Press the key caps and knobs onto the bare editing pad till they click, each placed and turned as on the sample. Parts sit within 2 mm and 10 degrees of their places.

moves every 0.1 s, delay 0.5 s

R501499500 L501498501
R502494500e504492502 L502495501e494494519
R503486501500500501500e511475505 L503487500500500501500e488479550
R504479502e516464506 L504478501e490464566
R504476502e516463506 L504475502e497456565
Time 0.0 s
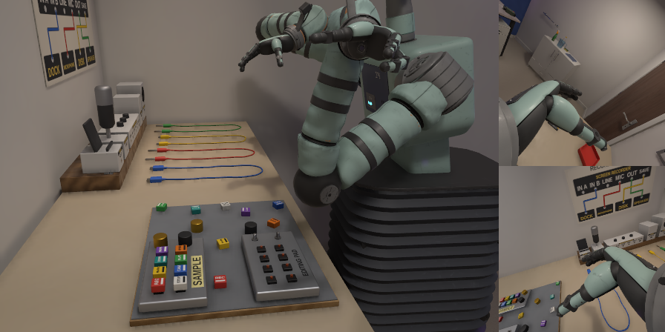C520 R506522497473555421407508537081t513490603i518589604m503590605e516503591 L530506374431509428428481567081t513510603i518411604m503411605e533571427

R502478501e514468505 L502479501e503457559
R499485500e511475504 L499486500e507462551
R498495499500500499500e507485502 L497494500e505471541
R498500500e503495501 L497499500500500499500e501485523
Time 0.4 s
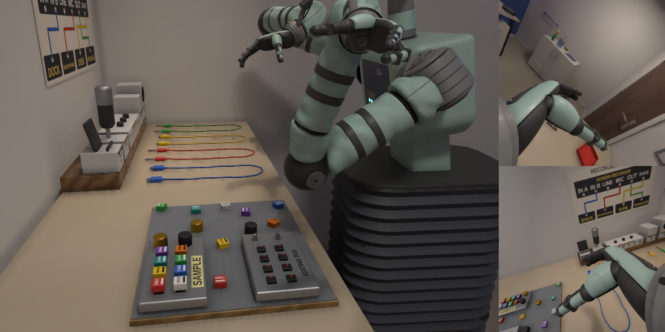C520 R506518496473554421407507537081t513490603i518589604m503590605e518497592 L530502374431508428428480567081t513510603i518411604m503411605e529566437

Le499496507
hold
hold
hold
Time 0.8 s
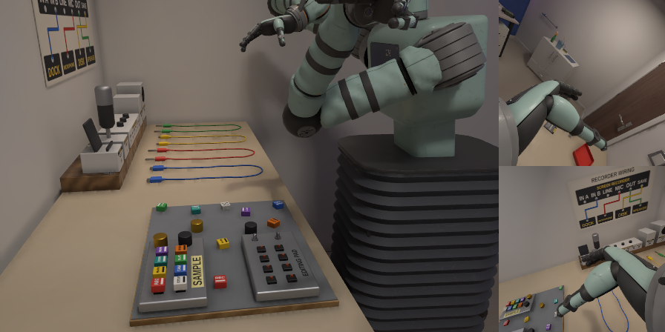C520 R507510497473554421407507537081t513490603i518589604m503590605e525482594 L531494374431508428428480567081t513510603i518411604m503411605e529546463

B500497494
B502490480
B503482464
B503475451
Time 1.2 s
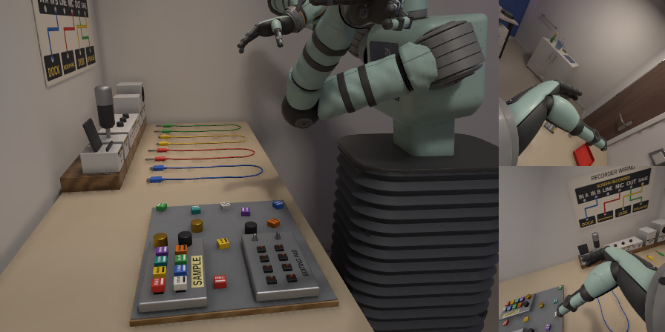C520 R506511497473555421407508537081t513490603i518589604m503590605e525480594 L530495374431509428428481567081t513510603i518411604m503411605e530542469

B504469441
B504466435
B504465433
B504466435
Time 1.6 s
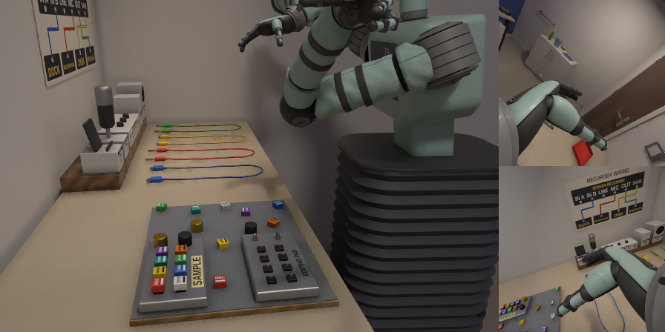C520 R505510502470555422409507541081t513490603i518589604m503590605e527480598 L525495379428509431431481570081t513510603i518411604m503410605e528542473

B503470442
B503476452
L501500496 B503483465
B501491482
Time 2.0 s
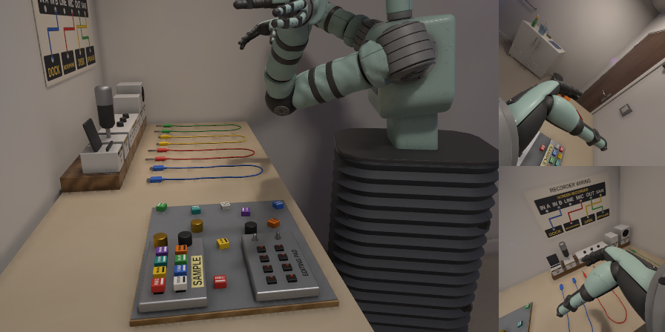C520 R504511538456554429418508557081t513490603i518589604m503590605e543480624 L500495413417509446445481581081t513510603i518411604m503411605e522542501

R499499494
hold
hold
hold
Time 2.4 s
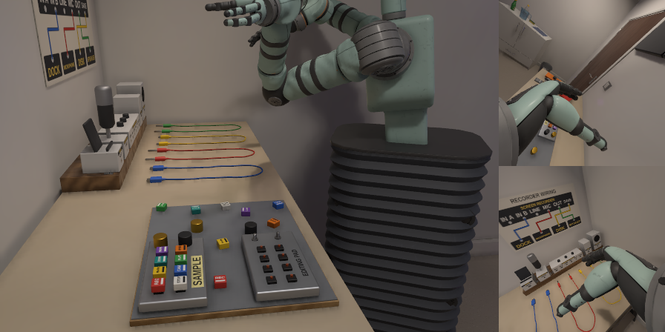C520 R510510568444554437429508569081t513490603i518589604m503590605e563480648 L485494446409508460459481589081t513510603i518411604m503411605e520542530

hold
hold
hold
hold
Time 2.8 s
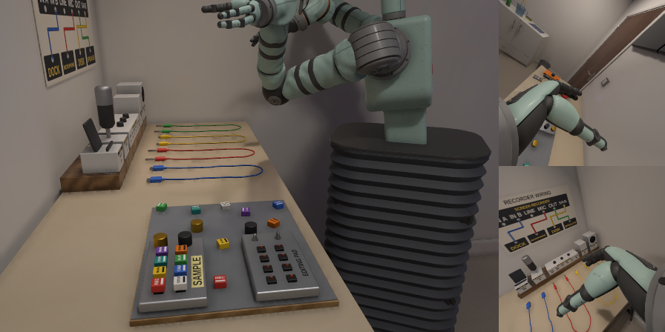C520 R510511569443555438430507571081t513490603i518589604m503590605e567480651 L483495447408509462461481590081t513510603i518411604m503411605e520542535

hold
Li499500500m500506500
Li498500500m500528495
Li496500500m501547477
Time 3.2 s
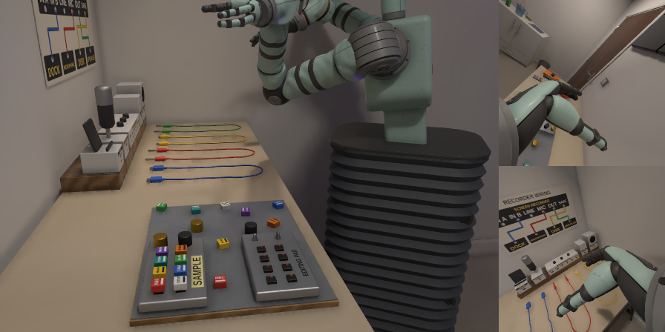C520 R510511571443554438430508571081t513490603i518589604m503590605e567480651 L483495449408509462461481590081t513510603i518411604m503411605e520542535

Li496500500m502544463
Lm503525466
hold
Lm500502492
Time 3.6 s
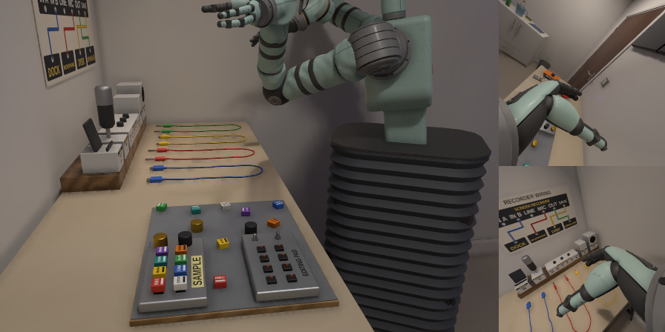C520 R510511570443555438430508571081t513490603i518589604m503590605e567480651 L483495448408509462461481590081t513510603i517411604m503414605e520542535

Lm500500495
hold
L500499499m500500498
L497500497498502499500
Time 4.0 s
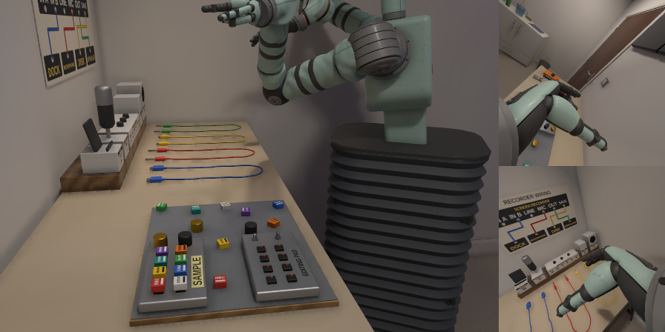C520 R510511570443554438430508571081t513490603i518589604m503590605e567480651 L483495448408509462461481590061t513510603i513412604m505463569e520542535

L493502495496504498500e497512488
L489504492494505498500e495518481
L486505489492507497500e494521475
L483506488490509495500e494525468
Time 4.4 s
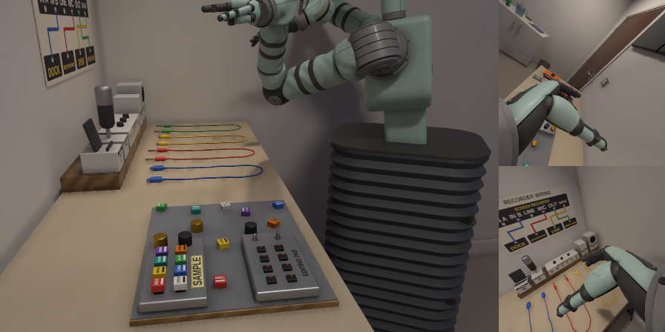C520 R510511570443554438430508571081t513490603i518589604m503590605e567480651 L483495448408509462461481590060t513511603i513412604m505463563e520542535

L482506487487511494500e497528461
L482508487484514493500e500531455
L482509487482516491500e504532448
L483510489479518489500e509532441
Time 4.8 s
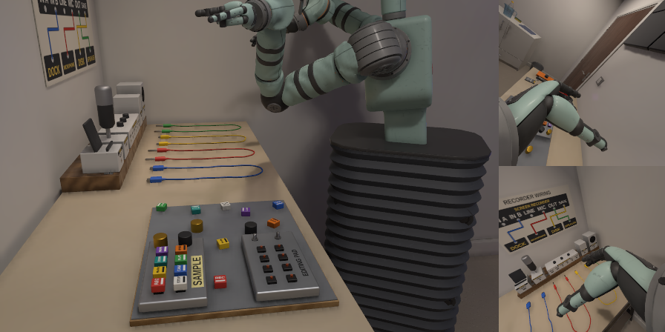C520 R510511570443554438430508571081t513490603i518589604m503590605e567480651 L479496446406509467466489594060t513511603i513412604m505463562e519546530

L484513492476520487500e516531436
L486517495474523485500e523528432
L488524499474526483500e531523430
L491535503476528481500e539518430
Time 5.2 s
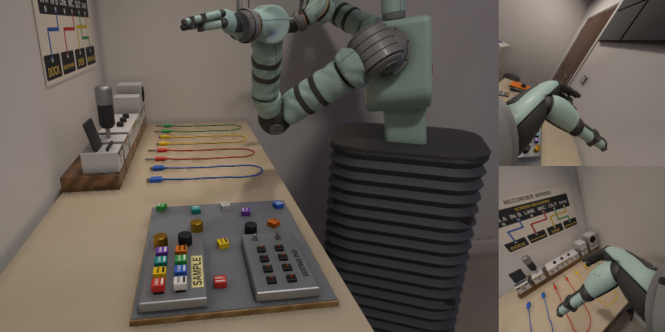C520 R510511570443554438430508571081t513490603i518589604m503590605e567480651 L470500441403514482484512598060t513511603i513412604m505463562e517558513

L495548505479530478500e546513432
L501560504483532476500e553506435
L511567500489532475500e557498439
L523568495496530475500e558490445
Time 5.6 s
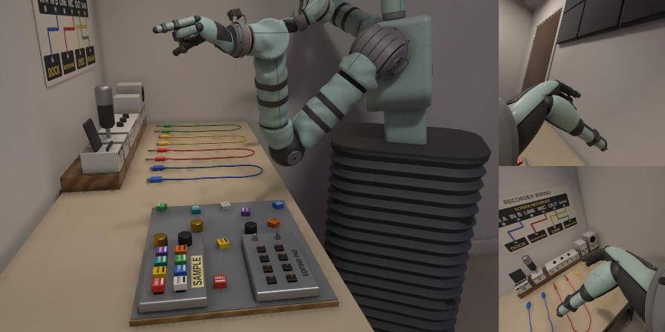C520 R510511570444554438430508571081t513490603i518589604m503590605e567480651 L462508439406533505520547586060t513511603i513412604m505463562e523571486

L533561490501527477500e557483451
L539549487505523479500e552477456
L542538485508519482500e546473462
L541527485509515485500e541471469
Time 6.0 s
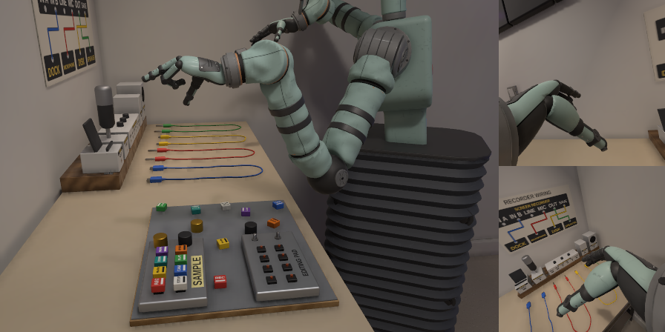C520 R510511570444555438430508571081t513490603i518589604m503590605e567480651 L461533441431566529570551550060t513511603i513412604m505463562e543577456

L538516485510511488500e534470475
L533508486509507490500e527473480
L527504487507505492500e520477485
L520501490506503495500e514481489
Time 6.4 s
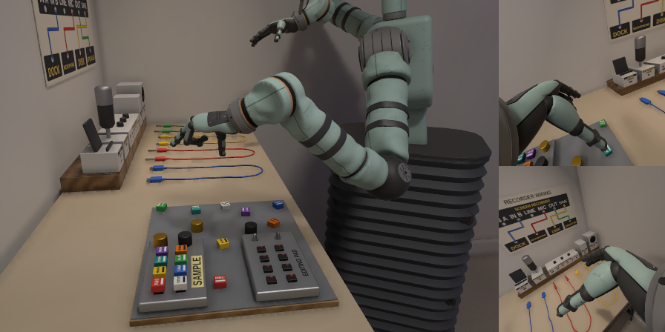C520 R510511570444555438430508571081t513490603i518589604m503590605e567480651 L477559437471582550596523518060t513511603i513412604m505463562e568571435

L513499493505502497500e510486493
L508498497
hold
hold
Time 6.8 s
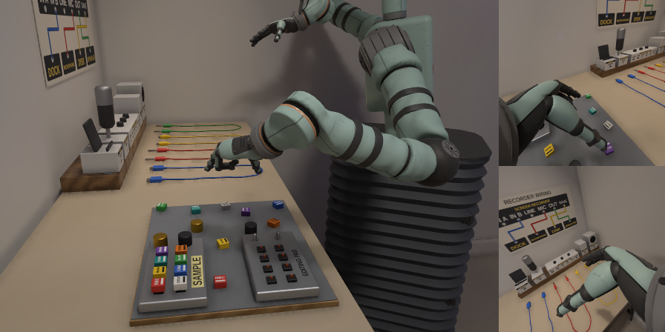C520 R510511570444555438430508571081t513490603i518589604m503590605e567480651 L493566431493577564600504505060t513511603i513412604m505463562e584559424

hold
hold
hold
L502497501
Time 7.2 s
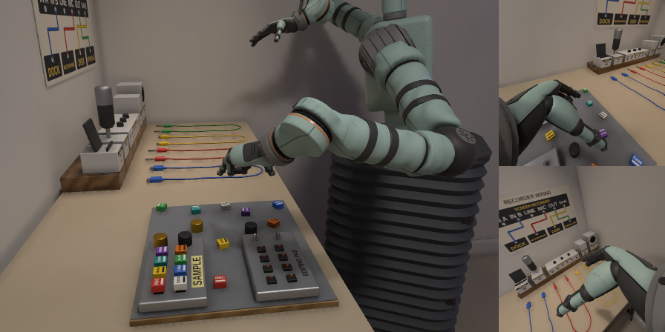C520 R510511570443555438430508571081t513490603i518589604m503590605e567480651 L498566428498573568600500503060t513511603i513412604m505463562e589553421

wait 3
L501501501t500495501i500506501
L501503501t500489501i500511501
L501506502t500488501i500512500
L501509503t500487500i500508499
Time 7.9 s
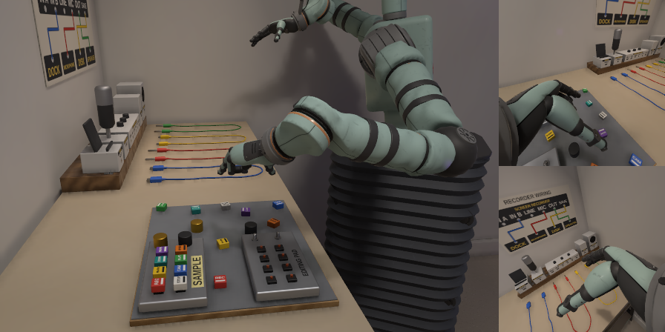C520 R510511570443555438430508571081t513490603i518589604m503590605e567480651 L498566428498573568600500503060t513511603i513412604m505463562e589553421

L501510504t500488500i500508499
L501510503t500488500i500511500
L501510503t500488500i500513500
L501510503t500501500i500502500
L501510503500500499500t500496499i500504499m500500499
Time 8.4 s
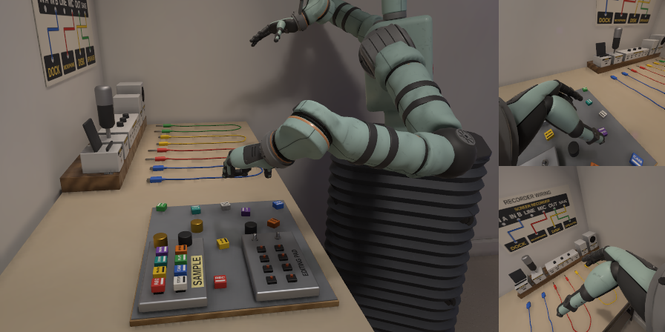C520 R510511570443555438430508571081t513490603i518589604m503590605e567480651 L498568429498573568600500503045t513501605i513424606m505463562e589554421

L501510503t500501500i500502500m499500500
L501509502t500496500i500504500m500500501
L501510502t500496500m500500501
L501510503t500495500
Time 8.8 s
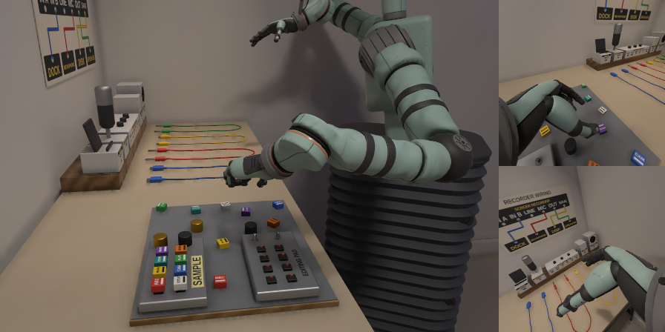C520 R510511570443555438430508571081t513490603i518589604m503590605e567480651 L498573430498573568600500503025t513487605i513435605m505463562e590557423

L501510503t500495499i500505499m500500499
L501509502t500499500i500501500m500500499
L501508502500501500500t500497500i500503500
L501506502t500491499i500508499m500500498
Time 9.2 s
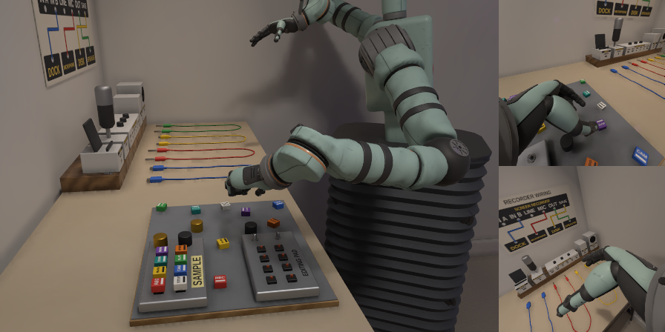C520 R510511570443555438430508571081t513490603i518589604m503590605e567480651 L498578431499573568600499503022t513486604i513439605m505464562e589559425

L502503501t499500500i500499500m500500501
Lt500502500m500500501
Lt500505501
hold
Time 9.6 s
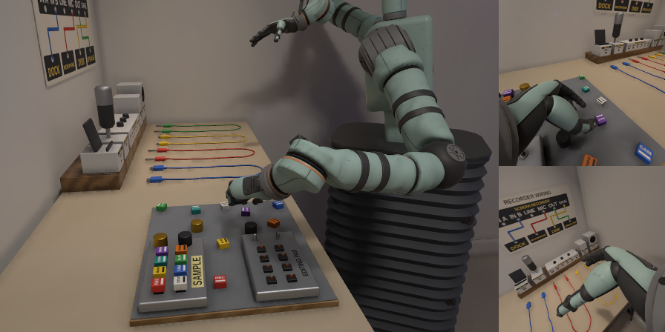C520 R510511570443555438430508571081t513490603i518589604m503590605e567480651 L498584432499573568600499503015t513481604i513442605m505464562e589562427

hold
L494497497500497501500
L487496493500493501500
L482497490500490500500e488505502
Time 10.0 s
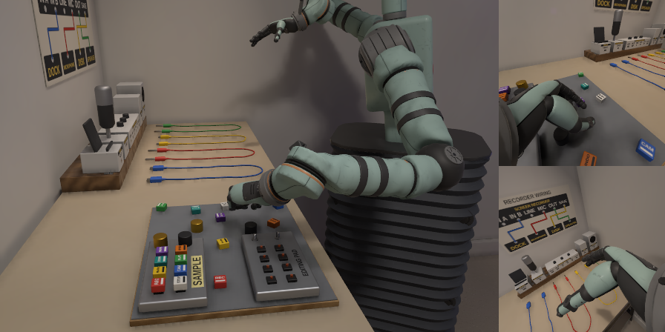C520 R510511570443555438430508571081t513490603i518589604m503590605e567480651 L498586432499573568600499502012t513478604i513443605m505464562e589563428

L479498488500488500500
L483500490499490501500
L489501494499494501500
L495500497
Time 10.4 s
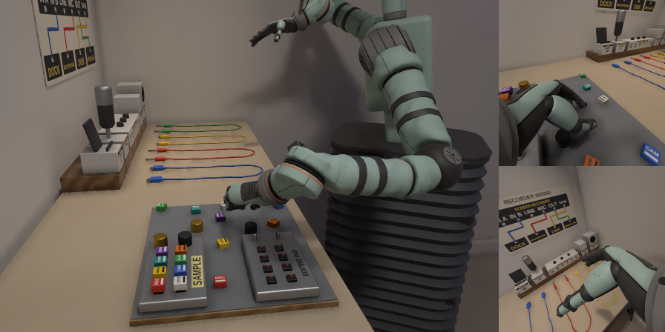C520 R510511570443555438430508571081t513490603i518589604m503590605e567480651 L496586431497573568600500505016t513481605i513441605m505464562e588563428

L500498499500499500500
hold
hold
L499502510
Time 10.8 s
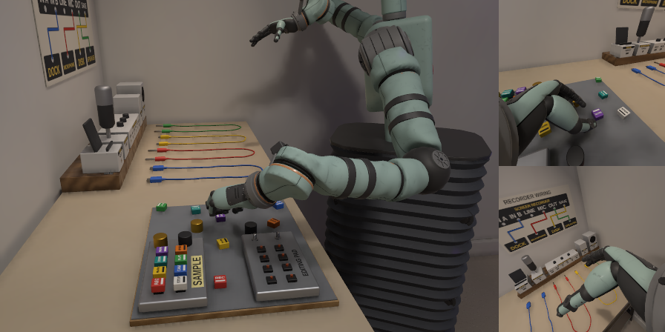C520 R510511570444555438430508571081t513490603i518589604m503590605e567480651 L487586426486573567598500520016t513481605i513441605m505464562e584565428

L497506518
L498508517
L499508513t500496500i500501500
L500505507t500493500i500504500
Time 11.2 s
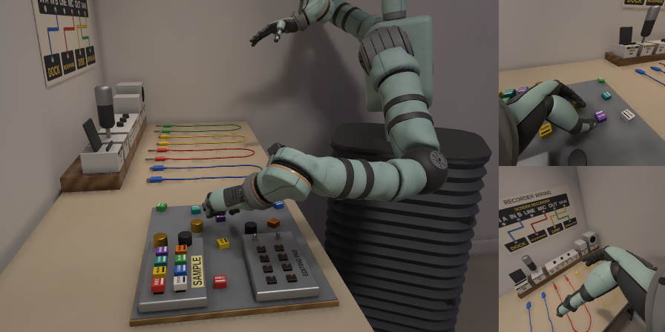C520 R510511570443555438430508571081t513490603i518589604m503590605e567480651 L486586426485573567598500521016t513481605i513441605m505464562e583565428

L501504504
Lt500495500i500504500
Lt500495500i500504500
L501498500499500500500t500495500
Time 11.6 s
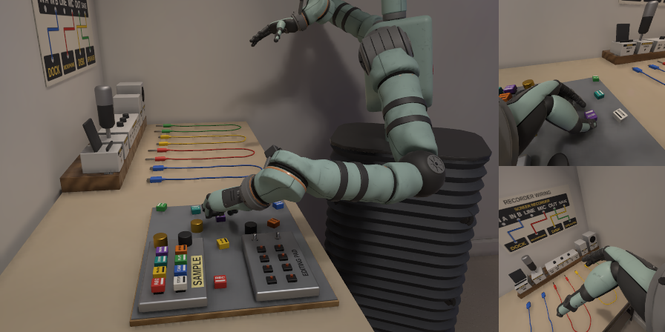C520 R510511570443555438430508571081t513490603i518589604m503590605e567480651 L485590432485573567598500521016t513481605i513441605m505464562e583567431

L501497500t500496499
L501491500500499500500t501491496i501508497m500500498
L502485500500497500500t501485494i502515495m500500497
L505482497500488500500e512500502
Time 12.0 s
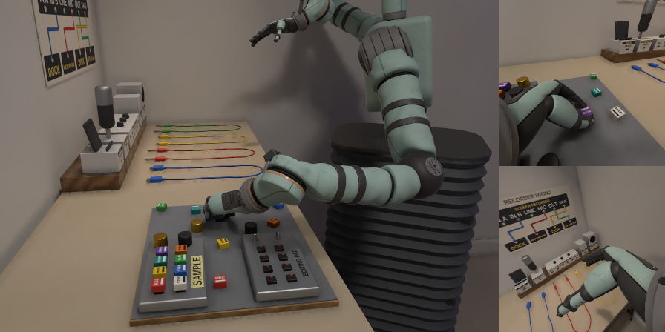C520 R510511570443555438430508571081t513490603i518589604m503590605e567480651 L485592433485573567598500521008t513475605i513444605m505464562e583569432

L507482494500479500500t501485495i502515495m500500497e520504508
L510484491500471501500m500500497e524507513
L512487489500466501500e523513520
L512490488500464501500m500500497e515520528
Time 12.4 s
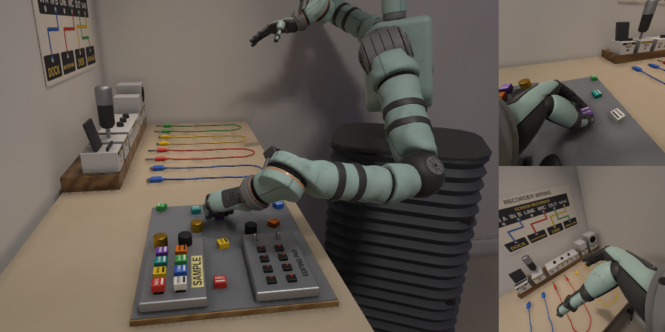C520 R510511570443555438430508571081t513490603i518589604m503590605e567480651 L485590433485573566597500523005t513472604i513445605m505464561e583568432

L511493489500463500500e504525535
L510495490500463500500e492528541
L510497490500463500500m500500498e482529546
L510499491500463499500e479522537
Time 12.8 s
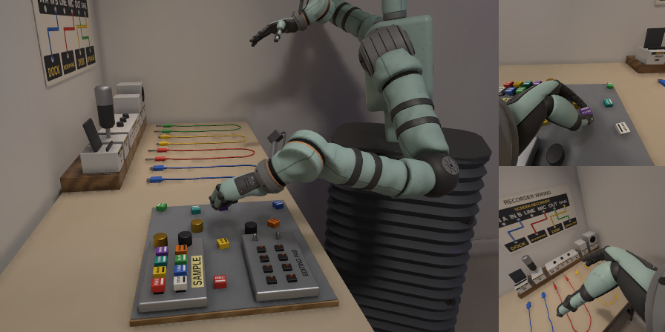C520 R510511570443555438430508571081t513490603i518589604m503590605e567480651 L487583429462574556583500555005t513472604i513446605m505463558e591569434

L509500492500462499500e481511520
L508500491500462500500m500499499e479506509
L507499491499462500500e469507512
L506499491499463499500e456511525
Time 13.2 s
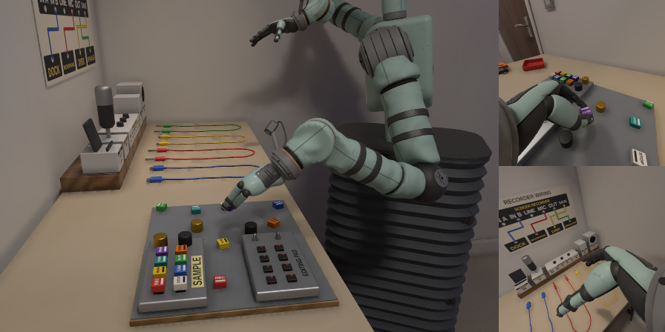C520 R510511570443555438430508571081t513490603i518589604m503590605e567480651 L491581423438573528541500591005t513472604i513446605m505463555e594579449

L505499491500463499500e448509534
L505500491500462499500e445504534
L505499491500462499500e443497533
L505499490500462499500e443491527
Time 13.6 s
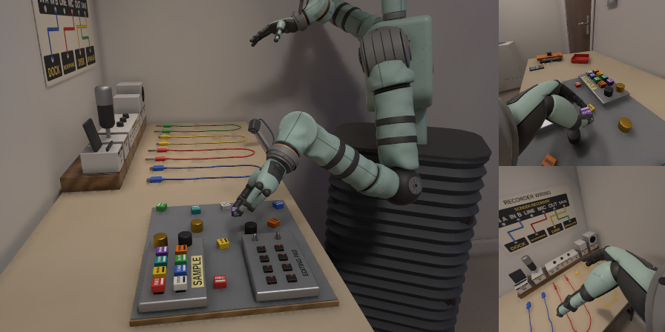C520 R510511570443555438430508571081t513490603i518589604m503590605e567480651 L495581418432573490485500599005t513472604i513446605m505463553e586585459

L504499489500463499500e444485519
L505500487501463499500e444479514
L505500485501463499500e441472514
L505500484500466499500e442466511
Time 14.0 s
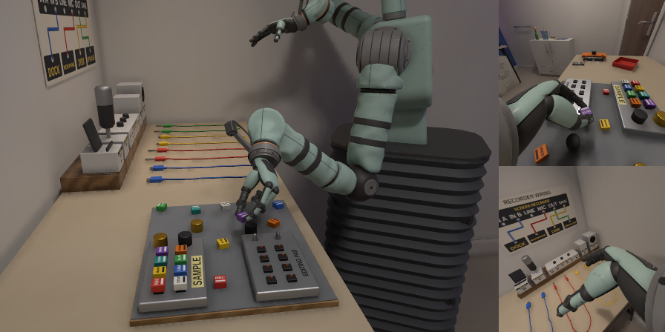C520 R510511570443555438430508571081t513490603i518589604m503590605e567480651 L498580412449573454433500575005t513472604i513446605m505462553e566589472

L506501484500470499500e443458510
L506503487501479500500e453459508
L503505492501489500500e469469506
L501503497501495500500e484483503
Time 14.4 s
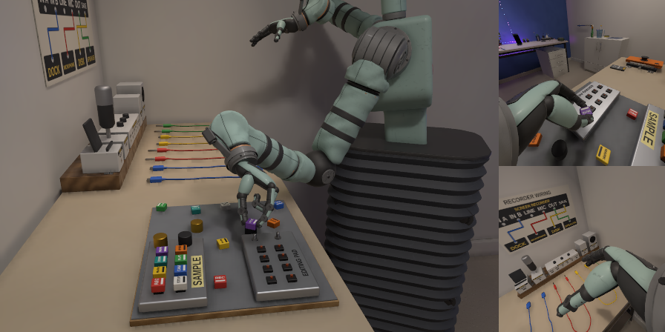C520 R510511570443555438430508571081t513490603i518589604m503590605e567480651 L501581405482573434404499526005t513472604i513446605m505462553e542583481

hold
hold
hold
hold
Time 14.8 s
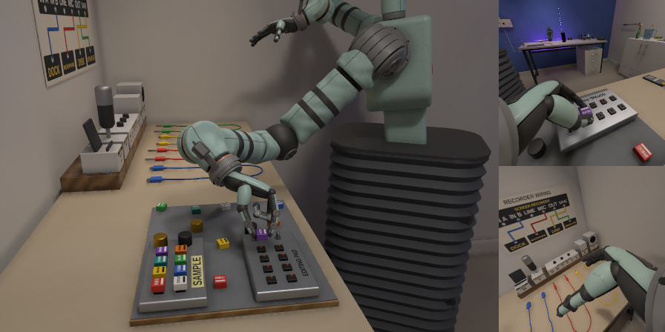C520 R510511570443555438430508571081t513490603i518589604m503590605e567480651 L505582398509573432401500487005t513472604i513446605m505462553e519567485

L500501500e497496501
L499504499e495494502
L500505500e495495502
L501504501e497497502
L501503501e498497502
L501504500e498497501
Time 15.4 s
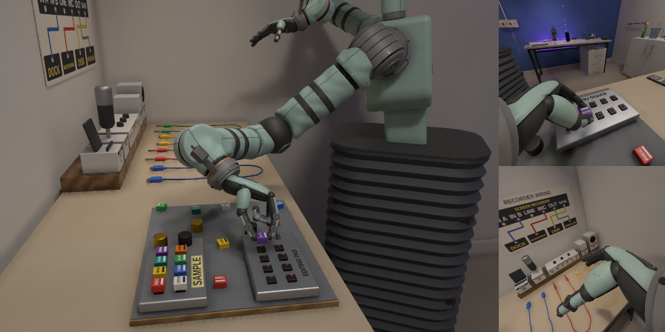C520 R510511570443555438430508571081t513490603i518589604m503590605e567480651 L505583398511573433401500485005t513472604i513446605m505462553e515563486

L500505500e497497501
L501505499e498498501
L500504499
hold
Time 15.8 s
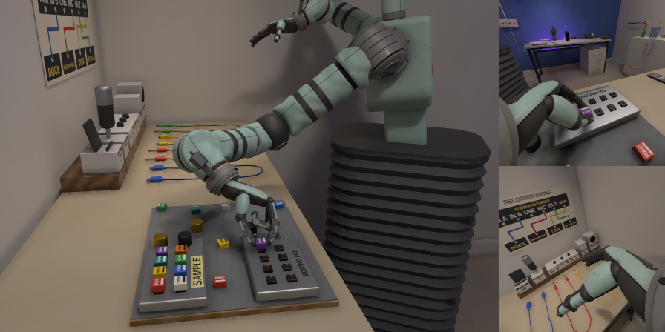C520 R510511570444555438430508571081t513490603i518589604m503590605e567480651 L504586398511573433401500485005t513472604i513446605m505462553e514561487

hold
L500501499t500493498i501508498
L501499500500500500500t499500500i500500501
L501498500t500501500i500499500
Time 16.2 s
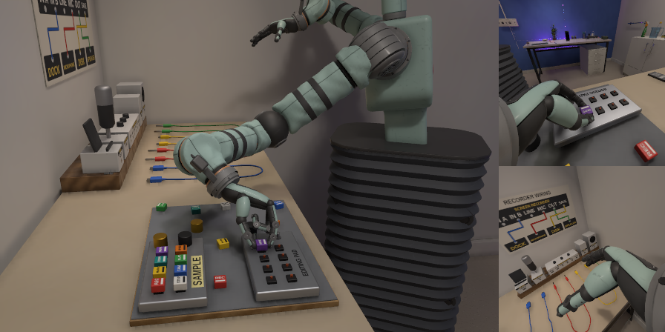C520 R510511570443554438430508571081t513490603i518589604m503590605e567480651 L505587398511573433401500485005t514472604i514446605m505462553e513560487

L501497501500501500500t500501500i500499500
L504490507500504500500t500501500
L506483512500506500500
L505486509e494490519
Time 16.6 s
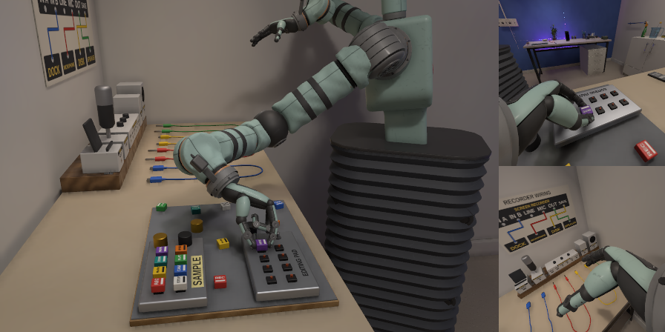C520 R510511570443554438430508571081t513490603i518589604m503590605e567480651 L504587398511573433401500485006t514472604i514445605m505462553e512560488

L503494503t500502500i500501500m500501503e482473516
Lt499503500i499501500m500500505e479466512
Li499500500m500500505e480463509
Lt499502500m500500505e481461505
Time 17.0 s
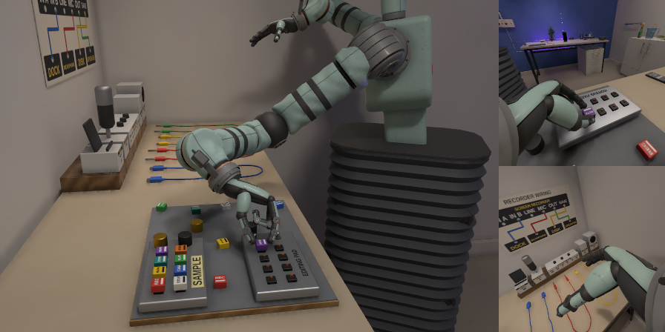C520 R510511570443555438430508571081t513490603i518589604m503590605e567480651 L505584400508573432401501489009t514474604i514444605m505462553e513561490

Lm500500504e483460502
L502498502500501500500t500502500i500499500m500501503e486460500
L506497512500512501500t500504500i500497500m500500502e494469522
L513495525500525501500i500497500e506482549
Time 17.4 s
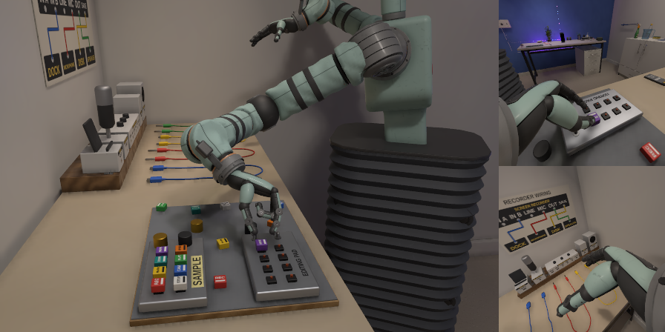C520 R510511570443555438430508571081t513490603i518589604m503590605e567480651 L506582401507573432400500491010t514476604i513444605m505463557e508552497

L516494531500532500500e514488556
L516494529500534500500e512479545
L514496522499527500500e505470525
L508498515499519501500e498464505
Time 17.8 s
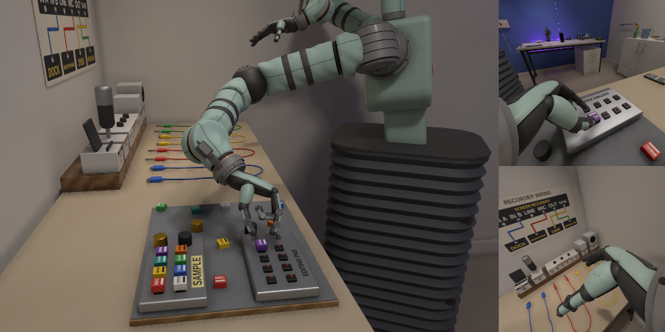C520 R510510570443555438430508571081t513490603i518589604m503590605e567480651 L506582402504573432400500494012t513478604i513443605m505464561e500534498

L509498511499513499500e499476502
L512498510499511498500e514520523
L509498512500513499500e527547536
L509500525500511500500e528525535
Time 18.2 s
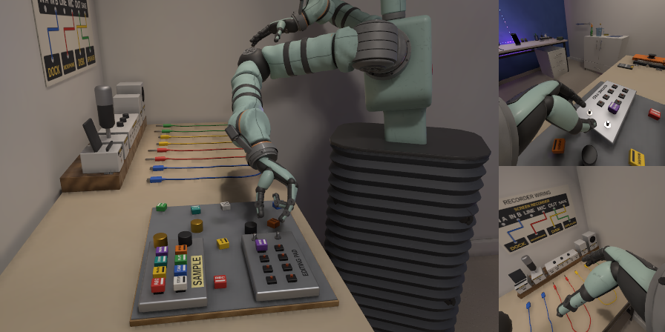C520 R510511570443554438430508571081t513490603i518589604m503590605e567480651 L511581415472574438409499540016t513481604i513441605m505463562e503524519

L514504540500506501500e525493534
L512508533e518488525
L504513515e509500510
L499512503
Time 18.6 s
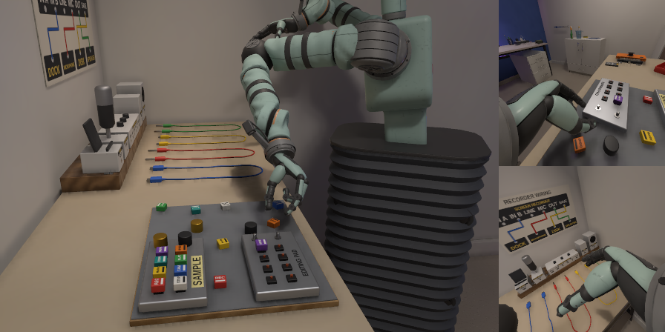C520 R510511570444555438430508571081t513490603i518589604m503590605e567480651 L514581421460573445419501559017t513481604i513441605m505463562e506519525

L498505499
hold
hold
hold
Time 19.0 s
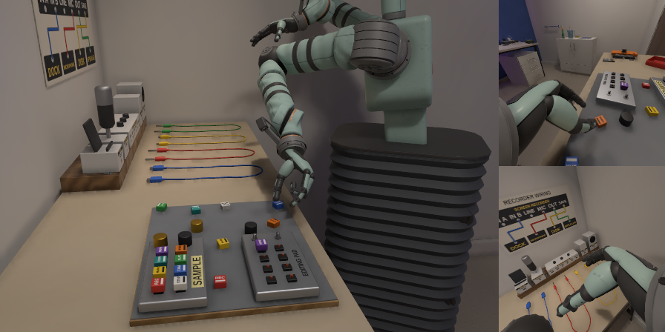C520 R510511570443554438430508571081t513490603i518589604m503590605e567480651 L518584434455573448424500565017t513481604i513441605m505463562e517524540

hold
L501499499
hold
L501499498
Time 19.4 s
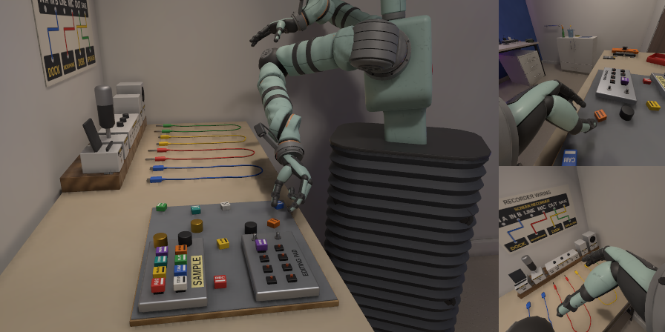C520 R510511570443555438430508571081t513490603i518589604m503590605e567480651 L517586435456573448424500565017t513481604i513441605m505463562e518525540

hold
hold
L496503493500501500500
L490508486e487503484
L490509486e485500482
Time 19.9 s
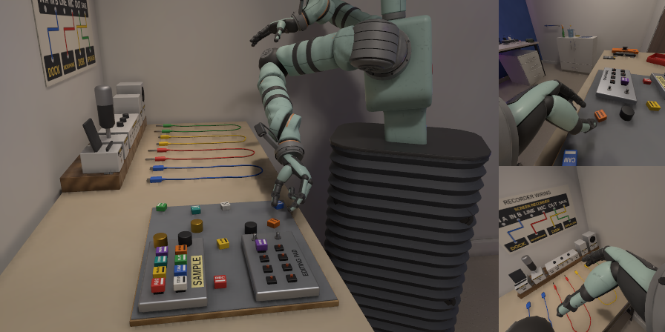C520 R510511570443554438430508571081t513490603i518589604m503590605e567480651 L517586434456573448424500565017t513481604i513441605m505463562e518525540

L493509490t500497500i500503500e489500486
L497507494t500495500i500505500
L499504497t500495500i500505500
Lt500495500i500505500
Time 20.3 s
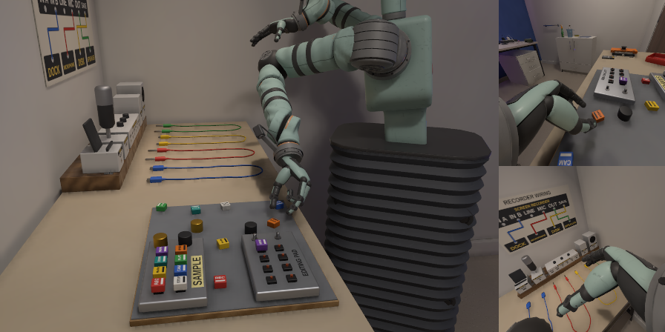C520 R510511570443554438430508571081t513490603i518589604m503590605e567480651 L516587432455573448425500566017t513481604i513441605m505463562e517527538

Lt499496500i500505500
Lt499496500i500506500
L501498500t500497499i500505499
L501493499t501491497i502510496m500500498
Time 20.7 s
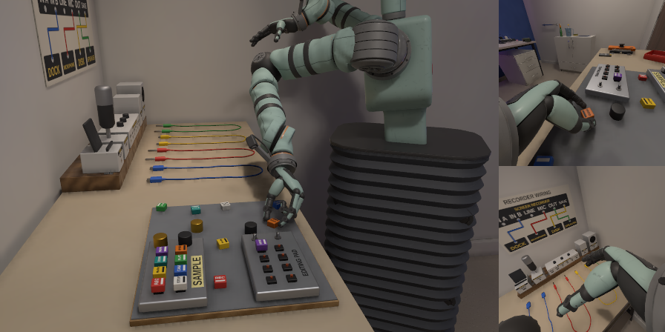C520 R510511570443555438430508571081t513490603i518589604m503590605e567480651 L513592428455573448425500566012t513478604i513444605m505463562e512528532

L501486497500502500500t502485495i503515494m500500497
L503480491500507500500t502484494i503515494e506511503
L504479483500512500500t502483495m500500497e507526498
L503483474500518500500e506543485
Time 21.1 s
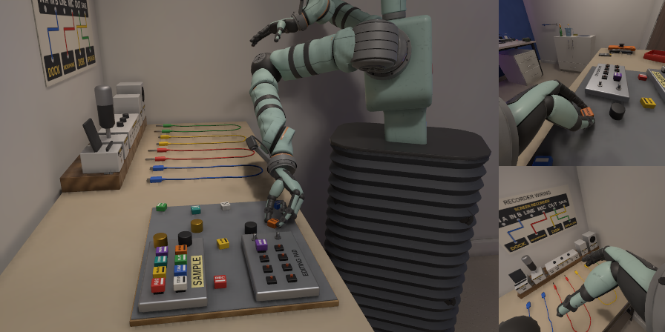C520 R510511570443554438430508571081t513490603i518589604m503590605e567480651 L513592428455573448425500566008t513475605i513447606m505463562e512528532

L502488467500524501500i502515494m500500497e503551468
L502493464500526501500e501552454
L503497463500526500500e502548444
L503499464500525500500m500500498e502539439
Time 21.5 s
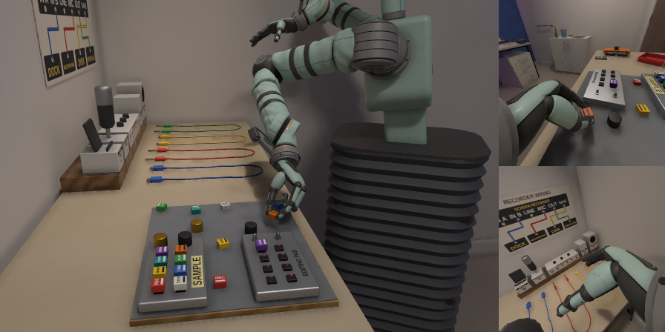C520 R510511570443554438430508571081t513490603i518589604m503590605e567480651 L513586426452573452430500571006t513475604i514449605m505463559e513530533

L503499465499521501500e502527441
L503501473499514501500e504517457
L503503483500507501500t503484494m500499498e508514475
L503502492e508510490
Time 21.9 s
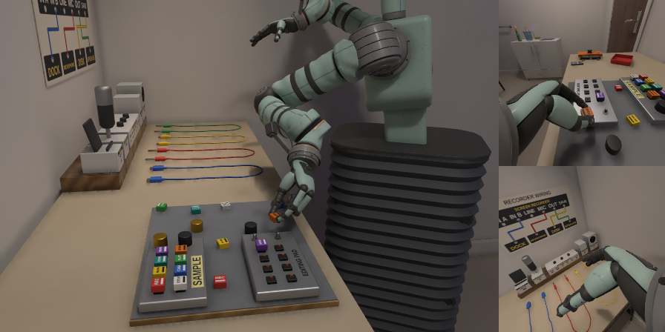C520 R510511570443554438430508571081t513490603i518589604m503590605e567480651 L513582412439574472458500591006t513474604i515449605m505463556e514550520

L502499498
hold
L501499500500500500500
hold
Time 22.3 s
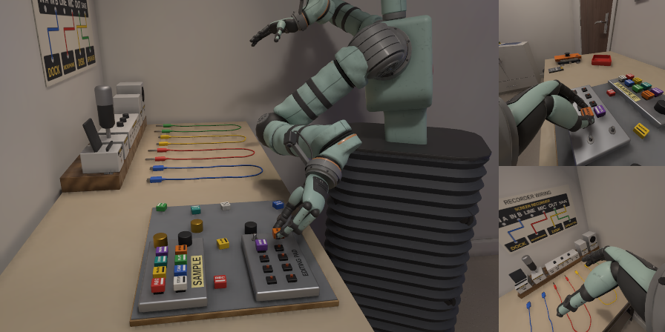C520 R510511570443555438430508571081t513490603i518589604m503590605e567480651 L513582399433574489484500599006t513474604i515449605m506463555e515562496

L501501501
L502504502
L502505501
L501504500
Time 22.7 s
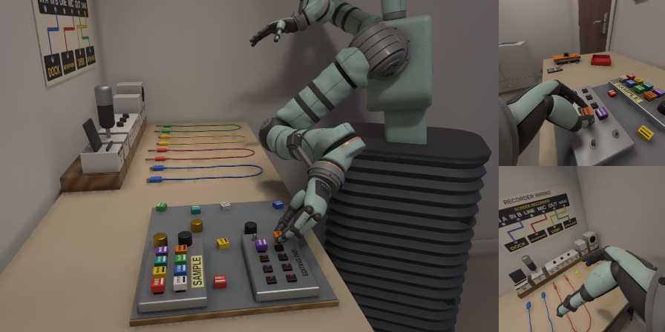C520 R510511570443555438430508571081t513490603i518589604m503590605e567480651 L514583398433573490485500599006t514474604i515448605m506462553e517565493

L501504500
L501504500
L500504500
L500505500
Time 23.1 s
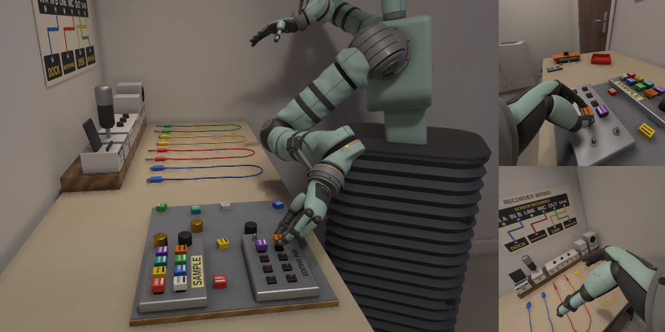C520 R510511570443555438430508571081t513490603i518589604m503590605e567480651 L514585399433573490485500599006t514474604i515448605m506462553e518566494

hold
hold
L499503500
hold
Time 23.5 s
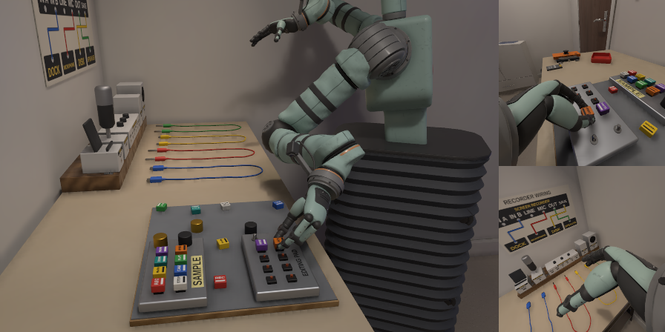C520 R510511570443554438430508571081t513490603i518589604m503590605e567480651 L514587398433573489485500599006t515474604i515448605m506462553e519567494

Lt500489497i500512496
L500501500500500500500t500496499i500504499
L501500500t500501500i500499500
L501499500t500501500i501499500
L501497501500501500500t500502500i501499500
L502489506500503500500
L504482513500507500500t500503500i500498500
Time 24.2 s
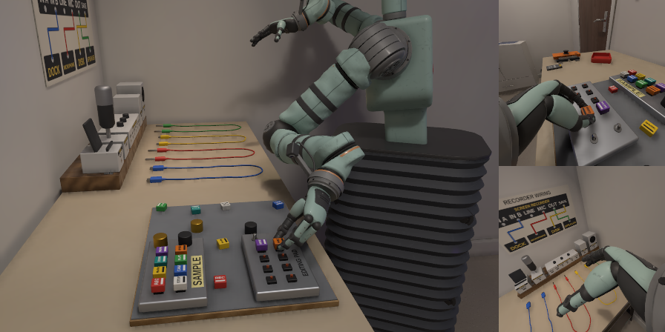C520 R510511570443554438430508571081t513490603i518589604m503590605e567480651 L514587399433573489485501599007t516474604i514448605m506462553e520567495

L507483523500516501500t500503500i500499499
L509488532501524501500t499503500i499498499m500501502
L508493533501530500500t498502500i498497500m500501505e498500483
L507497531500532500500t498502500m500502506e502504478
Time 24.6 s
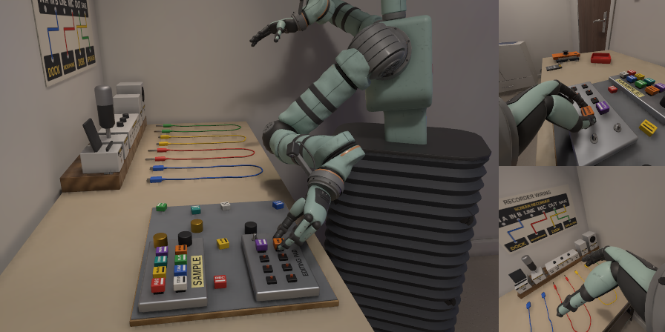C520 R510511570443555438430508571081t513490603i518589604m503590605e567480651 L514586399433573490486501599010t516476604i515445606m506462553e520567495

L507498529500533501500m500501506e520519482
L507498527500533500500m500500505e556544489
L508500528500533499500t499501501e592556493
L507503532501532500500e600546492
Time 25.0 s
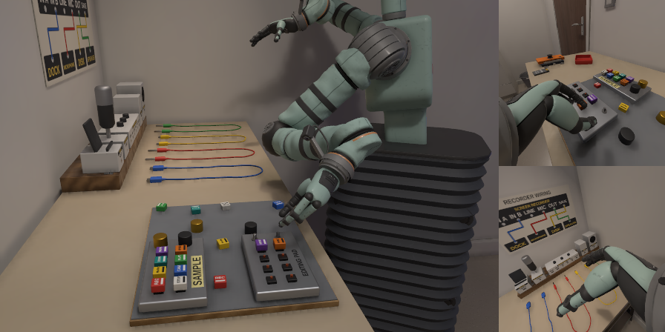C520 R510511570443554438430508571081t513490603i518589604m503590605e567480651 L516580411432573509513500599014t515479604i515443605m506463554e519567493

L505507535502530501500i499500500e576525495
L502509534502526501500e546510500
L499510525502517501500e520503506
L497510516502509501500
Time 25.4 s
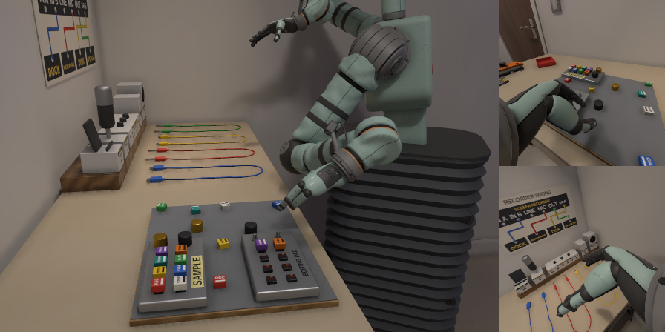C520 R510511570444555438430508571081t513490603i518589604m503590605e567480651 L519580424445574538559502581016t514481604i513441605m506464561e530577486

L498506508501504501500
L501501502
hold
hold
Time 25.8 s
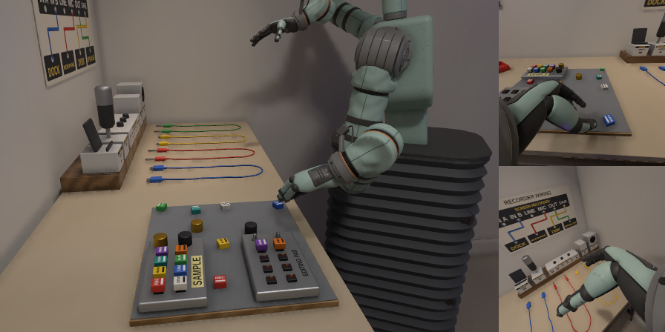C520 R510510570443554438430508571081t513490603i518589604m503590605e567480651 L521584439466574558586500551017t513481605i513441605m506464562e563590485

L496503508
L491507515500500499500
L492508515
L495508511t499496500i500503500e480493520
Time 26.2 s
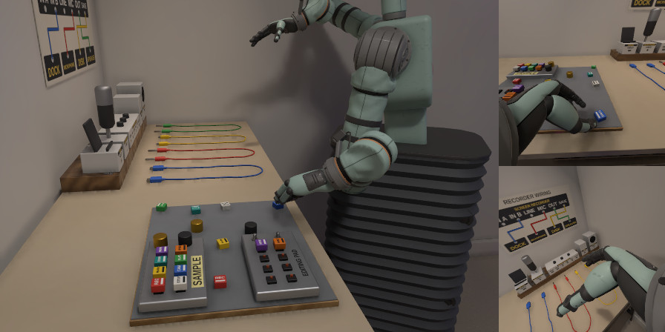C520 R510511570443555438430508571081t513490603i518589604m503590605e567480651 L520586442468573561589500546017t513481605i512441605m506464562e564590487

L498506506t499493500i500506500e481493515
L499504503e486495509
Lt500494500i500506500e493498504
Lt501494500i501506500
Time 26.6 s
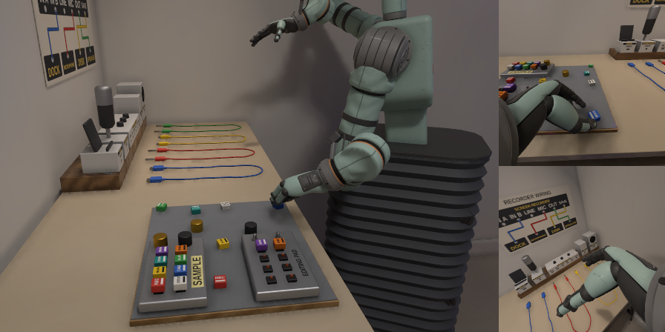C520 R510511570443555438430508571081t513490603i518589604m503590605e567480651 L517589446469573561589500546017t513481605i512441605m506464562e561589492

Lt501496499i501504499
L501498500t501490497i502509497m500500498
L501492500500499500500t501484494i502515494m500500497
L501484498500498500500t501483494i502516494
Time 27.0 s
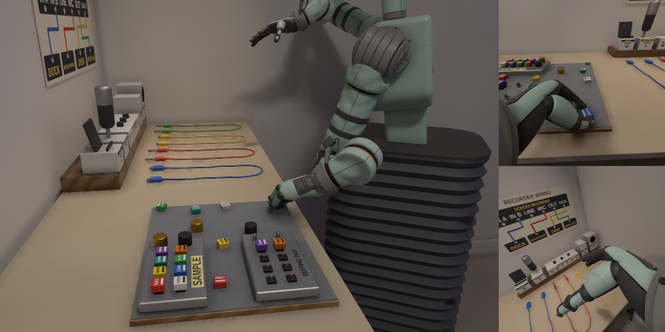C520 R510511570443555438430508571081t513490603i518589604m503590605e567480651 L516592449469573561589500546009t512476605i513445606m506464562e554586498

L502477490500494501500t502482494i503517494m500500497
L502473481500489501500m500500497
L502479470500483500500
L502487461500479500500m500500497e480496485
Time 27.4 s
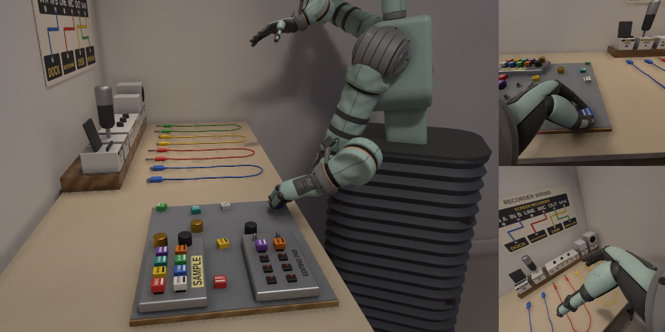C520 R510511570443555438430508571081t513490603i518589604m503590605e567480651 L516591449469573561589499546006t513474605i513447606m506463561e554587498

L501493459500476500500e472492491
L501497459500474500500
L502499461499473500500m500500498
L502500463499473500500
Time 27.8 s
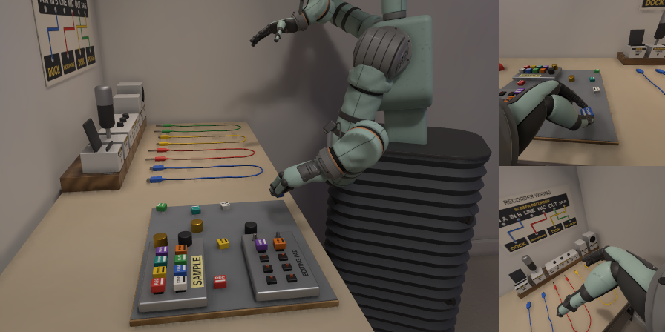C520 R510511570443554438430508571081t513490603i518589604m503590605e567480651 L516582442461573556582500557005t513473605i514447605m506463557e557588492

L502499463500473500500
L502499462500473499500m500499499
L502499460499474499500e486492497
L501500459499475499500
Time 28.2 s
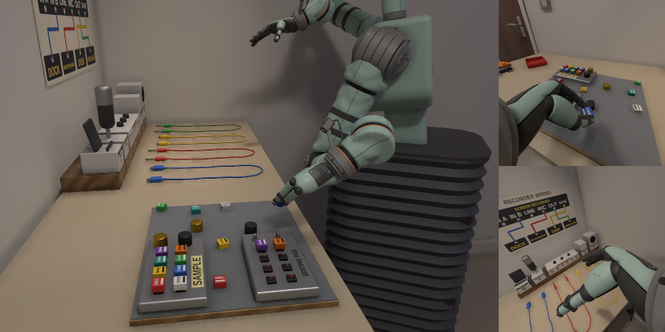C520 R510511570443555438430508571081t513490603i518589604m503590605e567480651 L516579423443573539556500583005t513473605i515447606m506463555e546585487

L500502459499478499500e498498491
L500503461499482499500e503501488
L501505472499488500500
L501507484499493500500t504483494
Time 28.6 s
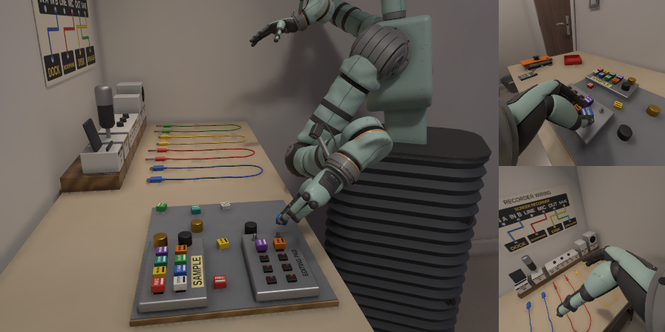C520 R510511570443555438430508571081t513490603i518589604m503590605e567480651 L516579405433573514519499598006t512473605i515447606m506463553e534579486

L500505493
L501501499500499500500
L501499501
hold
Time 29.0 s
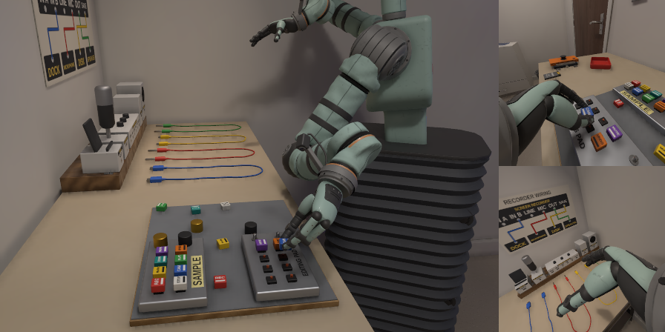C520 R510511570443555438430508571081t513490603i518589604m503590605e567480651 L515581387432573493489500599006t512473605i515447606m506462553e532577480

hold
hold
hold
L501498501
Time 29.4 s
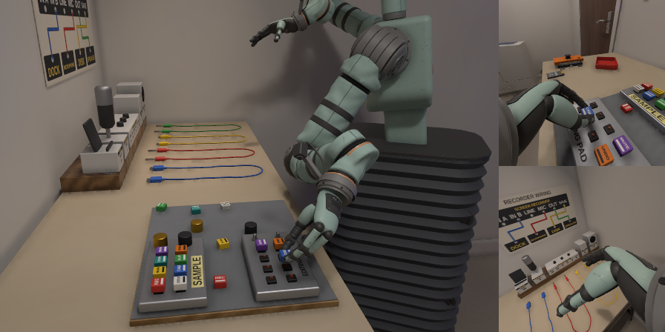C520 R510511570443555438430508571081t513490603i518589604m503590605e567480651 L515583384433573490485500599006t514473605i515447606m506462553e532578479

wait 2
L502502501
L504505501500499500500
L503505500
L502504500
L501504500
L501504500
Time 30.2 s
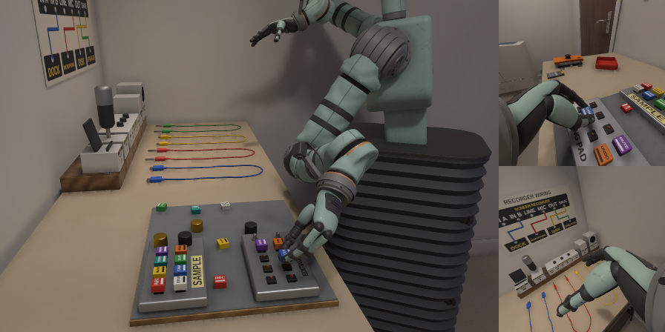C520 R510511570443555438430508571081t513490603i518589604m503590605e567480651 L515583384433573490485500599006t514473605i515447606m506462553e532578479

L500504501
L500505500
L500505500
hold
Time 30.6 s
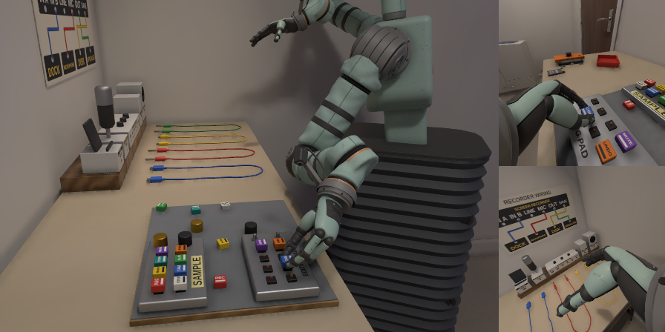C520 R510511570443555438430508571081t513490603i518589604m503590605e567480651 L516586384433573489484500599006t514473605i515447606m506462553e534579480

hold
L500501500500500500500t499488496i500513496
L501499501t500496499i500505499
L501498501t500501500i500499500
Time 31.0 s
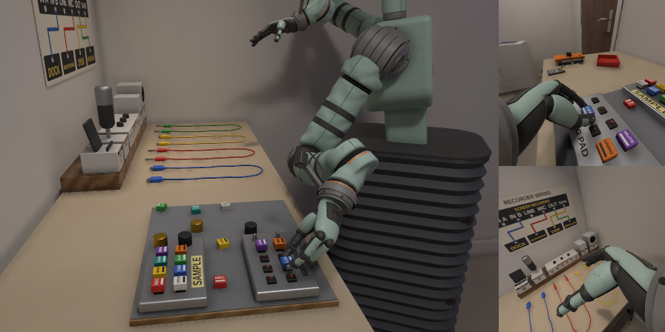C520 R510511570443554438430508571081t513490603i518589604m503590605e567480651 L516587385433573489484500599006t516473605i515447606m506462553e535579481

L501497501i501499500
L498490505t501502500i501499500
L494484512500498499500t501500500i500501500
L486485525501496497500t500503500i500500499
L480489536502494495500t498506500i499497499m500501503
L477494540502492493500m500501506
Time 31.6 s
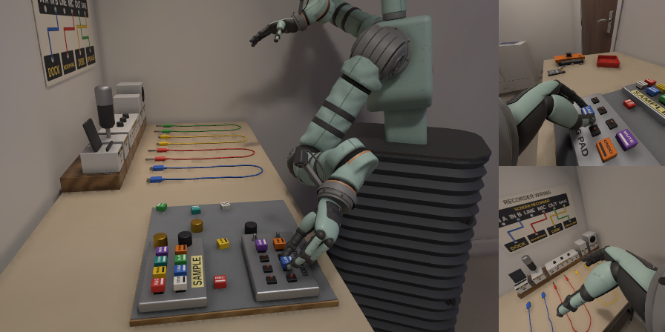C520 R510511570444555438430508571081t513490603i518589604m503590605e567480651 L516586385433573488484501599007t516474605i515446606m506462553e535579481

L476498539502491492500t497504500i498497500m500501506
L475502534502492493500m500500505
L476507527502494494500m500500504e493481534
L481509516e491482522
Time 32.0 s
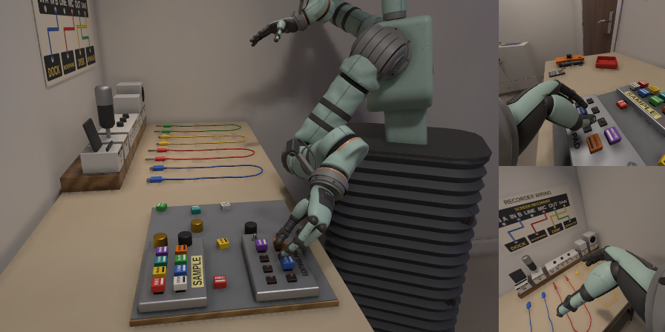C520 R510511570443555438430508571081t513490603i518589604m503590605e567480651 L513582390435575487481500598009t516475605i515445606m506462553e530576487

L488509505501498498500e491486511
L495506501e494493504
L499501500500500500500e498498501
hold
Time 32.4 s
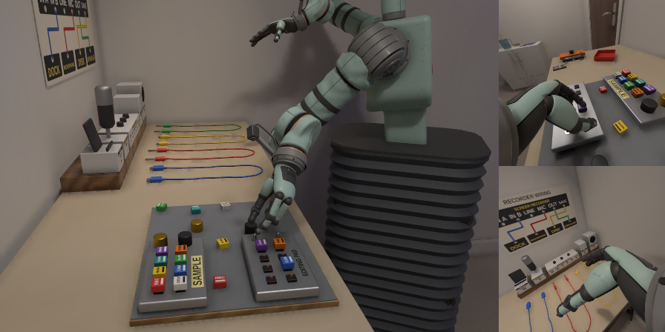C520 R510511570443555438430508571081t513490603i518589604m503590605e567480651 L502582407445582482468500595016t514480605i513441605m506464559e525569507

hold
L494502496
L486507493
L485509493
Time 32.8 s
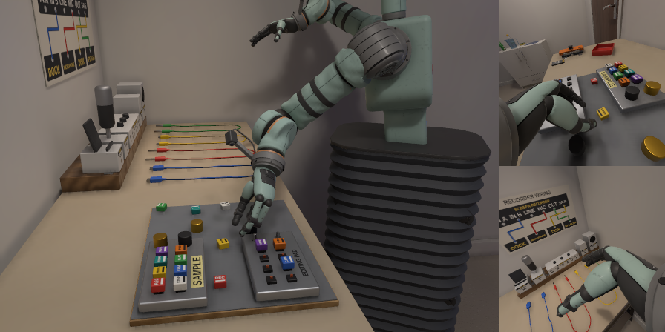C520 R510511570443555438430508571081t513490603i518589604m503590605e567480651 L496586411449584481465500594016t513481605i513440605m506464562e522563513

L489508495500499500500t500496500i500503500
L494506497t500494500i500505500
L498503499i500506500
L501501500t499495500i500506500
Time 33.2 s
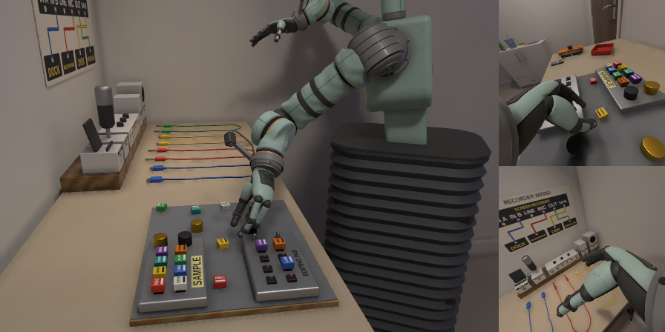C520 R510511570443554438430508571081t513490603i518589604m503590605e567480651 L494586410449584481465500594016t513481605i513440605m506464562e521563512

Lt499495500i500506500
Lt500497499i500503499
L501498500t501491497i502509497m500500499
L501492500t501486495i502514495m500500497
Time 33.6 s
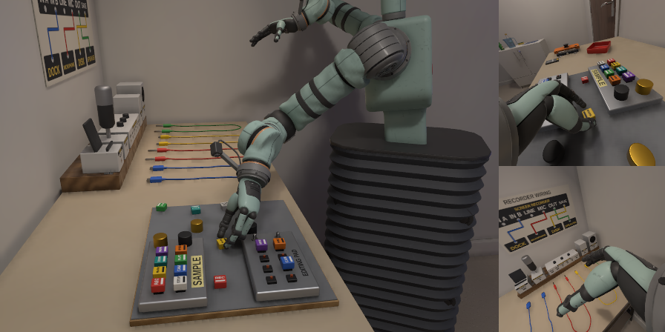C520 R510511570443555438430508571081t513490603i518589604m503590605e567480651 L489591408449584481464500593012t513478605i513443606m506464562e520564510

L502485498500501500500t502484494i503516494
L508478490500503500500t501484494i502516494m500500497
L516475481500505500500m500500497
L524482470500508500500t501484495
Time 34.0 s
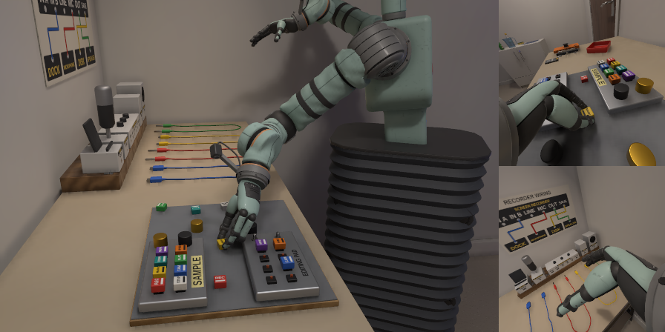C520 R510511570443554438430508571081t513490603i518589604m503590605e567480651 L489591408449584481464500593007t513475605i513447606m506464562e520564510

L530490462500510501500i503516494m500500497
L531495460500510501500
L529499463500509500500
L522502474500506500500t502484495m500500498
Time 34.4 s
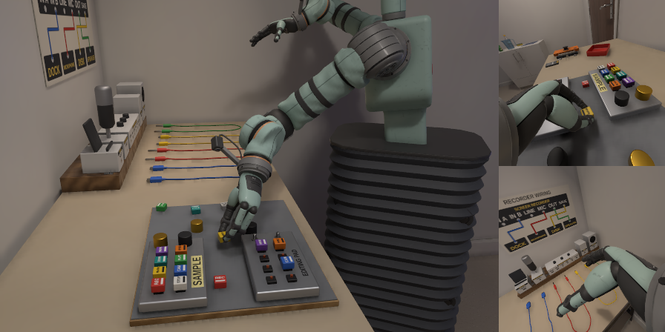C520 R510511570443555438430508571081t513490603i518589604m503590605e567480651 L490586406449584482466500594005t513473604i513447605m506463559e518562508

L514503485
L507501494
Lm500499499
hold
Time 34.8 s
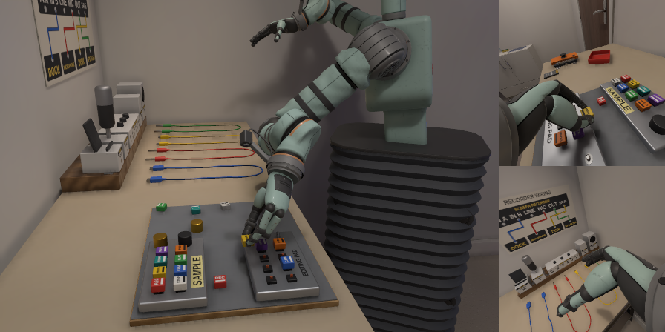C520 R510511570443555438430508571081t513490603i518589604m503590605e567480651 L502581391447584489480500598006t513474604i513448605m506463556e517565489

hold
L501502500
L501505500
L501504500500499500500
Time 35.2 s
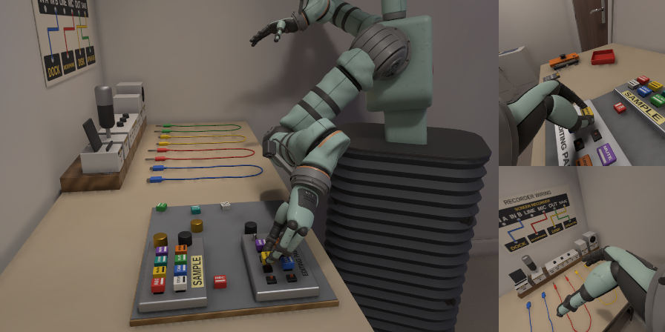C520 R510511570443555438430508571081t513490603i518589604m503590605e567480651 L508583383446584492485500599006t513474604i513448605m506463554e519567479

L501504501
L501504501
L501504500
L500505500
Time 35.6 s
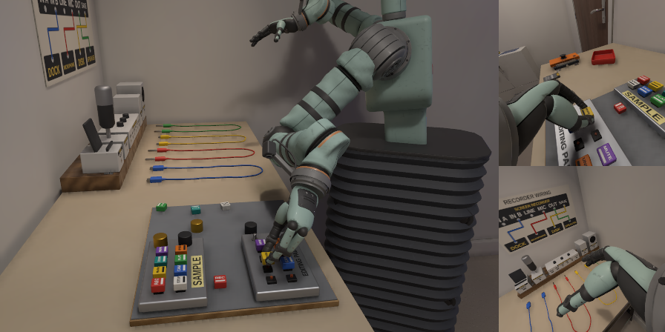C520 R510511570443555438430508571081t513490603i518589604m503590605e567480651 L508583383446584492485500599006t513474604i513448605m506462553e520567479

L500506500
hold
hold
L500502500500500500500t500488496i501511496
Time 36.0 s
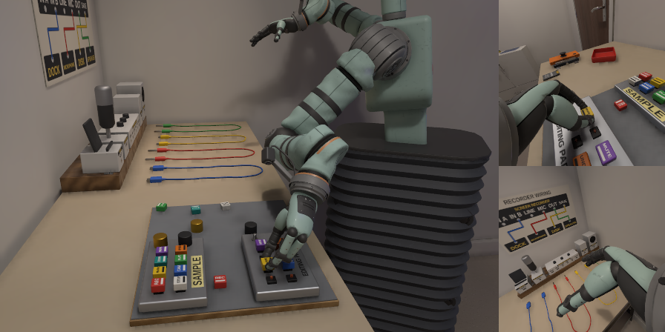C520 R510511570443555438430508571081t513490603i518589604m503590605e567480651 L508586383446584491484500599006t513474604i513448605m506462553e521568480

L501499500t500496499i500504499
L501498500t500501500i500499500
L500497500t500501500
L497491499500500501500t500502500i500498500
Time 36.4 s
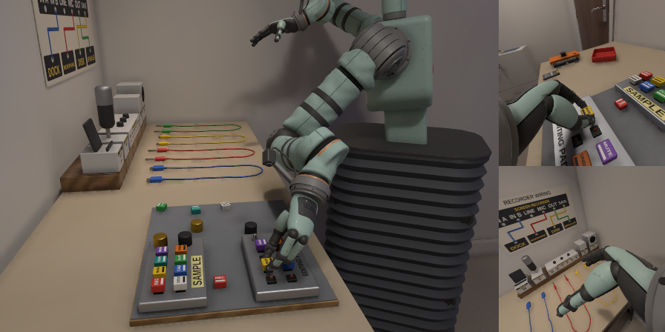C520 R510511570443554438430508571081t513490603i518589604m503590605e567480651 L508586383446584491484500599006t515474604i514448605m506462553e521569480

L492485498499500504500t501500500i500501500
L484492496499501509500t500502500i500497500
L478502495498502512500t500504500i500495500m500501504
L482507496498501510500t499504500m500501506
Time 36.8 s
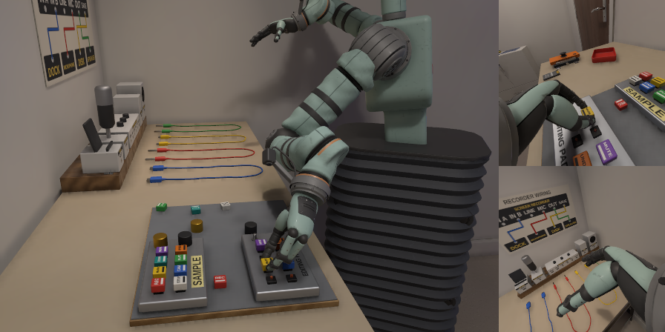C520 R510511570444555438430508571081t513490603i518589604m503590605e567480651 L508586383446584491484500599009t514476605i513447605m506462553e521569480

L489508498499500506500t499503500m500501506
L495505500m499500505
Lt499501500i499499500
Lm500500502
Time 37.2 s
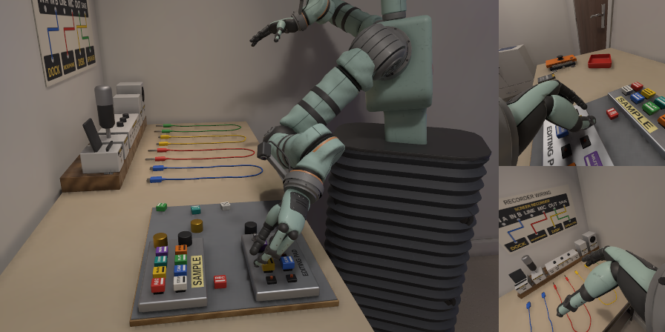C520 R510511570443555438430508571081t513490603i518589604m503590605e567480651 L502583381438578491485500599011t515477605i513445605m506462553e519567479

hold
L500499500m500500501
L492502499500501501500
L485505499500502501500
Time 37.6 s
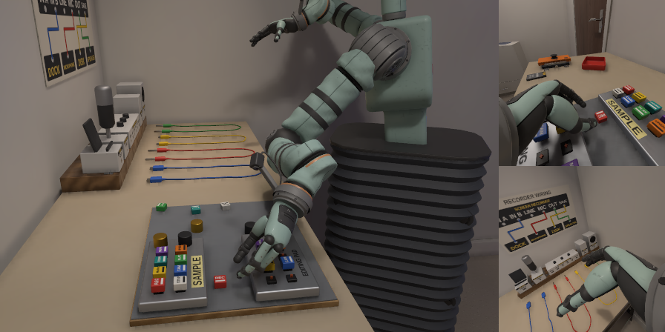C520 R510511570443555438430508571081t513490603i518589604m503590605e567480651 L497586380433573490485500599016t514481605i513441605m505464560e521569480

L486507499
L489507499500501500500t499497500i500502500
L494506499t499495500i500504500
L498504500t500495500i500504500
Lt500495500i500504500
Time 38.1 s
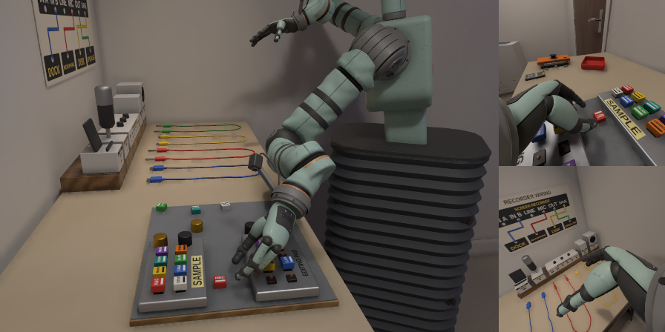C520 R510511570443555438430508571081t513490603i518589604m503590605e567480651 L495587380432573490486500599016t513481605i513440605m505464562e521569479

Lt500496500i500505500
Lt500495500
L501497500t500499500i500501500
L501492500500499500500t501493498i501506498
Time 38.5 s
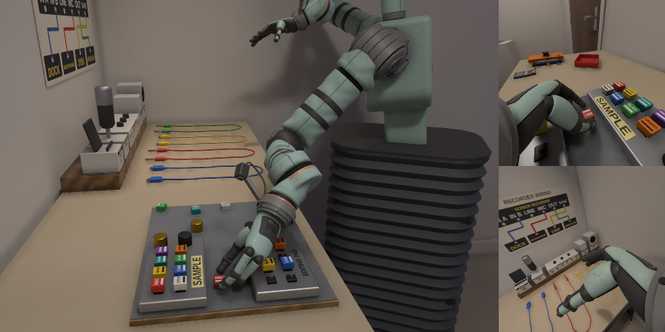C520 R510511570444555438430508571081t513490603i518589604m503590605e567480651 L490591380432573492488500599014t513479605i513442605m505464562e522569479

L502486501500497500500t501488496i502512496m500500498
L504483502500489500500t502484494i503516494m500500497
L506482502500479500500
L508484502500471500500t501484495i502516495m500500497
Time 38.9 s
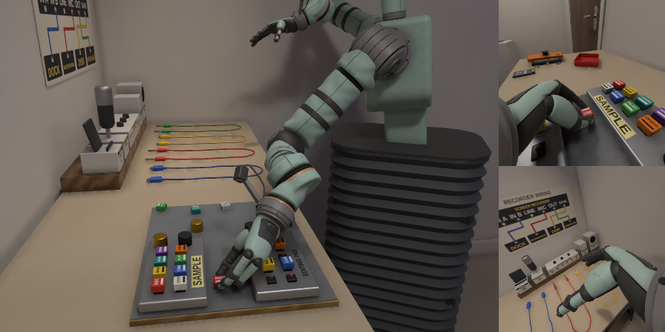C520 R510511570443555438430508571081t513490603i518589604m503590605e567480651 L490591380432573492488500599007t513475605i513446606m505464562e522569479

L510488501500466500500
L512491501500464500500m500500497
L512493501500464500500e477460510
L510495501500465499500e484470501
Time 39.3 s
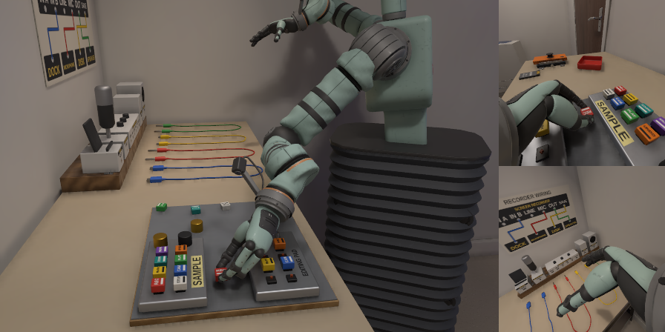C520 R510511570443555438430508571081t513490603i518589604m503590605e567480651 L490587380433573486480500598005t513473604i513447605m505464560e519567481

L510496500500465499500m500500498
L512497498499464500500
L513497498499464499500
L514498498500466499500m500499498
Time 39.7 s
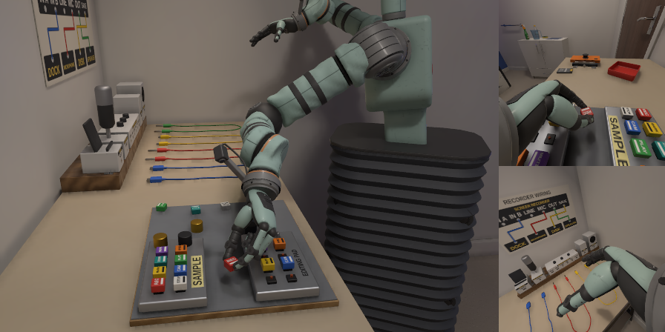C520 R510511570443555438430508571081t513490603i518589604m503590605e567480651 L495582379447573457436499577005t513473604i513447605m505463557e507552490

L514499497499469500500
L513500497499478500500
L511501498500488500500
L507500500
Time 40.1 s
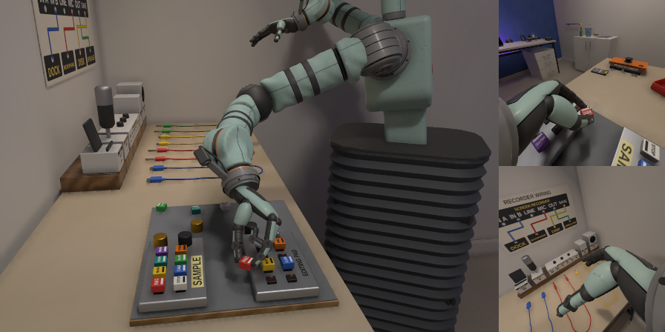C520 R510511570443555438430508571081t513490603i518589604m503590605e567480651 L500582378476573436406499534005t513473604i513447605m505463555e503544487

hold
hold
hold
L501502500500499500500
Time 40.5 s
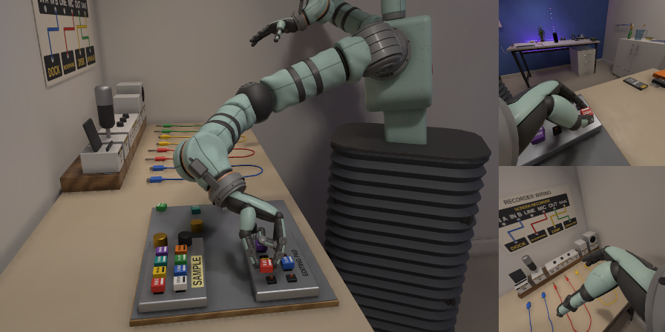C520 R510511570443555438430508571081t513490603i518589604m503590605e567480651 L507582377507573432400500490006t513473604i513447605m505463553e503541474

L500505500500498500500
L500505500
L501504501
L502504501
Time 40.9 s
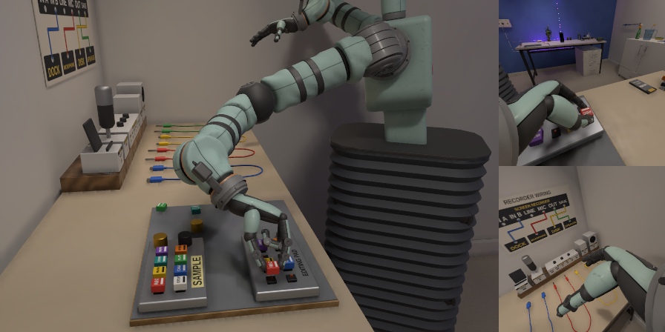C520 R510511570443555438430508571081t513490603i518589604m503590605e567480651 L508583377510573432401500486006t513473604i513447605m505462553e503541473

L502504500
L501505500
L501506499
hold
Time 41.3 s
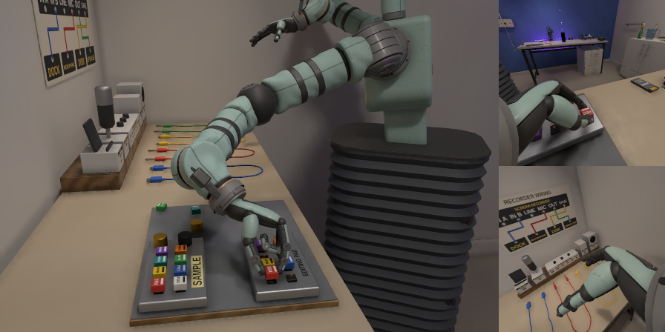C520 R510511570443555438430508571081t513490603i518589604m503590605e567480651 L508585376511573432401500484006t513473604i513447605m505462553e504541471

hold
hold
L501502499t499492498i501508498
L501499500t499500500i500501500
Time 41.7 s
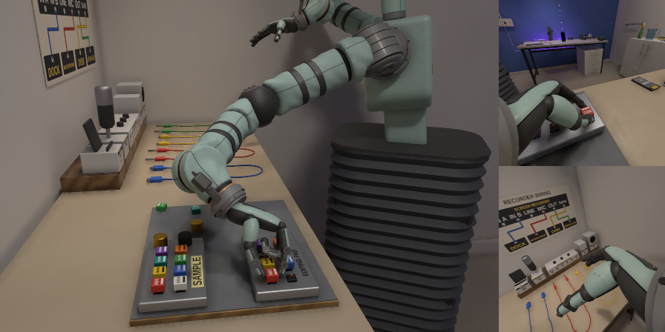C520 R510511570443554438430508571081t513490603i518589604m503590605e567480651 L508586377511572432401500484006t514473605i513447605m505462553e505542471

L501499500t500501500i500499500
L500497501t500501500i500498500
L498488507500501500500t500502500i500498500e495492509
L495481516500503500500t500499500i500501500
L489483531500509500500t500506500i500497500m500500501
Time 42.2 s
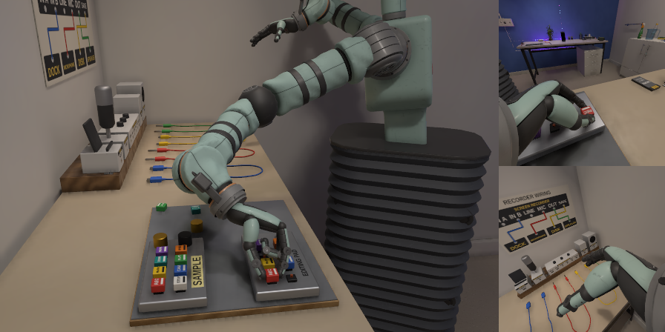C520 R510511570443554438430508571081t513490603i518589604m503590605e567480651 L508586377511573432401500484006t514474605i513447605m505462553e505543471

L483489543499515500500t499509500i500493500m500501504
L481493548499518500500
L481497547500520500500m500500505e507501559
L483499544501521500500m500500505
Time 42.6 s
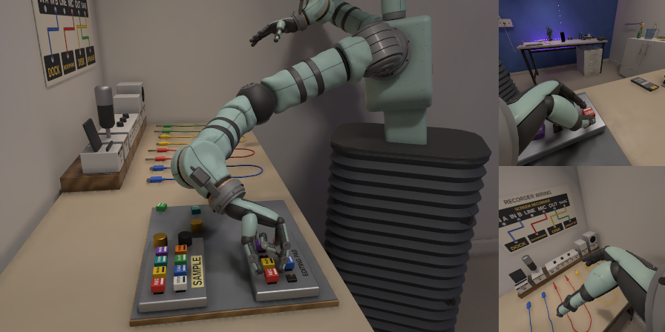C520 R510511569443555438430507571081t513490603i518589604m503590605e567480651 L507584379510573432401500486010t514476605i513444606m505462553e503541473

L483499543501522500500m500500505
L482499544500521500500
L482499544500520500500e520493544
L480502542500518500500e514483537
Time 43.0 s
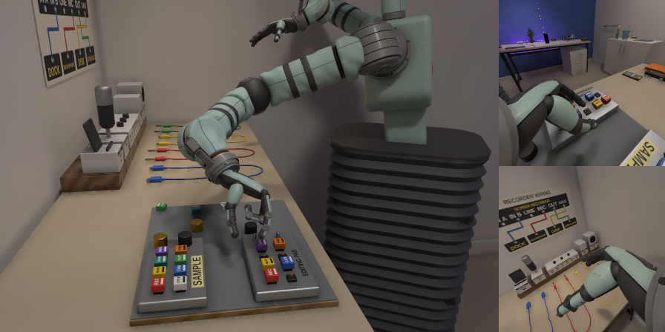C520 R510511570443555438430508571081t513490603i518589604m503590605e567480651 L499580397493572431400500510020t513483605i513438606m505463557e502541496

L479506537500514500500e509480527
L483510521501509500500e503487511
L488511506501505500500e497495498
L495507499e497499496
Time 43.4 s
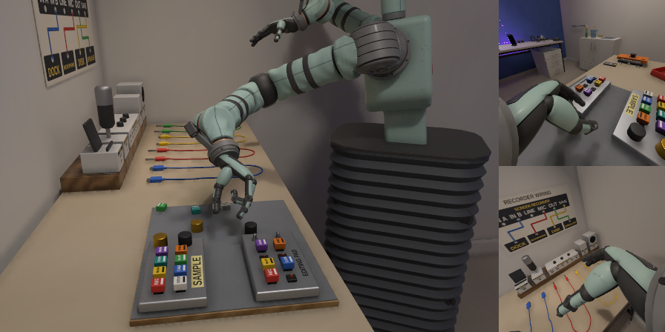C520 R510511570443555438430508571081t513490603i518589604m503590605e567480651 L489580417471573438409500542022t513484605i513437606m505464562e509541519

Le498500498
hold
hold
hold
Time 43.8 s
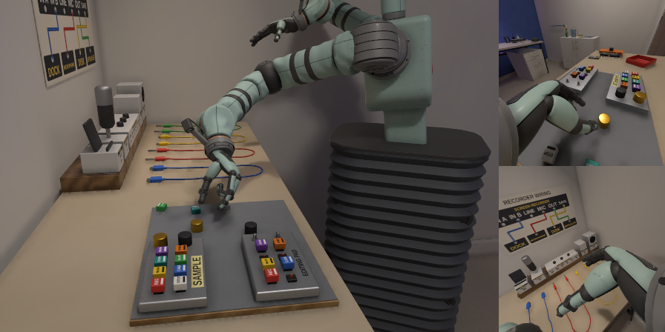C520 R510510570443554438430508571081t513490603i518589604m503590605e567480651 L480583430460573445419500558022t513484605i513437606m505463562e513534531

hold
L501499499
hold
L501499499
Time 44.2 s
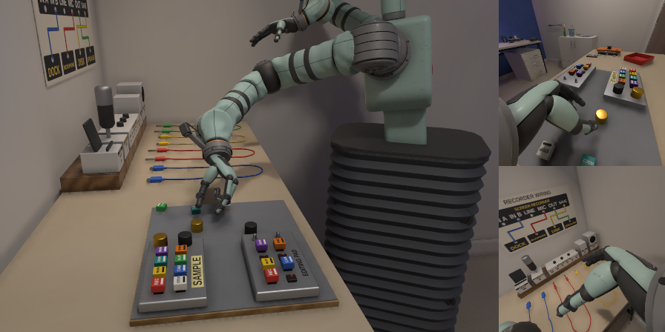C520 R510511570443555438430508571081t513490603i518589604m503590605e567480651 L480585430459573445419500559022t513484605i513437606m505463562e513533530

hold
hold
L496502493e494501491
L490506486e491504483
L490508486500500499500e493507483
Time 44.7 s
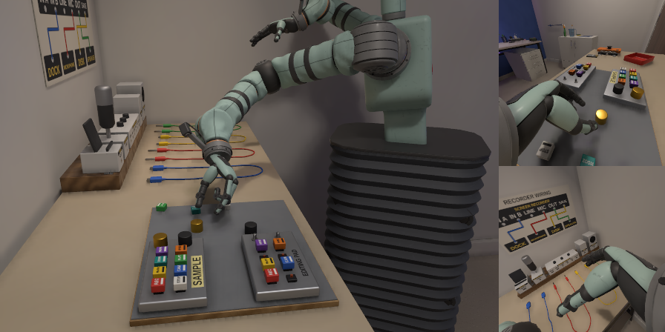C520 R510511570443555438430508571081t513490603i518589604m503590605e567480651 L480585430460573445419499559022t513484605i513437606m505463562e512533530

L494507490e497511488
L498504494e507524495
L500499498e516538498
Le522544496
Le524545491
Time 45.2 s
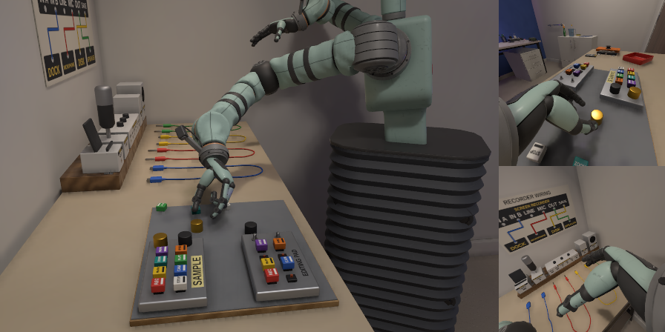C520 R510511570443554438430508571081t513490603i518589604m503590605e567480651 L477587427460573445419500559022t513484605i513437606m505463562e510534527

Le525543485
Le524541480
Le524537475
Le523533471
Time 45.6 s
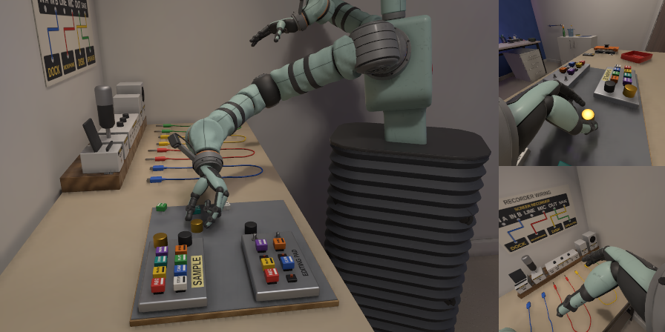C520 R510511570443555438430508571081t513490603i518589604m503590605e567480651 L475589424461574445419500559022t513484605i513437606m505463562e513544523

Le521529467
Le520526464
Le518522461
L500498499500500501500e516517460
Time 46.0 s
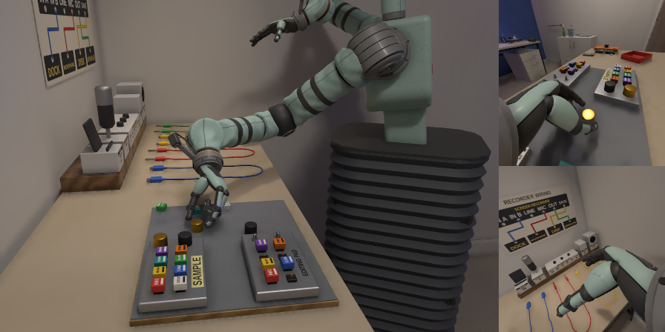C520 R510511570444555438430508571081t513490603i518589604m503590605e567480651 L475589424461574445419501559022t513484605i513437606m505463562e523563517

Le514512459
L500498499t499495500i500505500e511507463
L500500498t499494500i500506500e505502479
L500500498t500494500i500506500
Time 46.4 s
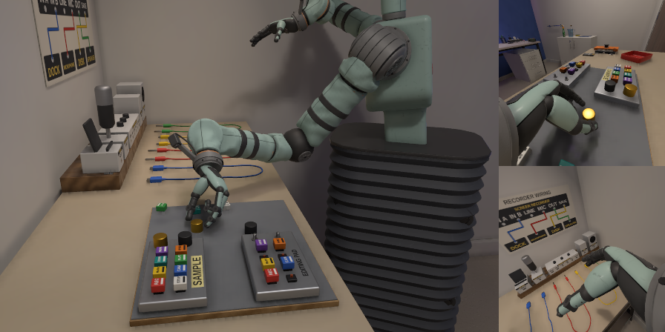C520 R510511570444555438430508571081t513490603i518589604m503590605e567480651 L475589424461574445419501559022t513484605i513437606m505463562e533576503

L500499499t500494500i500506500
Lt500494500i500506500
Lt500499499i500503499
L501496500t500493498i501508498
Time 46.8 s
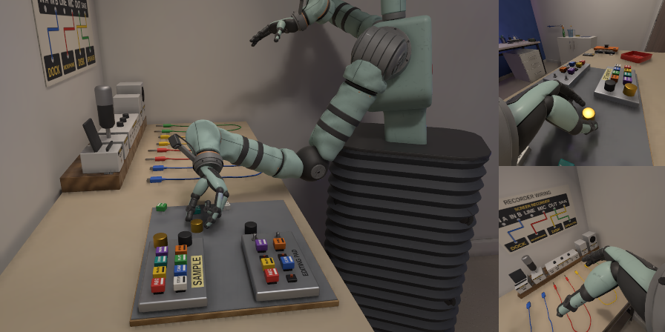C520 R510511570443555438430508571081t513490603i518589604m503590605e567480651 L475590424460573445419501559021t513484605i513438606m505463562e540582486

L502490499500501500500t501487496i502513496m500500497
L505483497500502500500t502482494i503516494
L514476492500505500500t502483495
L525475486500509500500i503516495m500500497
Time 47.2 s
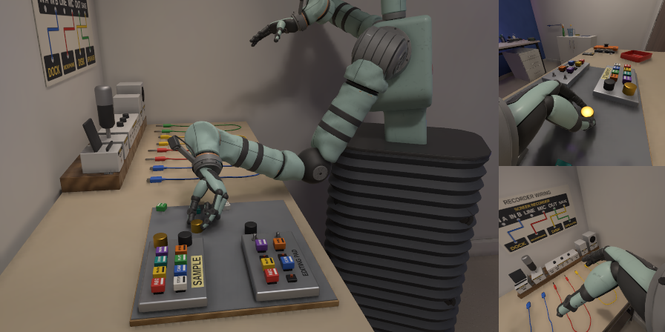C520 R510511570443555438430508571081t513490603i518589604m503590605e567480651 L475590424460573445419500559011t513478605i513444606m505463562e540582484

L537483479500513501500e537513476
L544492474500515501500m500500497e551514470
L544496473500515500500e554510472
L539499476499513500500t502483495m500500497e550505477
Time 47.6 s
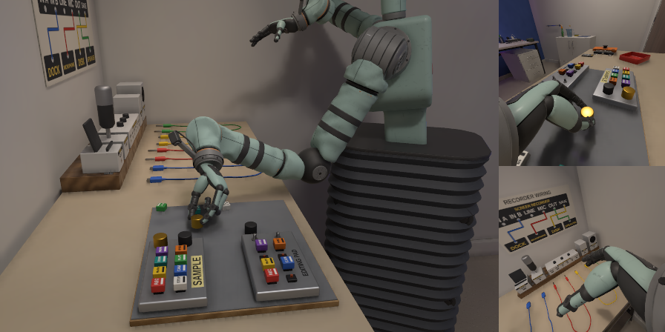C520 R510511570443555438430508571081t513490603i518589604m503590605e567480651 L476587423459573446420500560010t513477604i513446605m505463560e540582484

L528501484499508500500e536502485
L517502491e521500492
L508501496m500499498
hold
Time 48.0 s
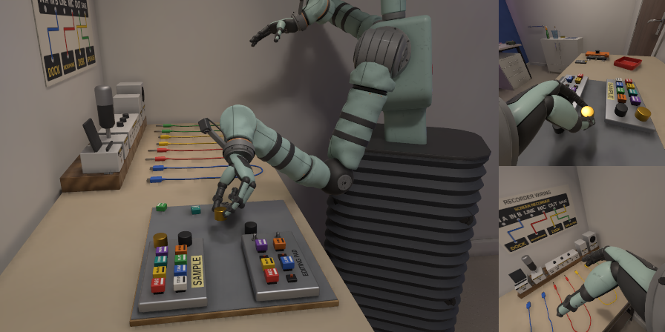C520 R510511570444555438430508571081t513490603i518589604m503590605e567480651 L490580415449573454433499574009t513477604i515446606m506463557e555587475

hold
hold
L502502501
L503506501
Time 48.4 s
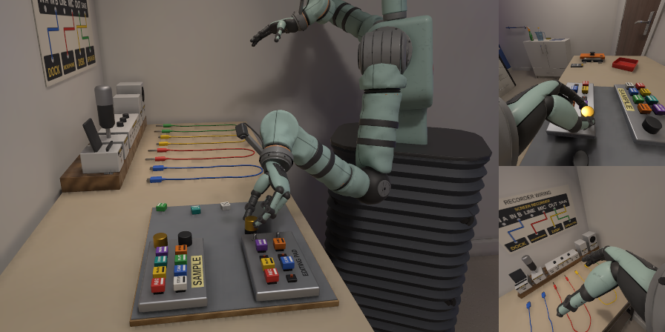C520 R510511570443555438430508571081t513490603i518589604m503590605e567480651 L502581407444573461443500582009t513476604i515446606m506463554e572589468

L502507501
L501506501
L501506500t503483495
L501505500500501500500
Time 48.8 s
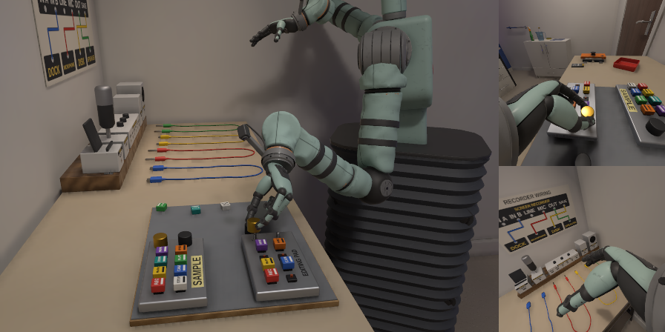C520 R510511570443555438430508571081t513490603i518589604m503590605e567480651 L503581407444573461443500582010t513476604i515446606m506462553e573588467

hold
L501500500
hold
hold
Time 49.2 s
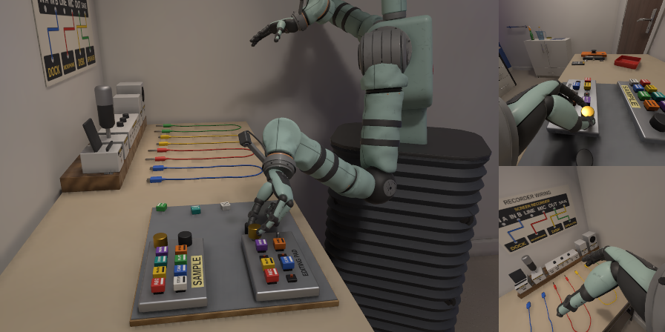C520 R510511570443555438430508571081t513490603i518589604m503590605e567480651 L503585407444573461443500582010t513477604i515446606m506462553e575589468

L501499500
hold
hold
hold
Lt500490497i500510497
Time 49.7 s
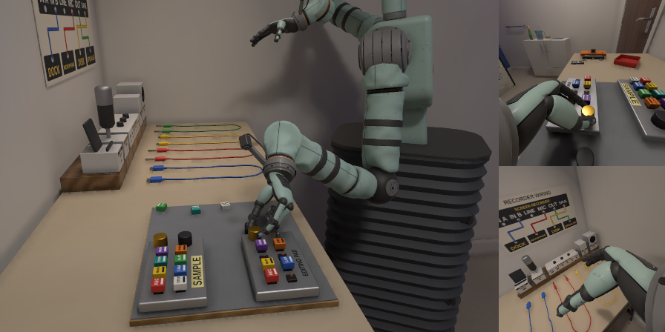C520 R510511570443554438430508571081t513490603i518589604m503590605e567480651 L503586407444573461443500582010t515476605i515446606m506462553e576589468

Lt500498500i500502500
Lt500501500i500499500
Lt500501500i501499500
Lt500502500i501498500
Lt500502500i500498500
Lt500503500i500497500
Lm500500501
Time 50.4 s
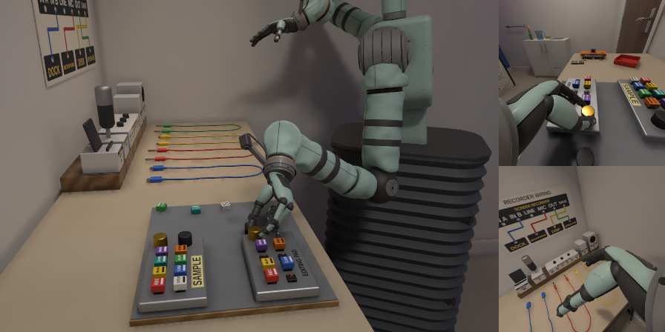C520 R510511570443555438430508571081t513490603i518589604m503590605e567480651 L504586407444573461443500582011t515477605i514445606m506462553e576589468

Lt499501500i499498500m500501505
Lt498500500i498499500m500502506
L501494500501500501500m500501506
L501486500503500502500m500500505
L499483503505500503500
L494488509507500505500
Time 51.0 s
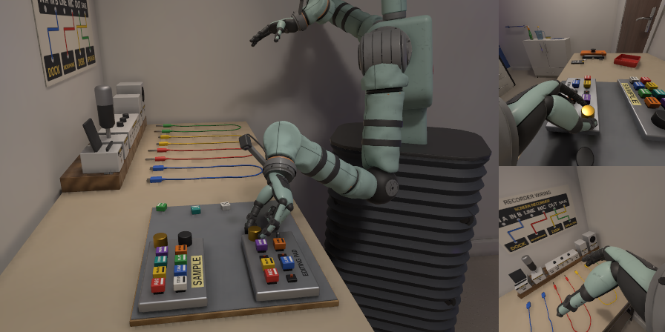C520 R510511570443555438430508571081t513490603i518589604m503590605e567480651 L503586407444573461443500582017t515481605i515441606m506462553e576589468

L493496512506500504500m500500501
L497502508503500502500
L500505502
L501506500
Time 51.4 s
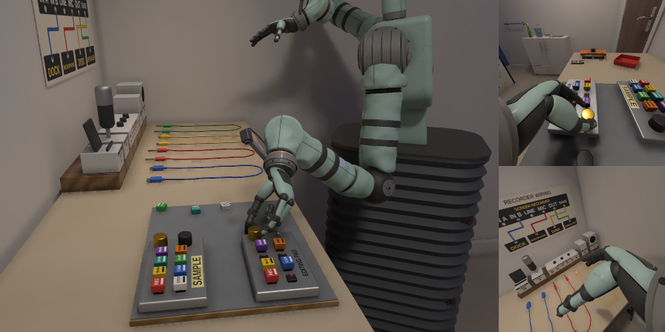C520 R510511570443555438430508571081t513490603i518589604m503590605e567480651 L503582407442573464443496582016t513481605i513440606m506464560e574589469

L500508500e506500498
L499511499501500500500i498499500e506500497
L498512499
Li496497500
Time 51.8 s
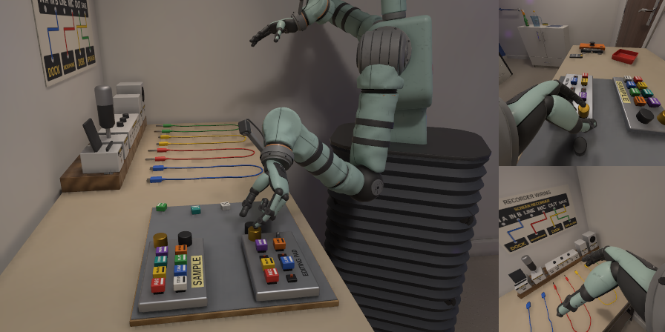C520 R510511570443555438430508571081t513490603i518589604m503590605e567480651 L501582411439573468444488582016t513481605i513440606m506464562e569589473

hold
L498510499i495498500
Li495498500
L499507499i494497500
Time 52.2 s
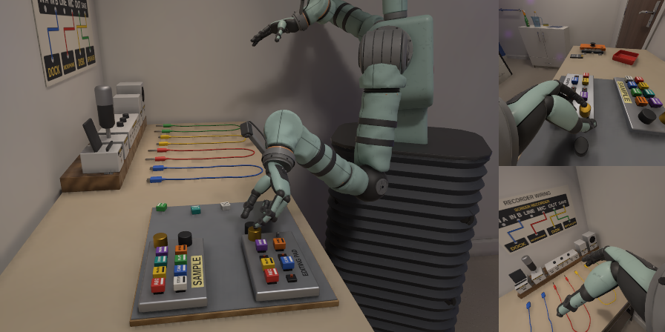C520 R511511571443554438430508571081t513490603i518589604m503590605e567480651 L502582411439572467443489582015t513481605i516442605m506464562e571589472

L500501500501500500500
L504496504500501500500i494498500
L511492512500502499500i495498500
L517492522498505498500t499503500i496495500e519501510
L522497530496511497500t500503500i500498500e540500507
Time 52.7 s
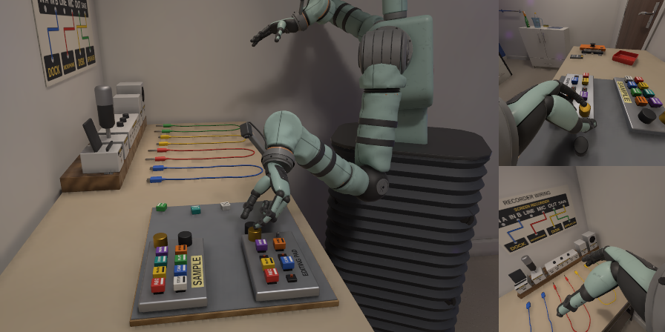C520 R511511571443554438430508571081t513490603i518589604m503590605e567481651 L501582411439572467444490582016t513481605i515441605m506464562e571589472

L519504529495514496500i501499500e546497504
L507511517496510497500i501501500e531496498
L498513505498505498500i501501500
L497508500
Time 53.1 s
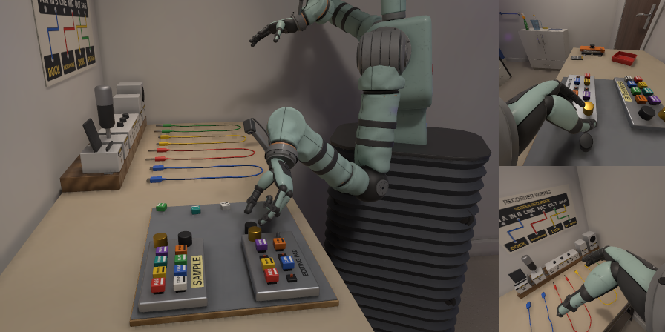C520 R510511570444555438430508571081t513490603i518589604m503590605e567480651 L504581415439572468446492584017t513481605i512439605m506464562e573590474

hold
hold
hold
L493502496
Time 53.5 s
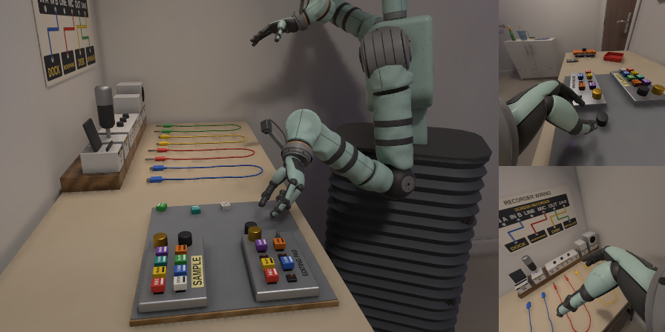C520 R511510570443554438430508571081t513490603i518589604m503590605e567480651 L509584425438573472459500591021t513484605i512437606m506464562e589589475

L485506492
L485507492500500501500
L489507494t500496500i500503500
L495506497t500494500i500506500
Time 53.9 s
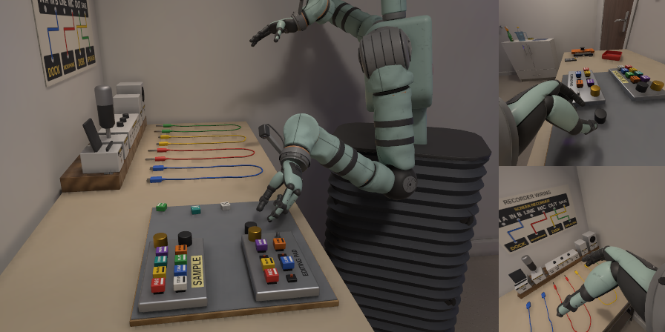C520 R510511570443555438430508571081t513490603i518589604m503590605e567480651 L508585424438573473460500592021t513484605i513437605m506464562e590589475

L499504499
L500501500t500495500i500506500
Lt500495500i500506500
Li500504500
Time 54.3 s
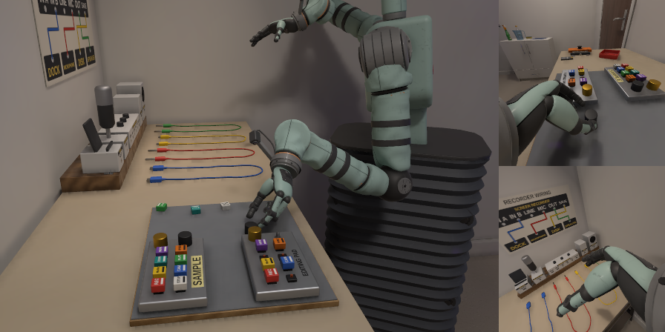C520 R510511570444555438430508571081t513490603i518589604m503590605e567480651 L502588422437573473460500592021t513484605i513437605m506464562e586589473

L501498500t500495498i501506498
L501493500t501489496i502512496m500500498
L503485499500501500500t501483494i503517494m500500497e496500496
L508477494500503500500i502515495e499498491
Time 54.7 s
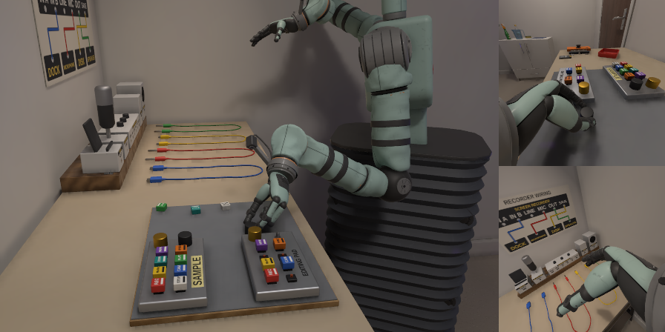C520 R510511570443554438430508571081t513490603i518589604m503590605e567480651 L501590421437573473460500592012t513478605i513443606m506464562e585589472

L513473486500505500500i502516495m500500497e505496485
L522480477500506500500m500500497e526487467
L527491472500507500500e547475454
L523499478500506500500m500500497e542476466
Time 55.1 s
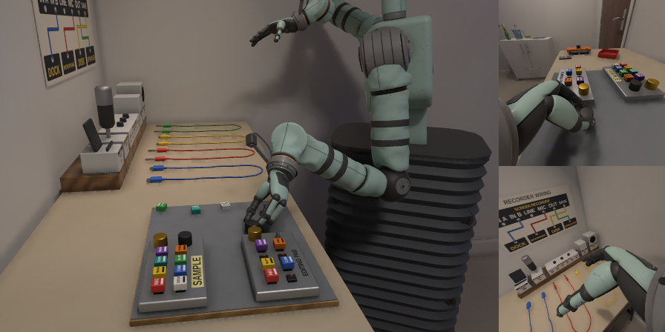C520 R510511570443555438430508571081t513490603i518589604m503590605e567480651 L501588421437573473460500592010t513477604i513445605m506464561e585589472

L515502486e525486485
L507501494
Lm500499498
hold
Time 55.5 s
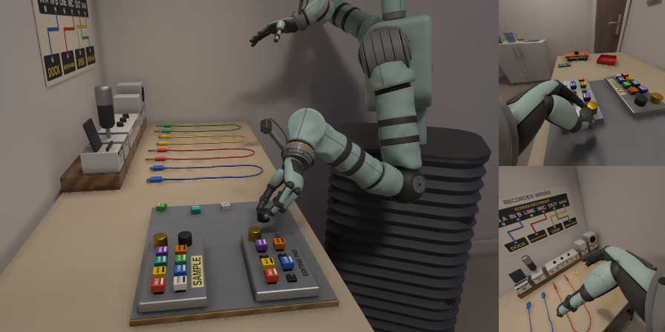C520 R510511570444555438430508571081t513490603i518589604m503590605e567480651 L508580414435573478468500595009t513476604i513445605m506464557e590586463

hold
L502502499
L501505499
L500506500
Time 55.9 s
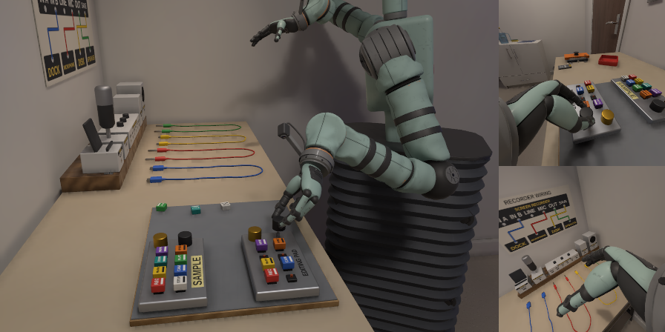C520 R510511570443555438430508571081t513490603i518589604m503590605e567480651 L514581408435573481471500596009t513476604i513445605m506464555e602579454

L500506501
L501506501
L500507500
hold
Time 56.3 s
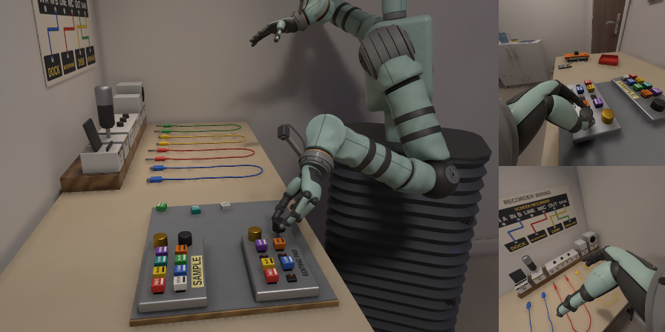C520 R510511570443555438430508571081t513490603i518589604m503590605e567480651 L514582408435573481471500596010t513476604i513445605m506463553e603579454

L499503499
hold
hold
L501499500t498485496
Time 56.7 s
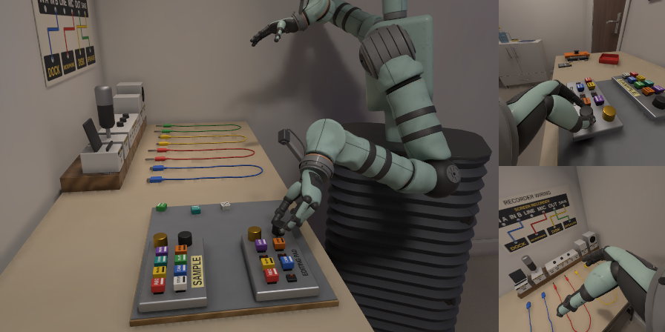C520 R510511570443554438430508571081t513490603i518589604m503590605e567480651 L514584408434573480471500596009t516475604i512445605m506463553e604579455

hold
hold
hold
Lt499486496i502513496
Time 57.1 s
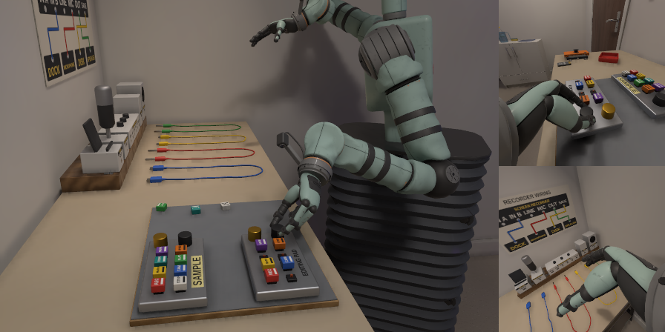C520 R510511570443554438430508571081t513490603i518589604m503590605e567480651 L513585408435573480471500596009t515476604i513445605m506463553e604579455

Lt500494499i501506499
Lt500501500i500499500
Lt500501500i500499500
Lt500502500i500498500
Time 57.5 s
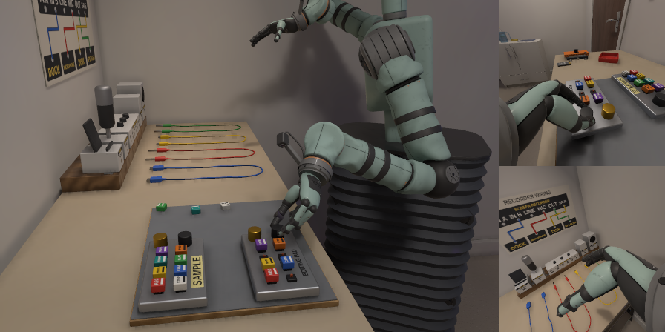C520 R510511570443555438430508571081t513490603i518589604m503590605e567480651 L513585408435573480471500596010t513476604i513446605m506463553e604579455

Lt500502500i500498500
Lt500503500i500497500
L501498500
Lt500501500i500498500m500501504
Lm500500505
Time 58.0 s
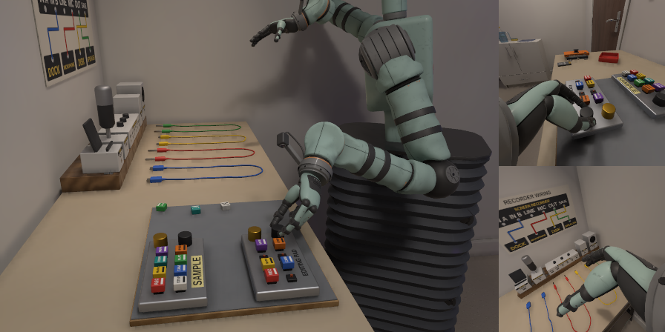C520 R510511570443555438430508571081t513490603i518589604m503590605e567480651 L513585408435573480471500596013t513478605i513444606m506463553e604579455

L501498500m500500505
L501491500502500501500t499500500m499500505
L502483500505500502500m499500504
L501485507507500502500m500500502
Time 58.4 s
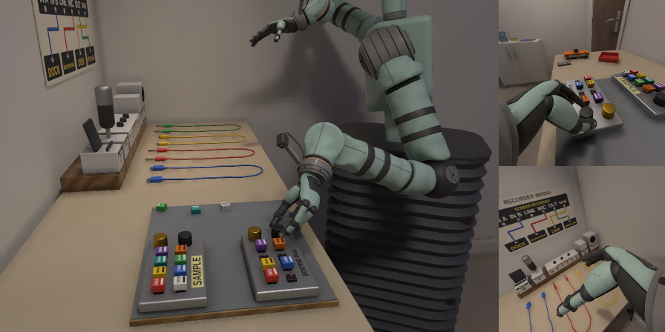C520 R510511570443555438430508571081t513490603i518589604m503590605e567480651 L513585408435573481471500596017t513481605i513441606m506463553e604579455

L499493516508500502500m500500502e495502501
L499499513505500502500e502498496
L500503505e506496494
L500506501e505497496
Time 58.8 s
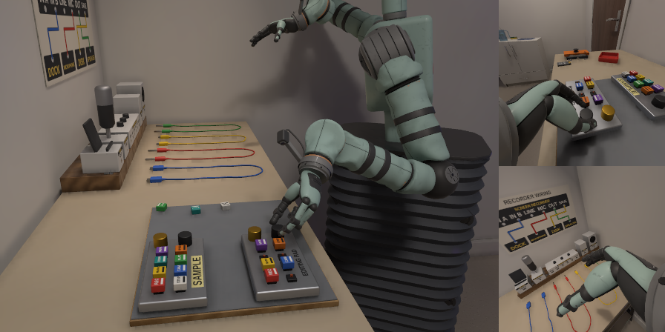C520 R510511570443555438430508571081t513490603i518589604m503590605e567480651 L513583408434573482471497596017t513481605i513440606m505463560e603579455

L501507500
L501509500
L499510500
L499510500i498498500
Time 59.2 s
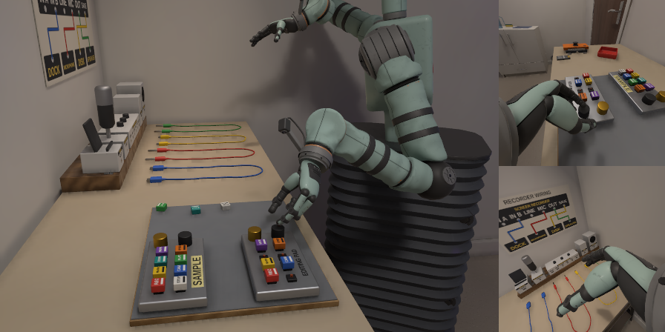C520 R510511570444555438430508571081t513490603i518589604m503590605e567480651 L513581413432572489472488595017t513481605i513440606m505464562e601580455

hold
Li496497501
Li496497501
hold
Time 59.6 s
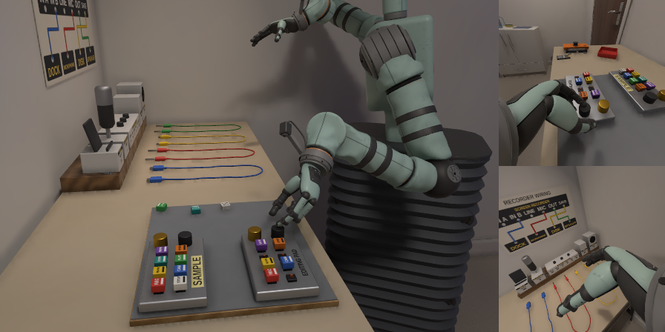C520 R511510570443554438430508571081t513490603i518589604m503590605e567480651 L513582413431572488471489595016t513481605i515442605m505463562e603579454

L499504499502500500500i495497501
L501498500501500500500
L495495507500500500500i495497500
L487494516i495498499
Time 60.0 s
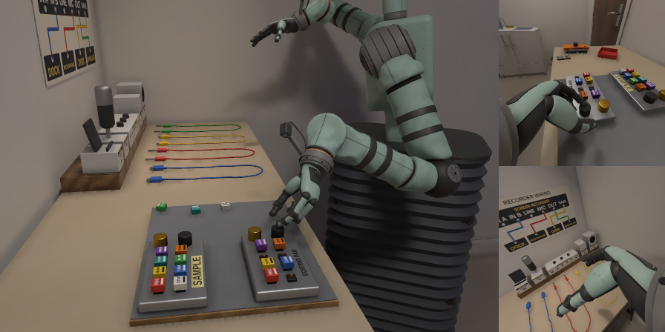C520 R511511571443554438430508571081t513490603i518589604m503590605e567481651 L513583413431572487471490595016t513481605i516442605m505463562e604579454

L476495529499500500500i497500499e468514511
L467496540497501499500i500501500e458516516
L461497545497501498500i501502500e452516522
L460499545496501498500e452512524
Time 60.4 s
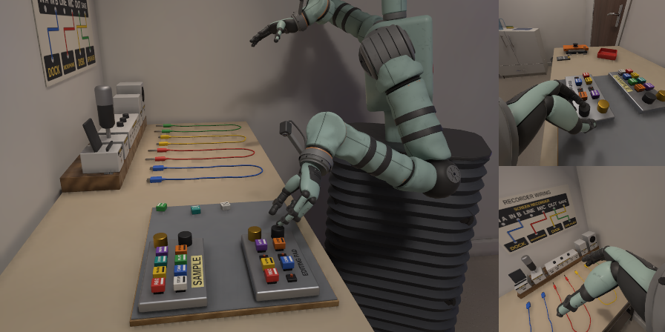C520 R510511570444555438430508571081t513490603i518589604m503590605e567481651 L513582414431571487471491595017t512481605i512440606m505463562e604579454

L461503541496501498500e458507521
L463507534497501499500e463504516
L472510521e475501508
L483511508500500500500e487499501
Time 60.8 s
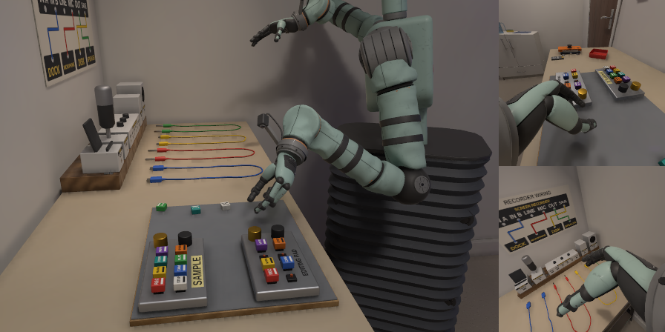C520 R510511570443555438430508571081t513490603i518589604m503590605e567480651 L500581428432572485472494596018t512481605i512439606m505463562e591585460

L492507501
hold
L501499500
hold
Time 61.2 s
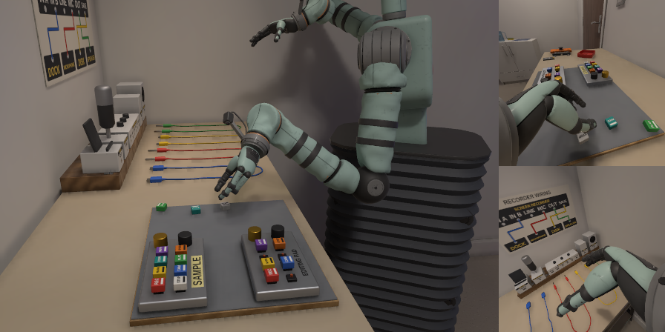C520 R510511570443555438430508571081t513490603i518589604m503590605e567480651 L483583444434573481473500596017t512481605i513440606m505463562e571589469

L500499500
L493502498
L485505495499500499500
L484508495
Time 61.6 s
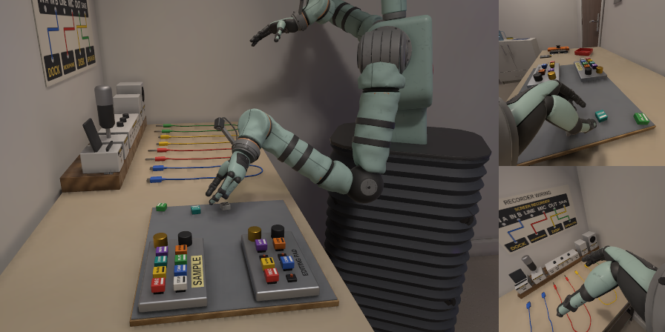C520 R510511570443555438430508571081t513490603i518589604m503590605e567480651 L480586445434573482472499596017t512481605i513440606m505463562e568588469

L488508497t500498500i500503500
L493506498t500495500i500506500
L497504499t500495500i500506500
L500502500t500495500i500507500
L501499500t500495500i501507500
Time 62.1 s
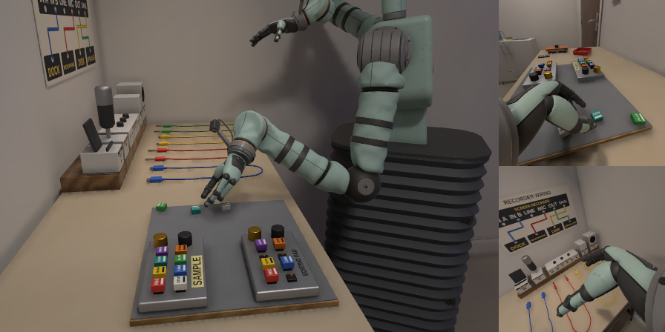C520 R510511570443554438430508571081t513490603i518589604m503590605e567480651 L476588444435573481473500596017t512481605i513440606m505463562e565588468

Lt500495500i501507500
Lt500495499i501506498
L501493500t501489496i502512495m500500497e498502508
L502486499500501500500t502483494i503517493e496501509
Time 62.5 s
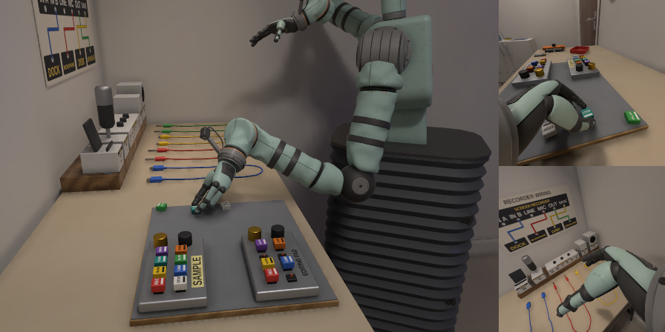C520 R510511570443555438430508571081t513490603i518589604m503590605e567480651 L472591443435573481473501596011t513478605i513444606m505463562e563587467

L505479493501506498500i503516494
L509474486501513497500t502482494i502516494m500500497
L514477477501519495500
L519484469500524494500m500500497e529486451
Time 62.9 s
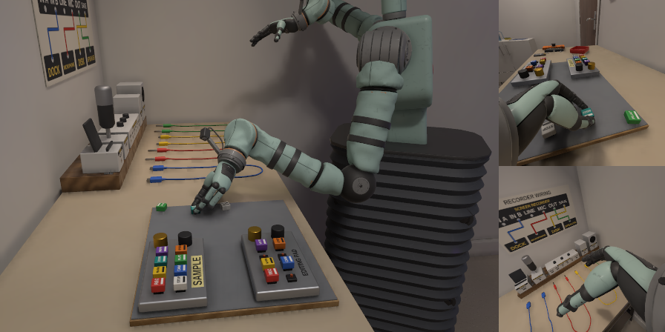C520 R510511570443555438430508571081t513490603i518589604m503590605e567480651 L472591443435573481473501596008t513476605i513448607m505463562e563587467

L520491467499528494500e540477442
L520495468499529494500e544469443
L520497469499530495500m500500498e545462449
L519498470500531497500
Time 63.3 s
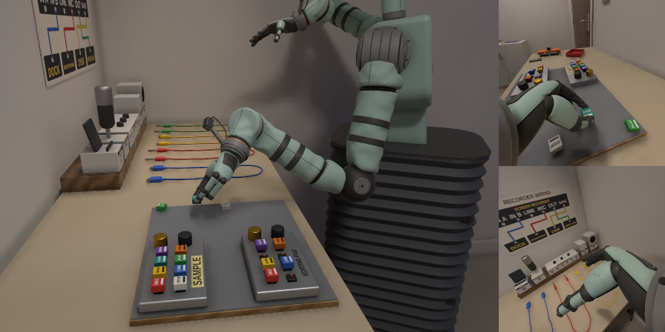C520 R510511570444554438430508571081t513490603i518589604m503590605e567480651 L473584440435575488483500598006t513475604i514449606m505463559e564587465

L518498470500531499500
L519499470501531501500m500500498
L519499469502530502500e520464478
L519499467503529503500e506475485
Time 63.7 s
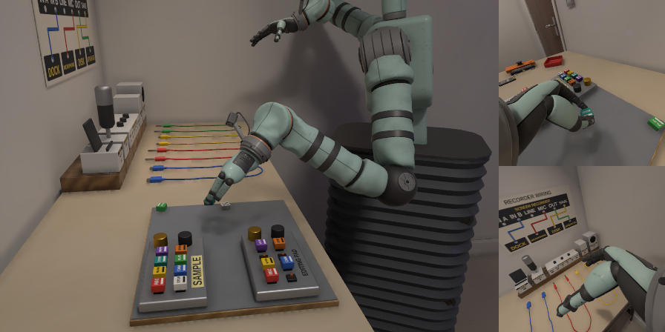C520 R510511570444555438430508571081t513490603i518589604m503590605e567480651 L482580427443581513523501597006t513475604i513449605m505463556e580577443

L519499467505529503500e493485489
L519499467506528503500e480492490
L519500468506526504500
L519501469506523503500
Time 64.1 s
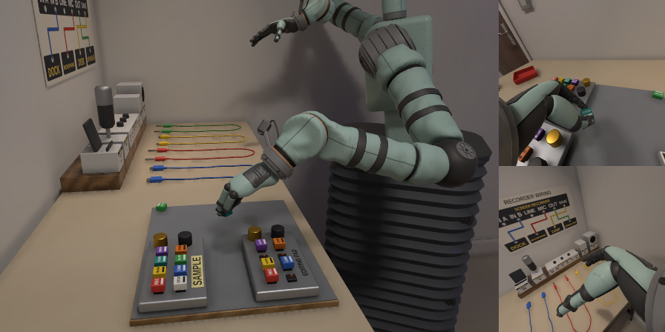C520 R510511570443555438430508571081t513490603i518589604m503590605e567480651 L490580415458583537566500576006t513475604i513449605m505463555e596558426

L516503476504516502500
L511506486502509501500
L506504494501504500500
hold
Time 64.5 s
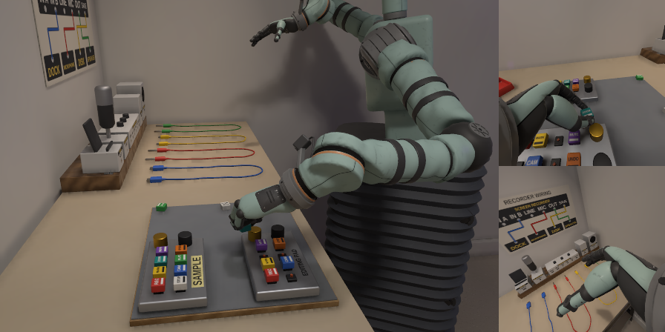C520 R510511570443555438430508571081t513490603i518589604m503590605e567480651 L499580400476578557591499541006t513475604i513449605m505463553e594551420

hold
hold
L501499501
hold
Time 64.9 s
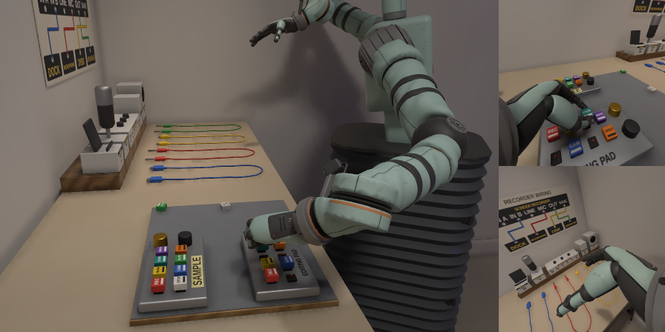C520 R510511570444555438430508571081t513490603i518589604m503590605e567480651 L506582390488573567599501516006t513475604i513449605m505463553e582547417

L501499501
hold
hold
L501501501
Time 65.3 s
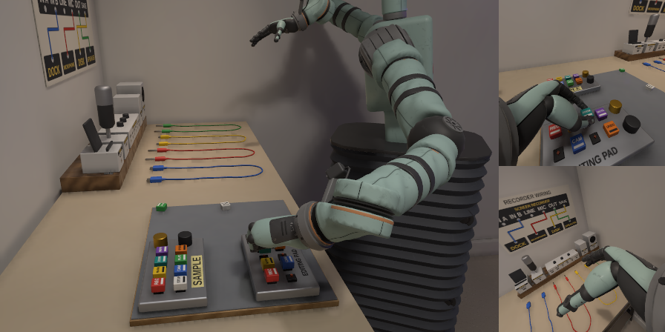C520 R510511570443555438430508571081t513490603i518589604m503590605e567480652 L506583389489573568599500515006t513475604i513449605m505463553e581547417

L501503501
L501504501
L502504501
L502504501
L501504501
L501504501
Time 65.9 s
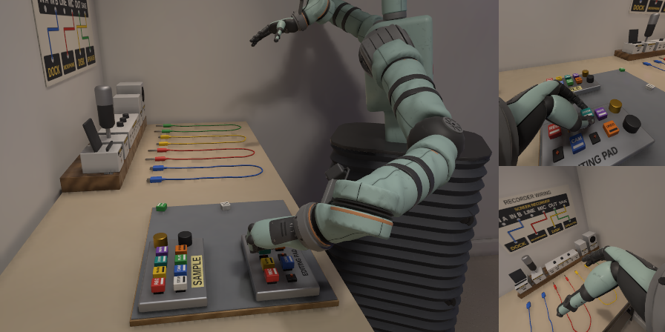C520 R510511570443555438430508571081t513490603i518589604m503590605e567480651 L506583390489573567599500515006t513475604i513449605m505463553e581548417

L501505502
hold
hold
L501501501t500487497i502513496m500499499
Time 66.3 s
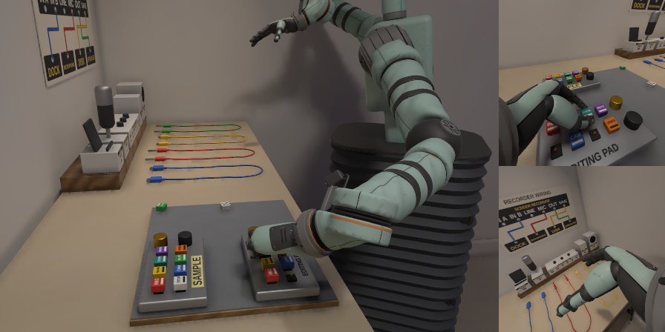C520 R510511570443555438430508571081t513490603i518589604m503590605e567480651 L506586390489573568599500515006t513475604i513449605m505463553e580549417

L501499501t500496499i501504499m500499500
L501498501t500501500i500499500m500501500
L501496502m500501501
L496488506t500501500i499498500
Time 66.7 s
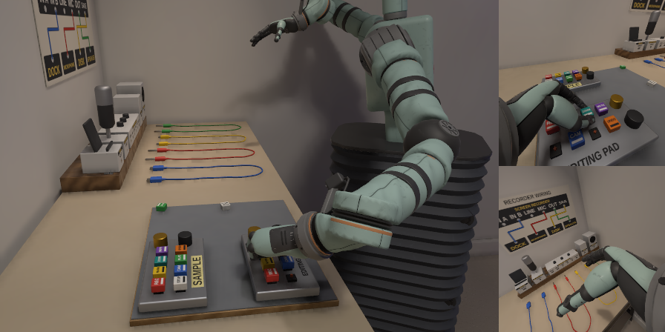C520 R510511570443554438430508571081t513490603i518589604m503590605e567480651 L506587390489573567599501515006t514475604i513449605m505463553e580549417

L488480512500501501500t501499500i500501500
L472481523500503501500t501501500i500497500
L458488534500505500500t500504500i500493500m500500502
L451493538500506500500t499504500m500500506
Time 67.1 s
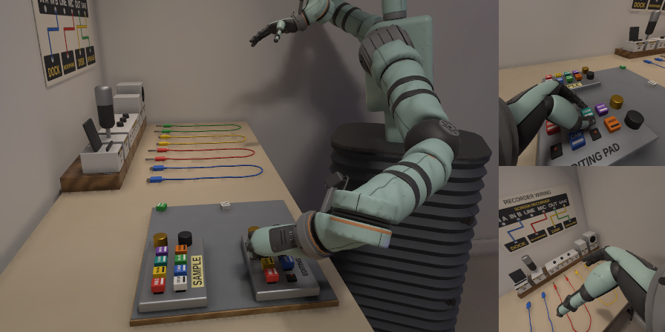C520 R510511570444555438430508571081t513490603i518589604m503590605e567481651 L506586390489573567599500515009t514477605i513448606m505463553e580549417

L450497538500506500500m500500505
L451498538500507500500m500500505
L452497538500507500500m500500504
L451497539500507500500m500500502
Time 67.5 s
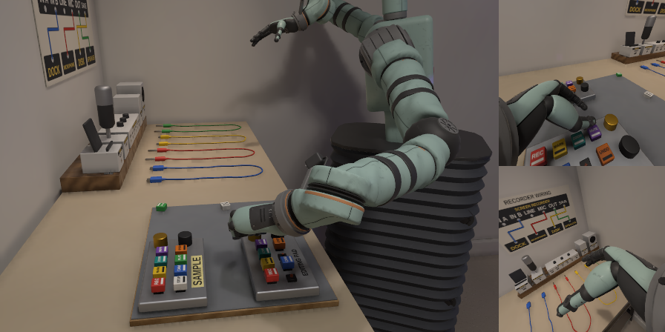C520 R510511570443555438430508571081t513490603i518589604m503590605e567480652 L497580397491573568599501512010t514478605i513446606m505463554e579548417

L452499539500507501500m500500502
L458505539499506501500
L466510538499504500500
L480512529500502500500
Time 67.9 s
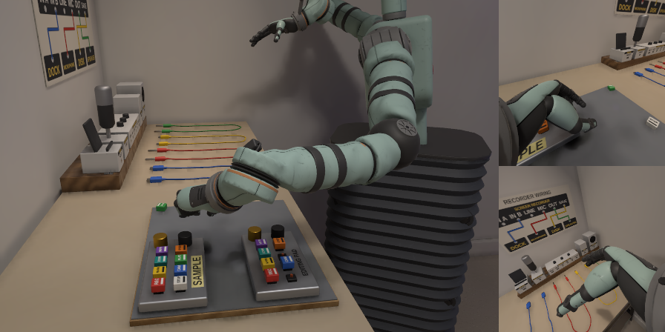C520 R510511570443555438430508571081t513490603i518589604m503590605e567480651 L474580414500573568600500501016t513481605i513440606m505464560e563549419

L494511518500501501500
L501506508
L502501502
hold
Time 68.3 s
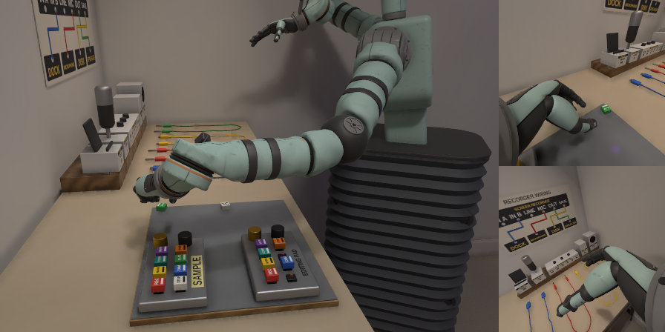C520 R510511570443555438430508571081t513490603i518589604m503590605e567480651 L454582431507573568600500491017t513481605i513440606m505464562e543549426

hold
L501498501
hold
L502497501
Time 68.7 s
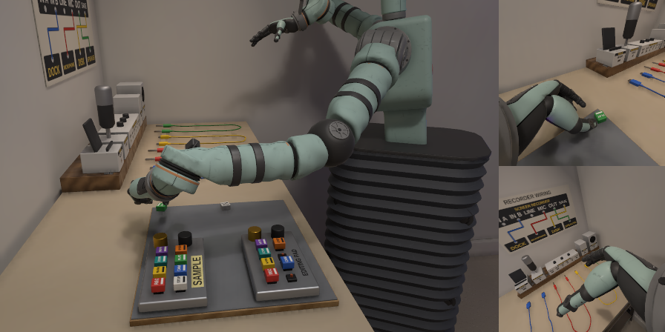C520 R510511570443555438430508571081t513490603i518589604m503590605e567480651 L451586438507573568599500489017t513481605i513440606m505464562e538552431

hold
L502497500
hold
hold
L502502509500501500500
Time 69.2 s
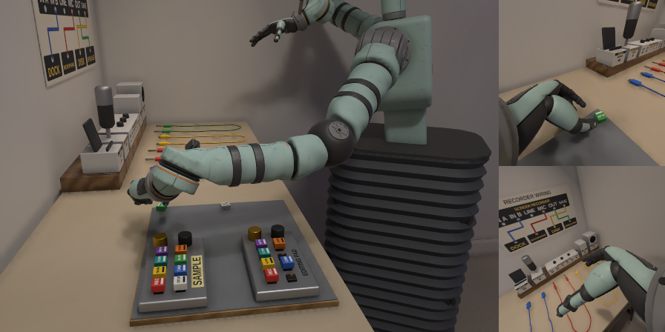C520 R510511570443555438430508571081t513490603i518589604m503590605e567480651 L451586438507573568599500489017t513481605i513440606m505464562e538552431

L502506517500503500500
L502508517
L502507513500501500500t499496500i500504500
L503506508500501500500t499494500i500507500
L502504504
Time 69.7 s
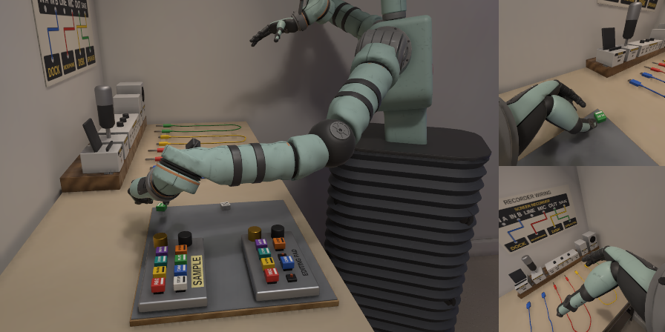C520 R510511570443555438430508571081t513490603i518589604m503590605e567480651 L451586438507573568599500490017t513481605i513440606m505464562e539552431

Lt500495500i500507500
Lt500495500i500507500
Lt500497499i500505499
L501497501t501491497i502510496m500500498
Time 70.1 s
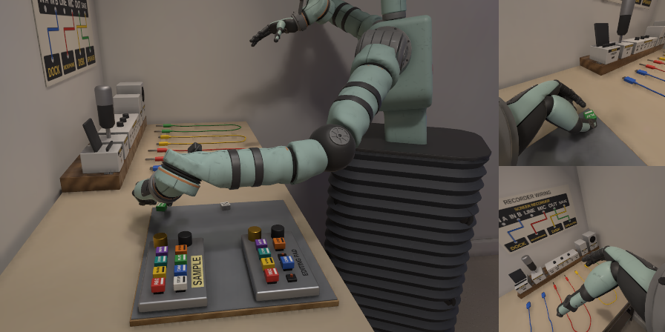C520 R510511570443555438430508571081t513490603i518589604m503590605e567480651 L451590444509573567599500487016t513481605i513441606m505464562e540555432

L502491501500499500500t502485495i503515494m500500497
L503484499500497500500t502482494i503516494
L508477495500490500500m500500497
L514474491500482500500i502516494m500500497
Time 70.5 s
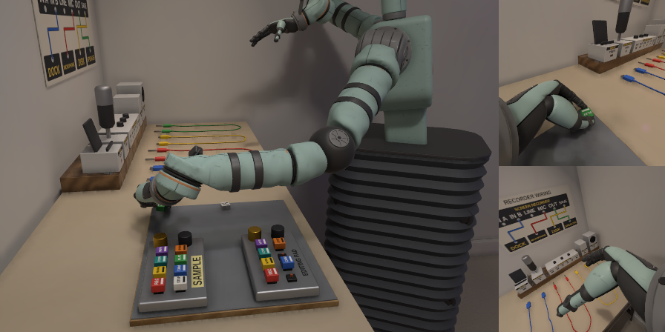C520 R510511570443555438430508571081t513490603i518589604m503590605e567480651 L452591445510573567599500486008t513476605i513447606m505464562e540556433

L522479486500475500500
L527485482500469501500m500500497e556498481
L528491481500466501500e555499487
L527495482501466500500e548502495
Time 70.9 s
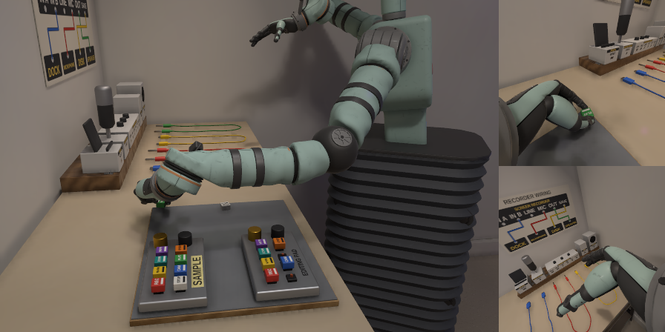C520 R510511570444555438430508571081t513490603i518589604m503590605e567480651 L452588445508573568599499488006t513475604i514449605m505464560e541555431

L526497485501466500500m500500498e539512505
L525498485500465501500e531525517
L523499485500464501500e521535527
L522499486500464500500m500499499
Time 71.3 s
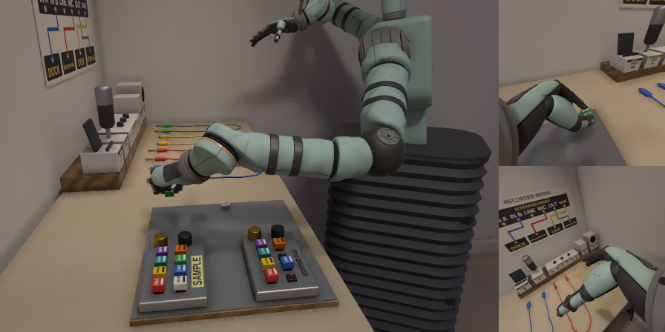C520 R510511570443555438430508571081t513490603i518589604m503590605e567480651 L459580439483574565597500525006t513475604i513449605m506464557e563553422

L522499486500463500500
L521499487500463500500
L520500488500463499500
L519500488500463499500
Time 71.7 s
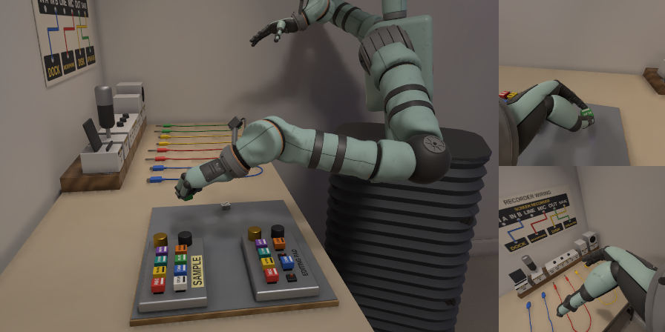C520 R510511570444555438430508571081t513490603i518589604m503590605e567480651 L470579431452573548571500570006t513475604i513449605m506463554e581559424

L519500488500463499500e470524542
L518501488500463499500e465518540
L518501488500463499500e461513540
L518500488500463498500e459507537
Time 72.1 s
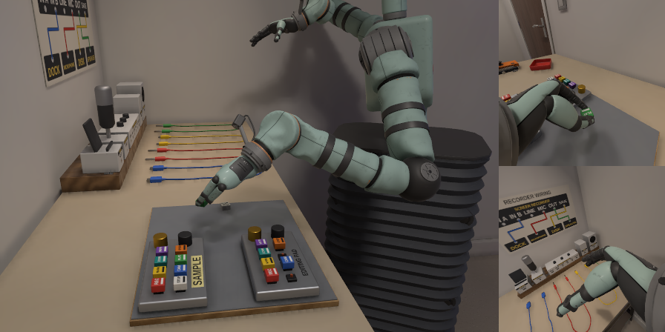C520 R510511570443555438430508571081t513490603i518589604m503590605e567480651 L479578423433572516523500597006t513475604i513449605m506463553e583574439

L517500487500463498500e456502537
L517500487500464499500e454497535
L518500487501465499500e456492526
L518500485501465499500e455487519
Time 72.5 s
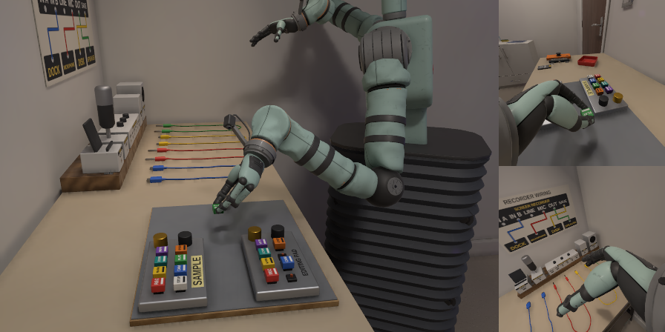C520 R510511570443555438430508571081t513490603i518589604m503590605e567480651 L487578416434572478468499595006t513475604i513449605m506463553e572585457

L519500483500465499500e453482517
L520501481501466498500e452477513
L521502480501469499500e457475504
L520504481501473499500e465476497
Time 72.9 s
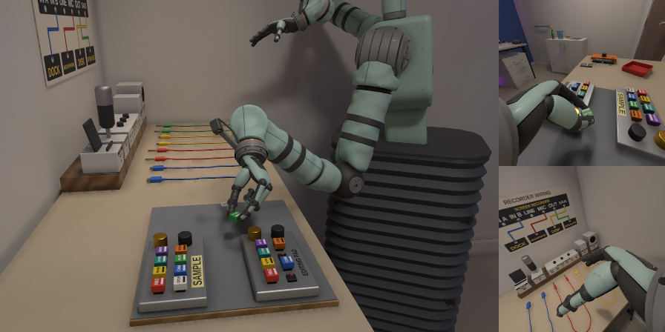C520 R510511570443555438430508571081t513490603i518589604m503590605e567480651 L496578408456572447422499563006t513475604i513449605m506463553e555586472

L515507487501482499500e475481498
L508509493501491500500e484487502
L504506498501496500500e491493502
hold
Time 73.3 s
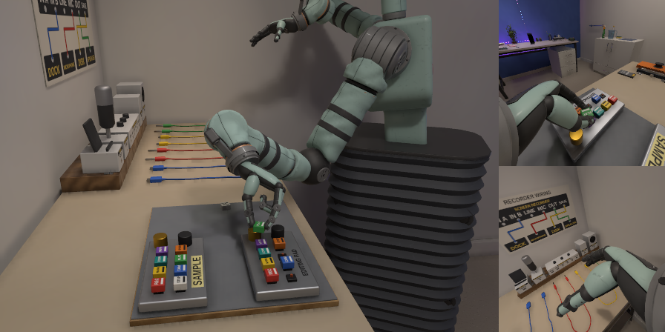C520 R510511570443555438430508571081t513490603i518589604m503590605e567480651 L506579399489573432401499515006t513475604i513449605m506463553e535579479

L500498501
hold
hold
hold
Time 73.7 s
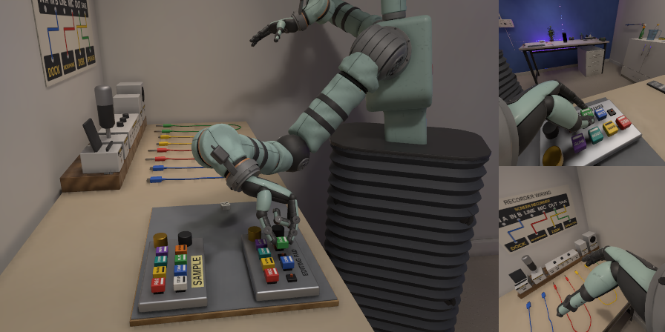C520 R510511570443555438430508571081t513490603i518589604m503590605e567480651 L514582392510573432401500486006t513475604i513449605m506463553e525571478

L501501500500502500500
L502504500500503500500e503502504
L502504500e500500505
L501504500e499499504
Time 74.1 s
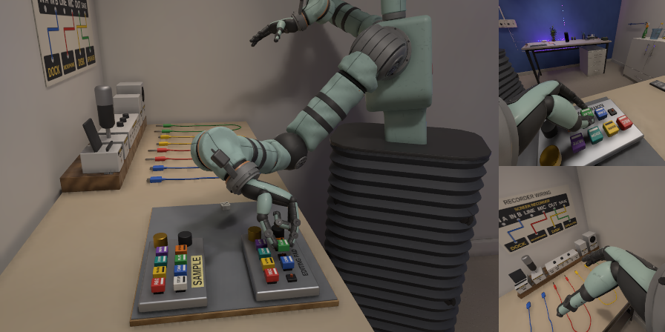C520 R510511570443555438430508571081t513490603i518589604m503590605e567480651 L514583392511573433401500484006t513475604i513449605m506463553e524571478

L501504500e498499504
L501504500e498499504
L501504500e498499504
L501505499e499499503
Le500499502
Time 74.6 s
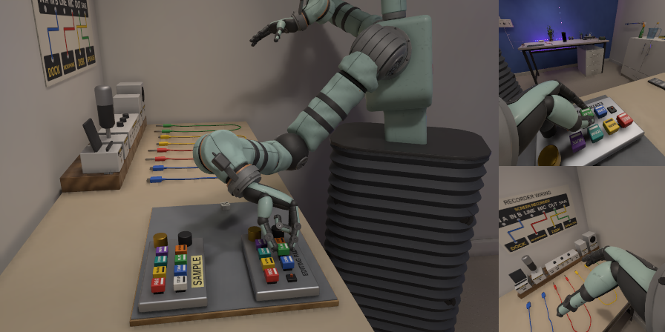C520 R510511570443555438430508571081t513490603i518589604m503590605e567480651 L514584392509573433401500487006t513475604i513449605m506463553e524571479

L501504499t498484495m500500499
hold
hold
L501501499500500500500t498491498i501508498
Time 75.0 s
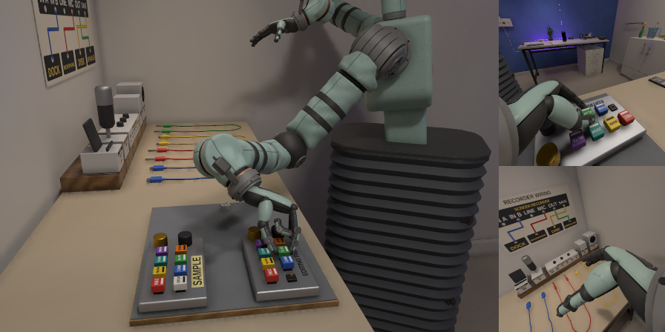C520 R510511570443554438430508571081t513490603i518589604m503590605e567480651 L514586392509573432401500487006t515474604i513449605m506463553e523571481

L501499500t500499500i500500501m500500501
L501498500500500500500t500501500i500499500
L500496501t501502500i500498500
L499489507500502500500i500498499
L498481516500506500500t500499500i500502500
L495483531500513500500t500504500i500497500
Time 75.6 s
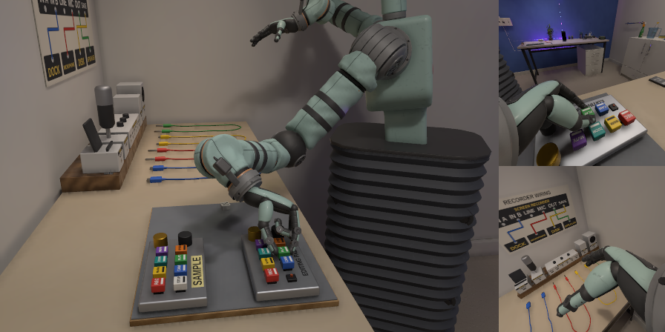C520 R510511570443554438430508571081t513490603i518589604m503590605e567480651 L514586393509573432401500487007t515475605i513449605m506463553e523571481

L493489542500521500500t499505500i500494500m500500503
L493494545500525500500t498505500m500500504e536521539
L493497542500527500500e547524527
L494499539500529500500t498501500m500500505e554524514
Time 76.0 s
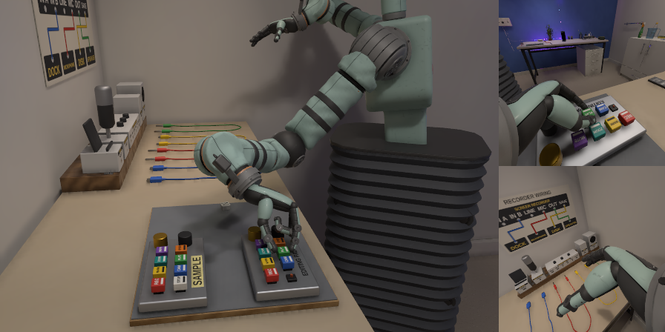C520 R510511570443555438430508571081t513490603i518589604m503590605e567480651 L514584394508573432401500489009t516476605i513446606m506462553e523571483

L494500538500530500500e556522504
L493500538500530500500m499501504e555519495
L492500538500530500500e552515487
L492500539501530500500e548511481
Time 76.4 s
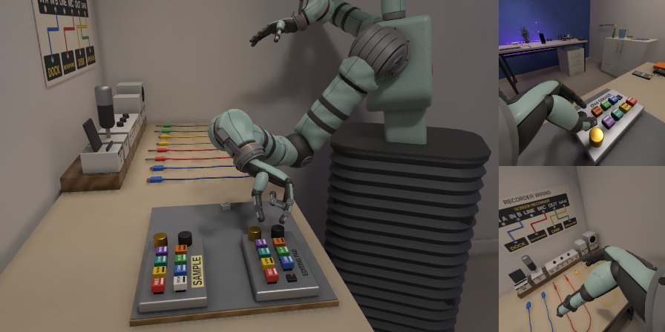C520 R510511570444555438430508571081t513490603i518589604m503590605e567480651 L510579410488573433402500518015t515480605i513442606m506463556e533577498

L491502539501529499500m500500501e542507475
L487506536501526500500e533504469
L484511532501522500500e522502467
L485514519501515500500e511500474
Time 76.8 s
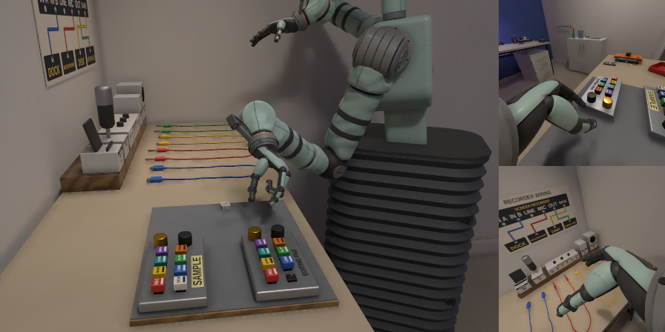C520 R510511570443555438430508571081t513490603i518589604m503590605e567480651 L505579428459572444419500559017t513481605i513440606m506463561e557587501

L488513505501508500500e504500483
L494508500
L499502500500501500500
hold
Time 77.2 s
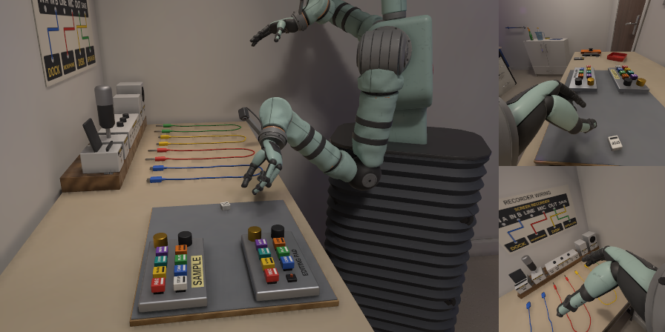C520 R510511570443554438430508571081t513490603i518589604m503590605e567480651 L500580446440573466451500587017t513481605i513440606m505464562e576590491

hold
hold
hold
L500499498
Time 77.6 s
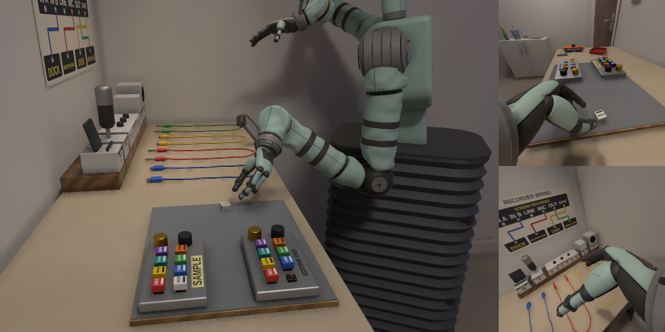C520 R510511570444555438430508571081t513490603i518589604m503590605e567480651 L494586451436573476464499593017t513481605i513440606m505464562e579591483

hold
hold
hold
L493503497500501500500
L486507493
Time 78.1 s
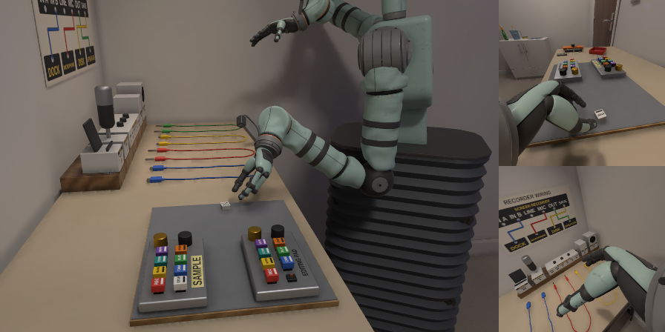C520 R510511570443555438430508571081t513490603i518589604m503590605e567480651 L494586451436573476464500593017t513481605i513440606m505464562e579591483

L486508493500501500500
L490507495t500496500i500504500
L494506497t500494500i500506500
L498504499t500494500i500506500
L500501500t500495500i500506500
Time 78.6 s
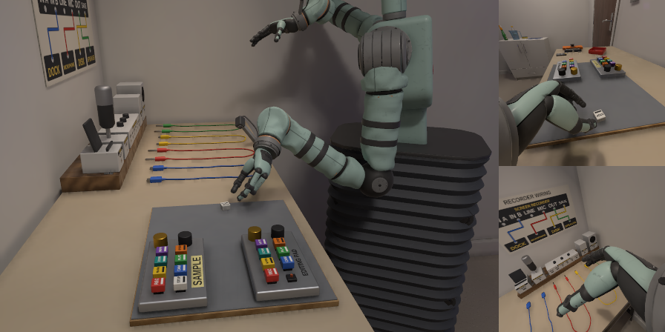C520 R510511570443554438430508571081t513490603i518589604m503590605e567480651 L493587450436573476465500594017t513481605i513440606m505464562e578591482

Lt499495500i500506500
Lt500497499i500504499
L501498500t500491497i501509497m500500499
L501492500t501485495i502515494m500500497
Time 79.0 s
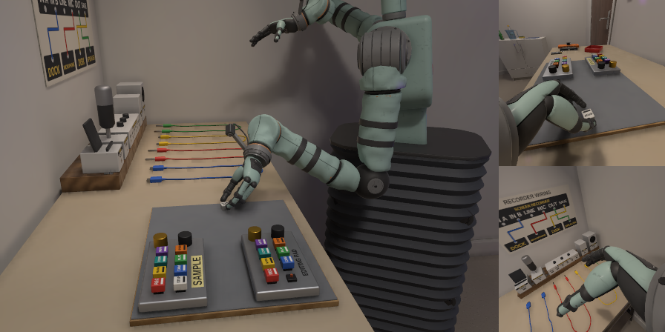C520 R510511570443555438430508571081t513490603i518589604m503590605e567480651 L487591448436573476465500594013t513479605i513443606m505464562e575590479

L502484498500499500500t502483494i503516494e492500501
L505476491500495500500t502483494i503517494m500500497e486499504
L508472483500489500500i503516494m500500497e480499509
L512478473500484500500
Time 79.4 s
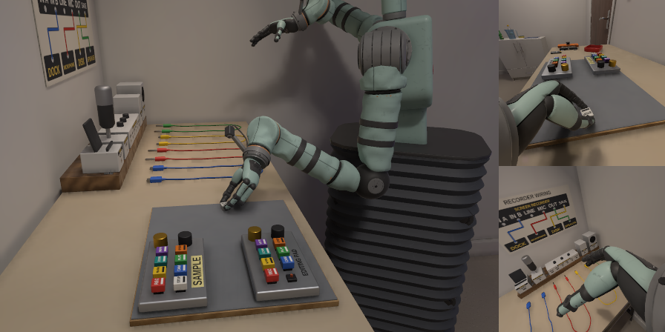C520 R510511570443554438430508571081t513490603i518589604m503590605e567480651 L487591448436573476465500594008t513475605i513447606m505464562e575590479

L515487463499480500500m500500497
L516494460499477500500
L517497461499475500500
L516498462500474500500t502484495m500500498e475495497
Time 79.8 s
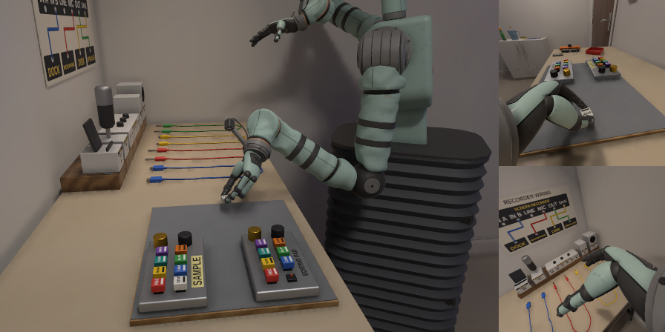C520 R510511570443554438430508571081t513490603i518589604m503590605e567480651 L488585446437573475462500593006t513474604i513448605m505463559e572590480

L515499462500474500500
L515499463499474500500
L515498463499474500500m500499498
L515498461499474500500e462485495
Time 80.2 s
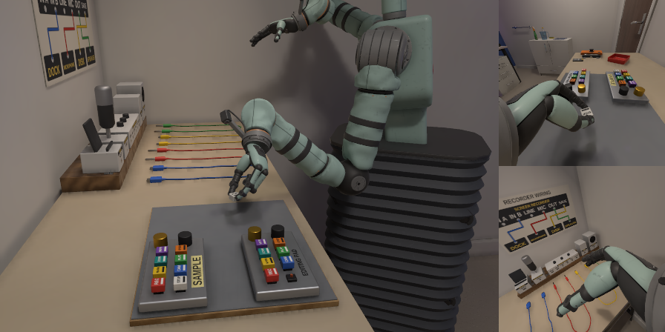C520 R510511570443554438430508571081t513490603i518589604m503590605e567480651 L494579431447573458438500578006t513474604i514448606m505463556e563589483

L515498460499474500500e458481496
L516498460499475500500e459477490
L516498459499477500500e462473483
L517500458499480500500e467471478
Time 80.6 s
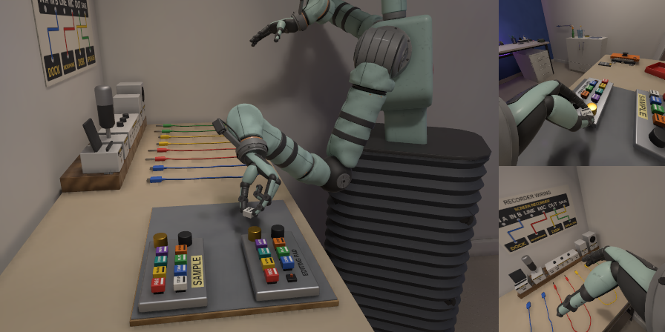C520 R510511570443555438430508571081t513490603i518589604m503590605e567480651 L501579413467573441413500548006t513474604i514448606m505463554e551586481

L516502461500483500500e476474474
L512505472500489500500e486482479
L507507484499495500500e493490490
L503504493e497495497
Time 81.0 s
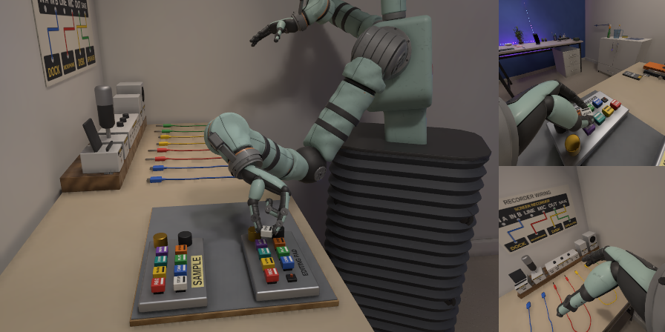C520 R510511570443555438430508571081t513490603i518589604m503590605e567480651 L509579395492573432401500511006t513474604i514448606m505462553e534578478

hold
hold
hold
L502501501500501500500
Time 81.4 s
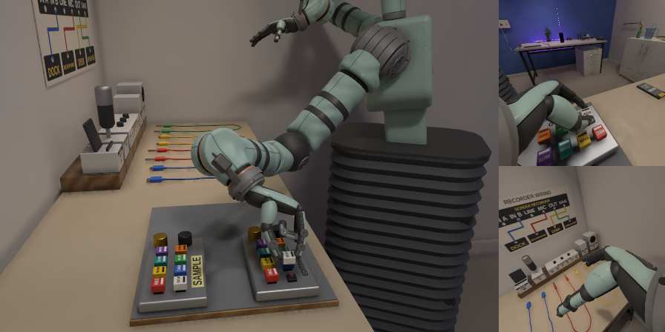C520 R510511570443555438430508571081t513490603i518589604m503590605e567480651 L515581379510574433401500486006t513474604i514448606m505462553e523568468

L502503501500503500500
L502503501
L502503501
L502504501t503483495
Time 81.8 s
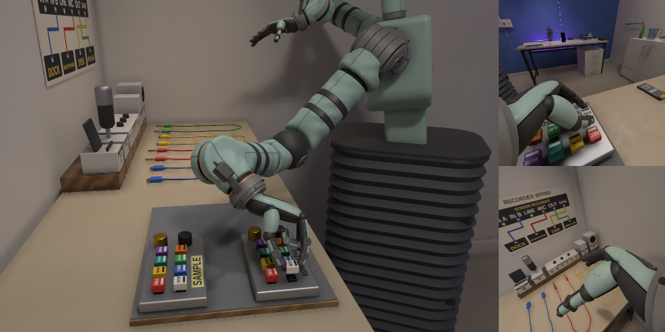C520 R510511570443555438430508571081t513490603i518589604m503590605e567480651 L516583378510573433401500485006t513474604i514448606m505462553e522566467

L501504500
L501504499
L501504499
L501504499
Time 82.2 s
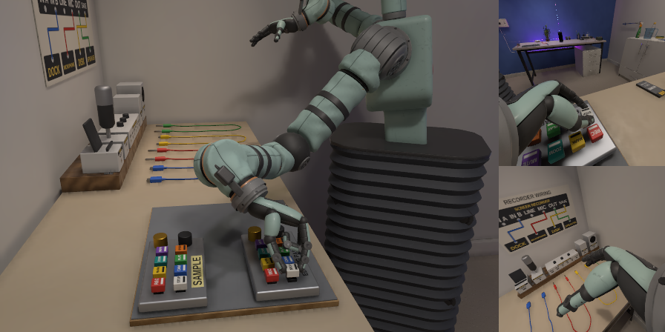C520 R510511570443555438430508571081t513490603i518589604m503590605e567480651 L516585378509573432401500487006t513474604i514448606m505462553e524568468

hold
hold
L501501499500500500500t499491498i500508498
L501499500t499500500i499500500
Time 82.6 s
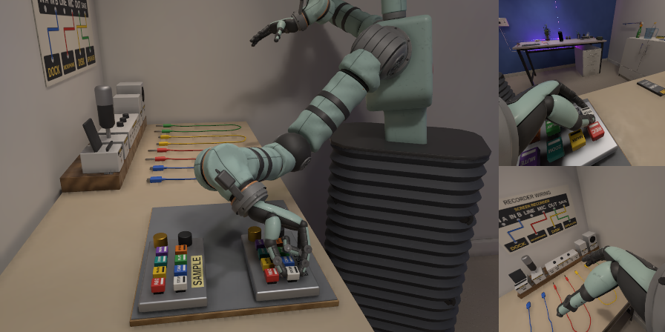C520 R510511570443554438430508571081t513490603i518589604m503590605e567480651 L516586378509573432401500487006t515474605i514448605m505462553e524568468

L501498500t500501500i500499500
L501496500t501502500i501498500
L501486500t501503500i501498500
L502474500500501500500t501500500i500501500
L504465501499508500500t500504500i500496500m500501502
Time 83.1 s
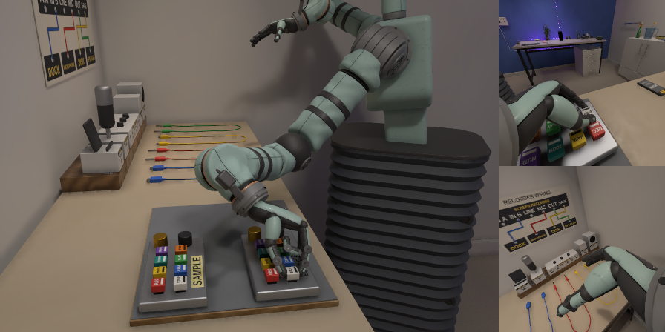C520 R510511570443554438430508571081t513490603i518589604m503590605e567480651 L516586378508573432401500487007t516475605i513448605m505462553e524569468

L507460502499516500500t498509500i499490500m500500505e512512503
L512462502499521500500t497513500i499486500m500500505
L516466502498523500500m500500505
L519468502498523500500m500500505
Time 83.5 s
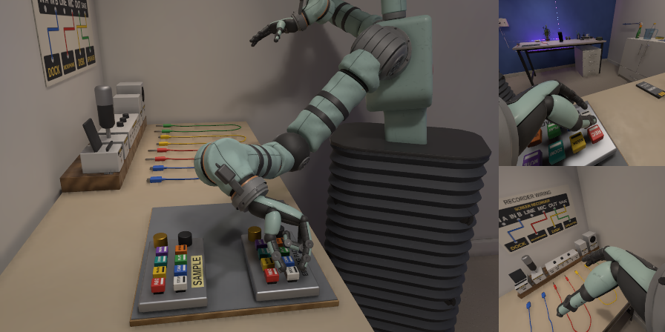C520 R510511570444555438430508571081t513490603i518589604m503590605e567480651 L516583378508573432401500488010t516477605i514446606m505462553e524568468

L520471502499520500500m500501504
L517478502499514500500
L512485501499508500500
L506491501
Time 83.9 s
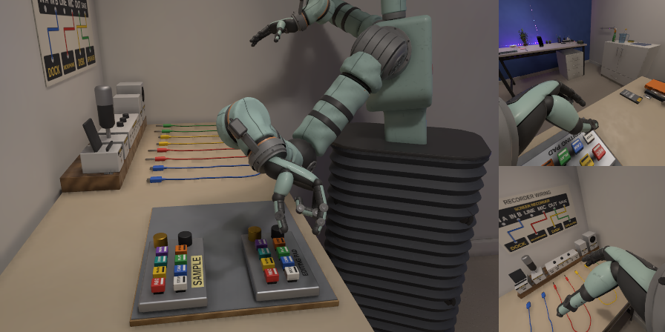C520 R510511570443555438430508571081t513490603i518589604m503590605e567480651 L519567378490572431401500513024t514486605i513436606m505463557e528572469

hold
hold
hold
hold
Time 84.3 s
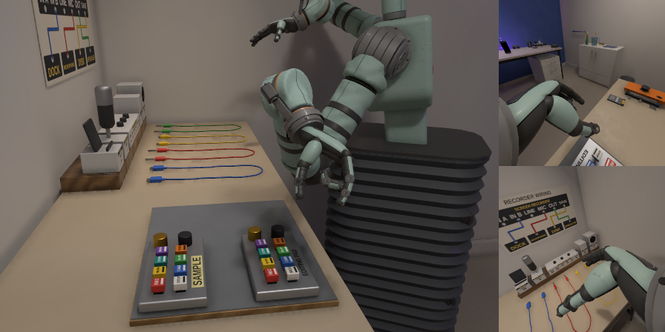C520 R510511570443555438430508571081t513490603i518589604m503590605e567480651 L526556379472571435408500539029t513490605i513432606m505464562e535577468

hold
L502499501
hold
L502498501
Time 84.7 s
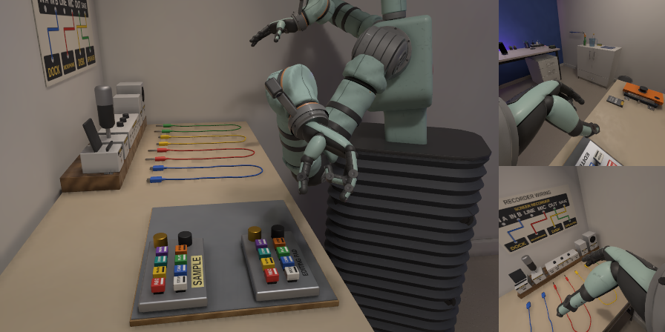C520 R510511570444555438430508571081t513490603i518589604m503590605e567480651 L526555379472571435408500540029t513490605i513432606m505464562e535577467

hold
hold
hold
hold
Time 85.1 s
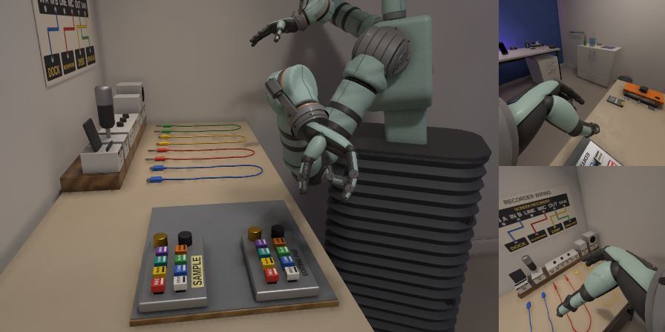C520 R510511570443555438430508571081t513490603i518589604m503590605e567480651 L527555379472571435408500540029t513490605i513432606m505464562e535577467

hold
hold
hold
hold
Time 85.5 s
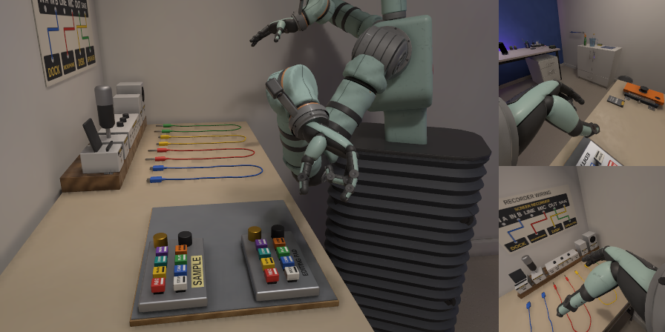C520 R510511570443555438430508571081t513490603i518589604m503590605e567480651 L527555380472571435408500540029t513490605i513432606m505464562e535577467

done
